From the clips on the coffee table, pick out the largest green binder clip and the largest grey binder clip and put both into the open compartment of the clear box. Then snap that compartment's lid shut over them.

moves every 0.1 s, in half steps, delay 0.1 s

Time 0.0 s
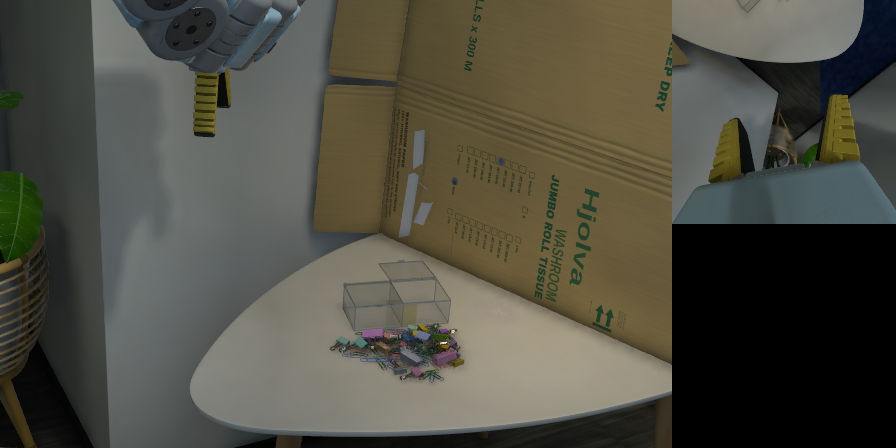C526 R463649637502600502489502401092e480583582

hold
R516500493500498496500
R542498483503498490500
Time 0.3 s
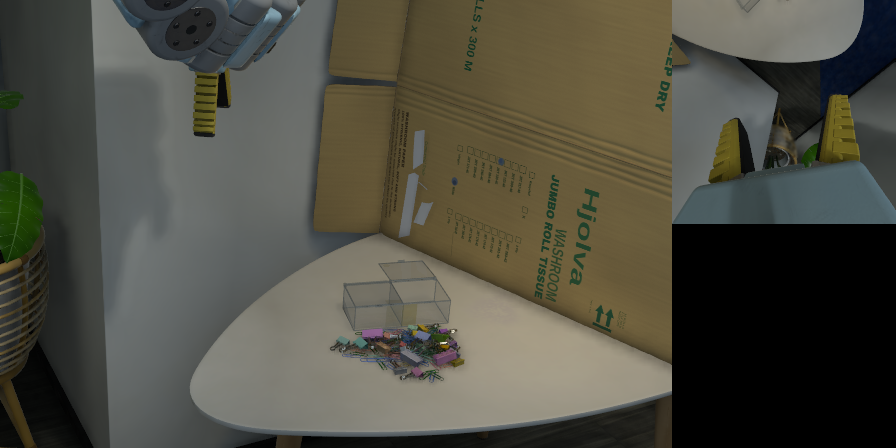C526 R463649637503600502490502401092e480583582

R569496473506496485500
R585496466507494481500
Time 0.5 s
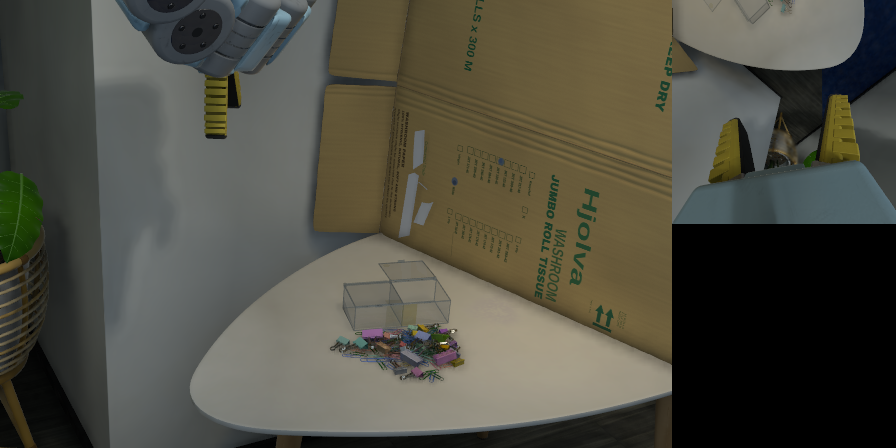C526 R469648635507600504491505401092e483583580

R592498462506494478500e553524453
R596496459504494477500e549532448
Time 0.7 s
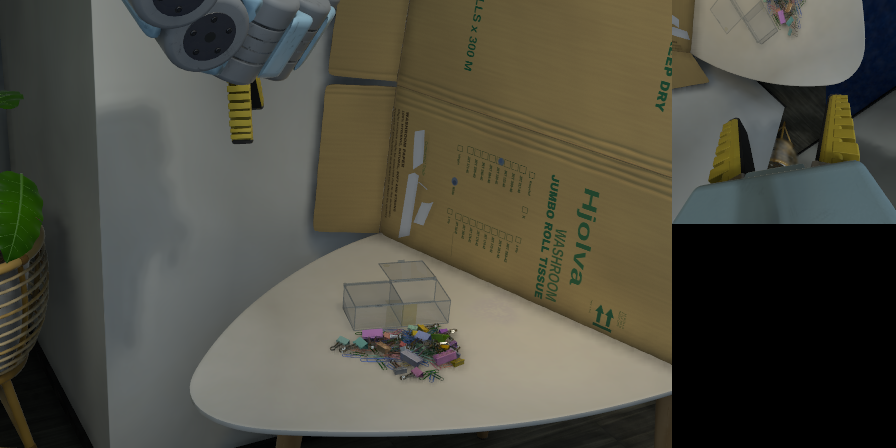C526 R479648631515599507494508401092e490583575

R599492458507494476500e550516446
R599496454505494475500e547514440
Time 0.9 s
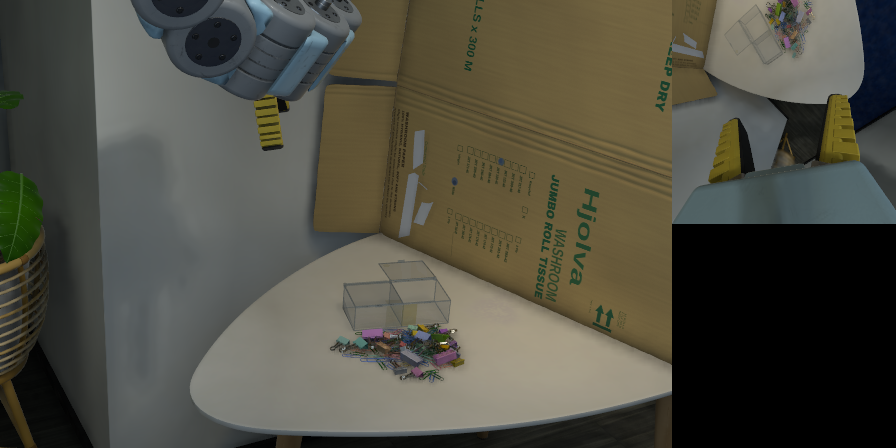C526 R489647626524597510497511401092e496587569

R596496447504494474500e541516438
R590494446503496476500e538514436
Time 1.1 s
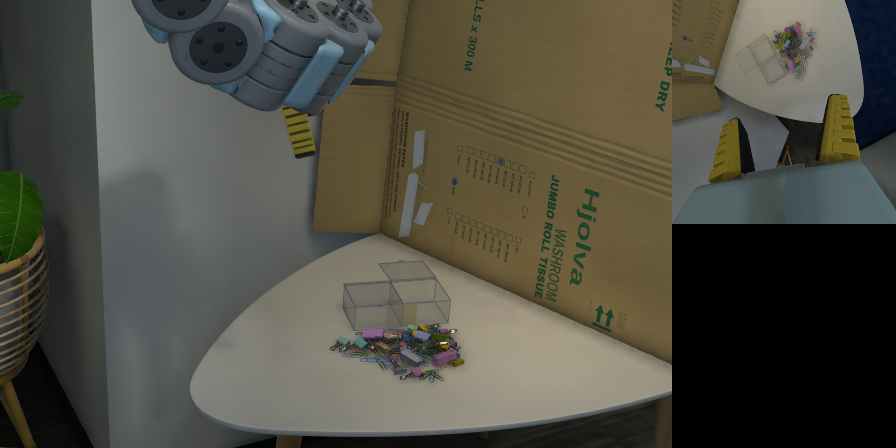C526 R500647621532594513501514401092e501588562

R588496441501494475500e533516431
R588496438500494472500e526520425
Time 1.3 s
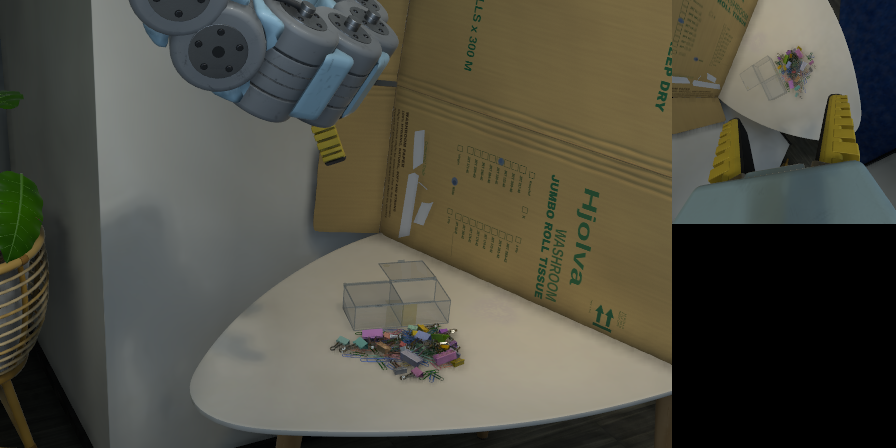C526 R510646615541590515504514401092e506589555

R585494434500494472500e521522422
R583494430499494474500e518520418
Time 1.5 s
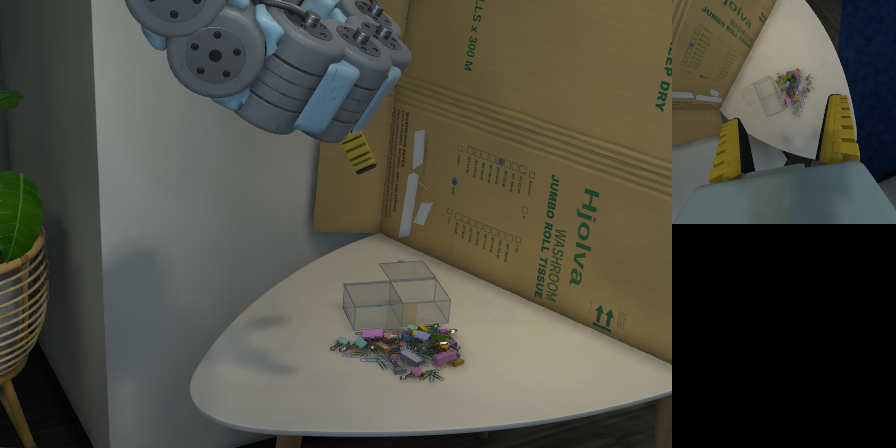C526 R520645608550585517509514401092e509592547

R579494428499494474500e512524417
R575494424497494473500e501532412
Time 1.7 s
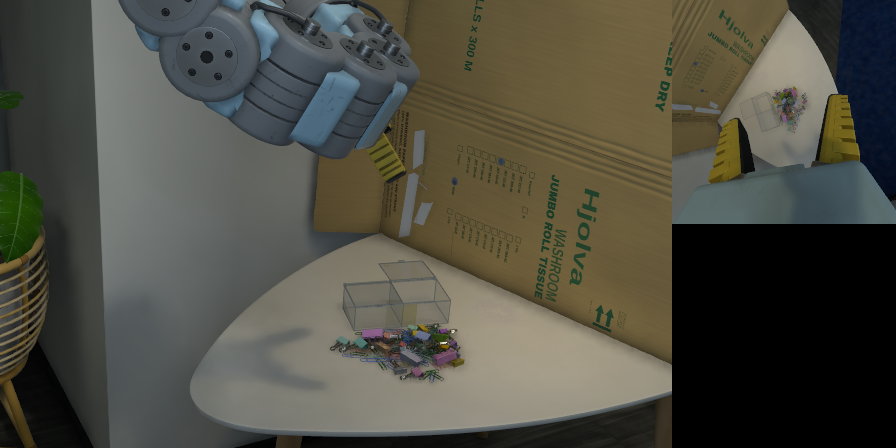C526 R529644600557580518512513402092e511594538

R570494421495494474500e493534410
R569494418495494474500e487534404
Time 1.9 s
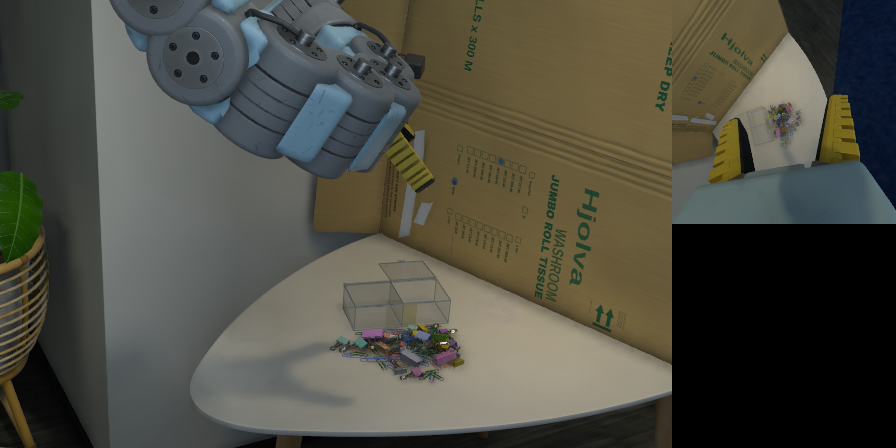C526 R536644591564574519516510402092e512597528

R564494419495494474500e482532408
R556494421495494474500e479526413
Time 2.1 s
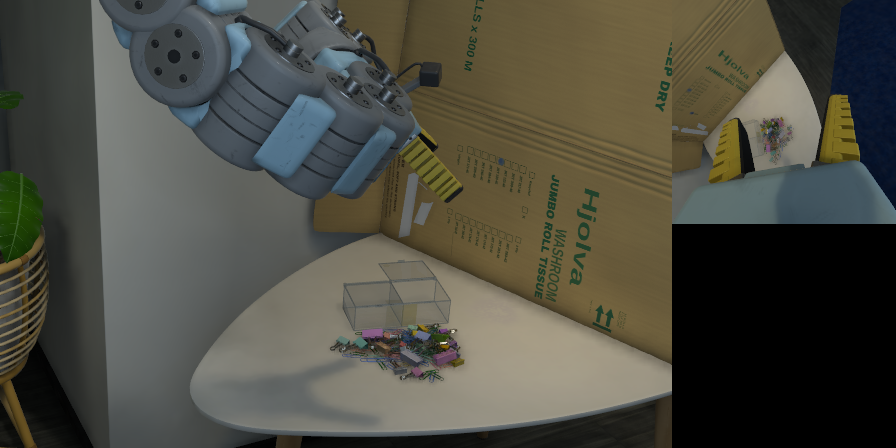C526 R544643582571568519520507402092e510601517

R548494435494496478500e484516428
R536496451496496484500e488512446
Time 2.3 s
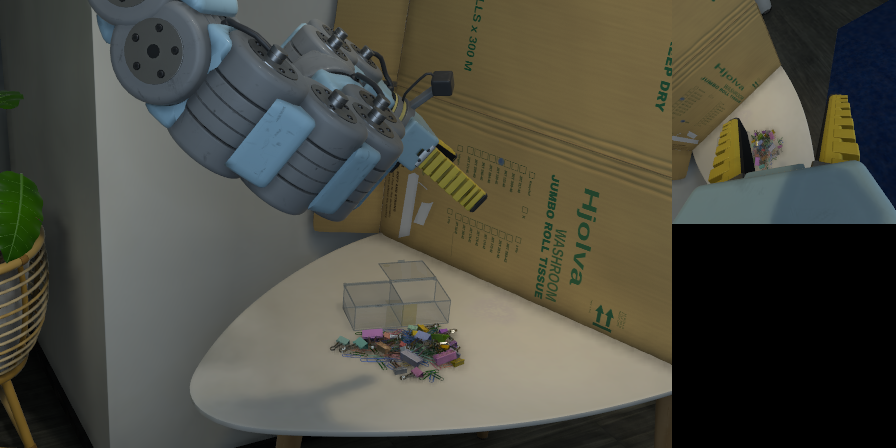C526 R550642574576562519522503403092e508604507

R522498471499498490500e490508466
R510500487e495504488
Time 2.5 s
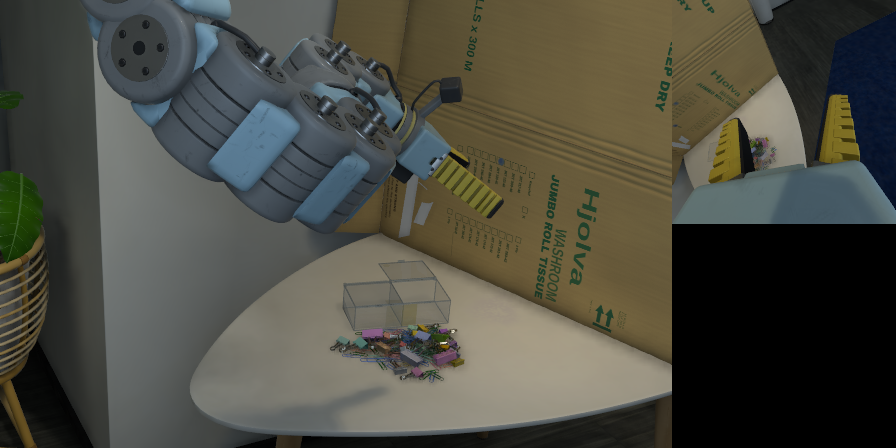C526 R553642569579558519524500403092e507605501

hold
R499500502
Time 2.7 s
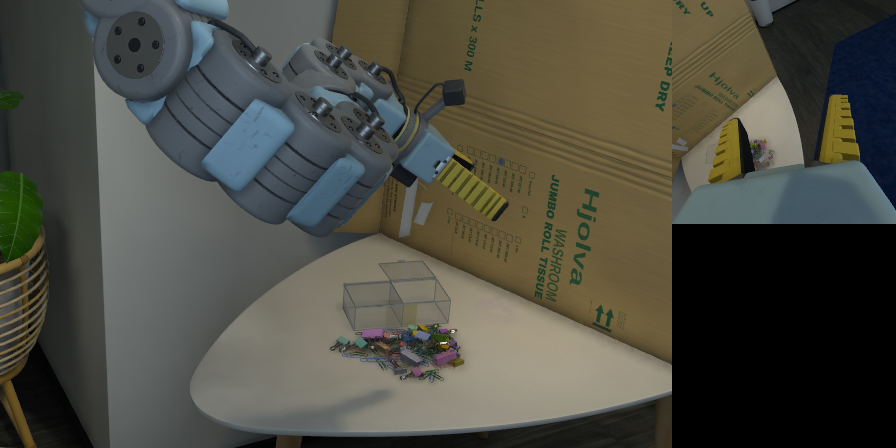C526 R554642569579558519523500403092e506605499

hold
B500504499
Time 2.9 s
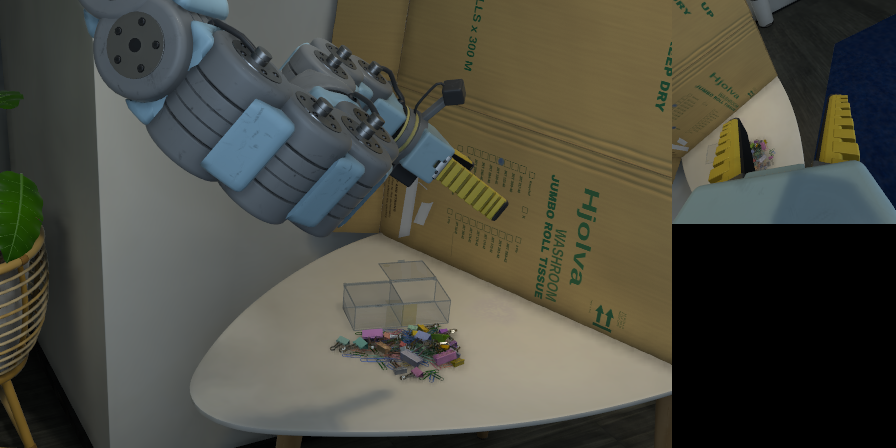C526 R554642569579558519524500403092e506605499

B500513497
B500526494
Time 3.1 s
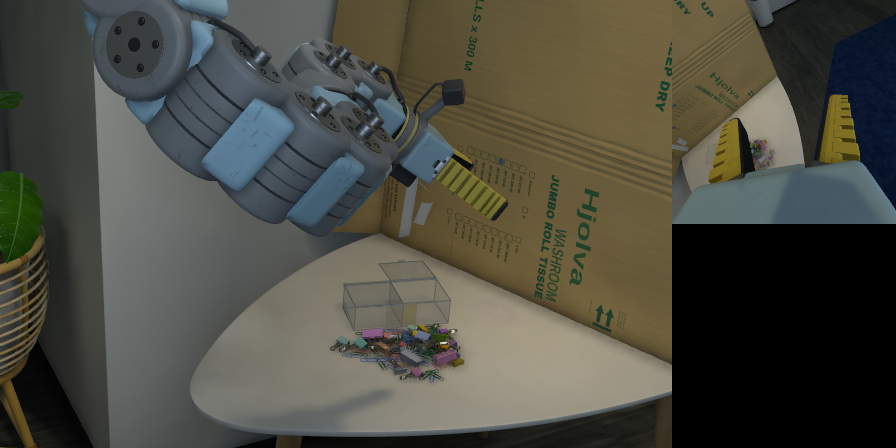C526 R554642569579558519523500403092e506605500

B500538492
B500548490
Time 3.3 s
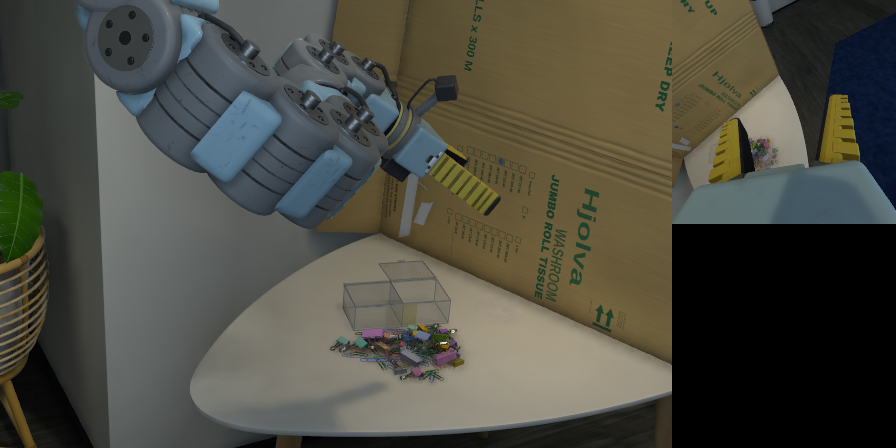C526 R551642574580558518522500403092e504605504

B499556488
B499561487
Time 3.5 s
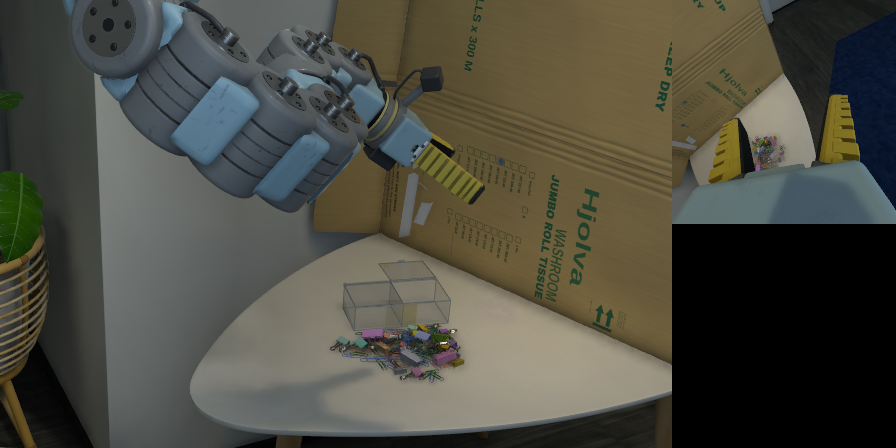C526 R547642582580558517521500402092e499605512

B499562486
B497560486
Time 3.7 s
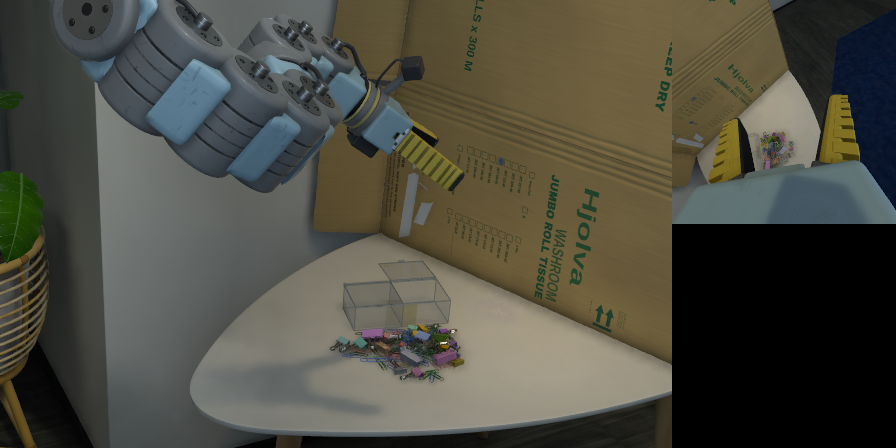C526 R543642593580558516519500402092e493605522

R498500499498500499500 B497556488
B497550490
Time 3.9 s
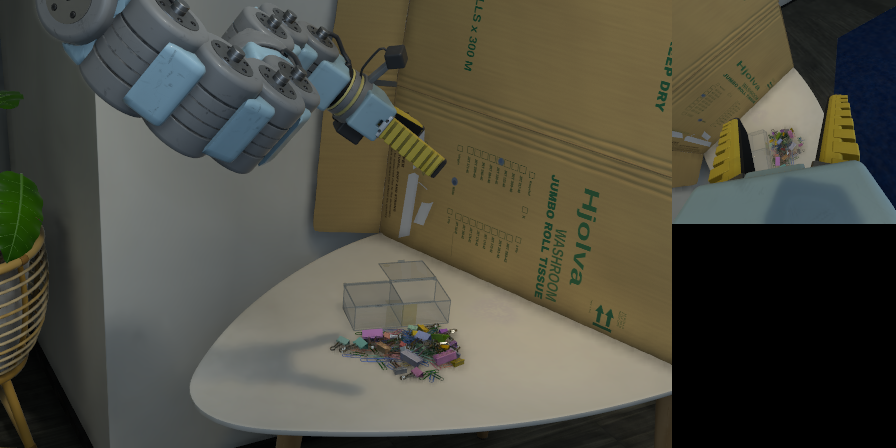C526 R538642602580558514517500401092e487605533

B497540491
B498529493
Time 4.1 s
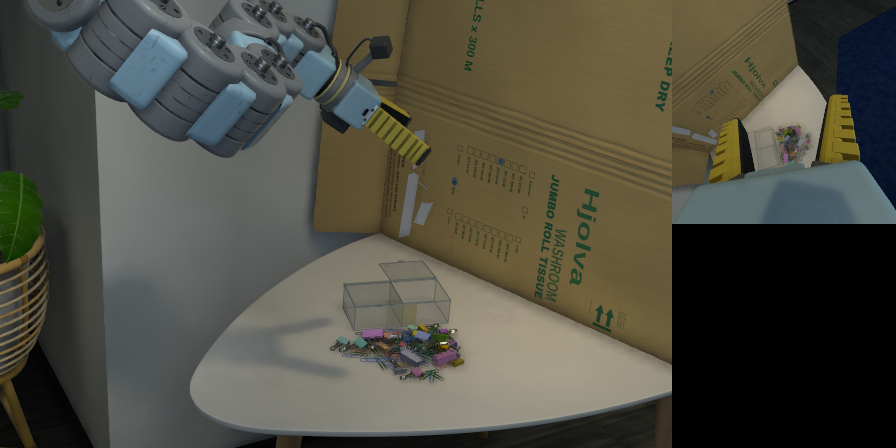C526 R534642610581557512515500401092e482605543

B499516496
hold
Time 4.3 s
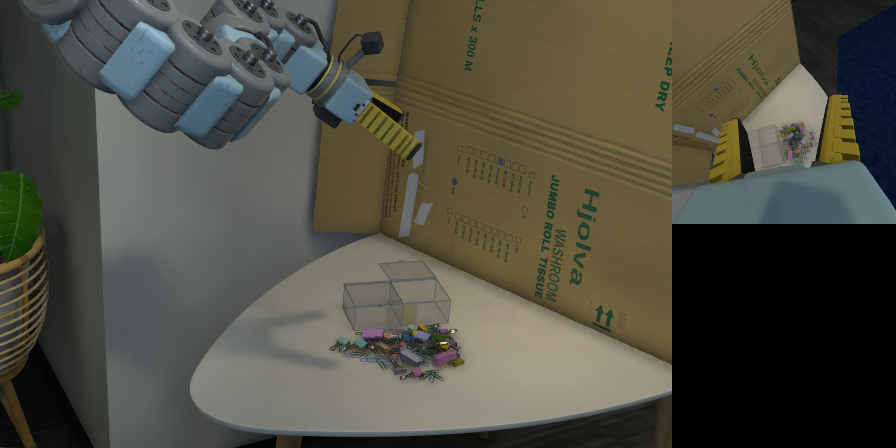C526 R532642614581557511514500401092e479605548

hold
hold
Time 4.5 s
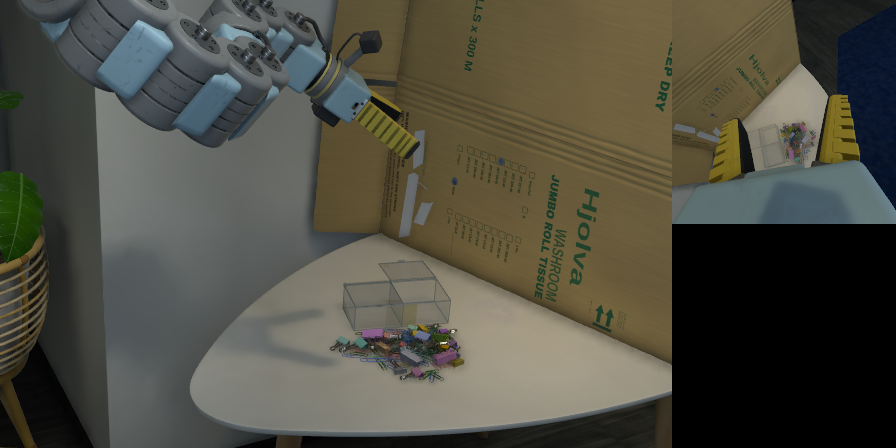C526 R532642614581557511514500401092e478605550

hold
hold
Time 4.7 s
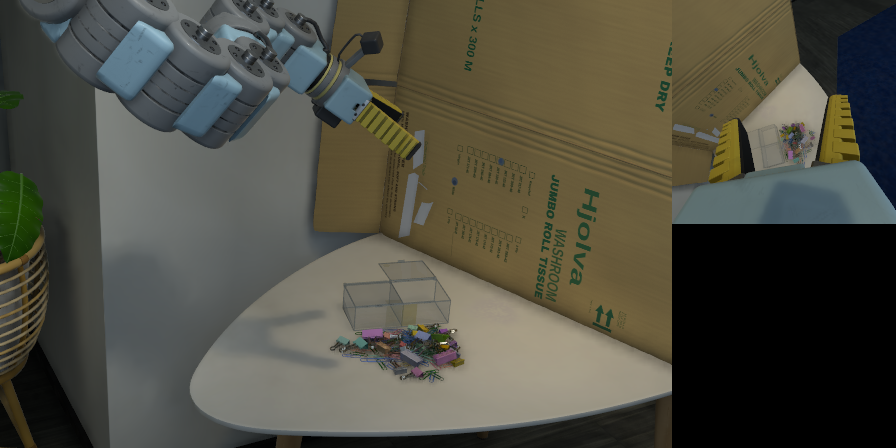C526 R532642614581557511514500401092e478605549

hold
R500504500
R500510500e500510500
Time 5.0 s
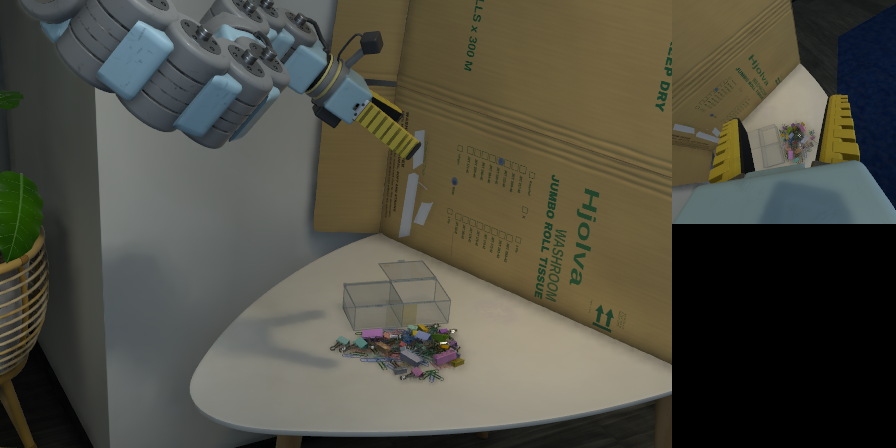C526 R532642614581557511514500401092e478605549

R500520500e500522500
R500528500e500530500
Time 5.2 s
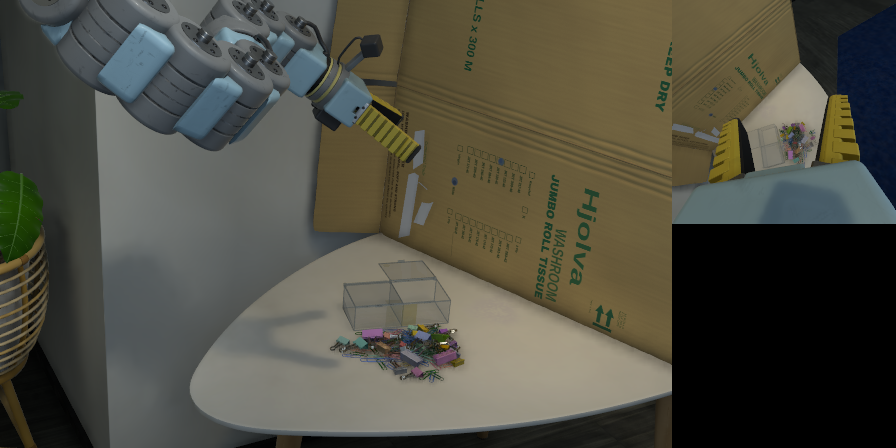C526 R532644614581557511514500401092e478606549

R500534500e500536500
R500542500e500540500
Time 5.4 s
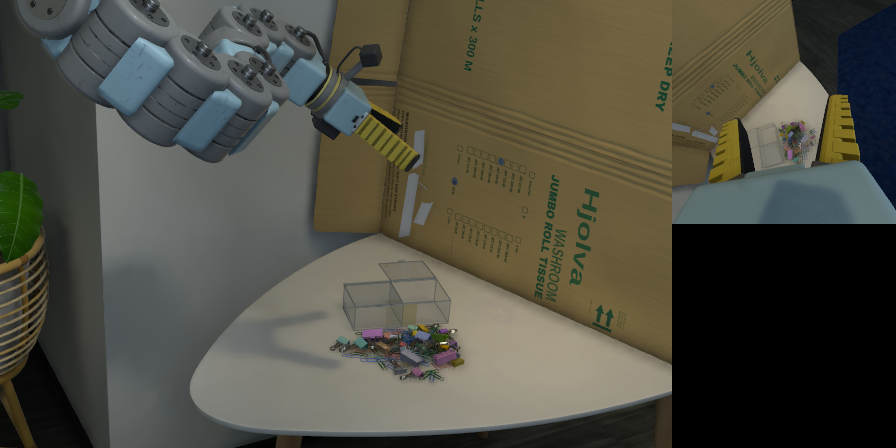C526 R532647614581557511514500401092e478609549

R500550500e500544500
R500548500e500542500
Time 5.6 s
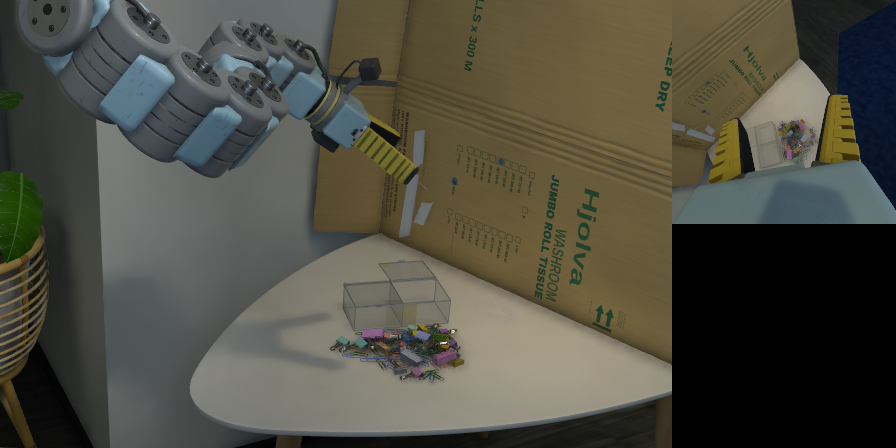C526 R532653614581557511514500401092e478614549

R497540501e500538500
R497538501e500538500
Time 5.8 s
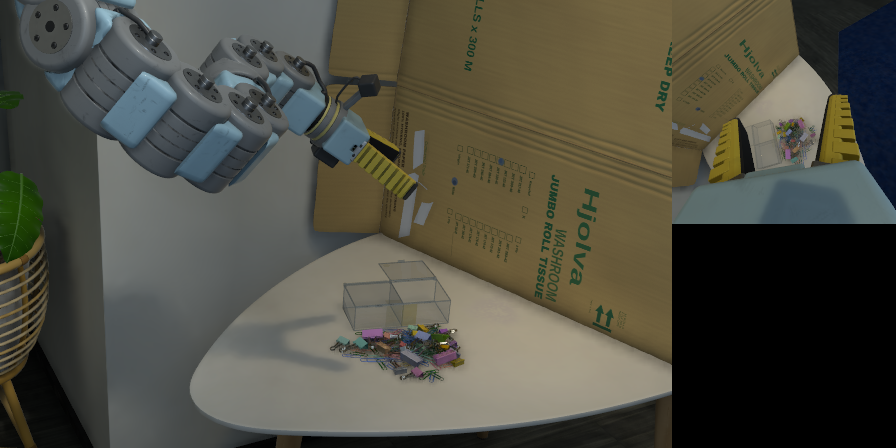C526 R532658614581557511514500401092e479619549

R500540500e500540500
R500538500e500540500
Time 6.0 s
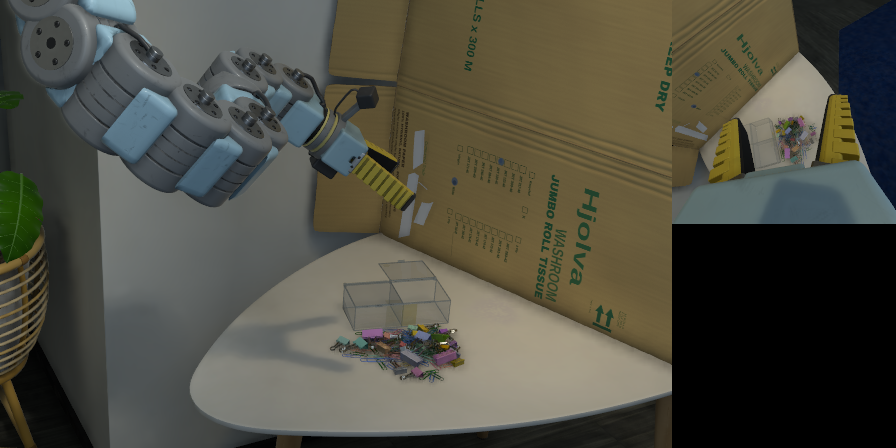C526 R532662614581557511514500401092e479623549

R500538500e500540500
R500542500e500542500
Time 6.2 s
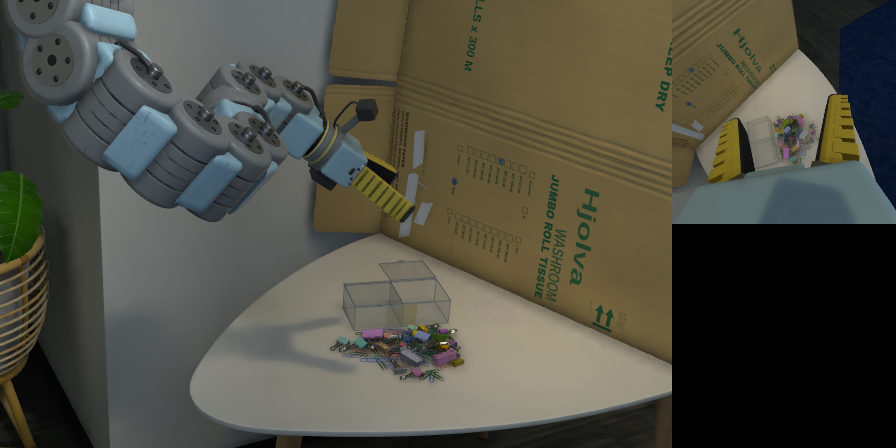C526 R532667614581557511514500401092e479627549

R500540500e500540500
R500536500e500538500
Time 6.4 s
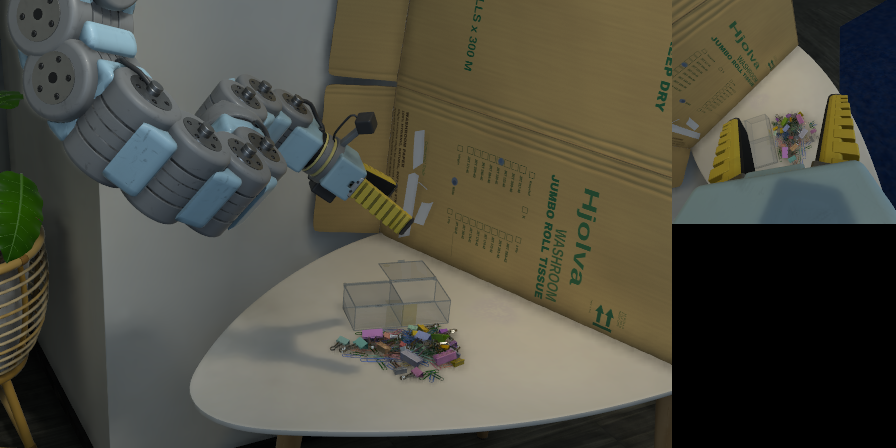C526 R532671614581557511514500401092e479632549

R500540500e500540500
R500540500e500540500
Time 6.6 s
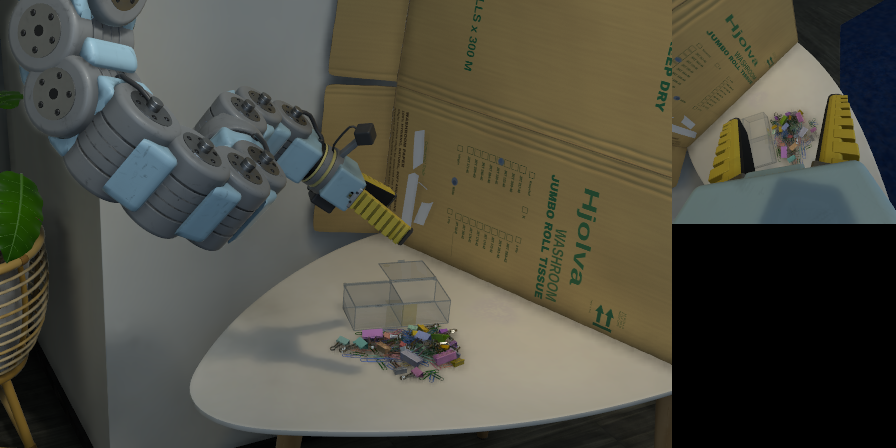C526 R532675614581557511514500401092e478636549

R500538500e500538500
R500540500e500540500
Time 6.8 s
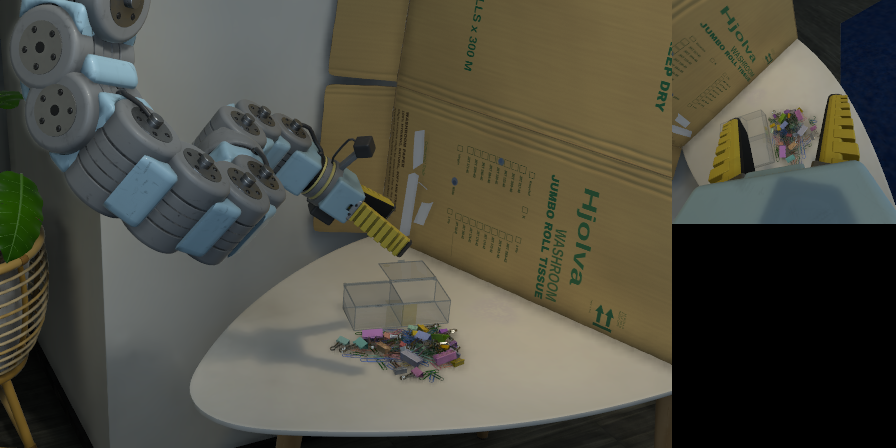C526 R532680614581557511514500401092e478641549

R500538500e500540500
R500538500e500540500
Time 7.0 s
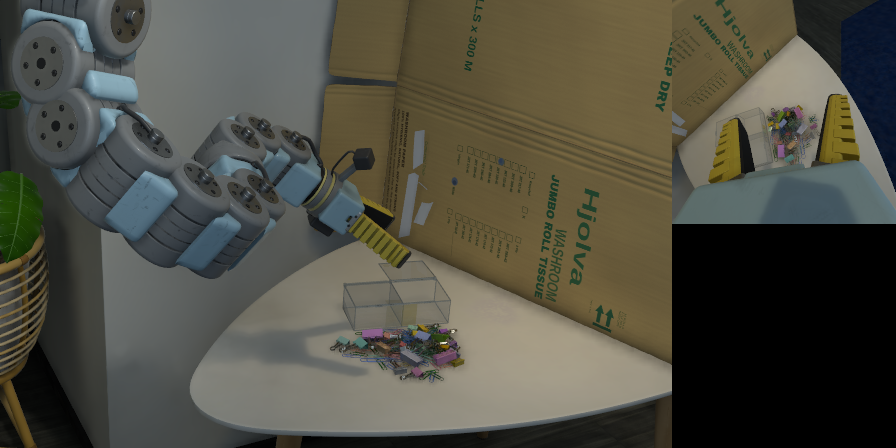C526 R532685614581557511514500401092e479645549

R500540500e500540500
R500542500e500540500
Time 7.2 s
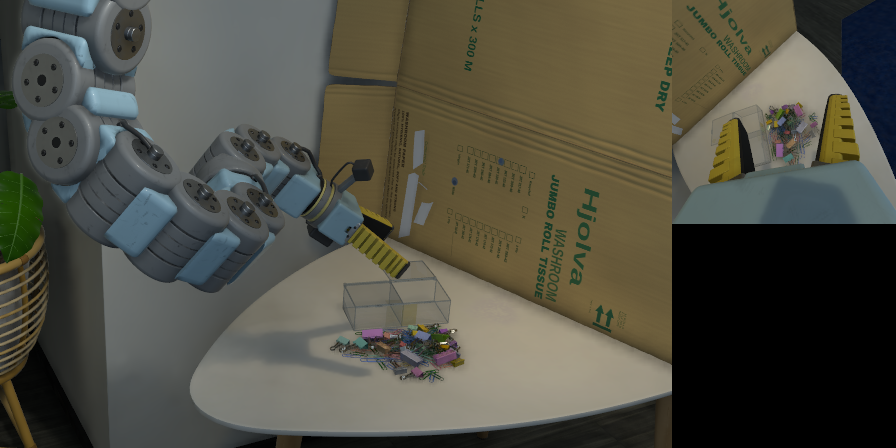C526 R532689614581557511514500401092e478650549

R500540500e500540500
R500540500e500540500
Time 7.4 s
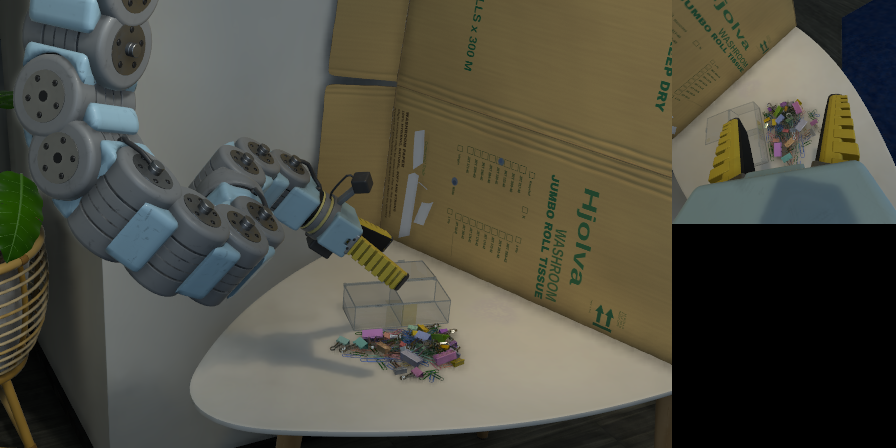C526 R532693614581557511514500401092e479654549

R500538500e500540500
R500540500e500540500
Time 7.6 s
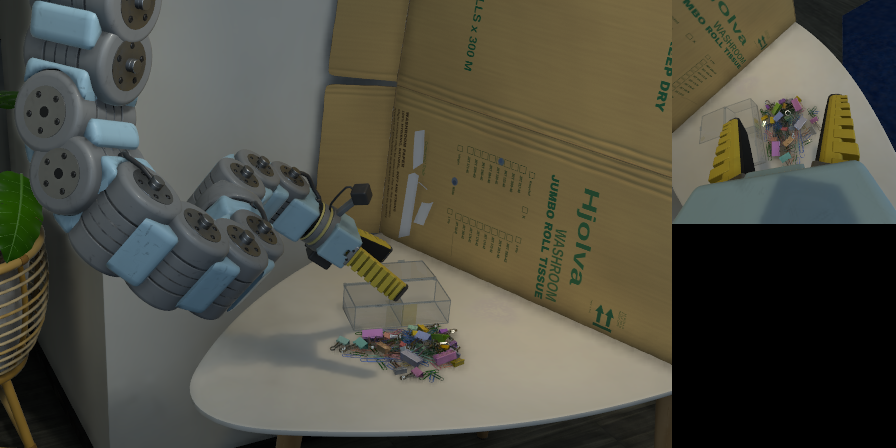C526 R532698614581557511514500401092e479659549

R500540500e500540500
R500538500e500540500
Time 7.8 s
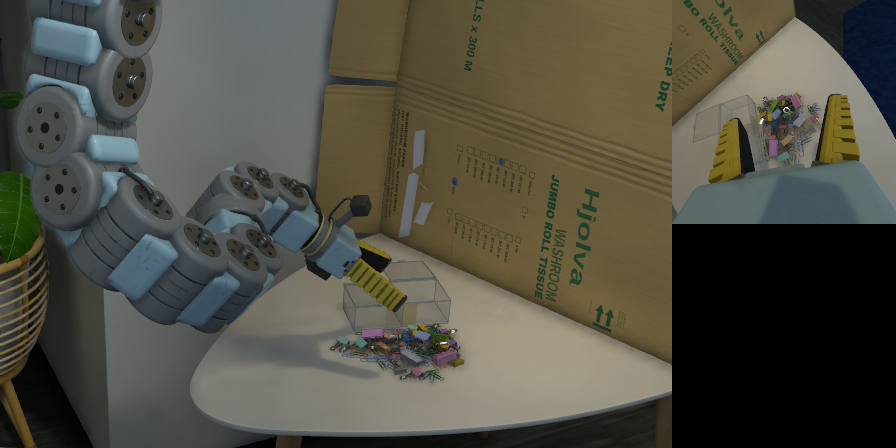C526 R532702614581557511514500401092e479663549

R500534500e500538500
R500526500e500534500
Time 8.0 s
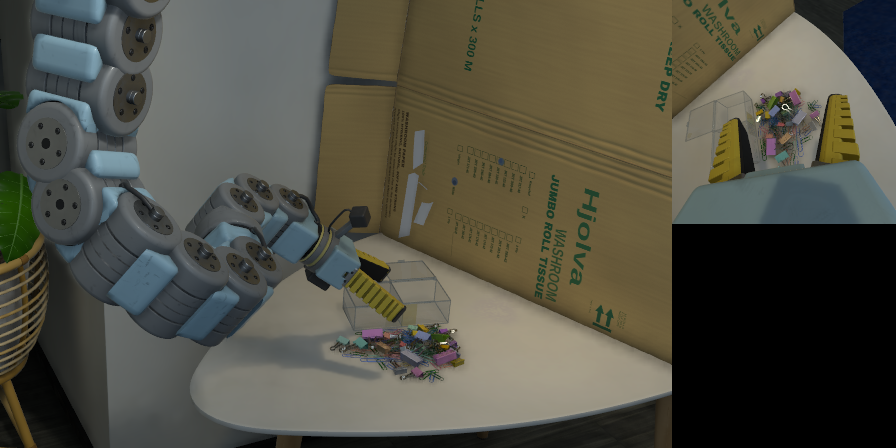C526 R532706614581557511514500401092e478668549

R500518500e500524500
hold
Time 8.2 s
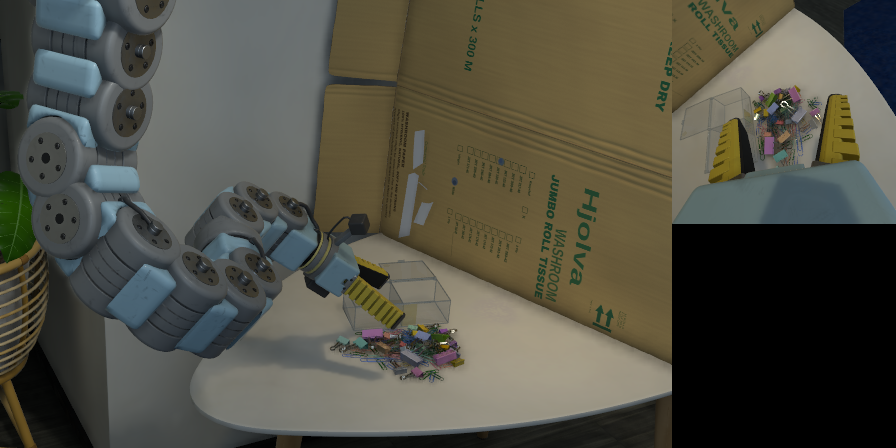C526 R532709614581557511514500401092e478671549

hold
R510506503498510503460
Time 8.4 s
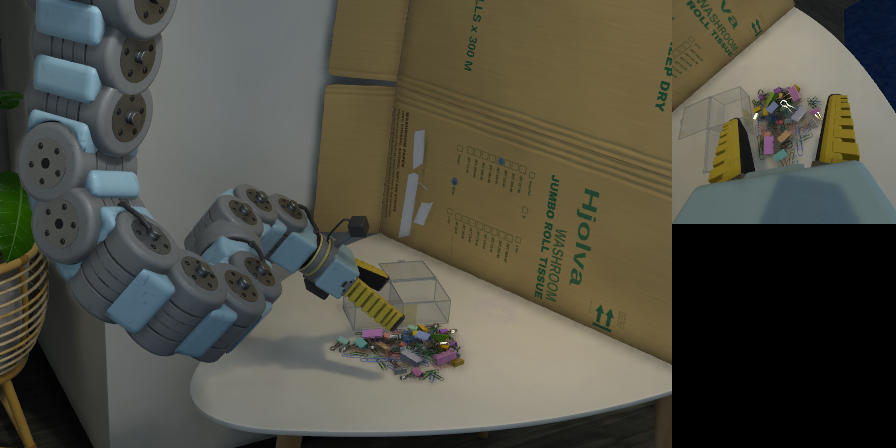C526 R532709614581557511514500401092e478673549

R519510507497520505460
R529510515498526508460
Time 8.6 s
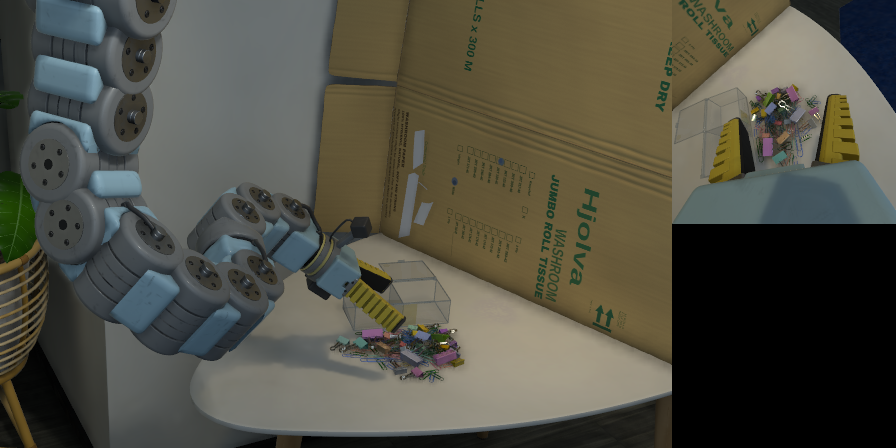C526 R534710614581559507509499400085e479673551

R529512517497530510460
R529516515494534510465
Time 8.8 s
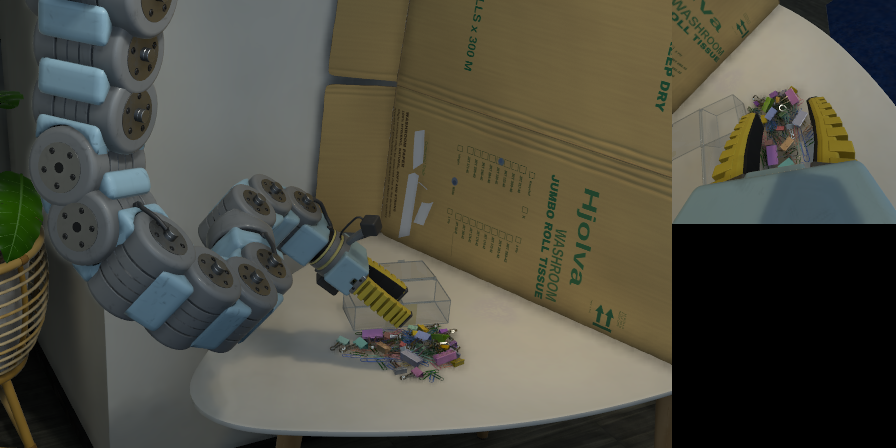C526 R537711616579561498499498400049e481674558

R529514517494536510500
R527512514496534511500
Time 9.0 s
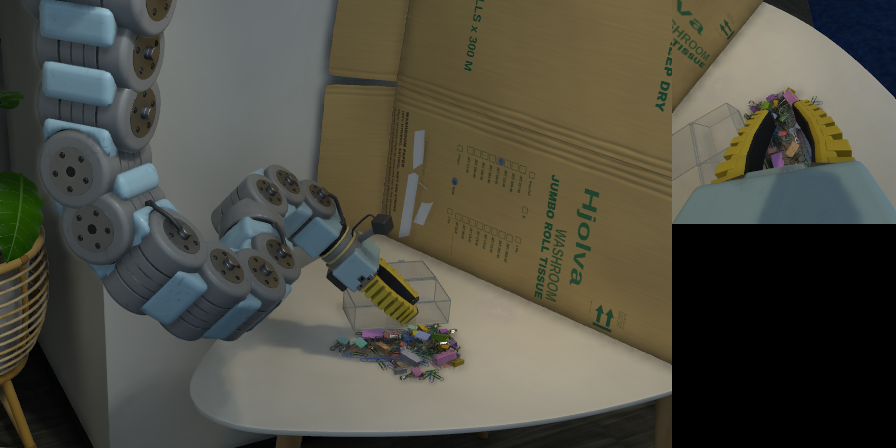C526 R540713617576564487486496401025e484675567

R524510514497528510500e505508577
R524512510495528509500e484526586
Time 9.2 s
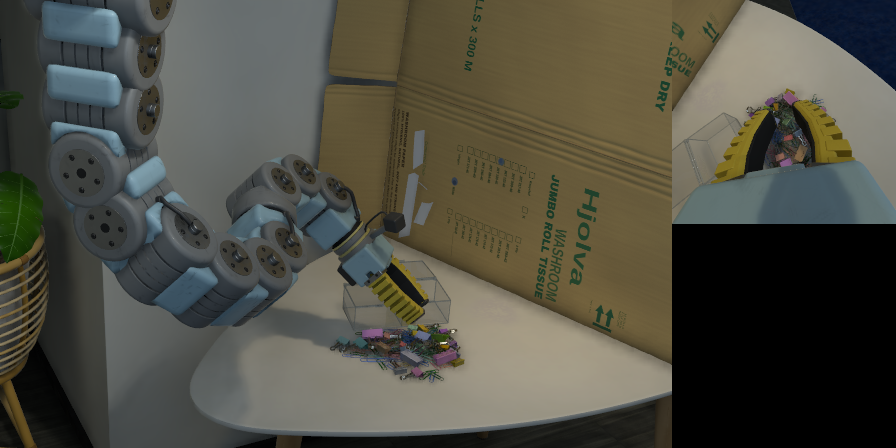C526 R544715619571567477475494403025e486675576

R521512512495530509500e476526595
R521512515497530510500e491510594
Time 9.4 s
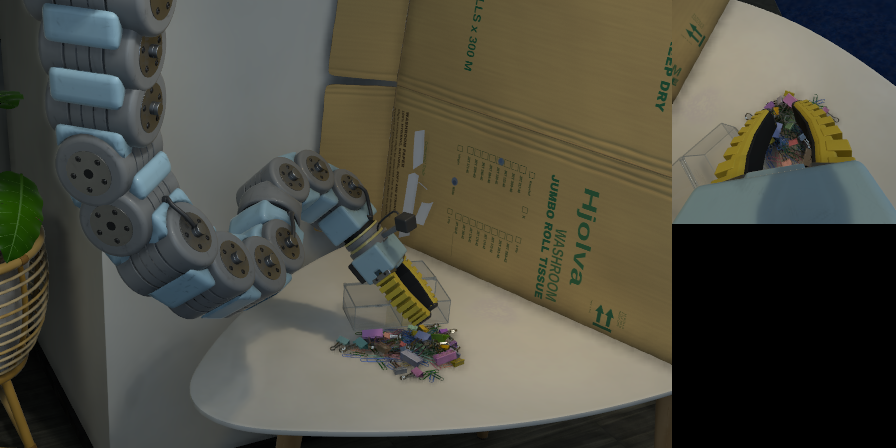C526 R547716620565569468465491407025e484677585

R526512515497530510500e511492592
R530512516494532510500
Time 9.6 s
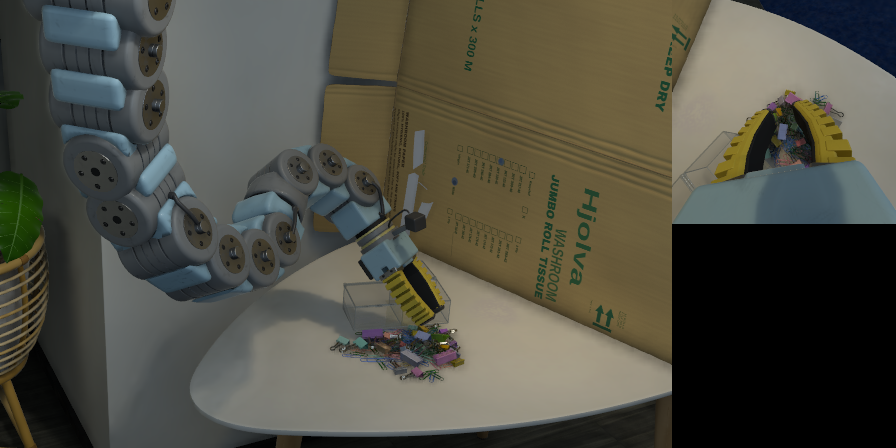C526 R549718622559571461455488412025e483679596

R529512517494532510500
R526508515497530510500
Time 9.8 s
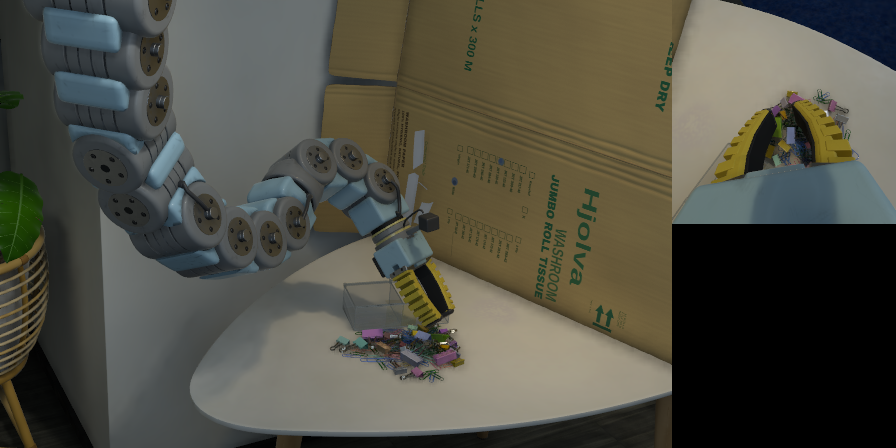C526 R553719623550572452445484418025e486676606

R519506511498524508500
R513506505499516506500
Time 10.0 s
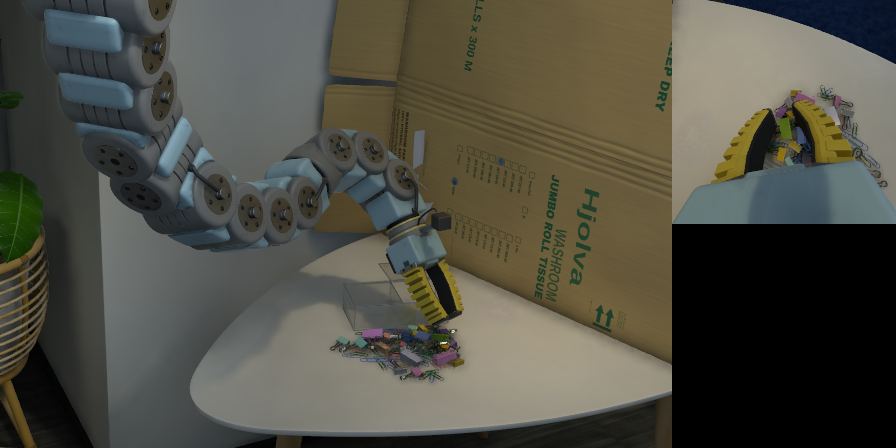C526 R555720625542572445437481425025e490672615

R506504506501508503500
hold
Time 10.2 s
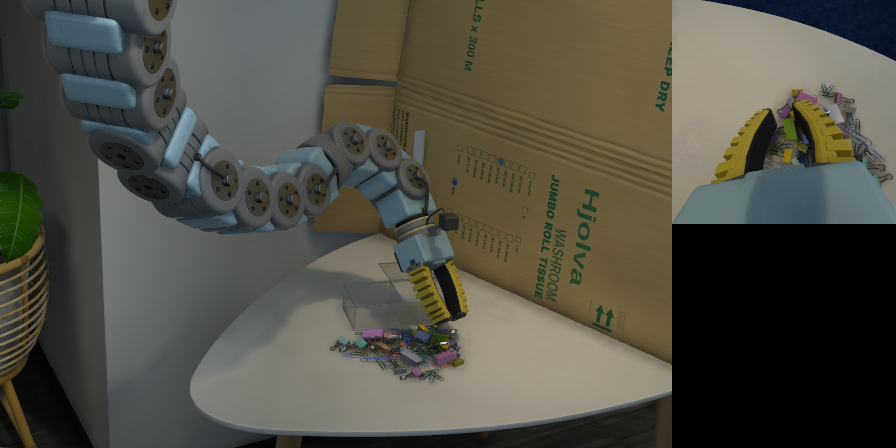C526 R557721625538573443433479429025e493669621

hold
hold
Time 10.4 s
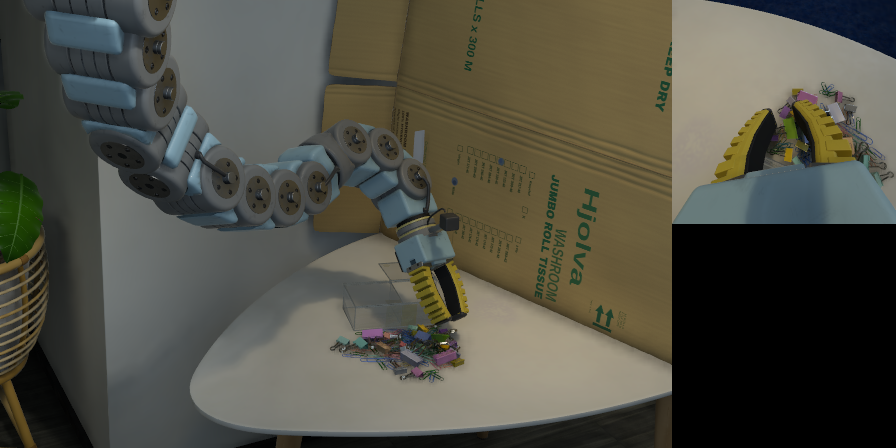C526 R557721625538573443433479429025e493668621

hold
R500512493500502500500
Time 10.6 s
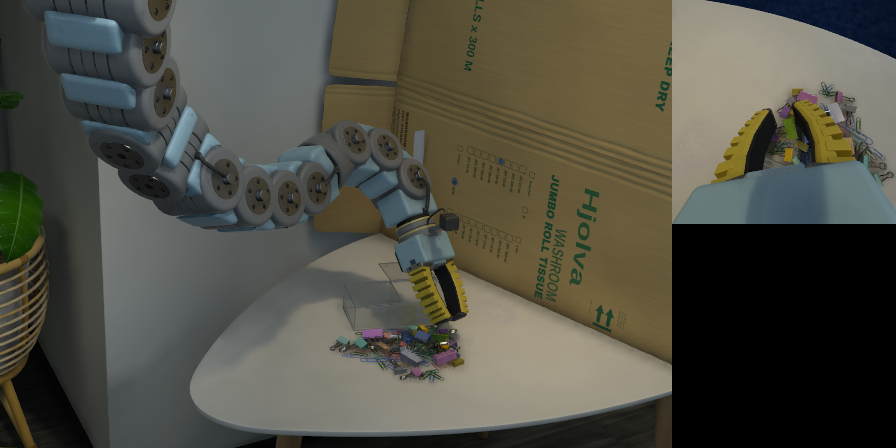C526 R557721625538573443433479429025e493668621

R497526485
R498526487
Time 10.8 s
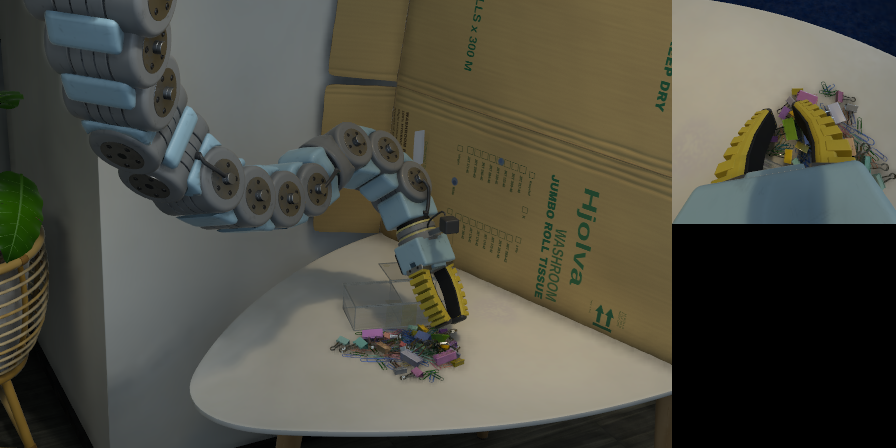C526 R557723624537573443432479429025e493669621

R500518493
R501514498
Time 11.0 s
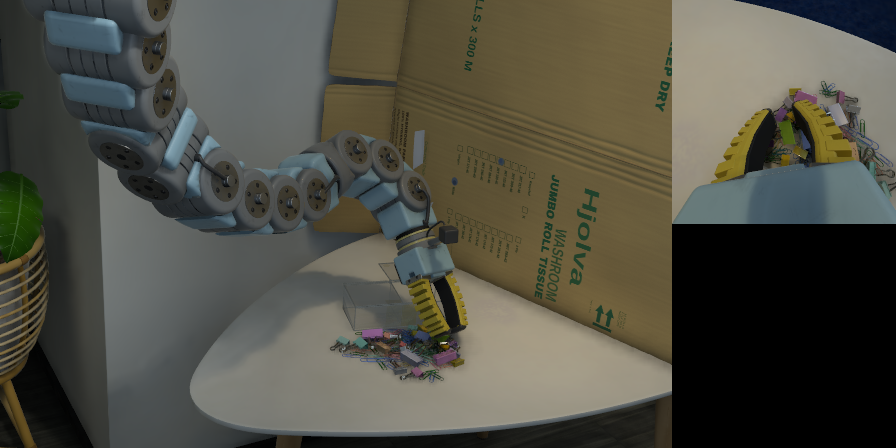C526 R556726623537573443432479429025e493670620

R501512498
hold
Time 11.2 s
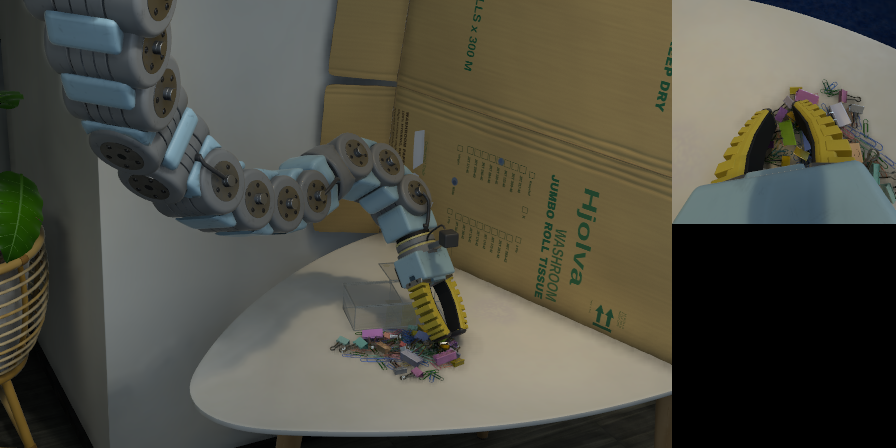C526 R557727623537573443432479429025e493671620

R500502500
hold
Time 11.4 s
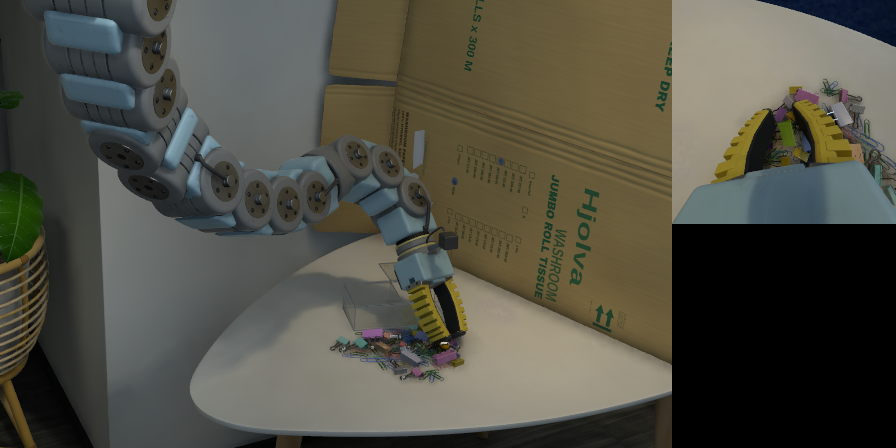C526 R557728623537573443432479429025e493671620

hold
R500500500500500500486
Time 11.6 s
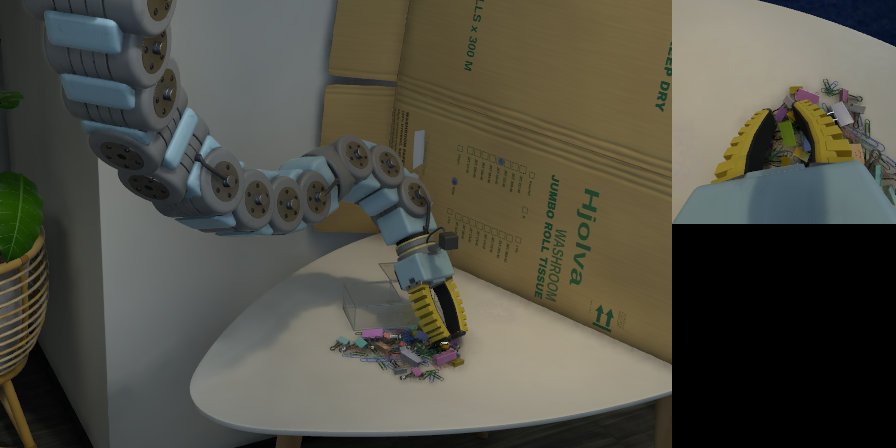C526 R557728623537573443432479429025e493671620

hold
hold
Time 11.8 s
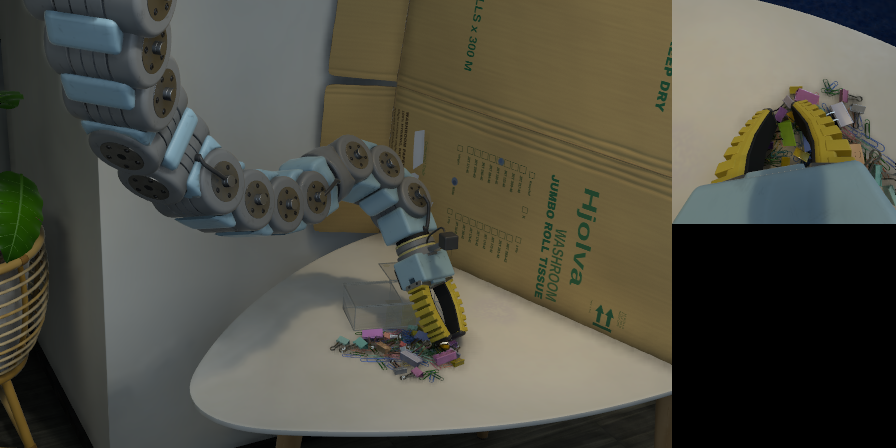C526 R557728623537573443432479429017e493671620

hold
hold
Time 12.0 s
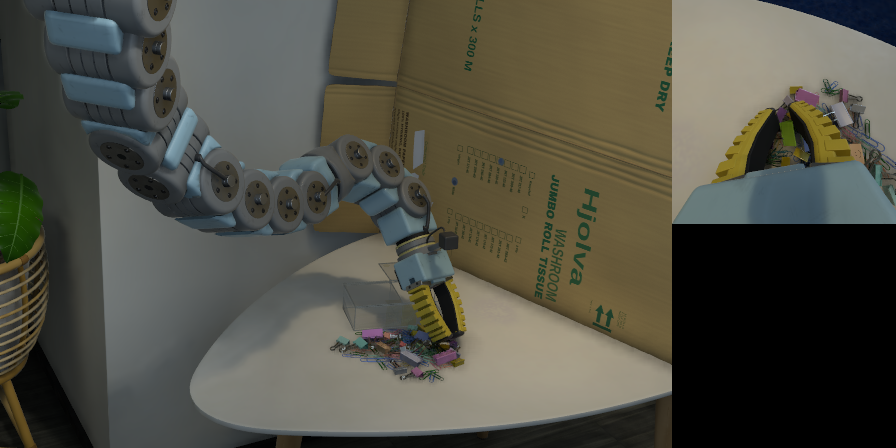C526 R557728623537573443432479429016e493671620

hold
hold
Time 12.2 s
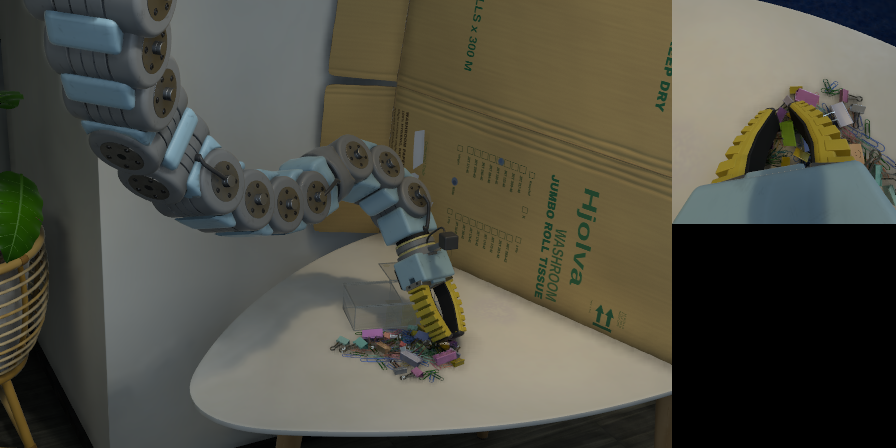C526 R557728623537573443432479429015e493671620

R500484500
R500468500
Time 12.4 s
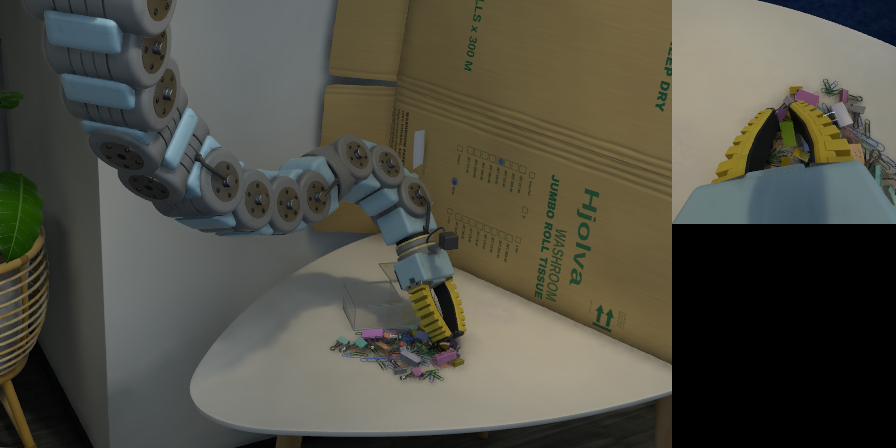C526 R557727623537573443432479429015e493671620

R500468500
R500474500
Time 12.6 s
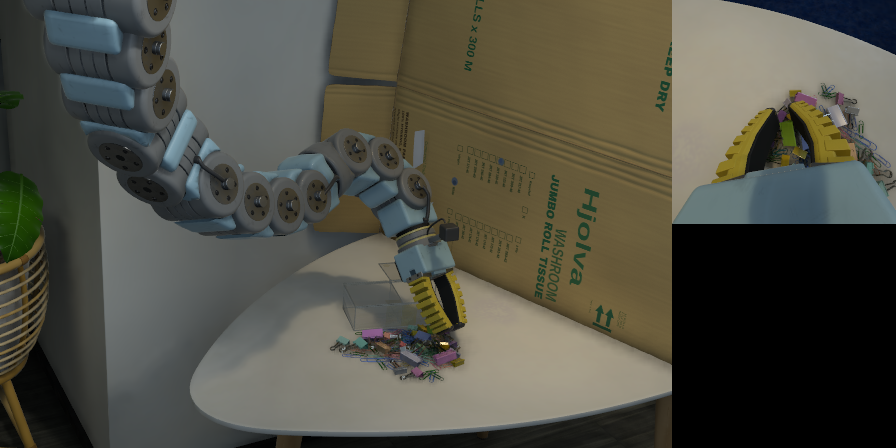C526 R557723623538573443433480429015e493670619

R499474502
R500476500
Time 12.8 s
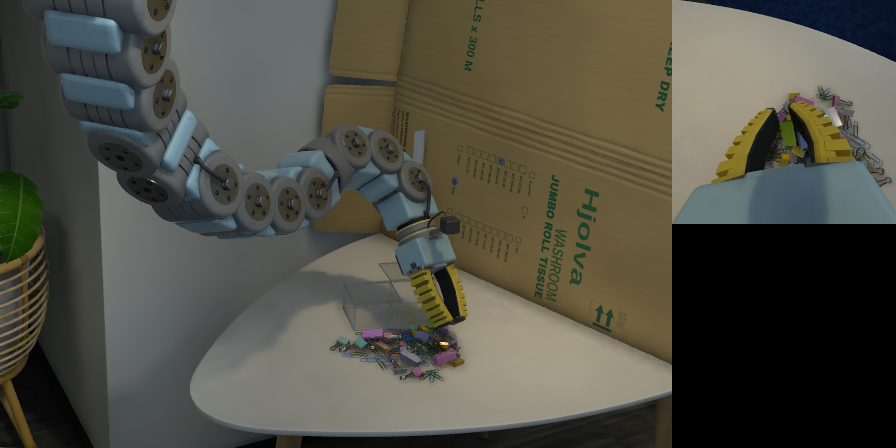C526 R556720623538573443432479429015e494669619

R500476500e513474494
R492472525499502495500e501466514
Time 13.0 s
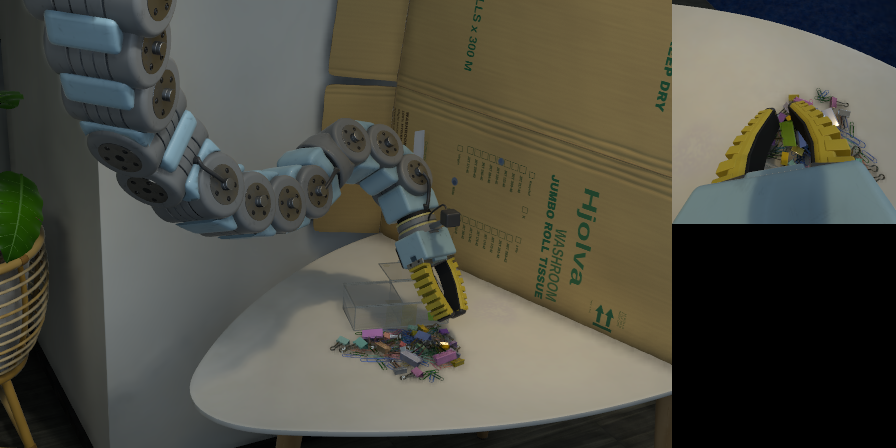C526 R556718623537573443433479429015e494668618

R481468561500502488500
R473482581499500486500
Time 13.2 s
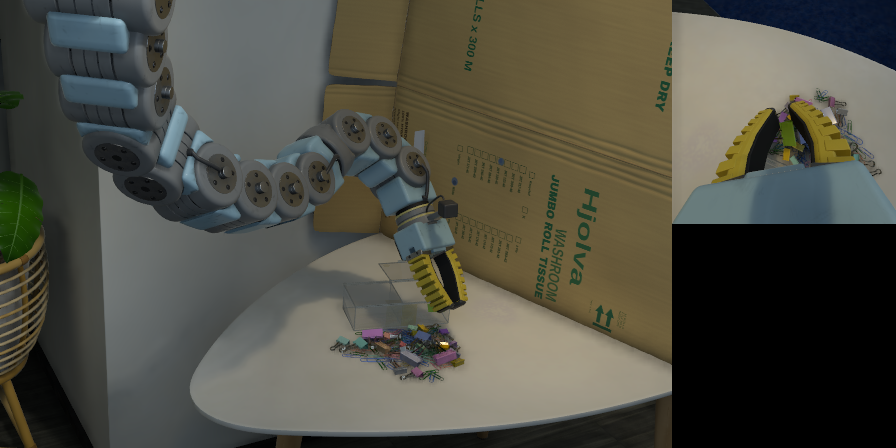C526 R556714627539572443431482430015e494665619

R472494583499500486500
R476500567501498487500e456474567
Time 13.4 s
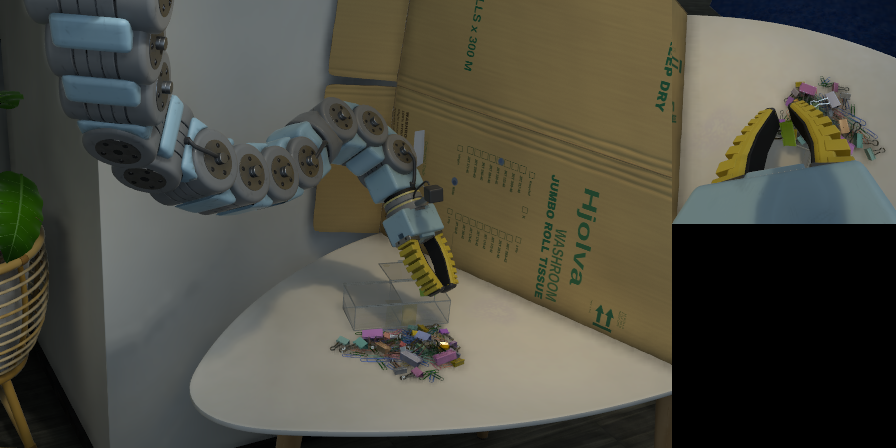C526 R552713636543569442430485430015e490662627

R484498551502498489500e465470556
R489500526e480480534
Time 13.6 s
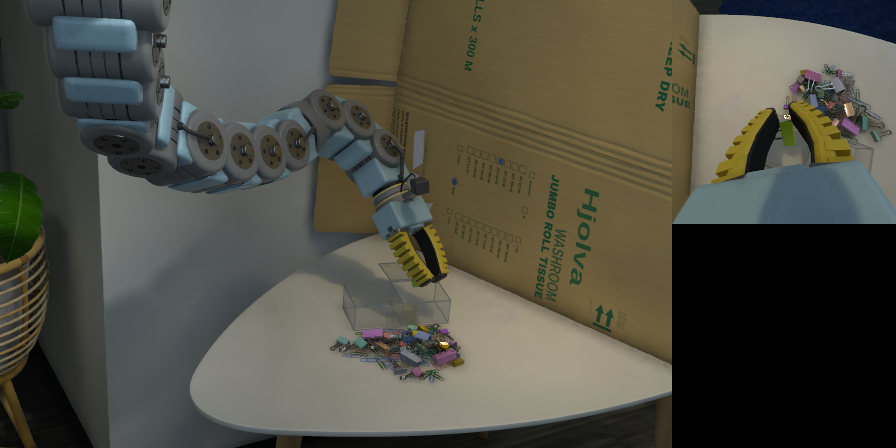C526 R550713643546568443430488430015e485659636

R498500511501500498500
hold
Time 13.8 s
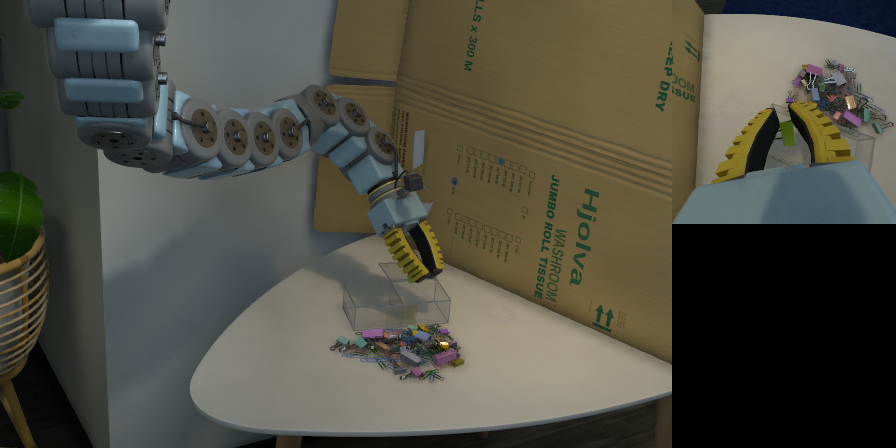C526 R549713645547567443430489430015e482656640

hold
hold
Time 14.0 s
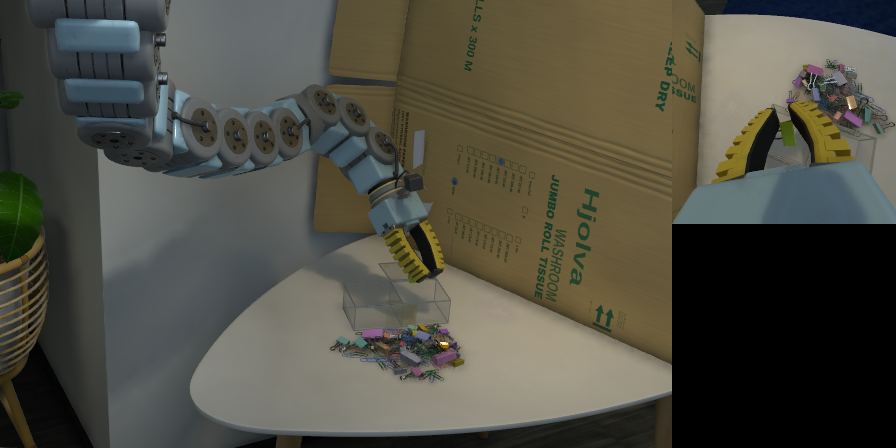C526 R549713645547567443430489430015e482656641

hold
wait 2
R501500498
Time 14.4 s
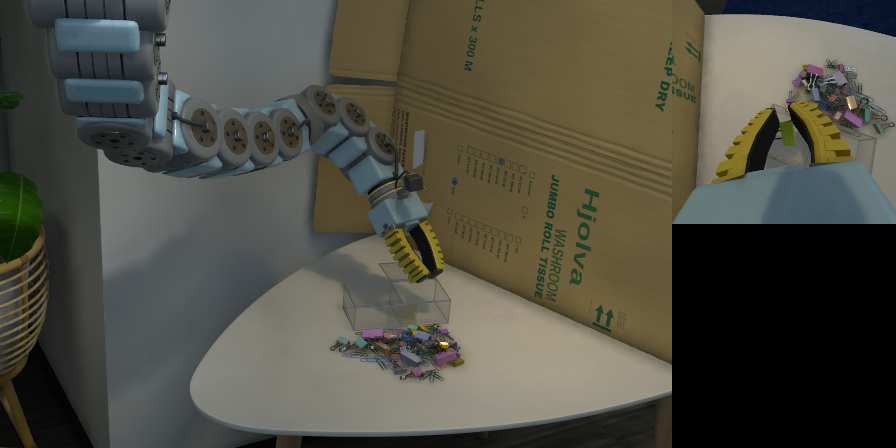C526 R549713645547567443430489430015e482656641

hold
hold
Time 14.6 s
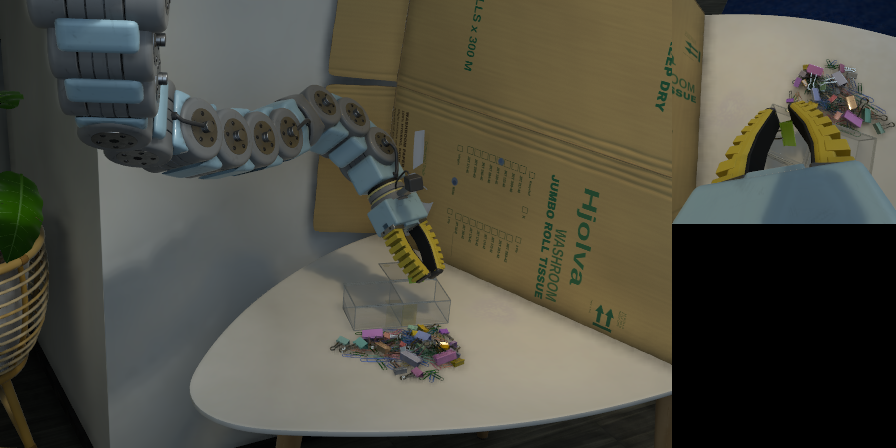C526 R549713645547567443430489430015e482656640

hold
R495514501e492494509
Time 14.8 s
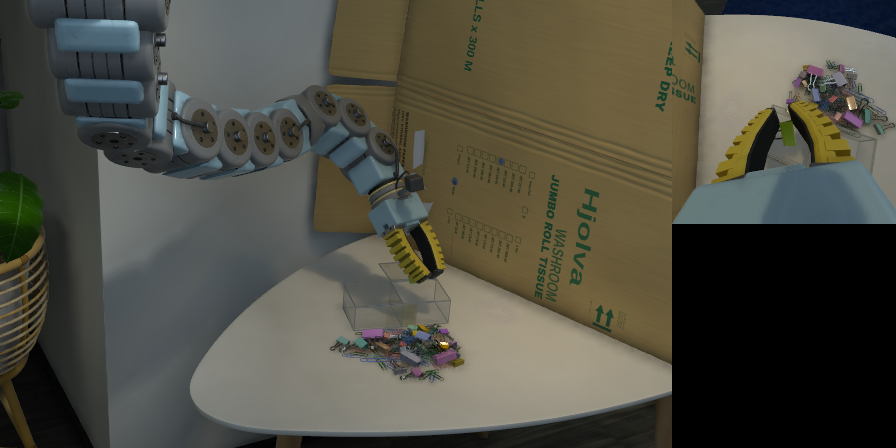C526 R549713645547567443430489430015e482656640

R492530502502504501500e490480524
R491532504e495486525
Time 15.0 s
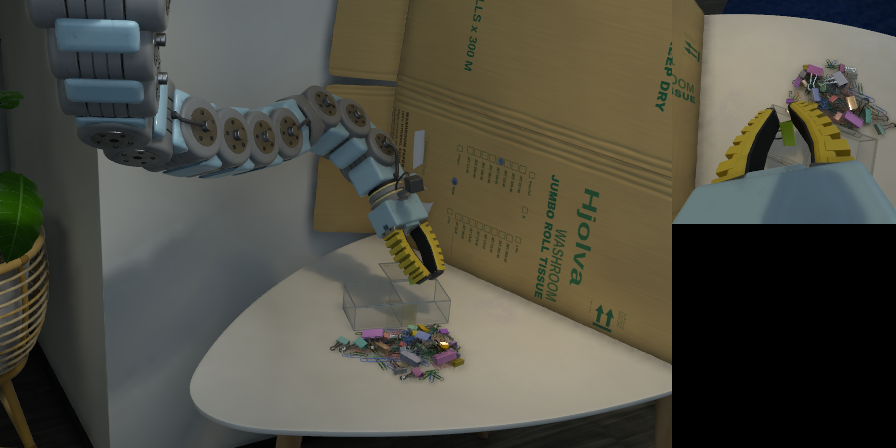C526 R549714645547567442430489430015e482656641

R497528505503500502500e500498512
R499524497
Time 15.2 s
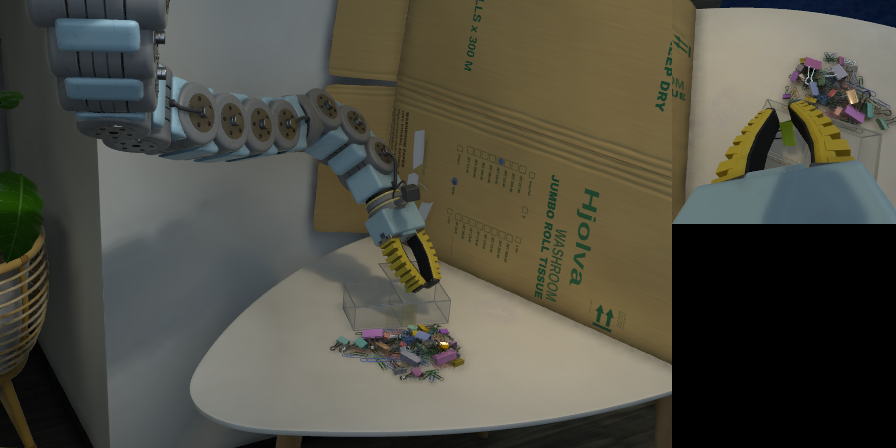C526 R548718645546567442429489431015e481654645

R501518498
R502510501
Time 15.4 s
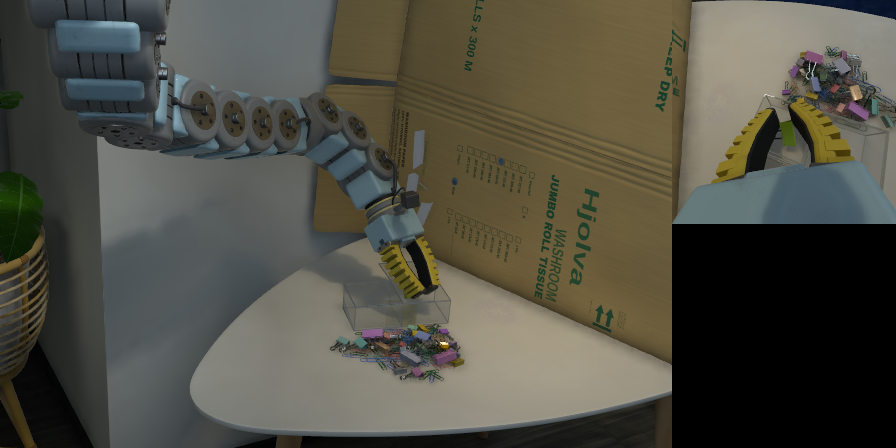C526 R548721645546568442429489431015e481654645

hold
hold
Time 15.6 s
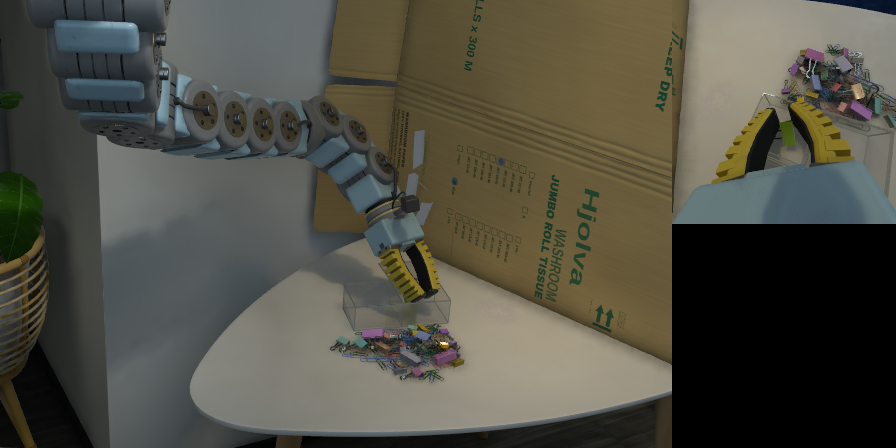C526 R548722645546568443429489431015e481654645

hold
hold
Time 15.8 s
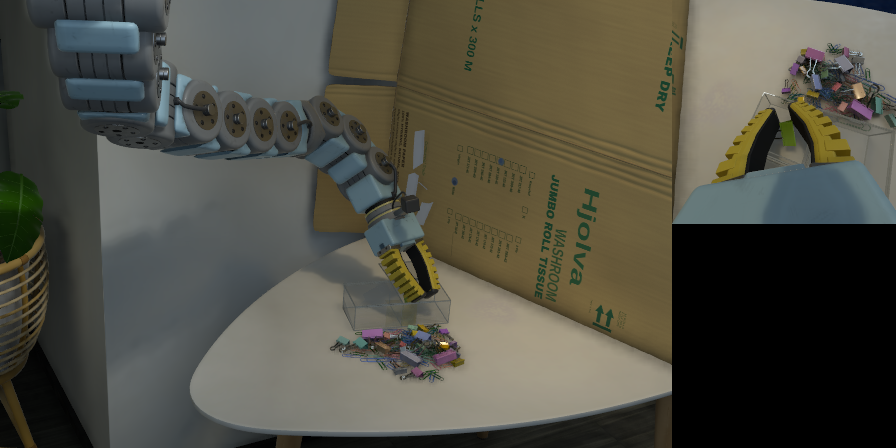C526 R548722645546568443429489431015e481654645

R501500503
hold
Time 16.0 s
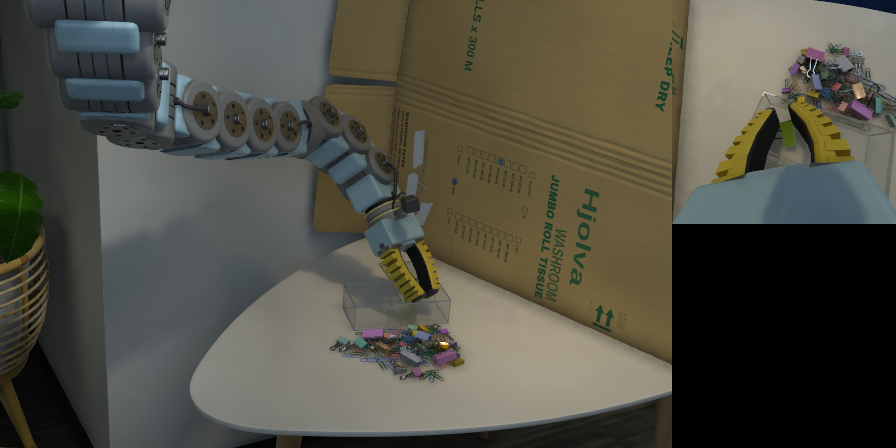C526 R548722645546568443429489431015e481654645

hold
hold
R500500500500500500510
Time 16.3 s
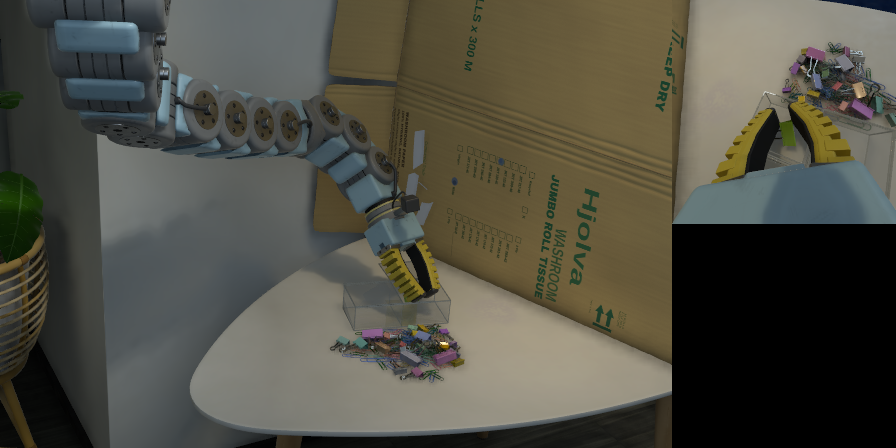C526 R548722645546568443429489431015e481654646

R500500500500500500505
hold
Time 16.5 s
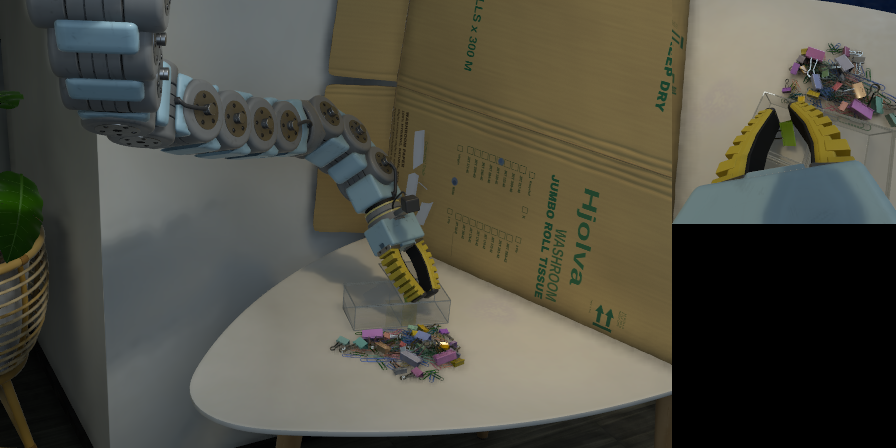C526 R548722645546568443429489431018e481654646

hold
R500496500
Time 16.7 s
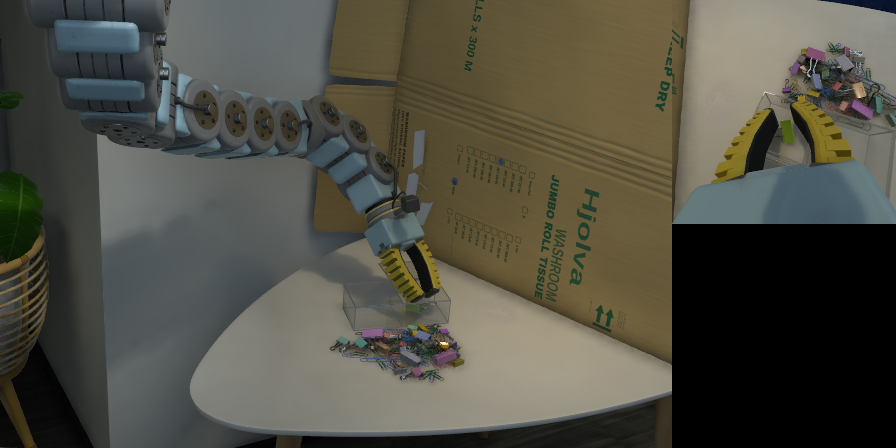C526 R548722645546568443429489431021e481654646

R500478500
R500458500e493482496
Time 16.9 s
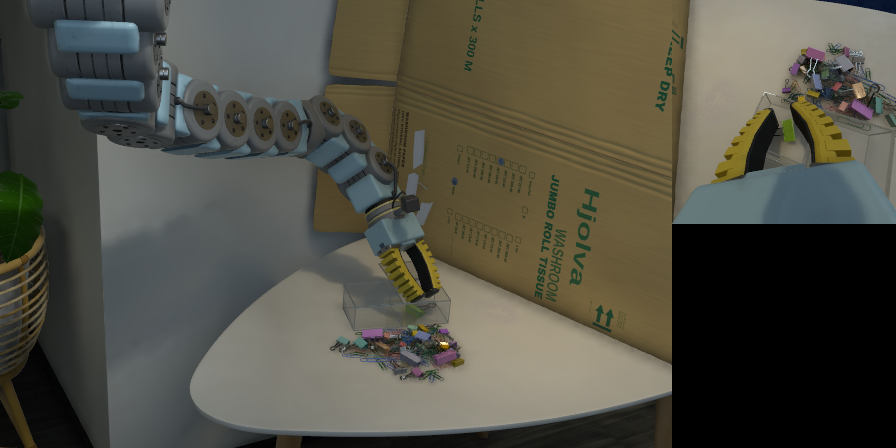C526 R548722645546568443429489431021e481654645

R500454500e489462510
R500462500e487450522
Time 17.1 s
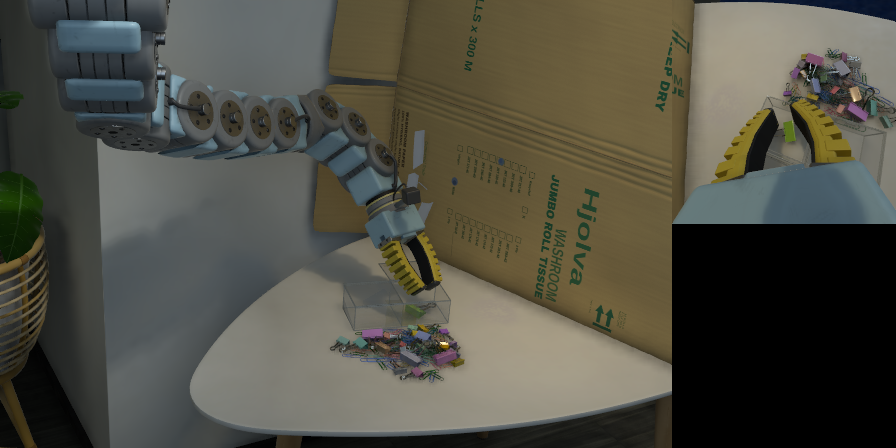C526 R548717645546568443429490430021e481652645

R497478501e492466518
Re496488507
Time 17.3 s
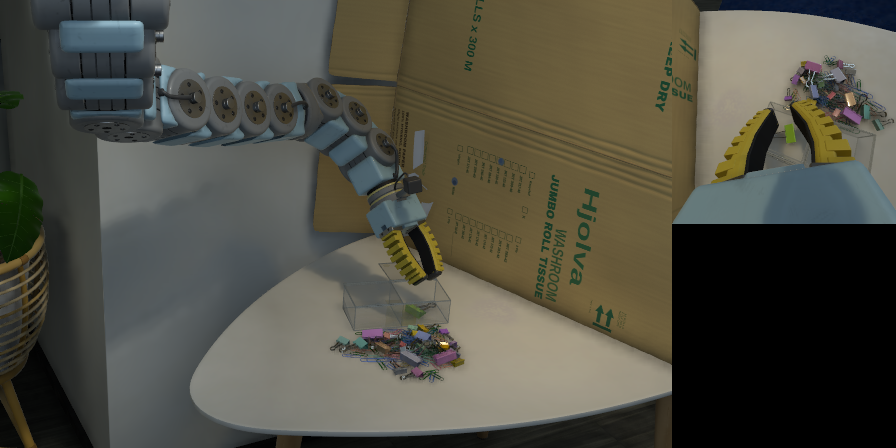C526 R548713645546568443429490430021e479647647

hold
hold
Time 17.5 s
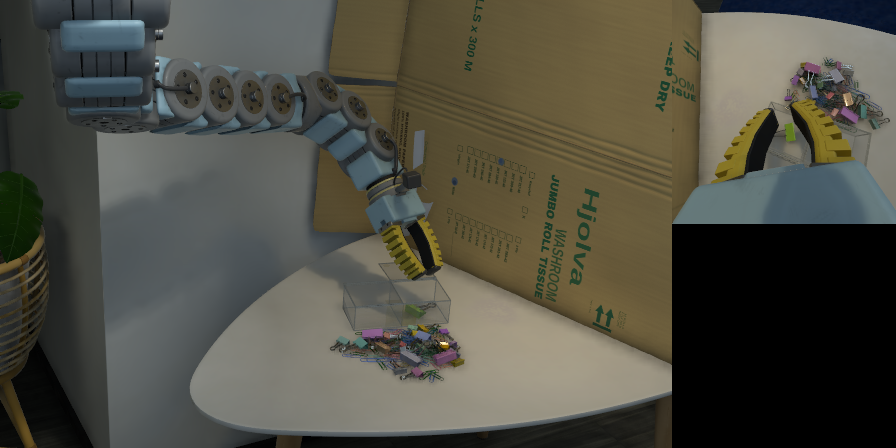C526 R548712646546568443429490430021e479645648

hold
hold
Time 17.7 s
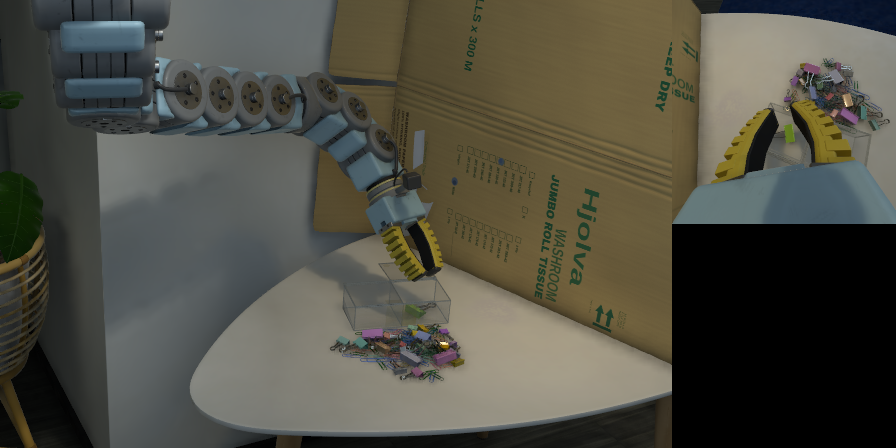C526 R548712645546568443429490430021e479645648

R501500498
R503498499e504514489
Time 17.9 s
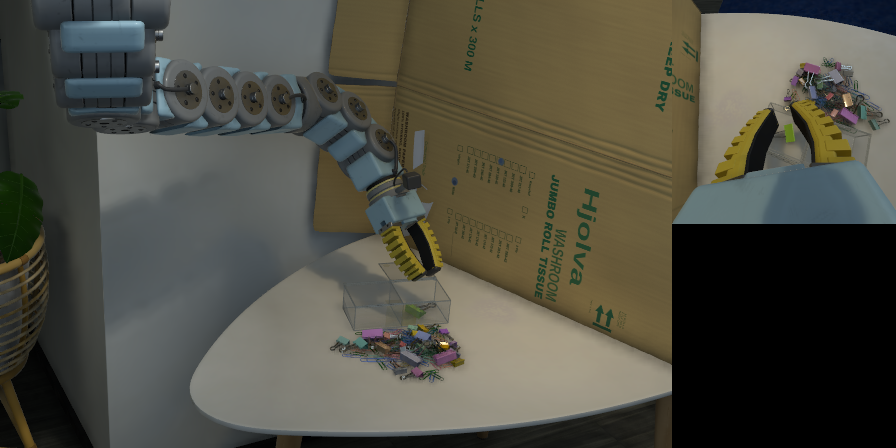C526 R548712645546568443429489430021e479645648

R502498501e507526481
Re508528479
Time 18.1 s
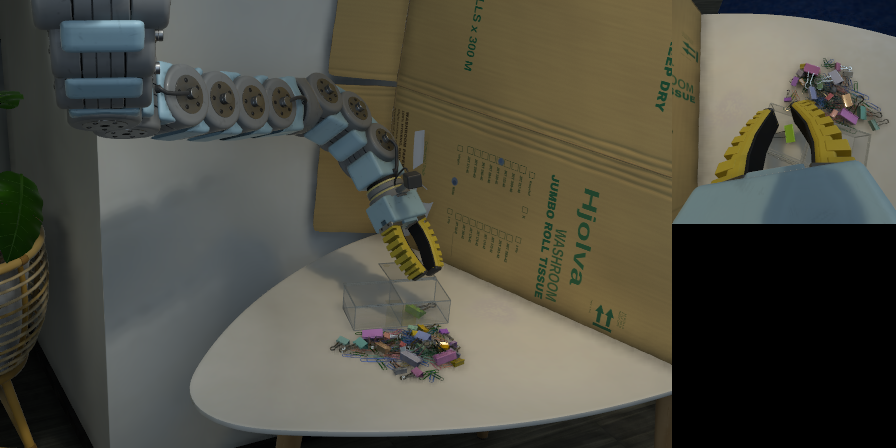C526 R548712645546568443429489431021e479647647

Re508526479
R500502500e508524482
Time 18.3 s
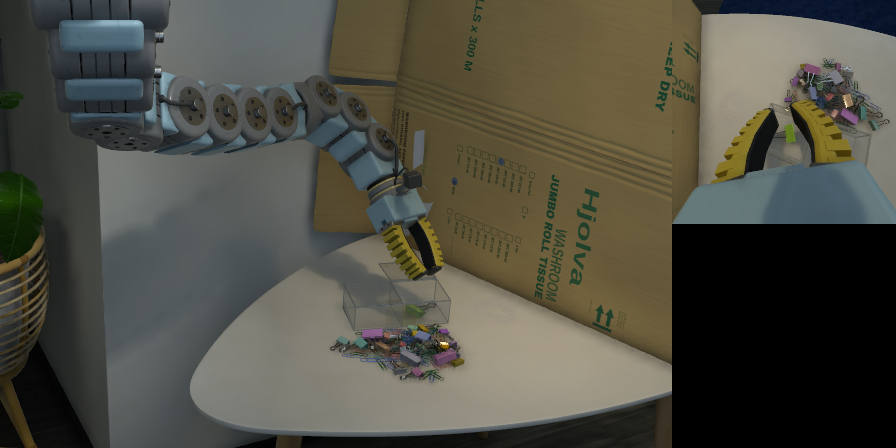C526 R548712645546568443429490431021e480650644

Re508520486
Re508518486
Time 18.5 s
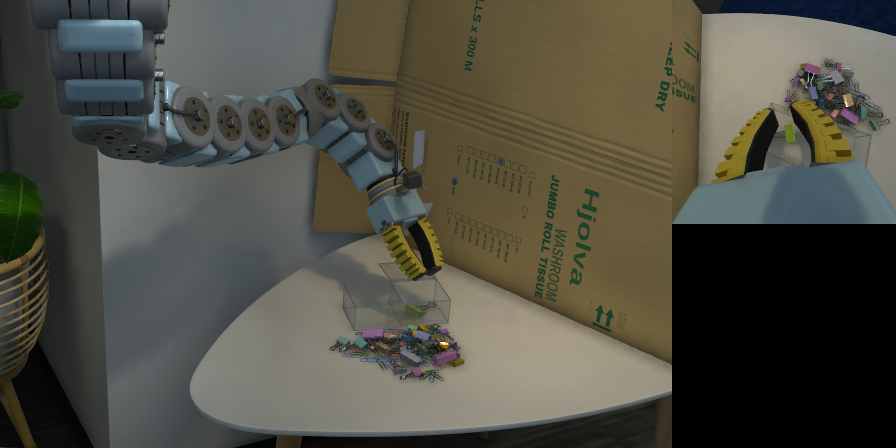C526 R548712645546568443429490430021e481652642

Re507516488
Re506512494
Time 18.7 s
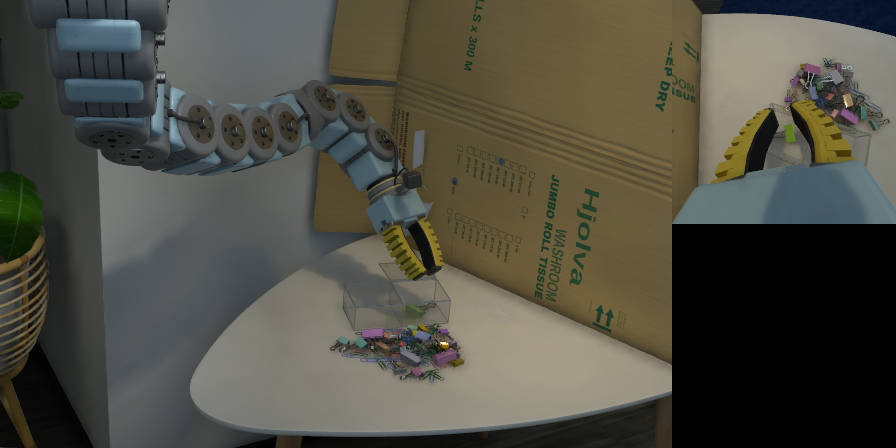C526 R548712646546568443429490430021e482654641

Re506512494
hold
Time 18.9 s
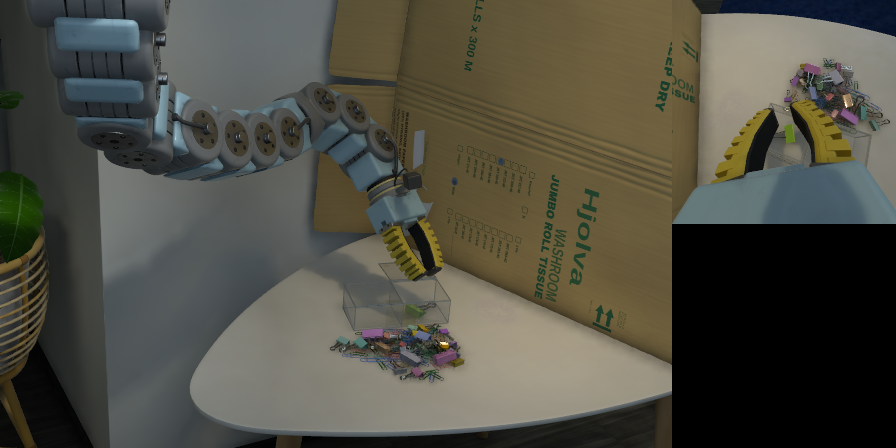C526 R548712645546568443429489431021e482656640

Re504512493
hold
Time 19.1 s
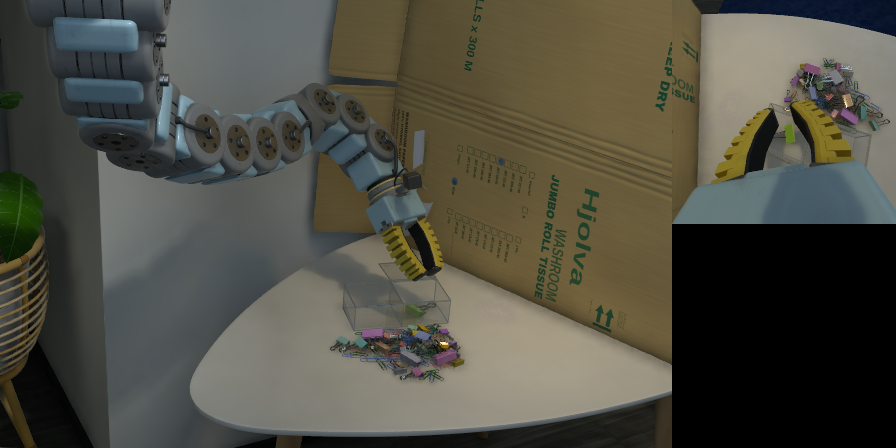C526 R548712645546568443429489431021e483657639

Re504512498
hold
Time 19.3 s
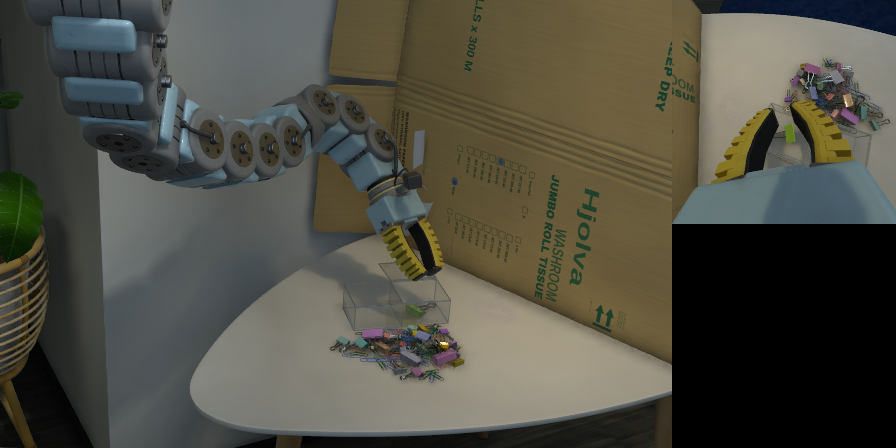C526 R548712645546568443429489430021e483658639

R500500500
Re501508498
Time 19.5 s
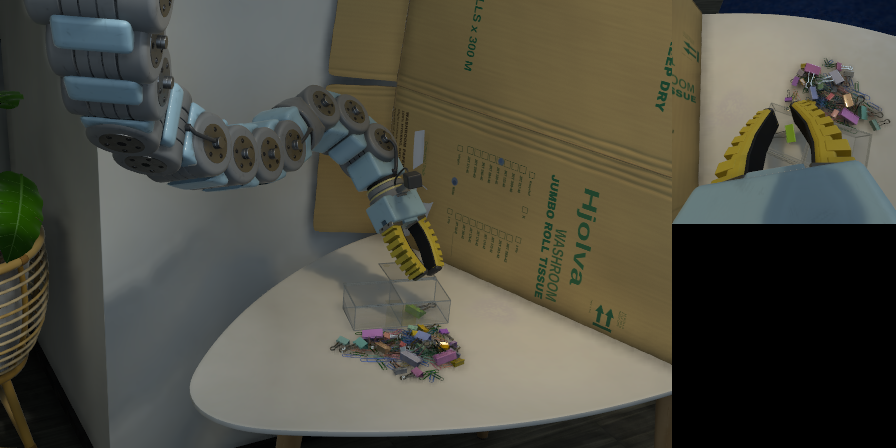C526 R548712645546568443429490430021e483659639

hold
hold
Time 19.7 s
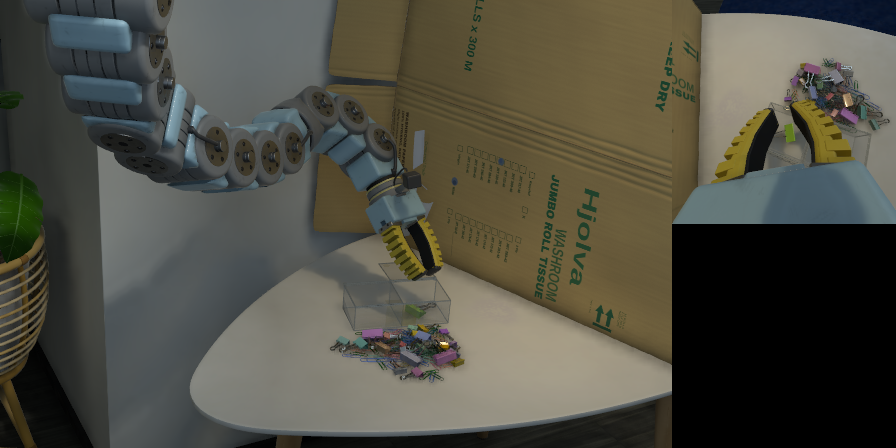C526 R548712645546568443429490431021e483660638

Re497508501
hold
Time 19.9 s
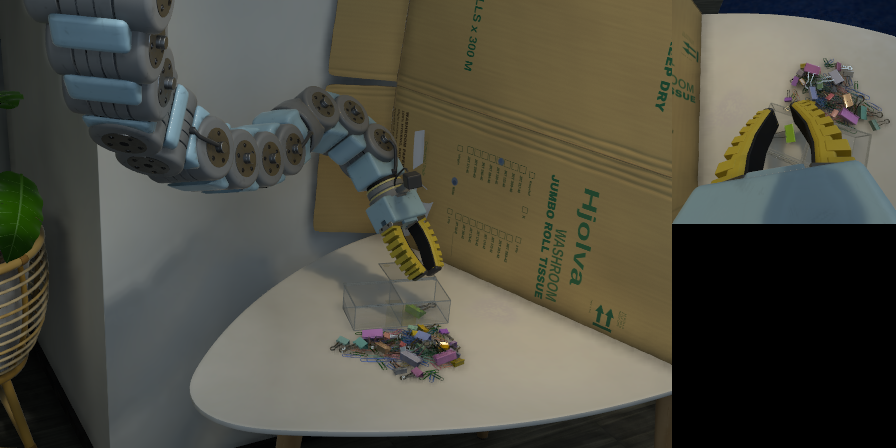C526 R548712645546568443429490430021e483660638

hold
Re497508501
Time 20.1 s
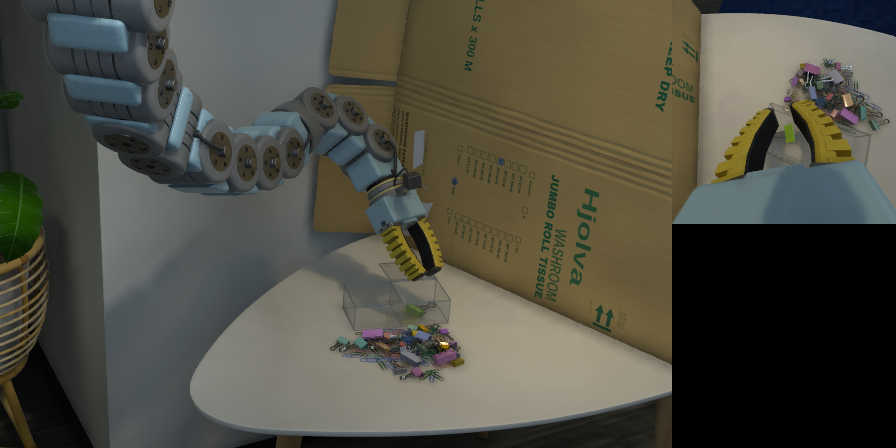C526 R548712645546568443429489431021e483661638

R500500500500500500517
R501498494501494498500
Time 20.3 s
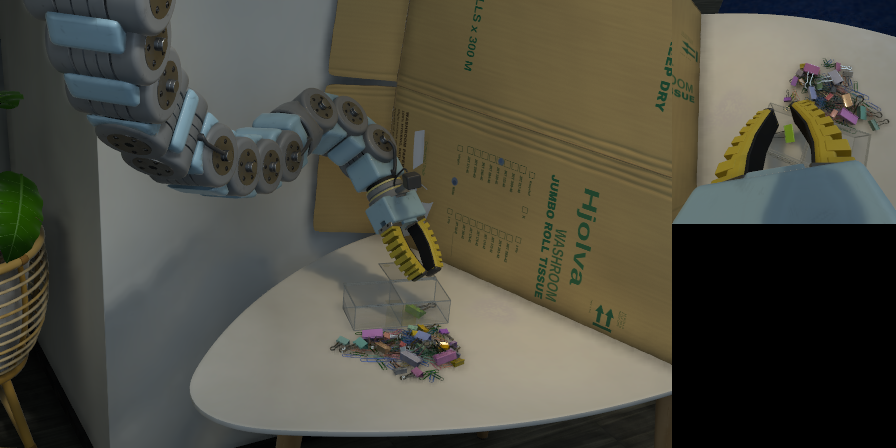C526 R548712645546568443429489431022e483662638

R499498486502484497500
R499500474502476497500
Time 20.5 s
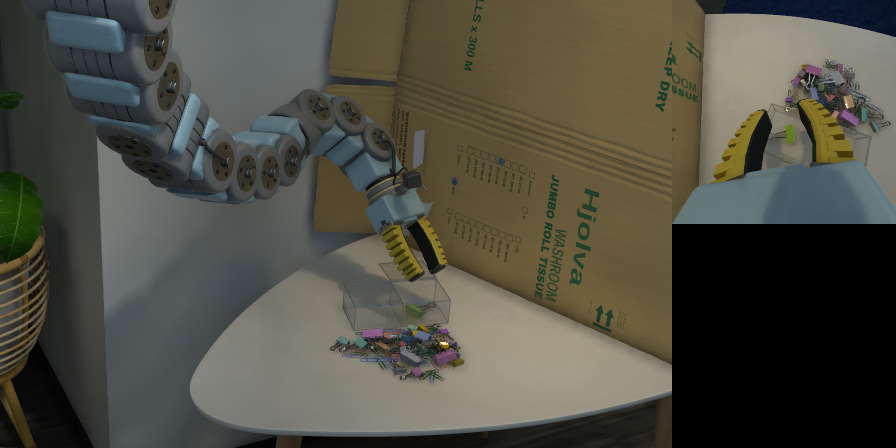C526 R548712645548568445431491428039e482663637

R500498468501470494500e466556424
R500498468501466494500
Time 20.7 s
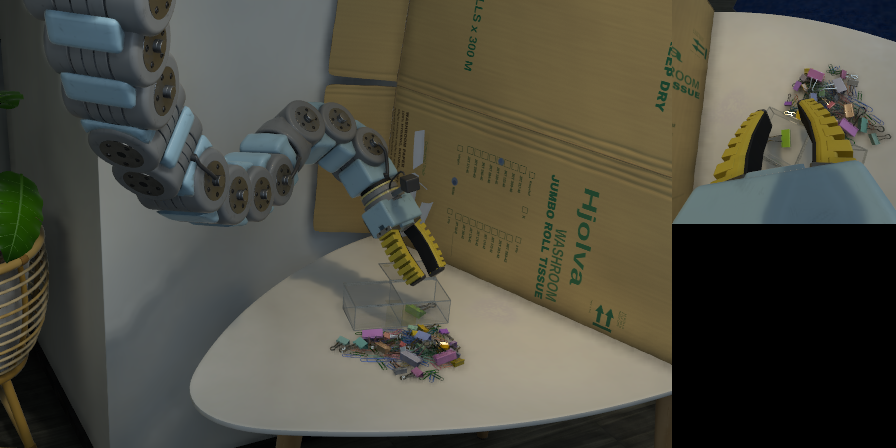C526 R548711642555568451439492421039e480668630

R498498468501464494500
R499496467501462494500e472542407
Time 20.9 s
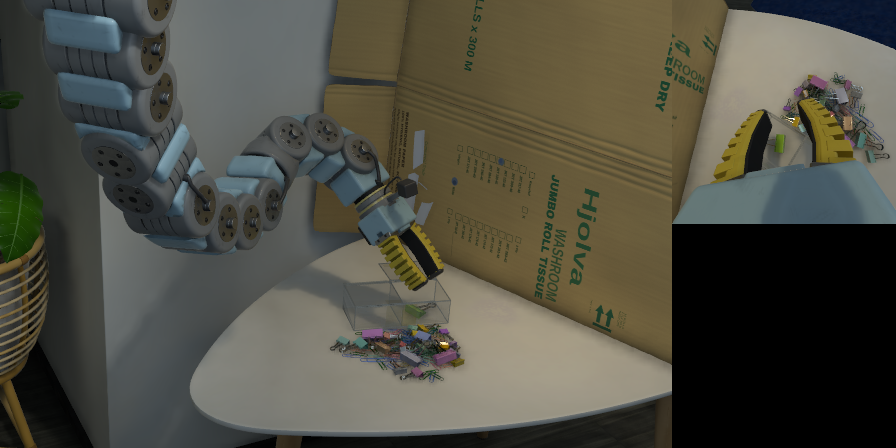C526 R548711638562567459450494414039e476674621

R499498467501464494500
R499500467501464494500
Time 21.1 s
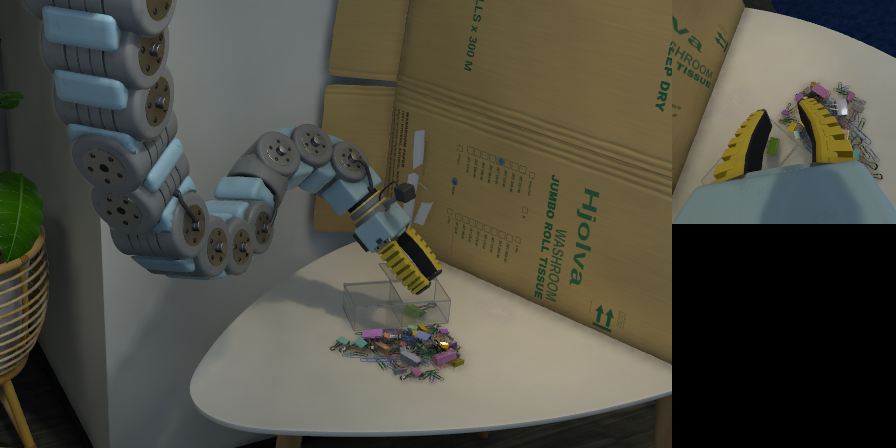C526 R547711634568566469462496408039e473679611

R497502470502464492500
R497502470504464493500
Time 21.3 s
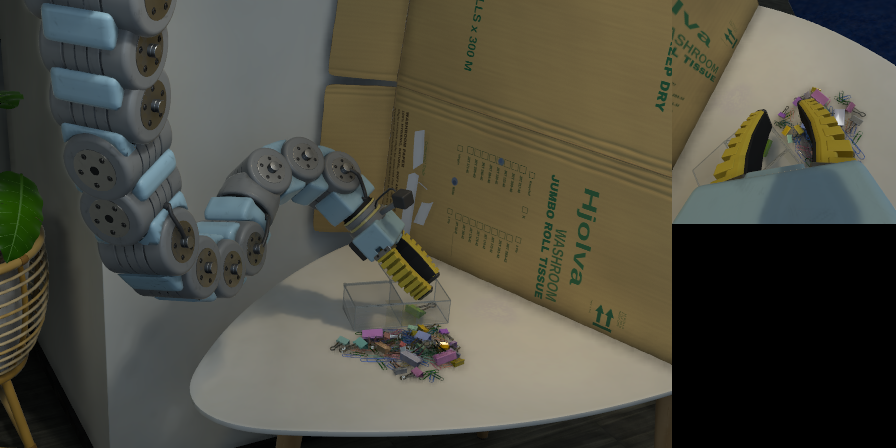C526 R547710631573565479475498403039e471682600

R496504472503462495500
R496508472503462495500
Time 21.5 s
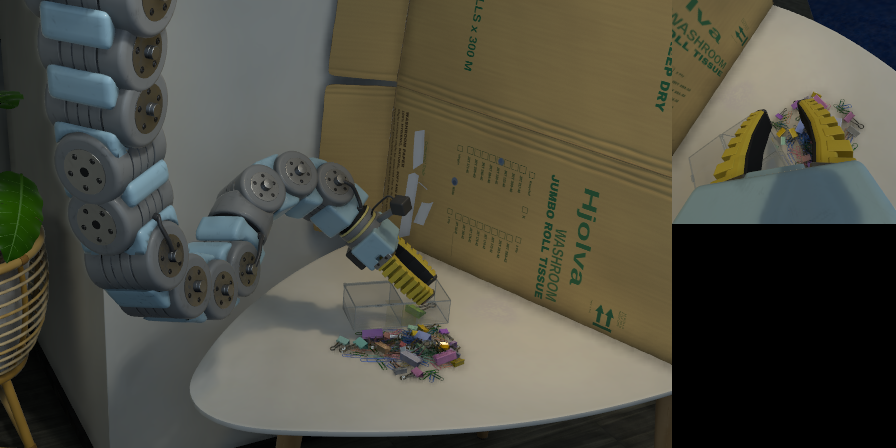C526 R547711628576564490488499401039e470685590

R495506474503462495500
R494510471503464495500
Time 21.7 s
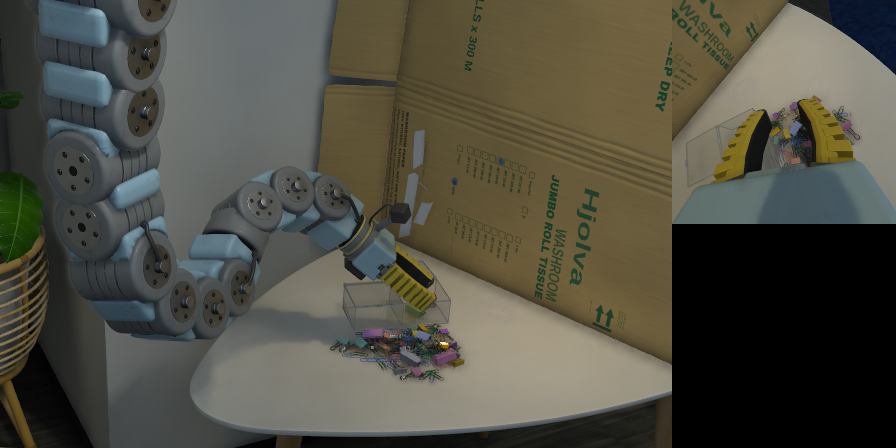C526 R546711625578563502502500400039e468687579

R493508473503464495500e480510407
R491510476503462495500e481506410
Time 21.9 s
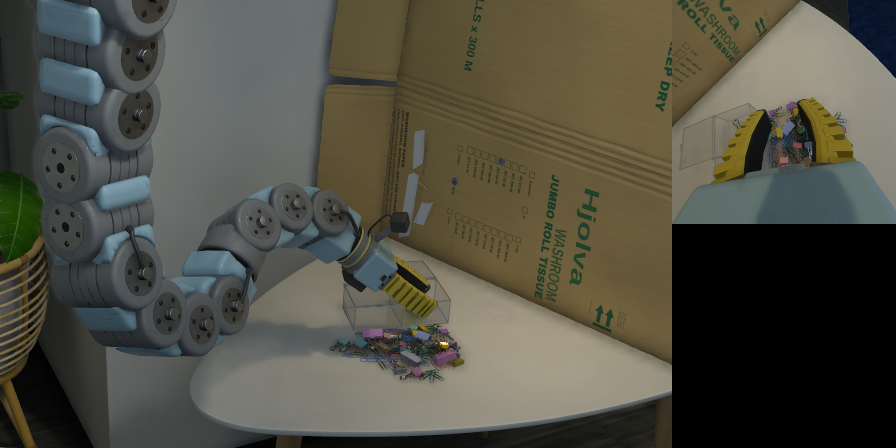C526 R546712622578561513515501401039e467688568

R491512476503462495500
R493512477505462496500
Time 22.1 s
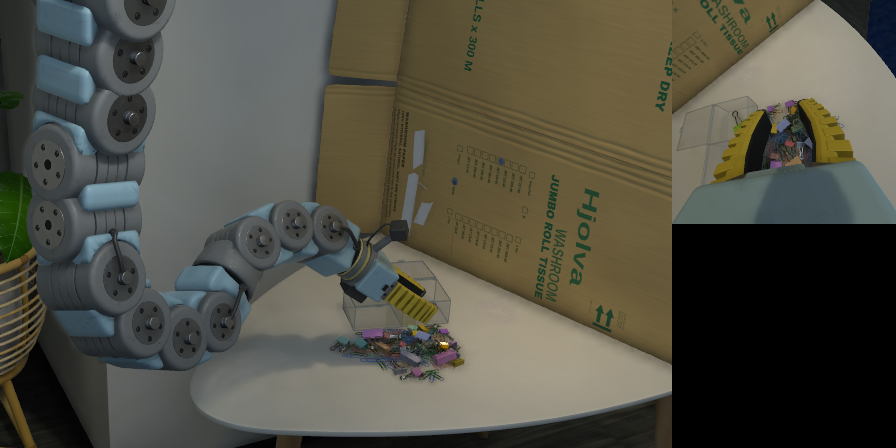C526 R544713619577560524529501404039e465688559

R493514477505462496500
R488516477505462496500
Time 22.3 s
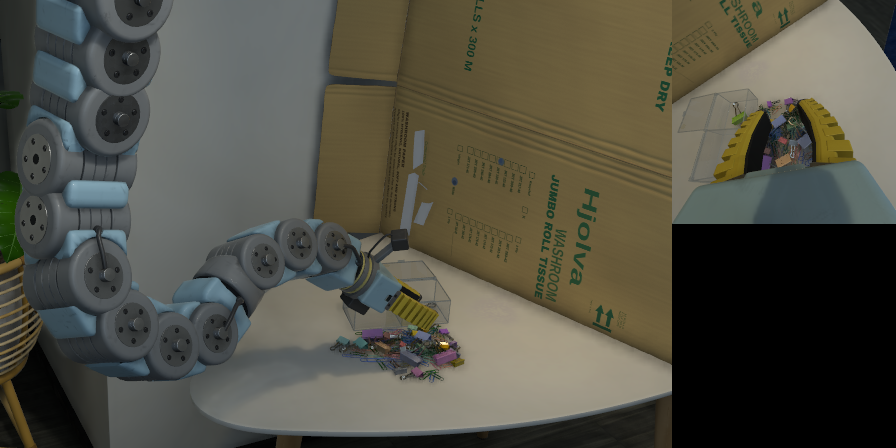C526 R544714617573558535542502409039e465687549

R486516476505462496500
R490516478505462496500
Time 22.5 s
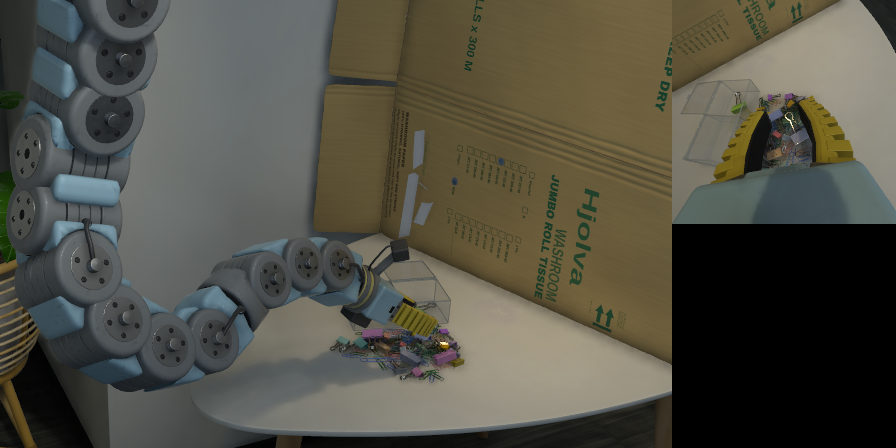C526 R542716614569556546554503416039e466685539

R493516477504466498500
R493512480504472498500e536448440
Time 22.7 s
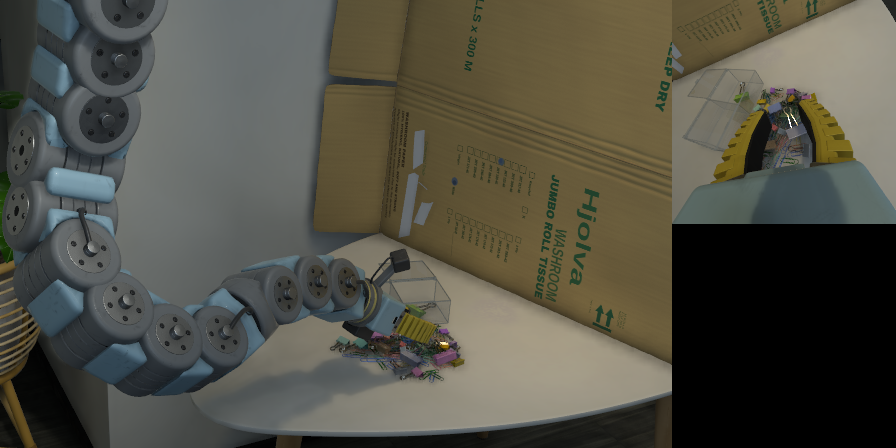C526 R541717612563555556565503424039e470680529

R495508485503478499500e527462462
R498504492503488499500e517478480
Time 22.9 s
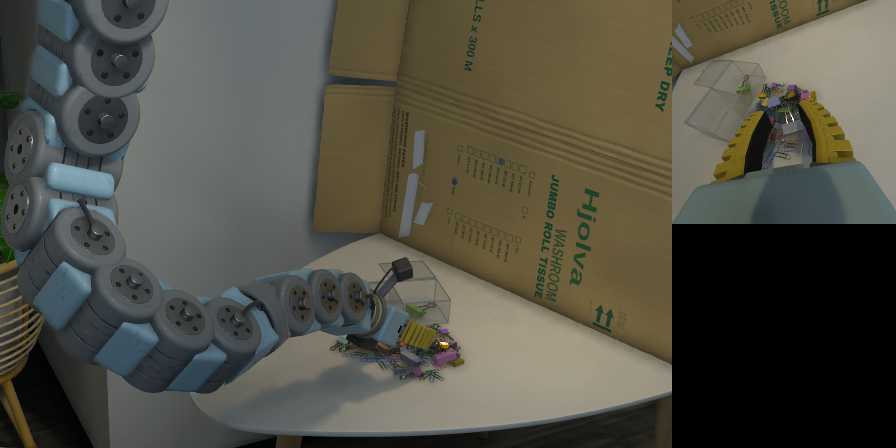C526 R540719610557554562572503431039e474674523

hold
hold
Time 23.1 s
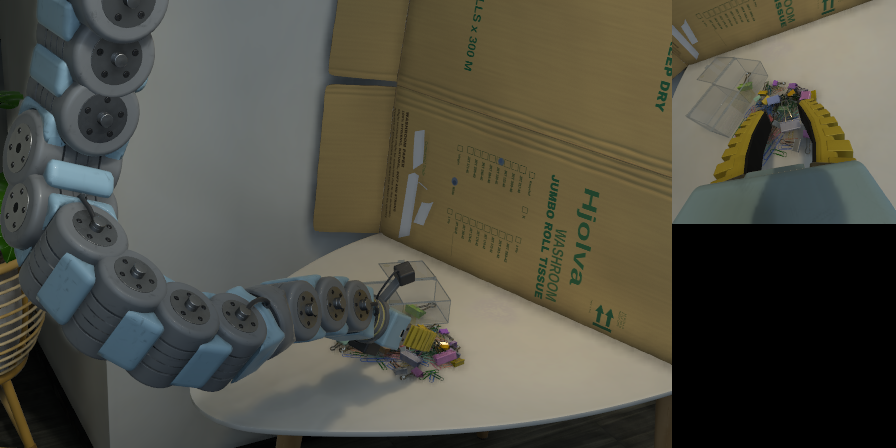C526 R541719609555553564574503433039e475671520

hold
hold
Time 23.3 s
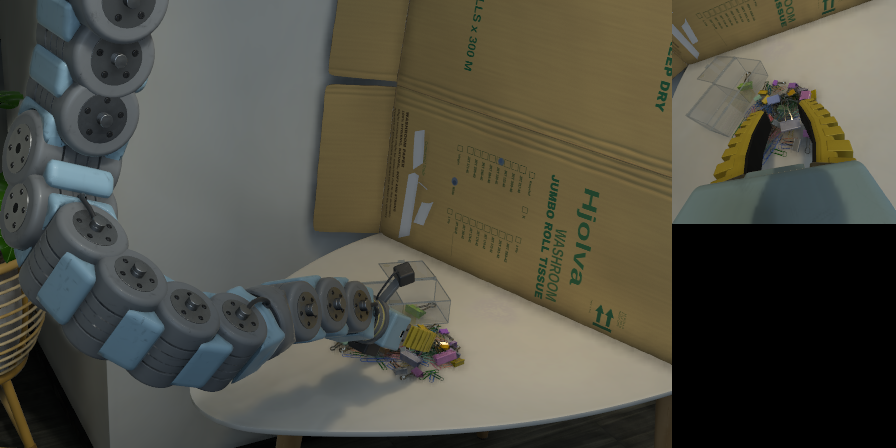C526 R540719609555553564574503433039e476671520

R500500500
hold
R502514504498498499500
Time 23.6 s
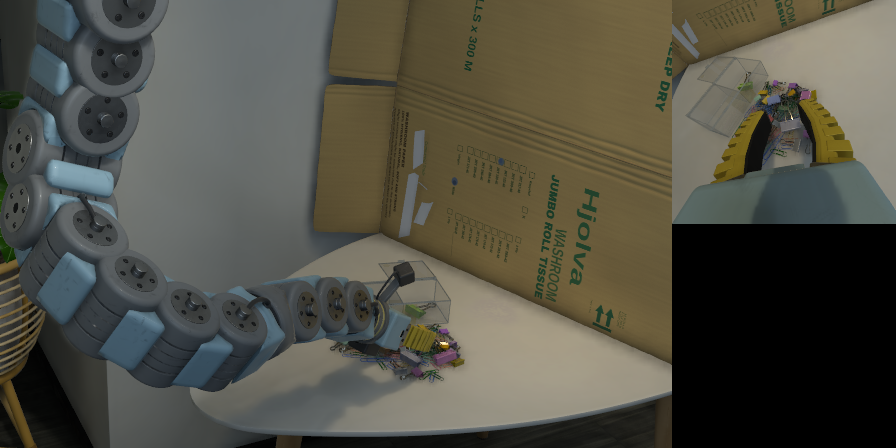C526 R540719609555553564574503433039e476671520

R507534509
R508536510498498499500
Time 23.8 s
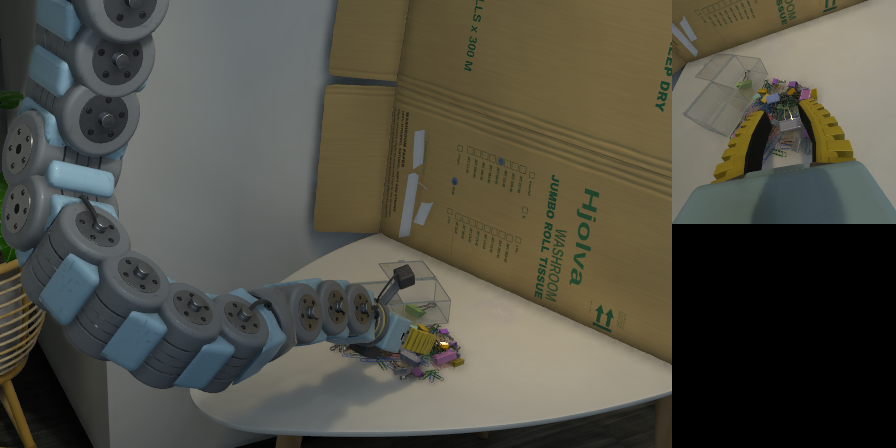C526 R541721610555553565575503434039e476672520

R505530508
R502522504
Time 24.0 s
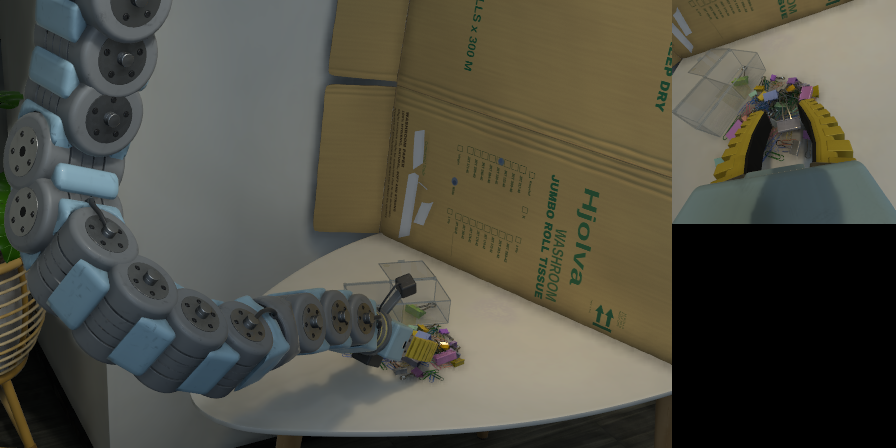C526 R542725611555553565576502435039e477675522

R502518504
R502512501
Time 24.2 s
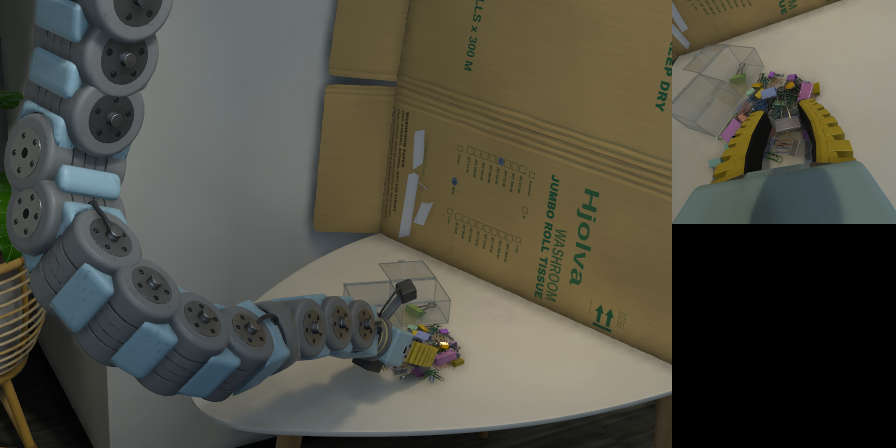C526 R542727611555553565576502435039e477677523

R502504501
hold
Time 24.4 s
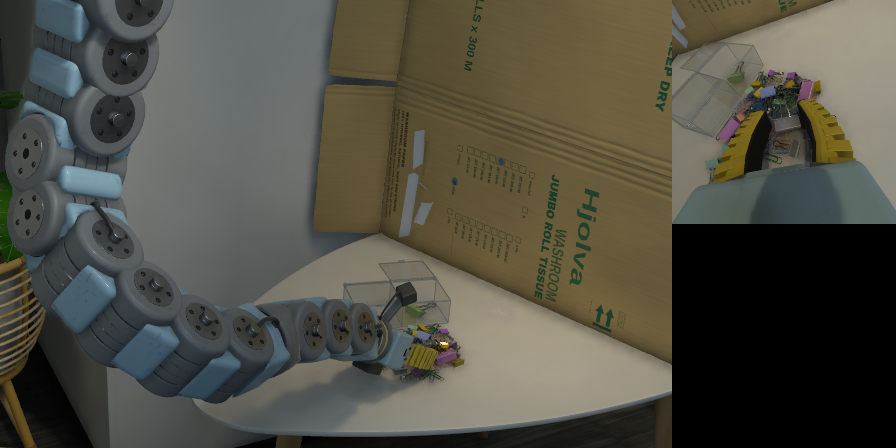C526 R542728612555553565576502434039e477678523

hold
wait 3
R499500497
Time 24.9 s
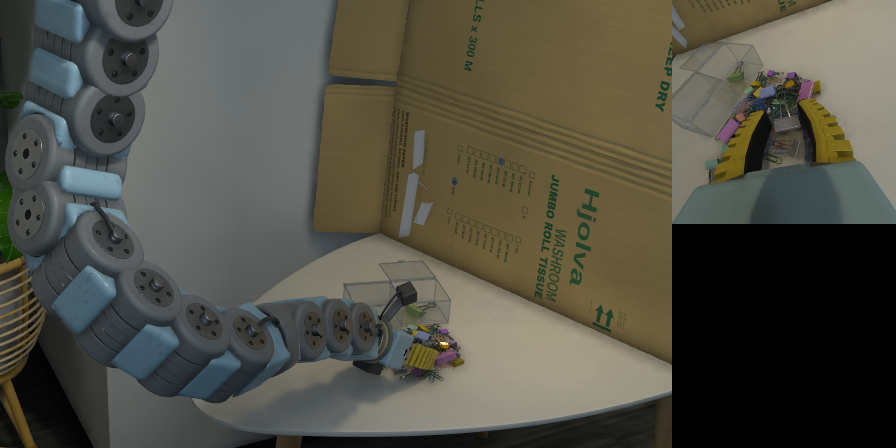C526 R542728612555553565575502434039e477678524

hold
hold
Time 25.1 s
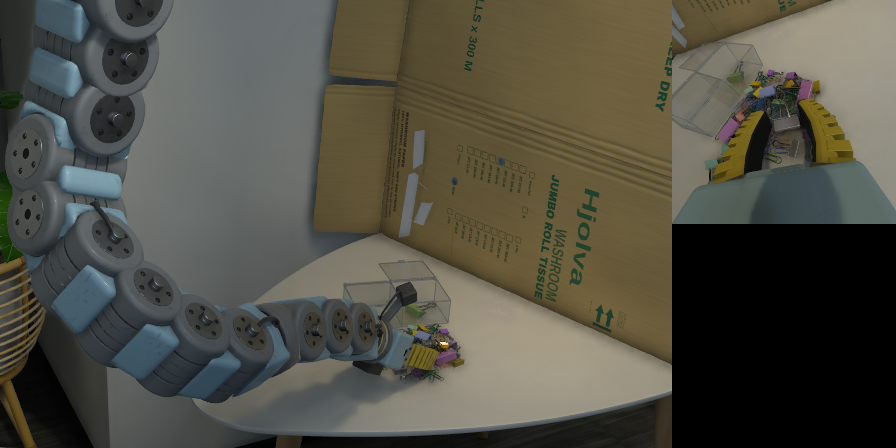C526 R542728611555553565575502434039e477678523

hold
R500500500500498500484
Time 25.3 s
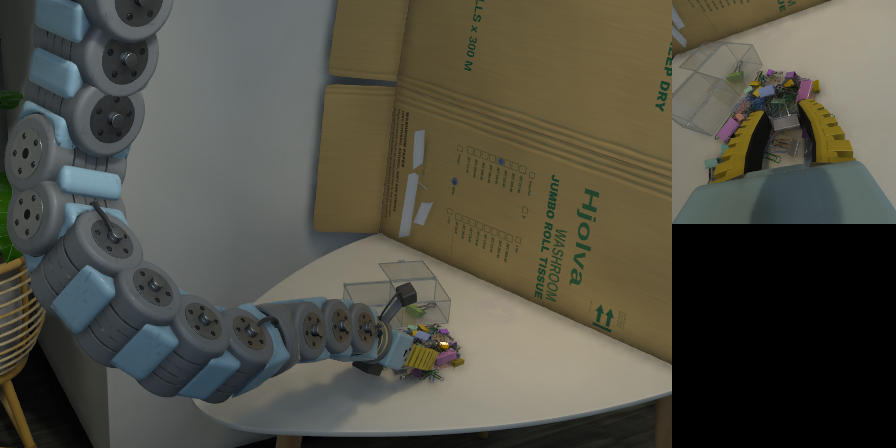C526 R542728611555553565575502434039e477678523

hold
hold
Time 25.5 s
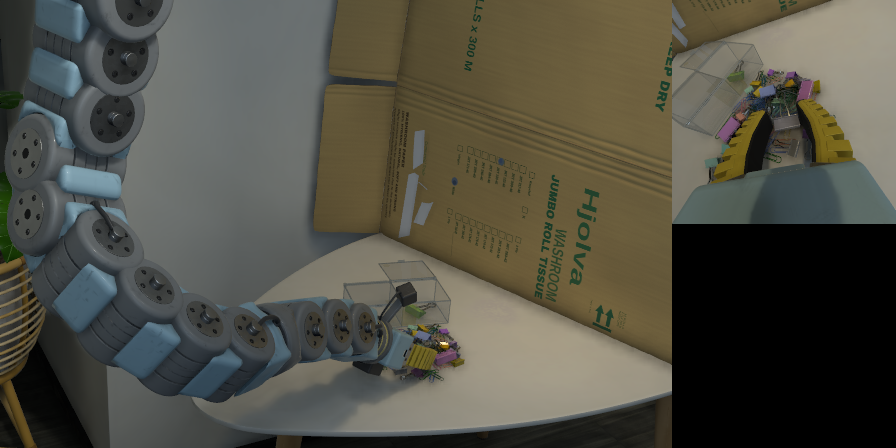C526 R542728611554553565576502435031e478677523

hold
hold
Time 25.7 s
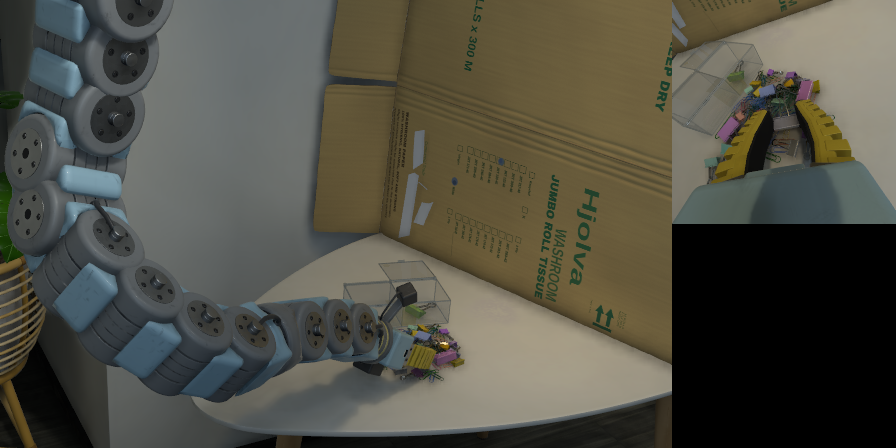C526 R542728611554553565576502435029e478677523

R500502500500502500495
hold
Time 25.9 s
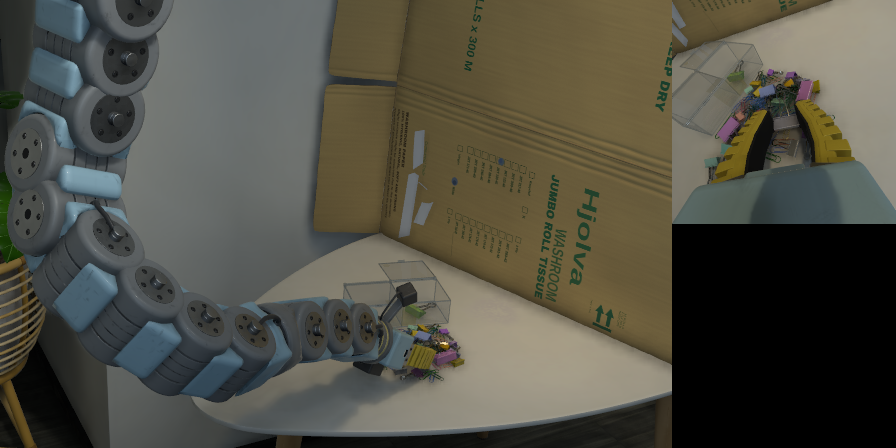C526 R542728611554553565576502435029e478677523

hold
hold
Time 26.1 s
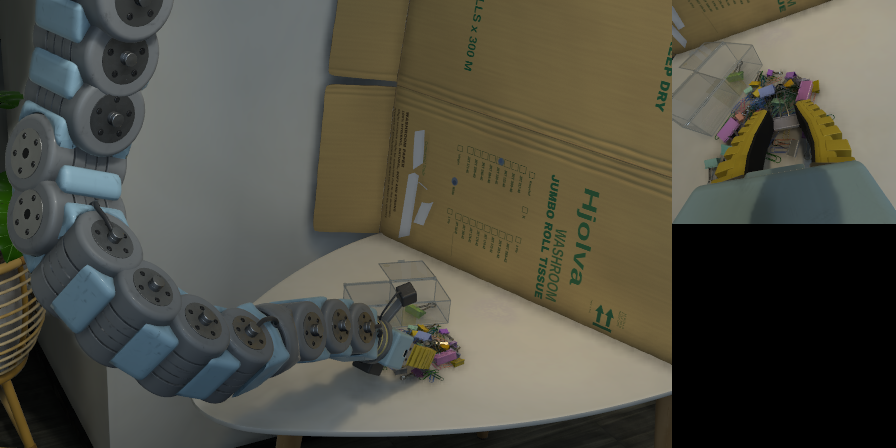C526 R542728611555553565575502434029e477678523

R500482500
R502462501
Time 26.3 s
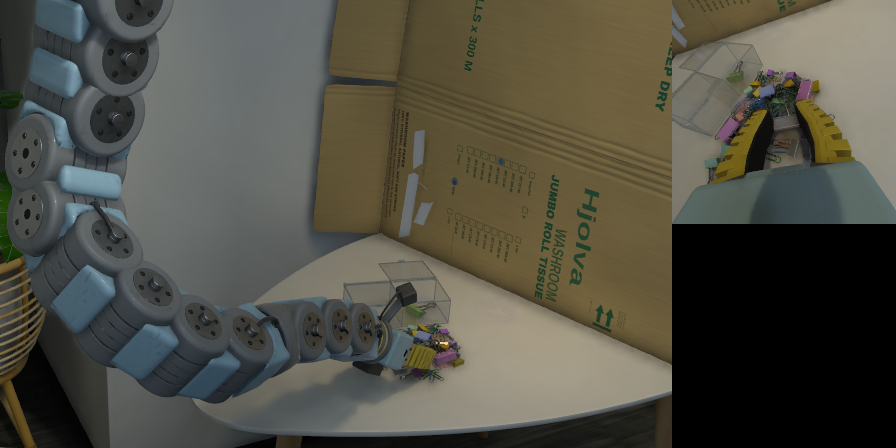C526 R542728611555553564575502434029e477678523

R501442503
R500430507499500502500e506458497
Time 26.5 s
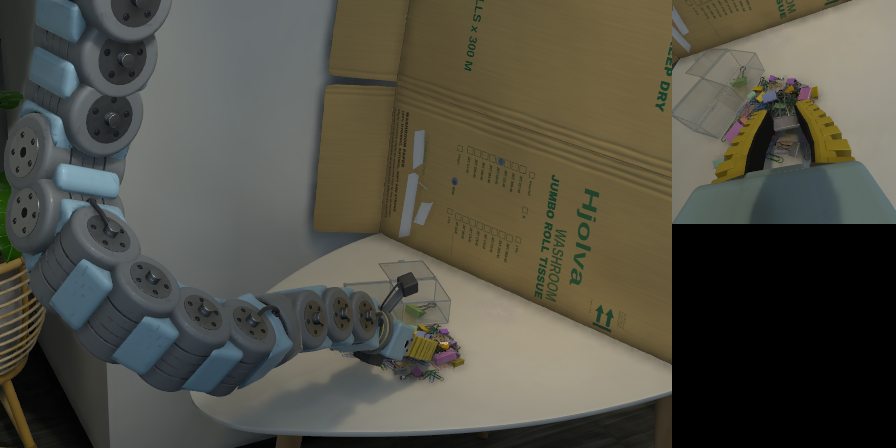C526 R542723611555554564575502434029e478675522

R504440516494506510500e508478518
R505456531491512520500e520494542
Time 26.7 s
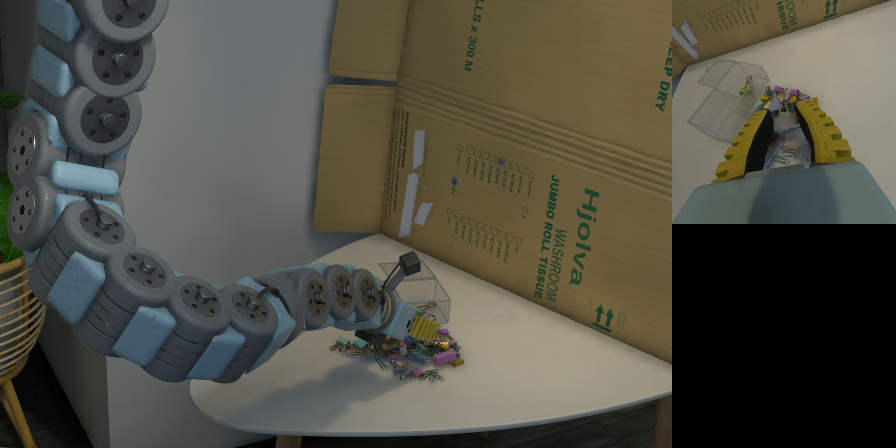C526 R542715612555556563574502433029e479669522

R508470542486514524500e535502563
R509488540482516527500e549496571
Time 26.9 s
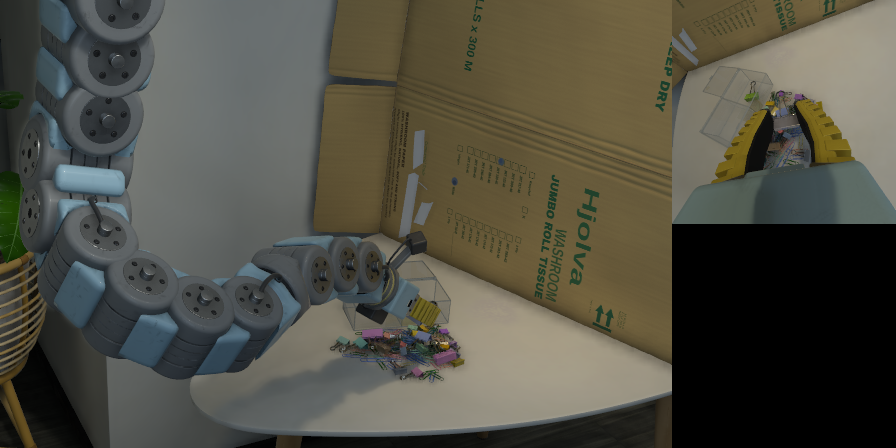C526 R543711616553562557570505429029e480669526

R508496542484518528500e556492577
R506500541481518528500e554494585
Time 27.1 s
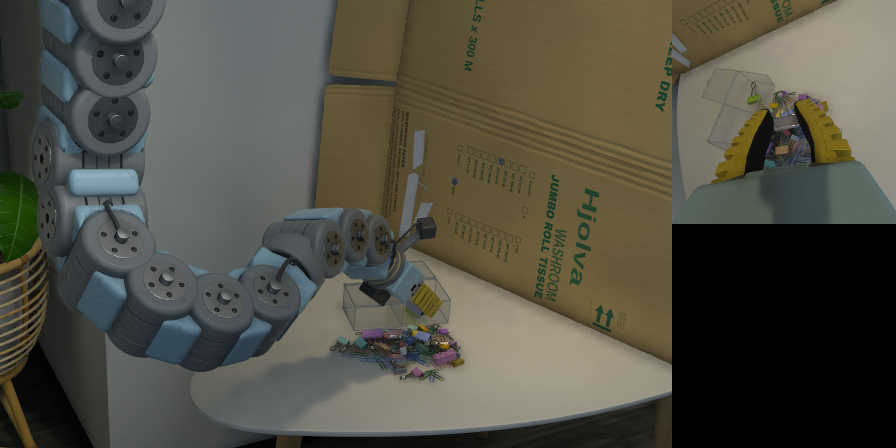C526 R544710620549571550565507425029e486669534

R506500541481518528500
R505500542481518528500
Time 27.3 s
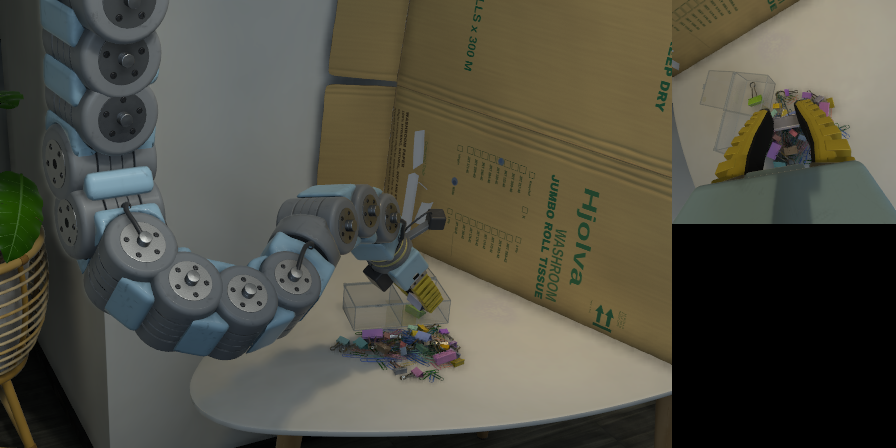C526 R545711624545579542559509420029e491668543

R505500542481518528500
R506502541481518528500
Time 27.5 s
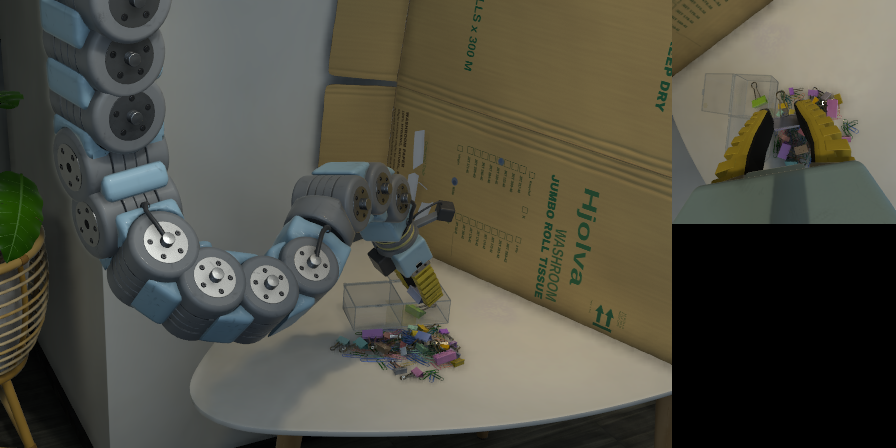C526 R545711629538586534553509416029e497668553

R504502540481518528500e548474596
R506502541482518527500e553458592
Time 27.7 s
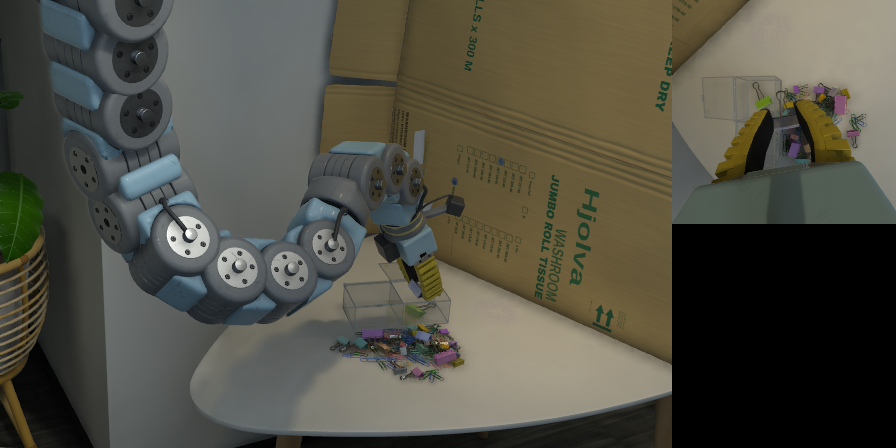C526 R546711633530592526546509412029e502666564

R506502541482518527500e548452588
R506498541482520527500e538452592
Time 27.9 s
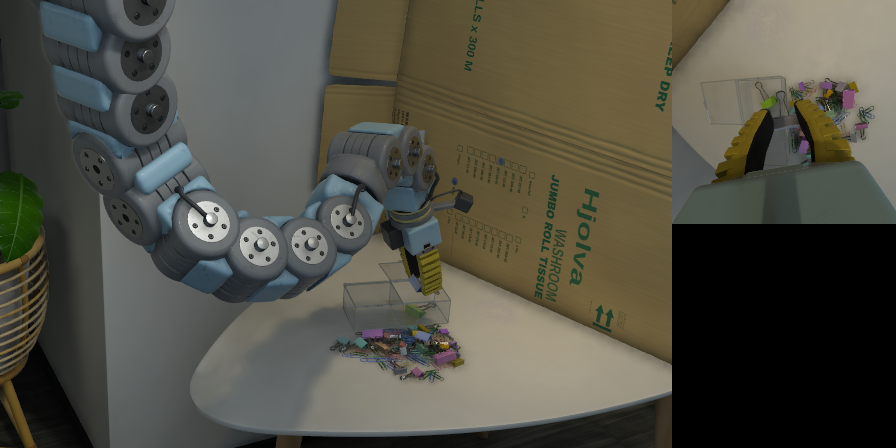C526 R547712638522596517539508408029e507662573

R505498538483518525500e528460593
R505500535484516523500e518466592
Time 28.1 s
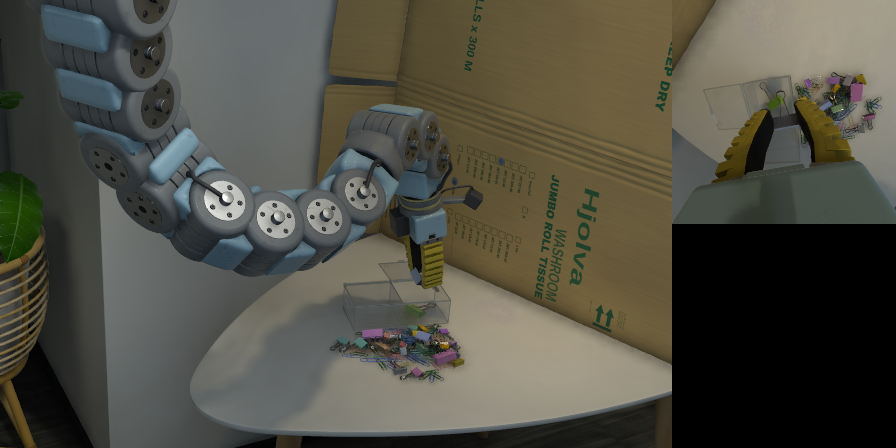C526 R547711642513599510532505405029e512657584

R504498528487512518500
R504500521488510512500
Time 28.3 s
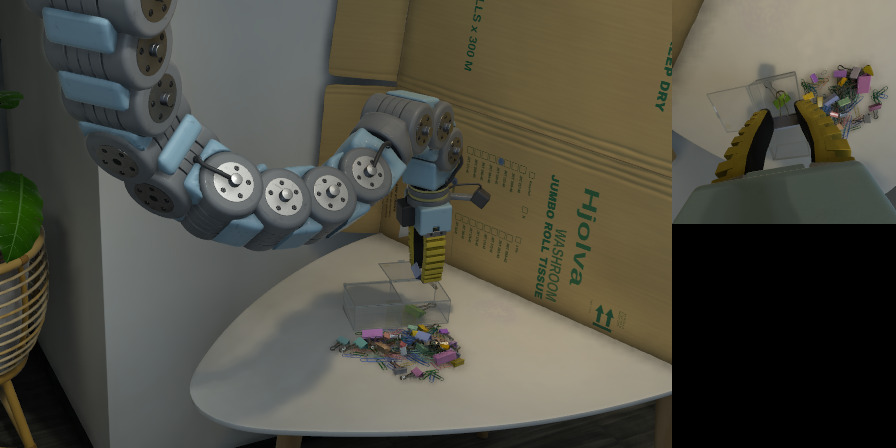C526 R548711646504600504526503403029e514653594

R501500510494506506500
Re498490511
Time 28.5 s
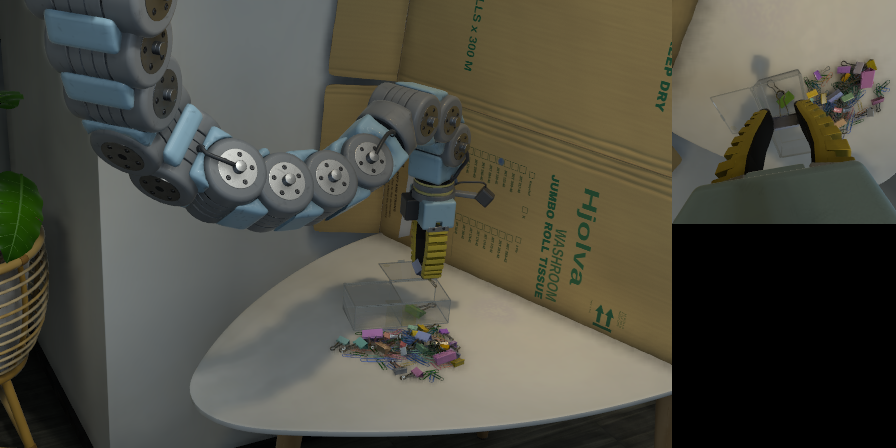C526 R548711648500600500523500403029e514651601

hold
hold
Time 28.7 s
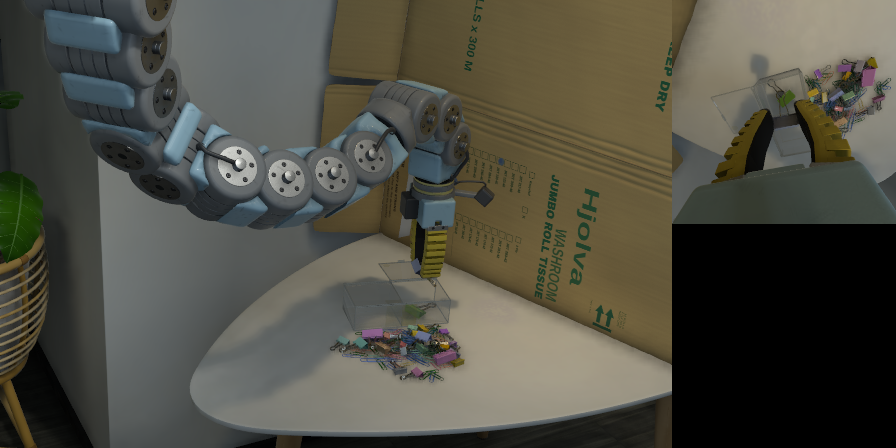C526 R548711648500600500523500403029e514650602

R502500501500500500500
R500500500
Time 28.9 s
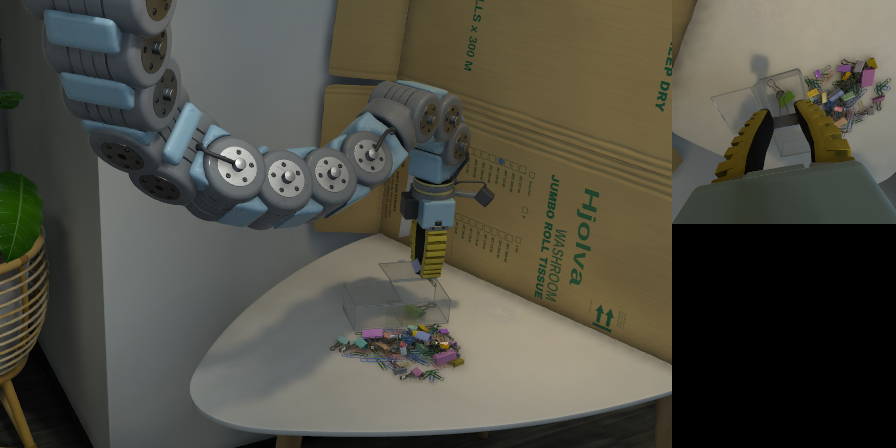C526 R548711648500600500523500403029e514650602

hold
R500514500
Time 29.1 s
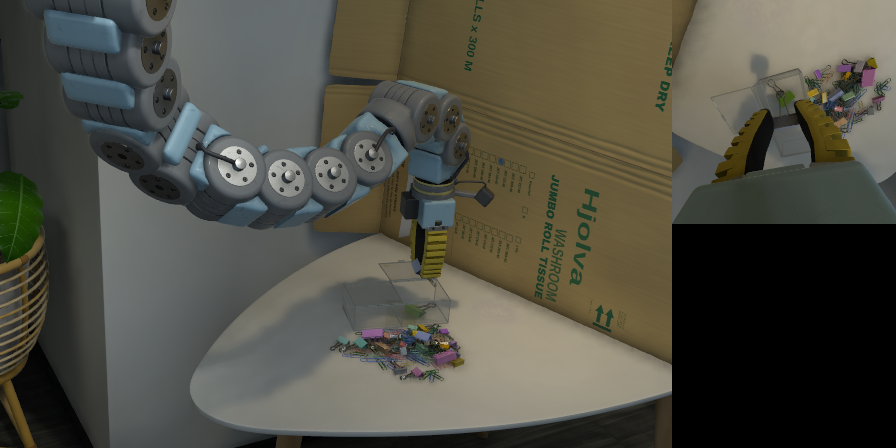C526 R548711648500600500523500403029e514650602

R499530502
R497536501
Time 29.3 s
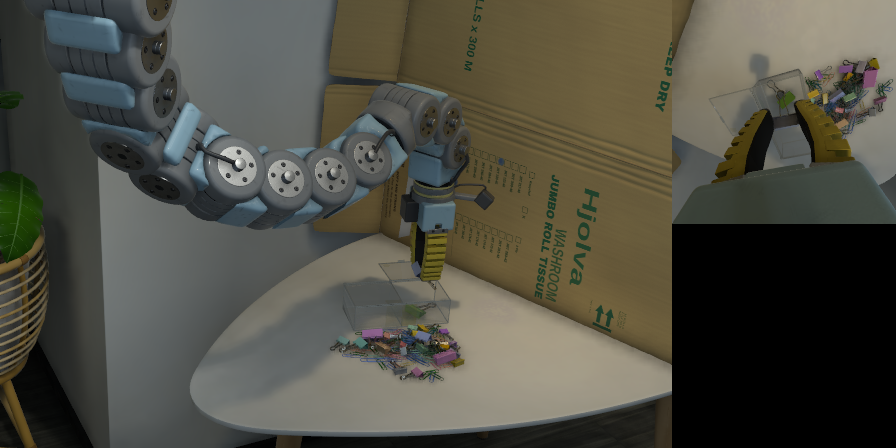C526 R548714648500600500523500403029e514651603

R499534502
R502528501
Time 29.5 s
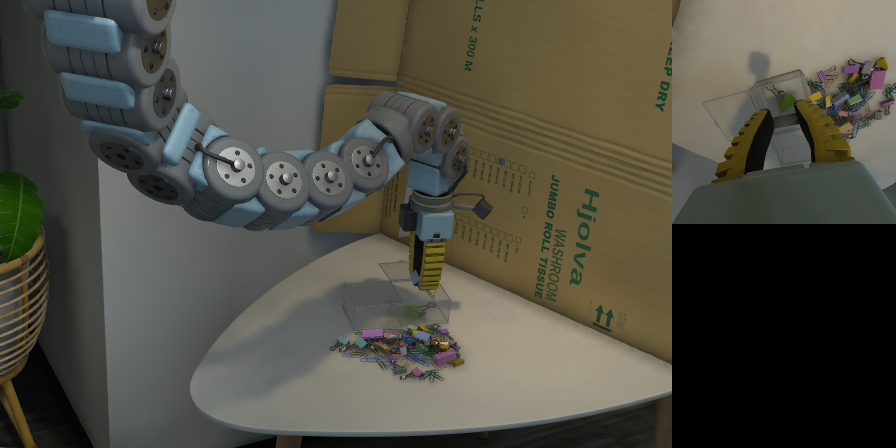C526 R547718648499600500523500403029e513653603

R499520502e490494508
R497512501e491488504
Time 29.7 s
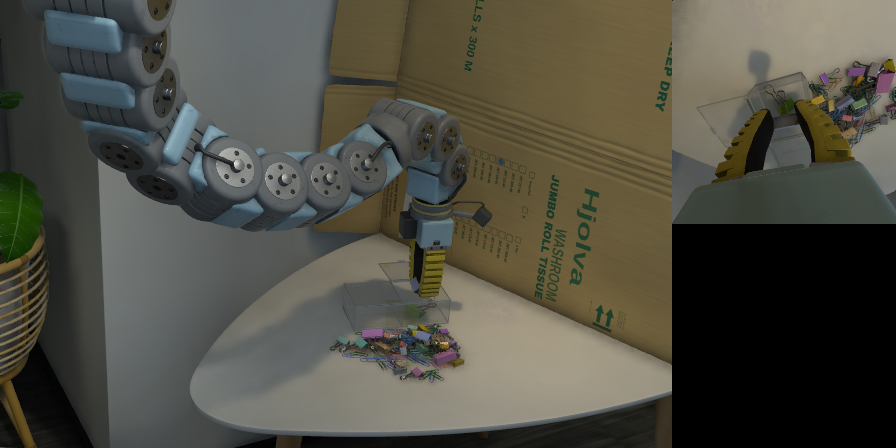C526 R548721648500600500523500403029e512654604

hold
hold
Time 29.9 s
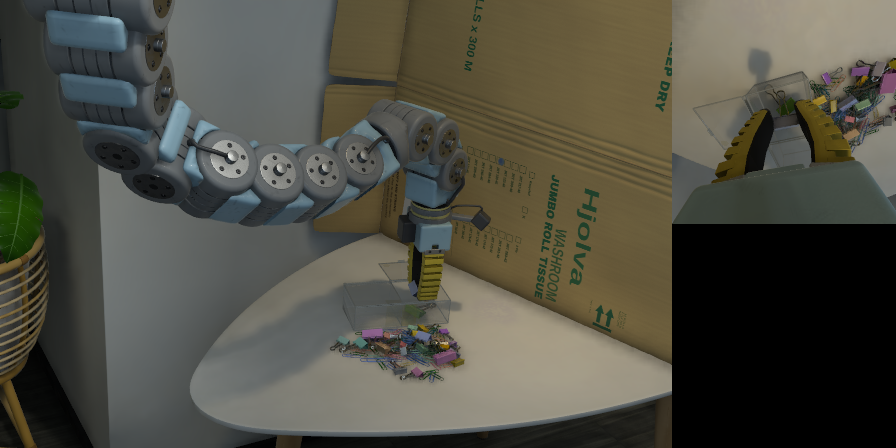C526 R547722648500600500523500403029e511653604

hold
R500502500
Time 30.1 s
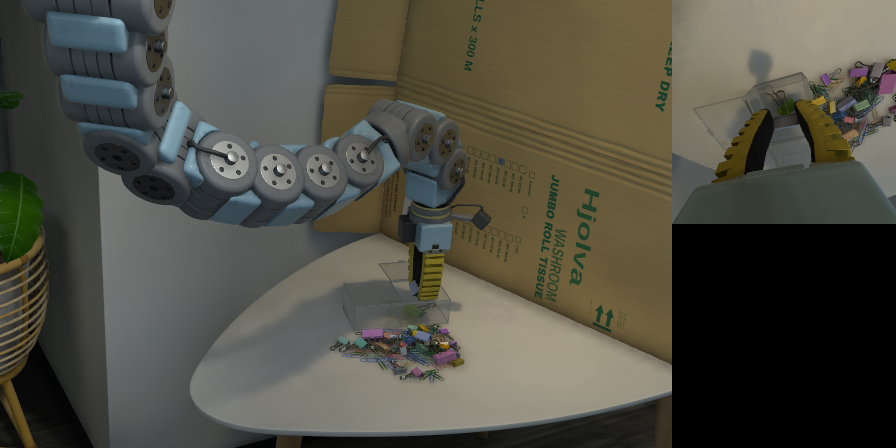C526 R548721648500600500523500403029e511653604

hold
R500500500500500500510
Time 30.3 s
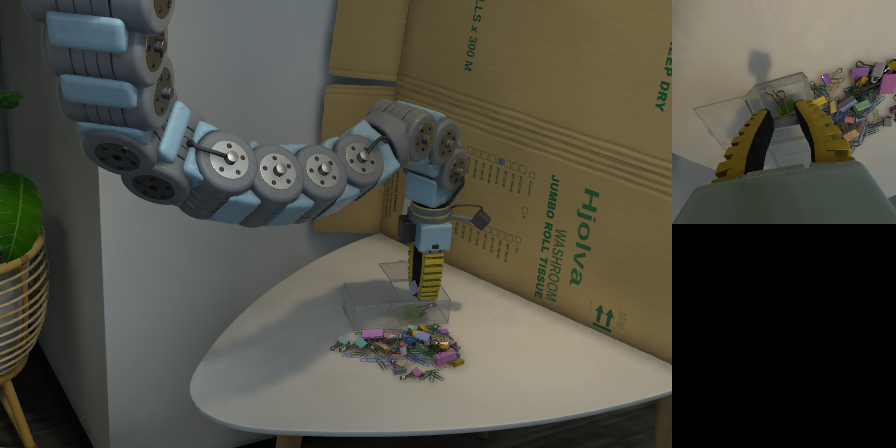C526 R547722648500600500523500403029e511653604

R500500500500500500503
R500494500
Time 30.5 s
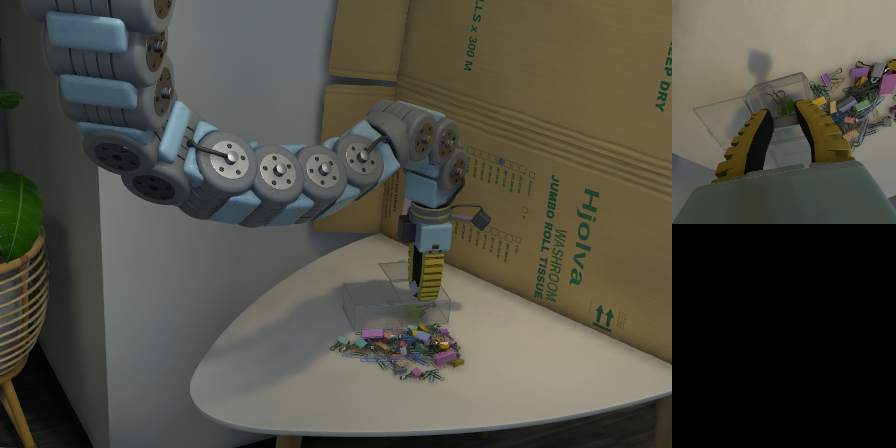C526 R547722648500600500523500403034e511653604

R500478500
R500466500
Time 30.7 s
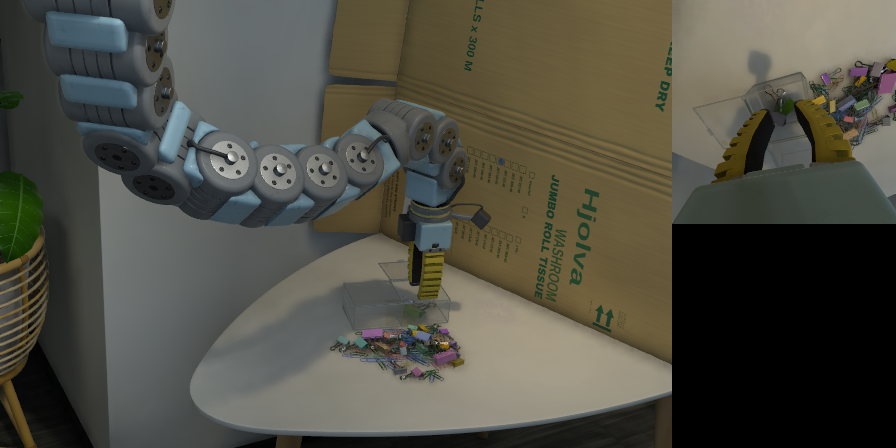C526 R547720648500600500523500403031e511653604

R502468501
R501478498499500502500
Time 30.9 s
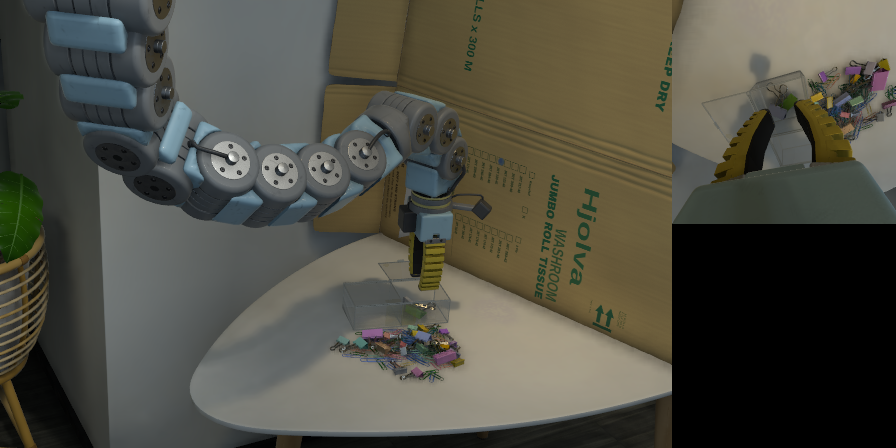C526 R548716649501600501523500403031e512651603

R498488499
hold
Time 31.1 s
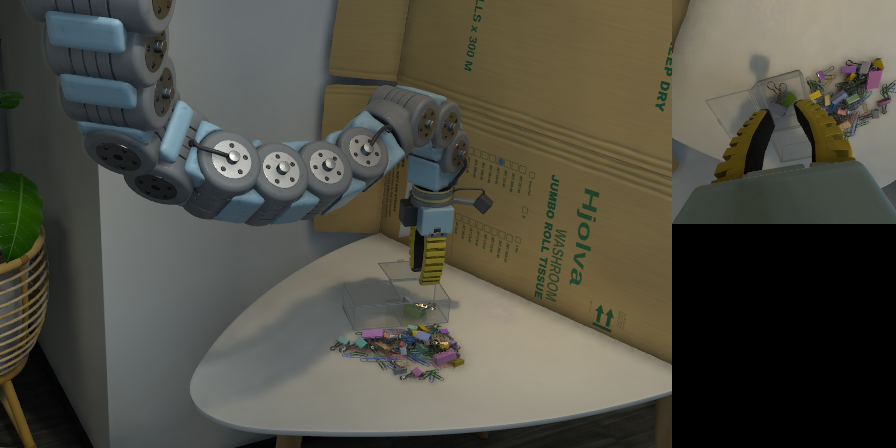C526 R548714648500600500523500403031e513650603

R500500500
hold
R499500502500500496469
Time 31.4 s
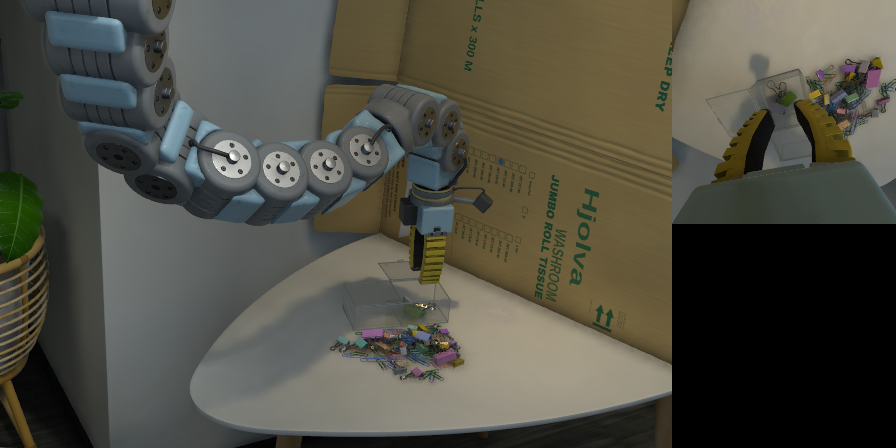C526 R547714648500600500523500403031e513649603

R491500507503500488500
R482502510505500480500
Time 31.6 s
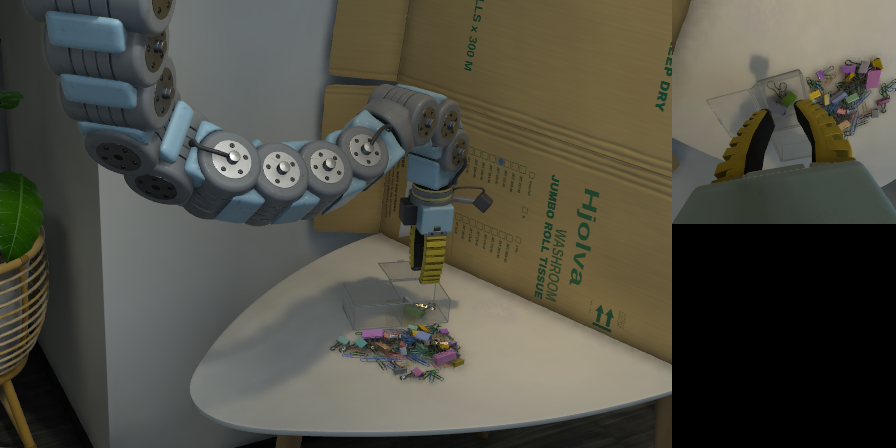C526 R547714649501600500523500403030e513650603

R476504514506500471500
R473500519508500467500
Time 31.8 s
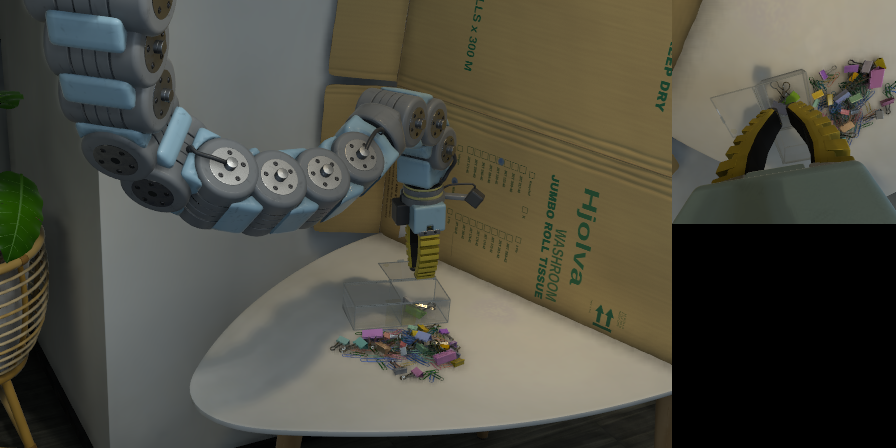C526 R546714650509600502523500403001e511651600

R471502522509500466500
R471502522509500466500e457534482
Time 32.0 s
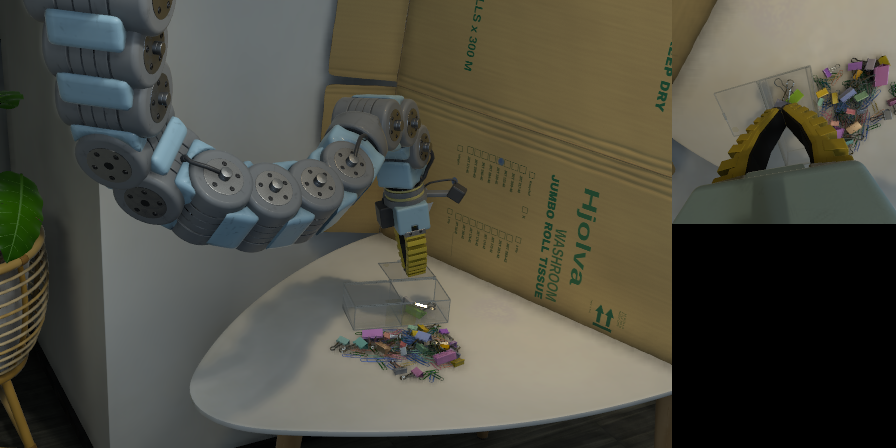C526 R543714652522598504523499403000e507654596

R469502521509500466500
R472502520510500464500
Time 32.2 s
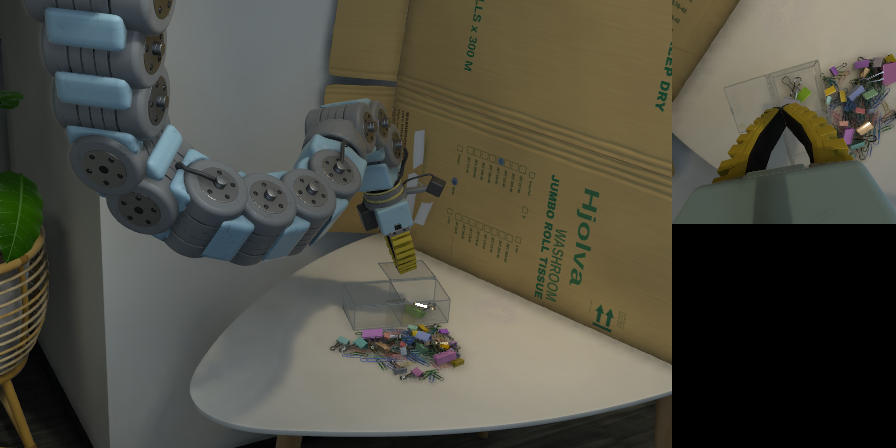C526 R539714654535593507523499403000e502657594

R473502519510500464500
R471500522509498466500e452536499
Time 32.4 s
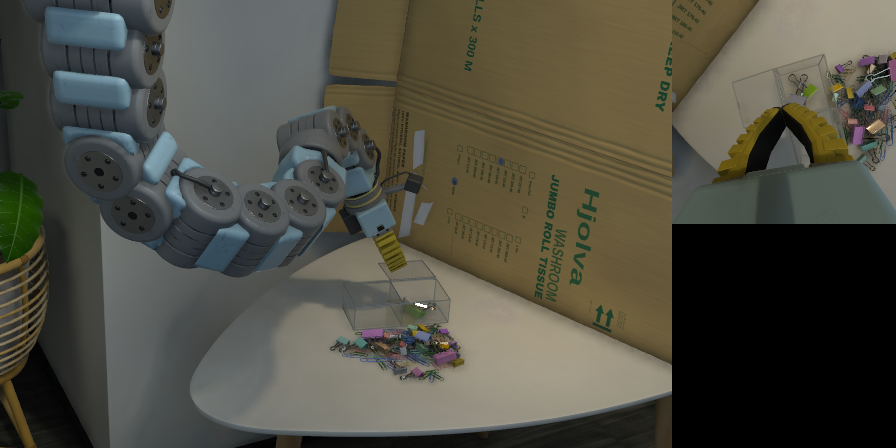C526 R536714656547587511522500403000e497660593

R470502524507500465500e446542505
R471508525508500463500e448538509
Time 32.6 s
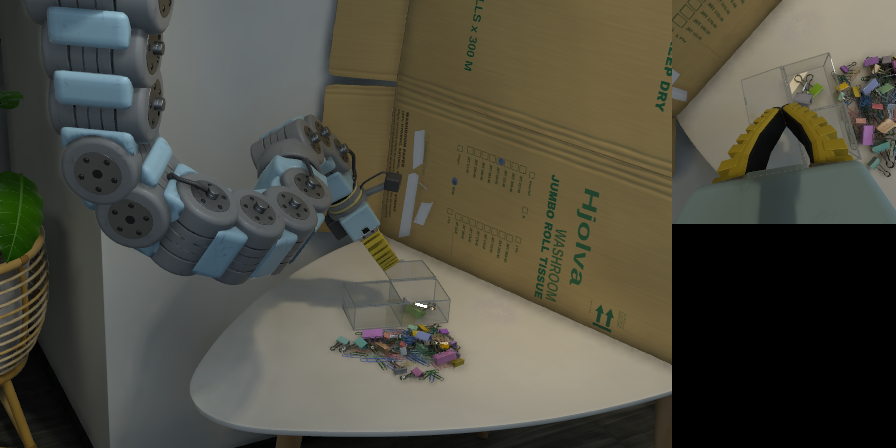C526 R533714659559580514523500403000e492664593

R474518524508500463500e451538513
R479530525507500469500e452542518
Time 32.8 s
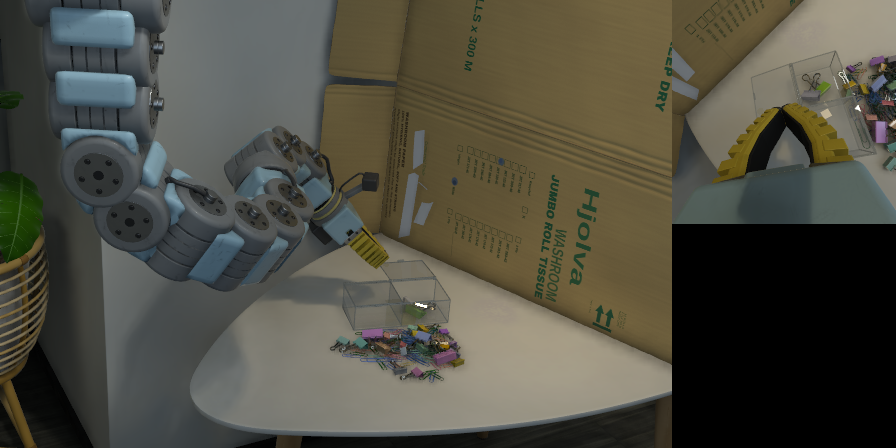C526 R529715662569570516523500403000e486668594

R487548525504500481500
R499558521503500490500
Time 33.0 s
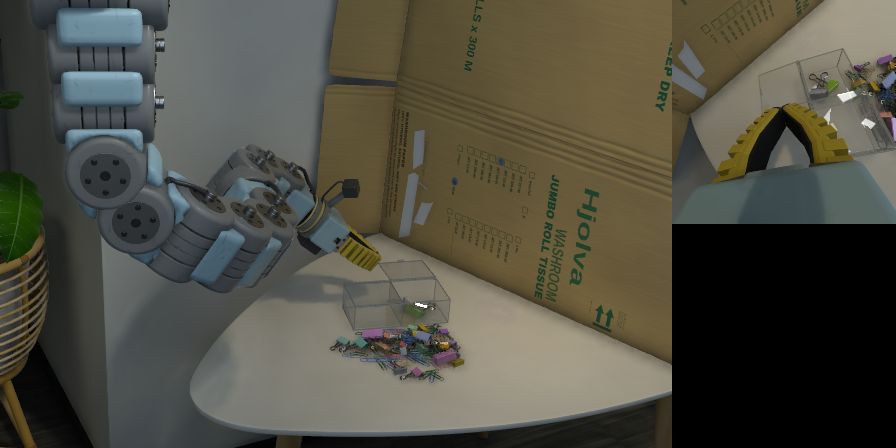C526 R527718664577561518523500403000e481673596

R513550517
R522534510
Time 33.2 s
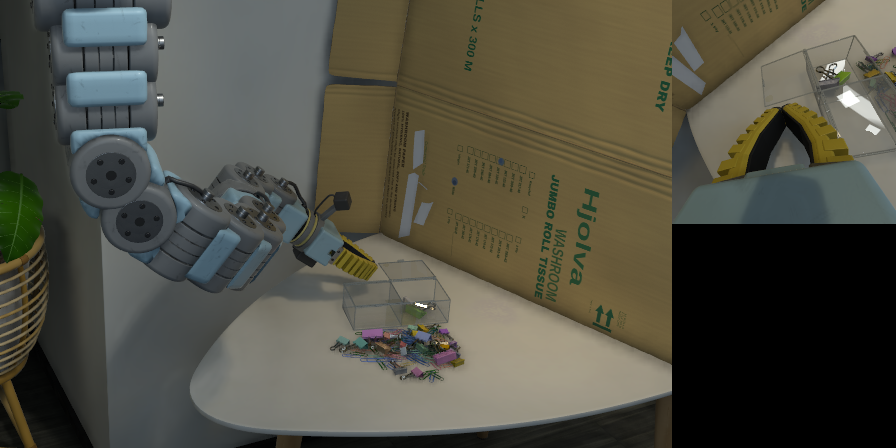C526 R527725667580557519523500403000e478677598

R526508506
R521484503
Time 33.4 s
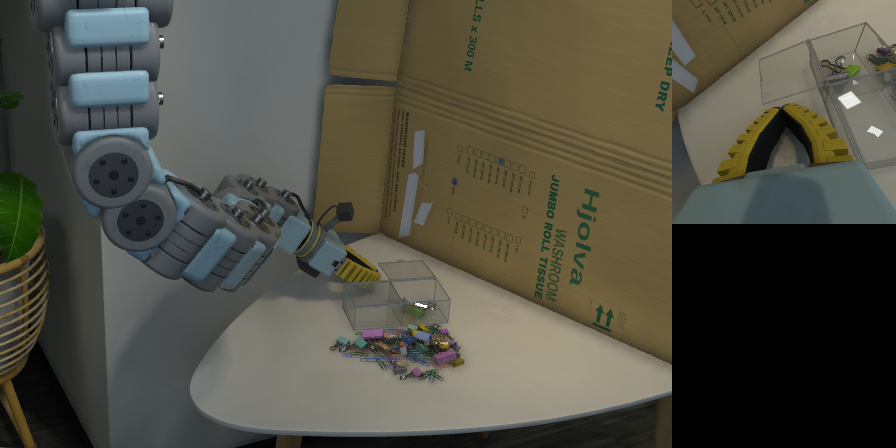C526 R529729668580557519523500403000e477679600

R513470498
R505458496
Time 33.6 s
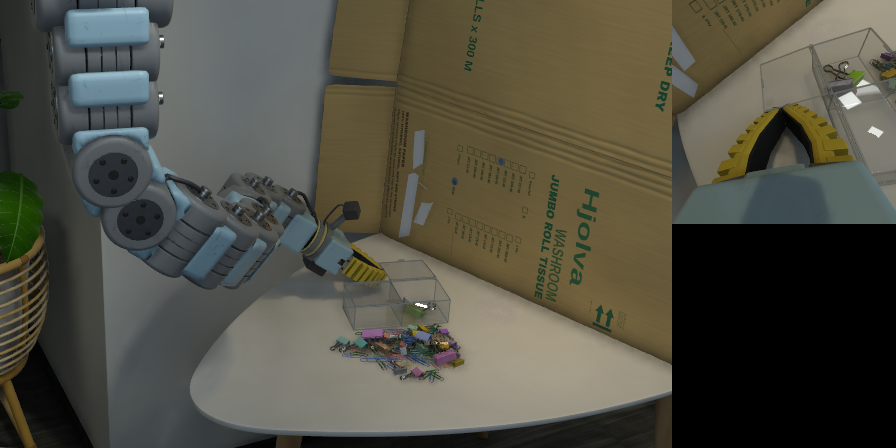C526 R531727669580557519523500403000e478678601

R502450492
R505448487
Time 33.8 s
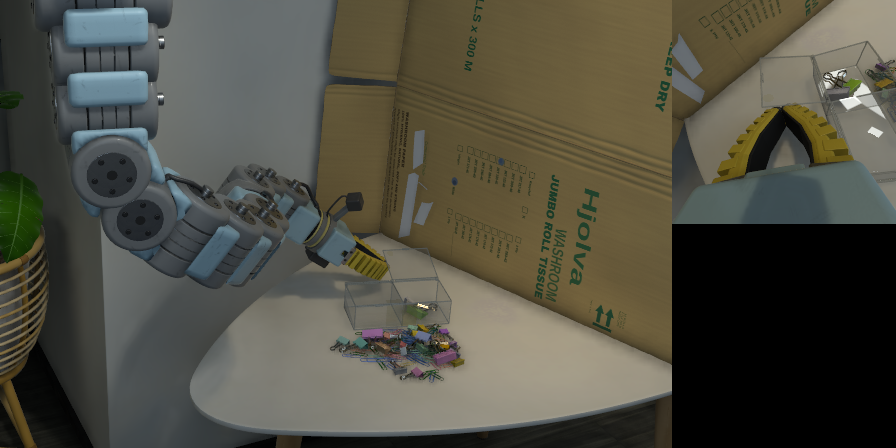C526 R532722669580557519523501403000e480675600

R509450477
R511460462
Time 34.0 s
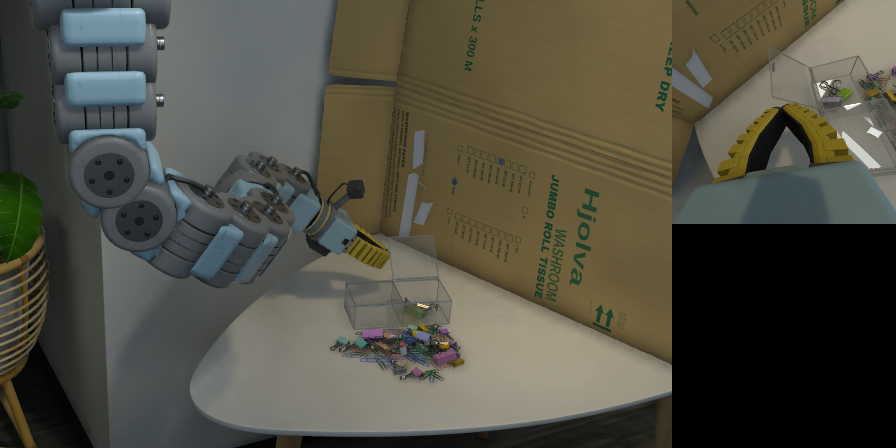C526 R532716667580557520524501403000e482672598

R513470454e518490457
R517480452e511502458
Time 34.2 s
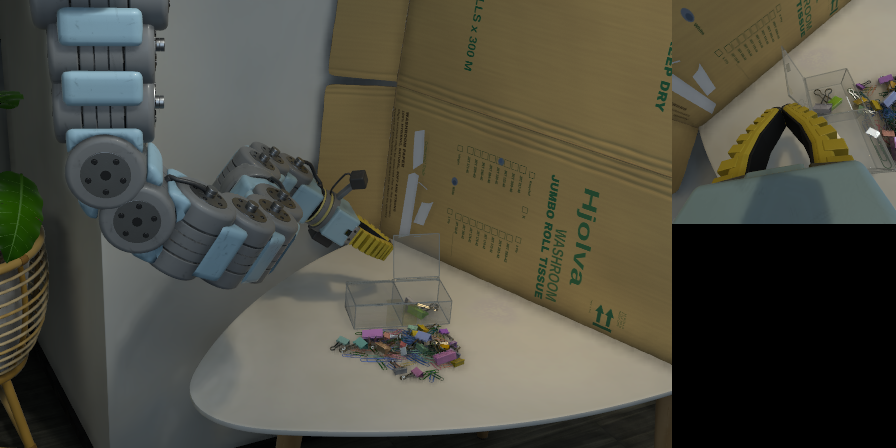C526 R533711664579557520524501403000e485669594

R519490456e512502460
R527500458
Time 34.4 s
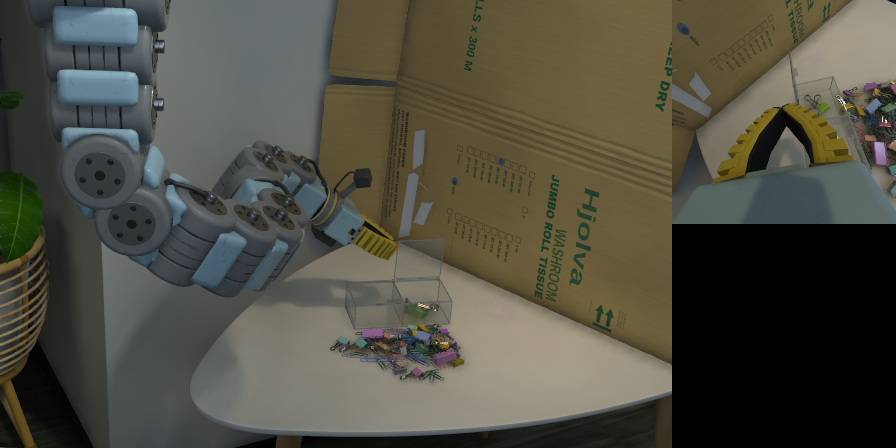C526 R534709658579558520524501403000e486669589

R535508460
R541514462e510514464
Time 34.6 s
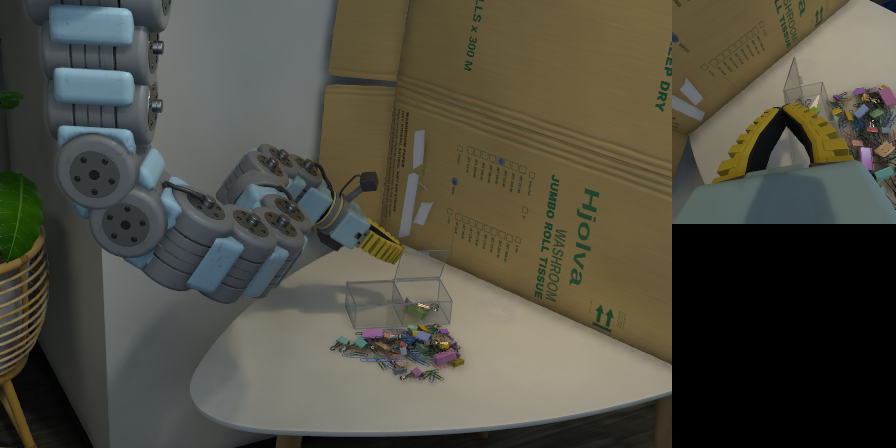C526 R537709654580557519523500403000e488669584

R540516463e504522465
R535518467e507514469
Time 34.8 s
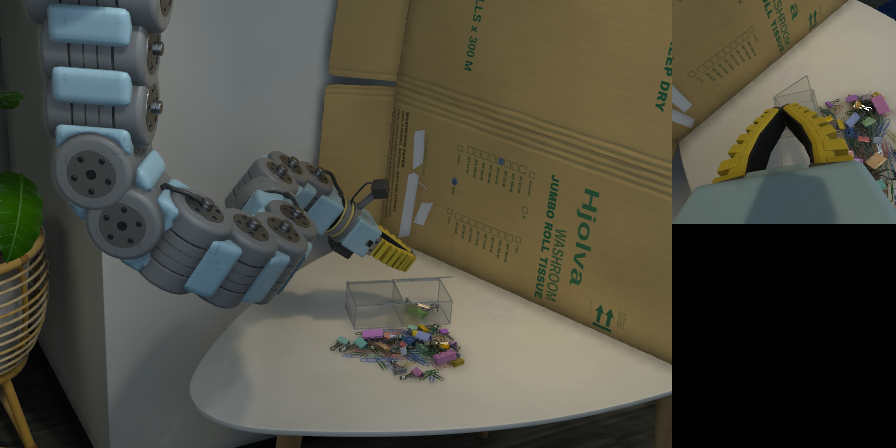C526 R542710650580558519523500403000e489670580

R530526473e507510476
R522528483e504512486
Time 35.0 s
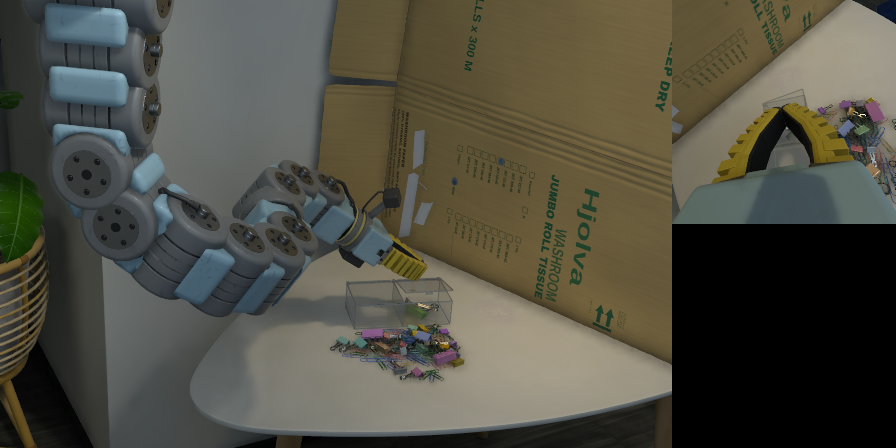C526 R546712646580558519523500403000e490672577

R513526489
R506522494
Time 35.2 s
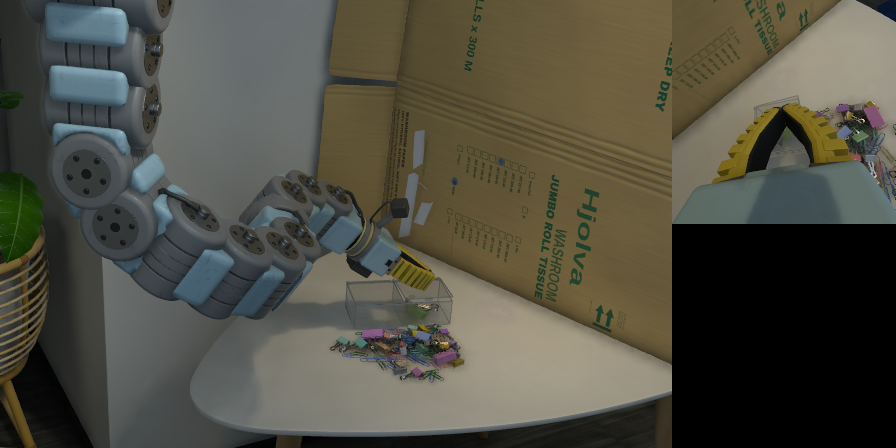C526 R549715644580557519523500403000e490673575

R501516498
R499510502
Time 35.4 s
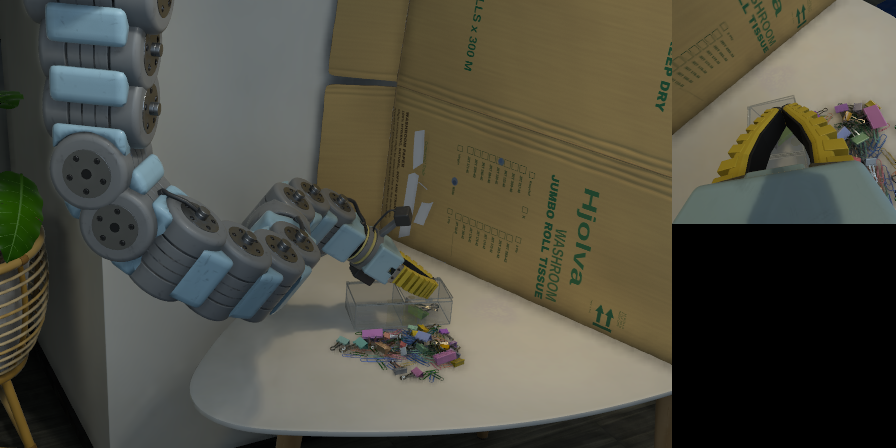C526 R550718643580557519523500403000e490674574

R499506502
hold
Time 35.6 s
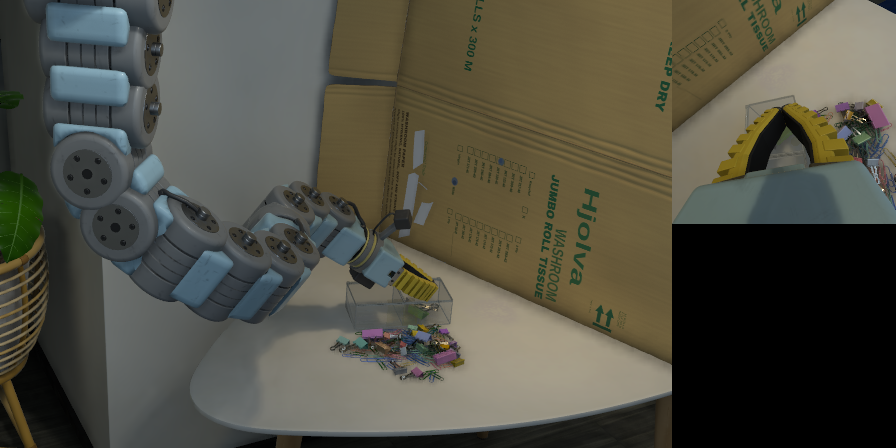C526 R550719643580557519523500403000e490675574

hold
R497484501500500500540
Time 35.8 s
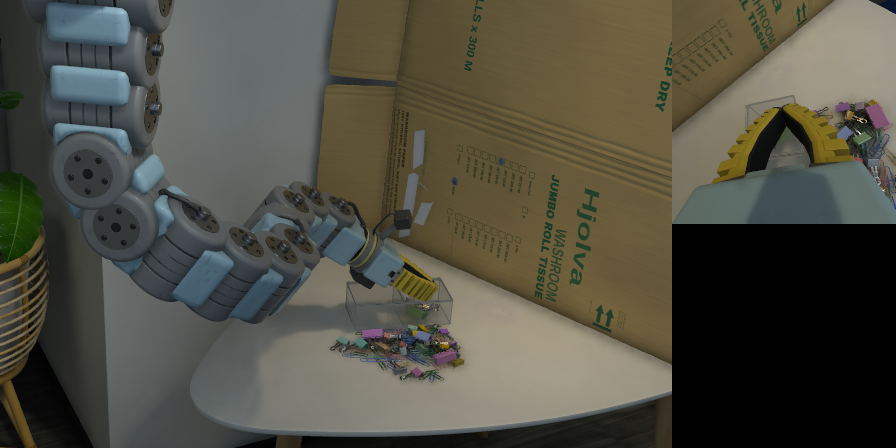C526 R550719643580557519523500403000e490675574

R494460499500500500540
R481442496500500500540
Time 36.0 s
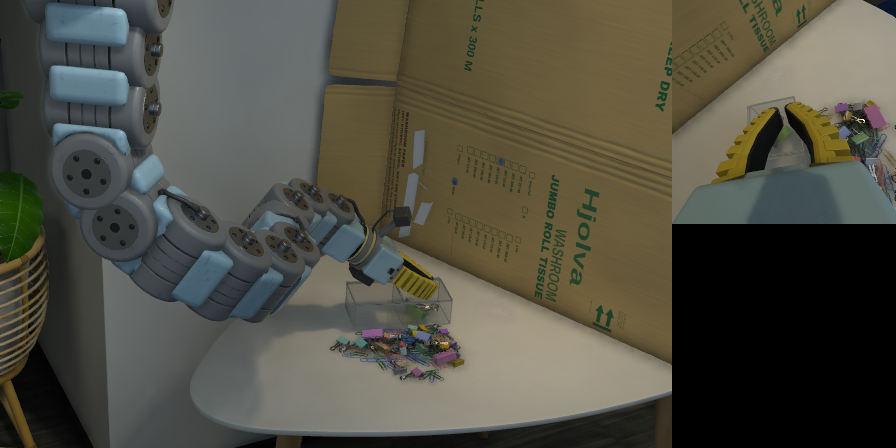C526 R549716643580557519523500403017e490674574

R470438492500502500533
R458442492e490482494
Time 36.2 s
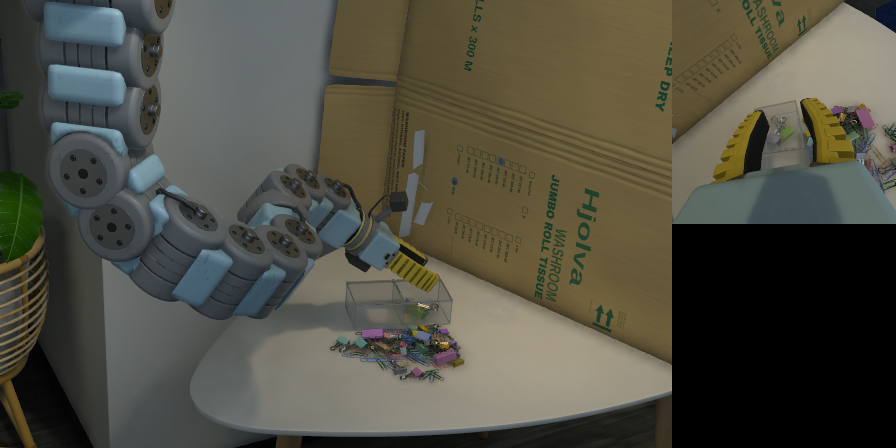C526 R546709643580557519523500403051e491671573

R458450492e477500496
R467462492e480502498
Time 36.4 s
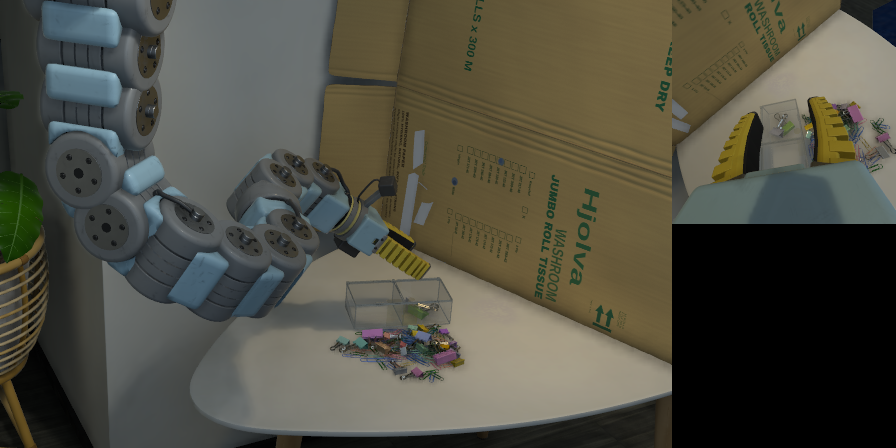C526 R541703642580557519523501403061e490669572

R478472494e490496501
R490486497e496496502
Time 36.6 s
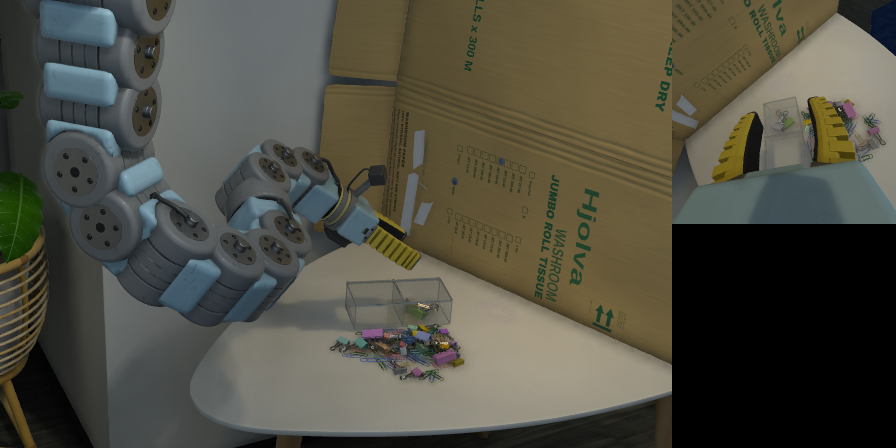C526 R538699641580557519523501403061e487669572

Re499498502
hold
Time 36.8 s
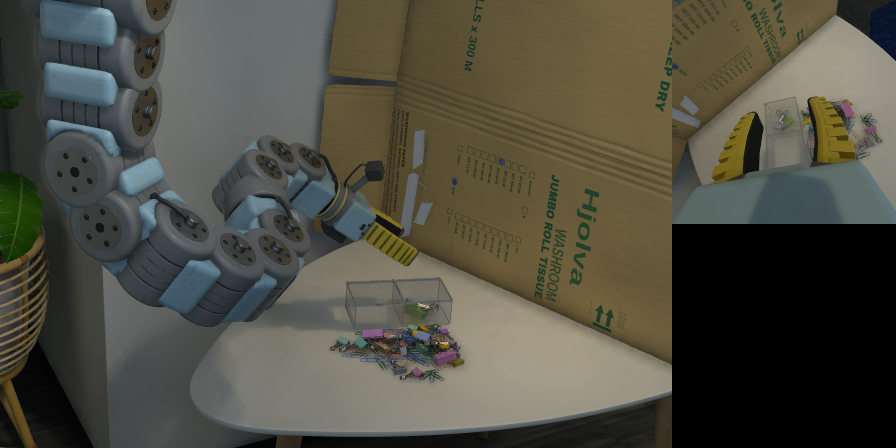C526 R537698641580557519523501403061e487668572

hold
hold
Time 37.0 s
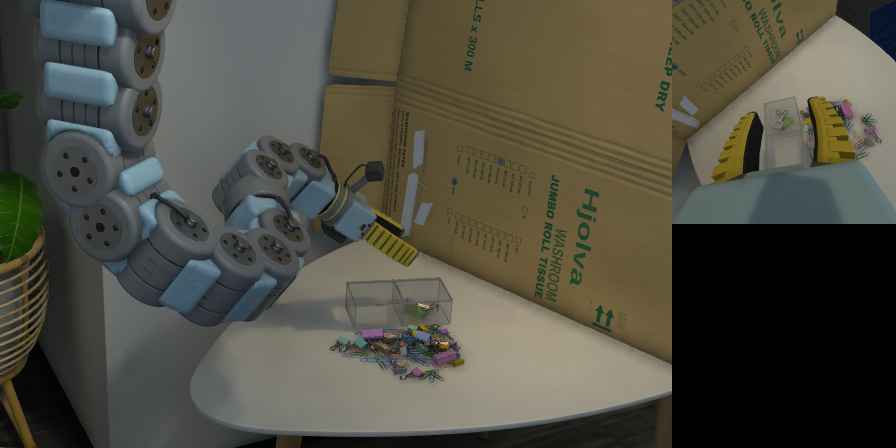C526 R537698640580557519523500403061e487668572

hold
hold
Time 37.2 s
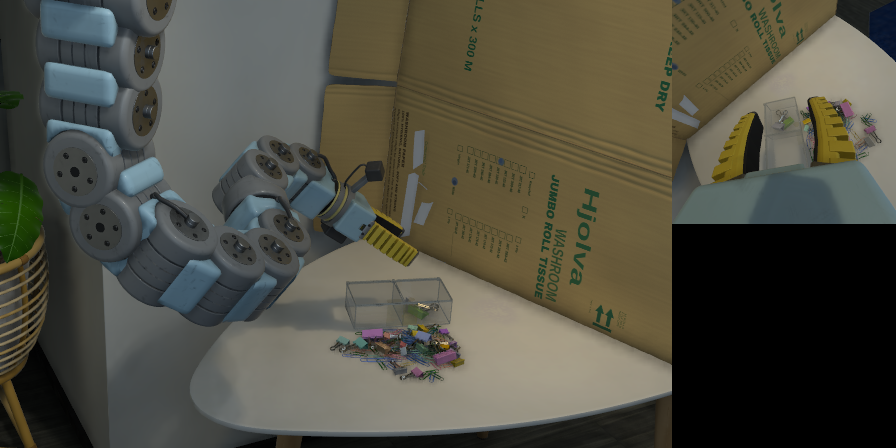C526 R537698640580557519523500403061e487668572

hold
hold
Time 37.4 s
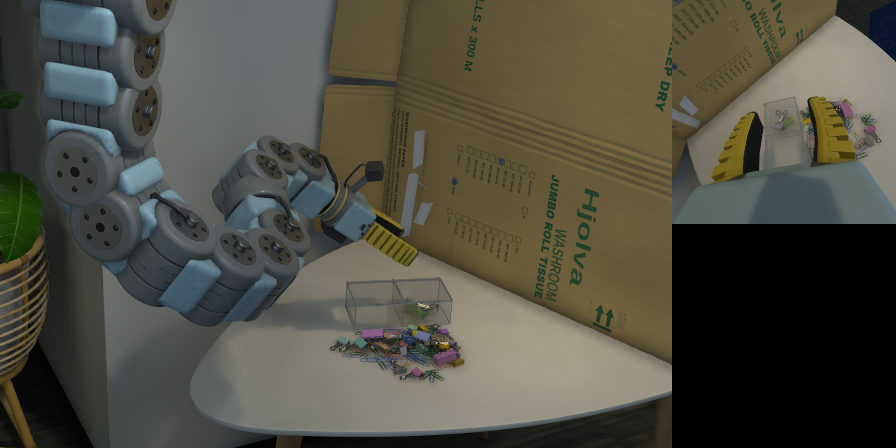C526 R537698640580557519523500403061e487668572

done
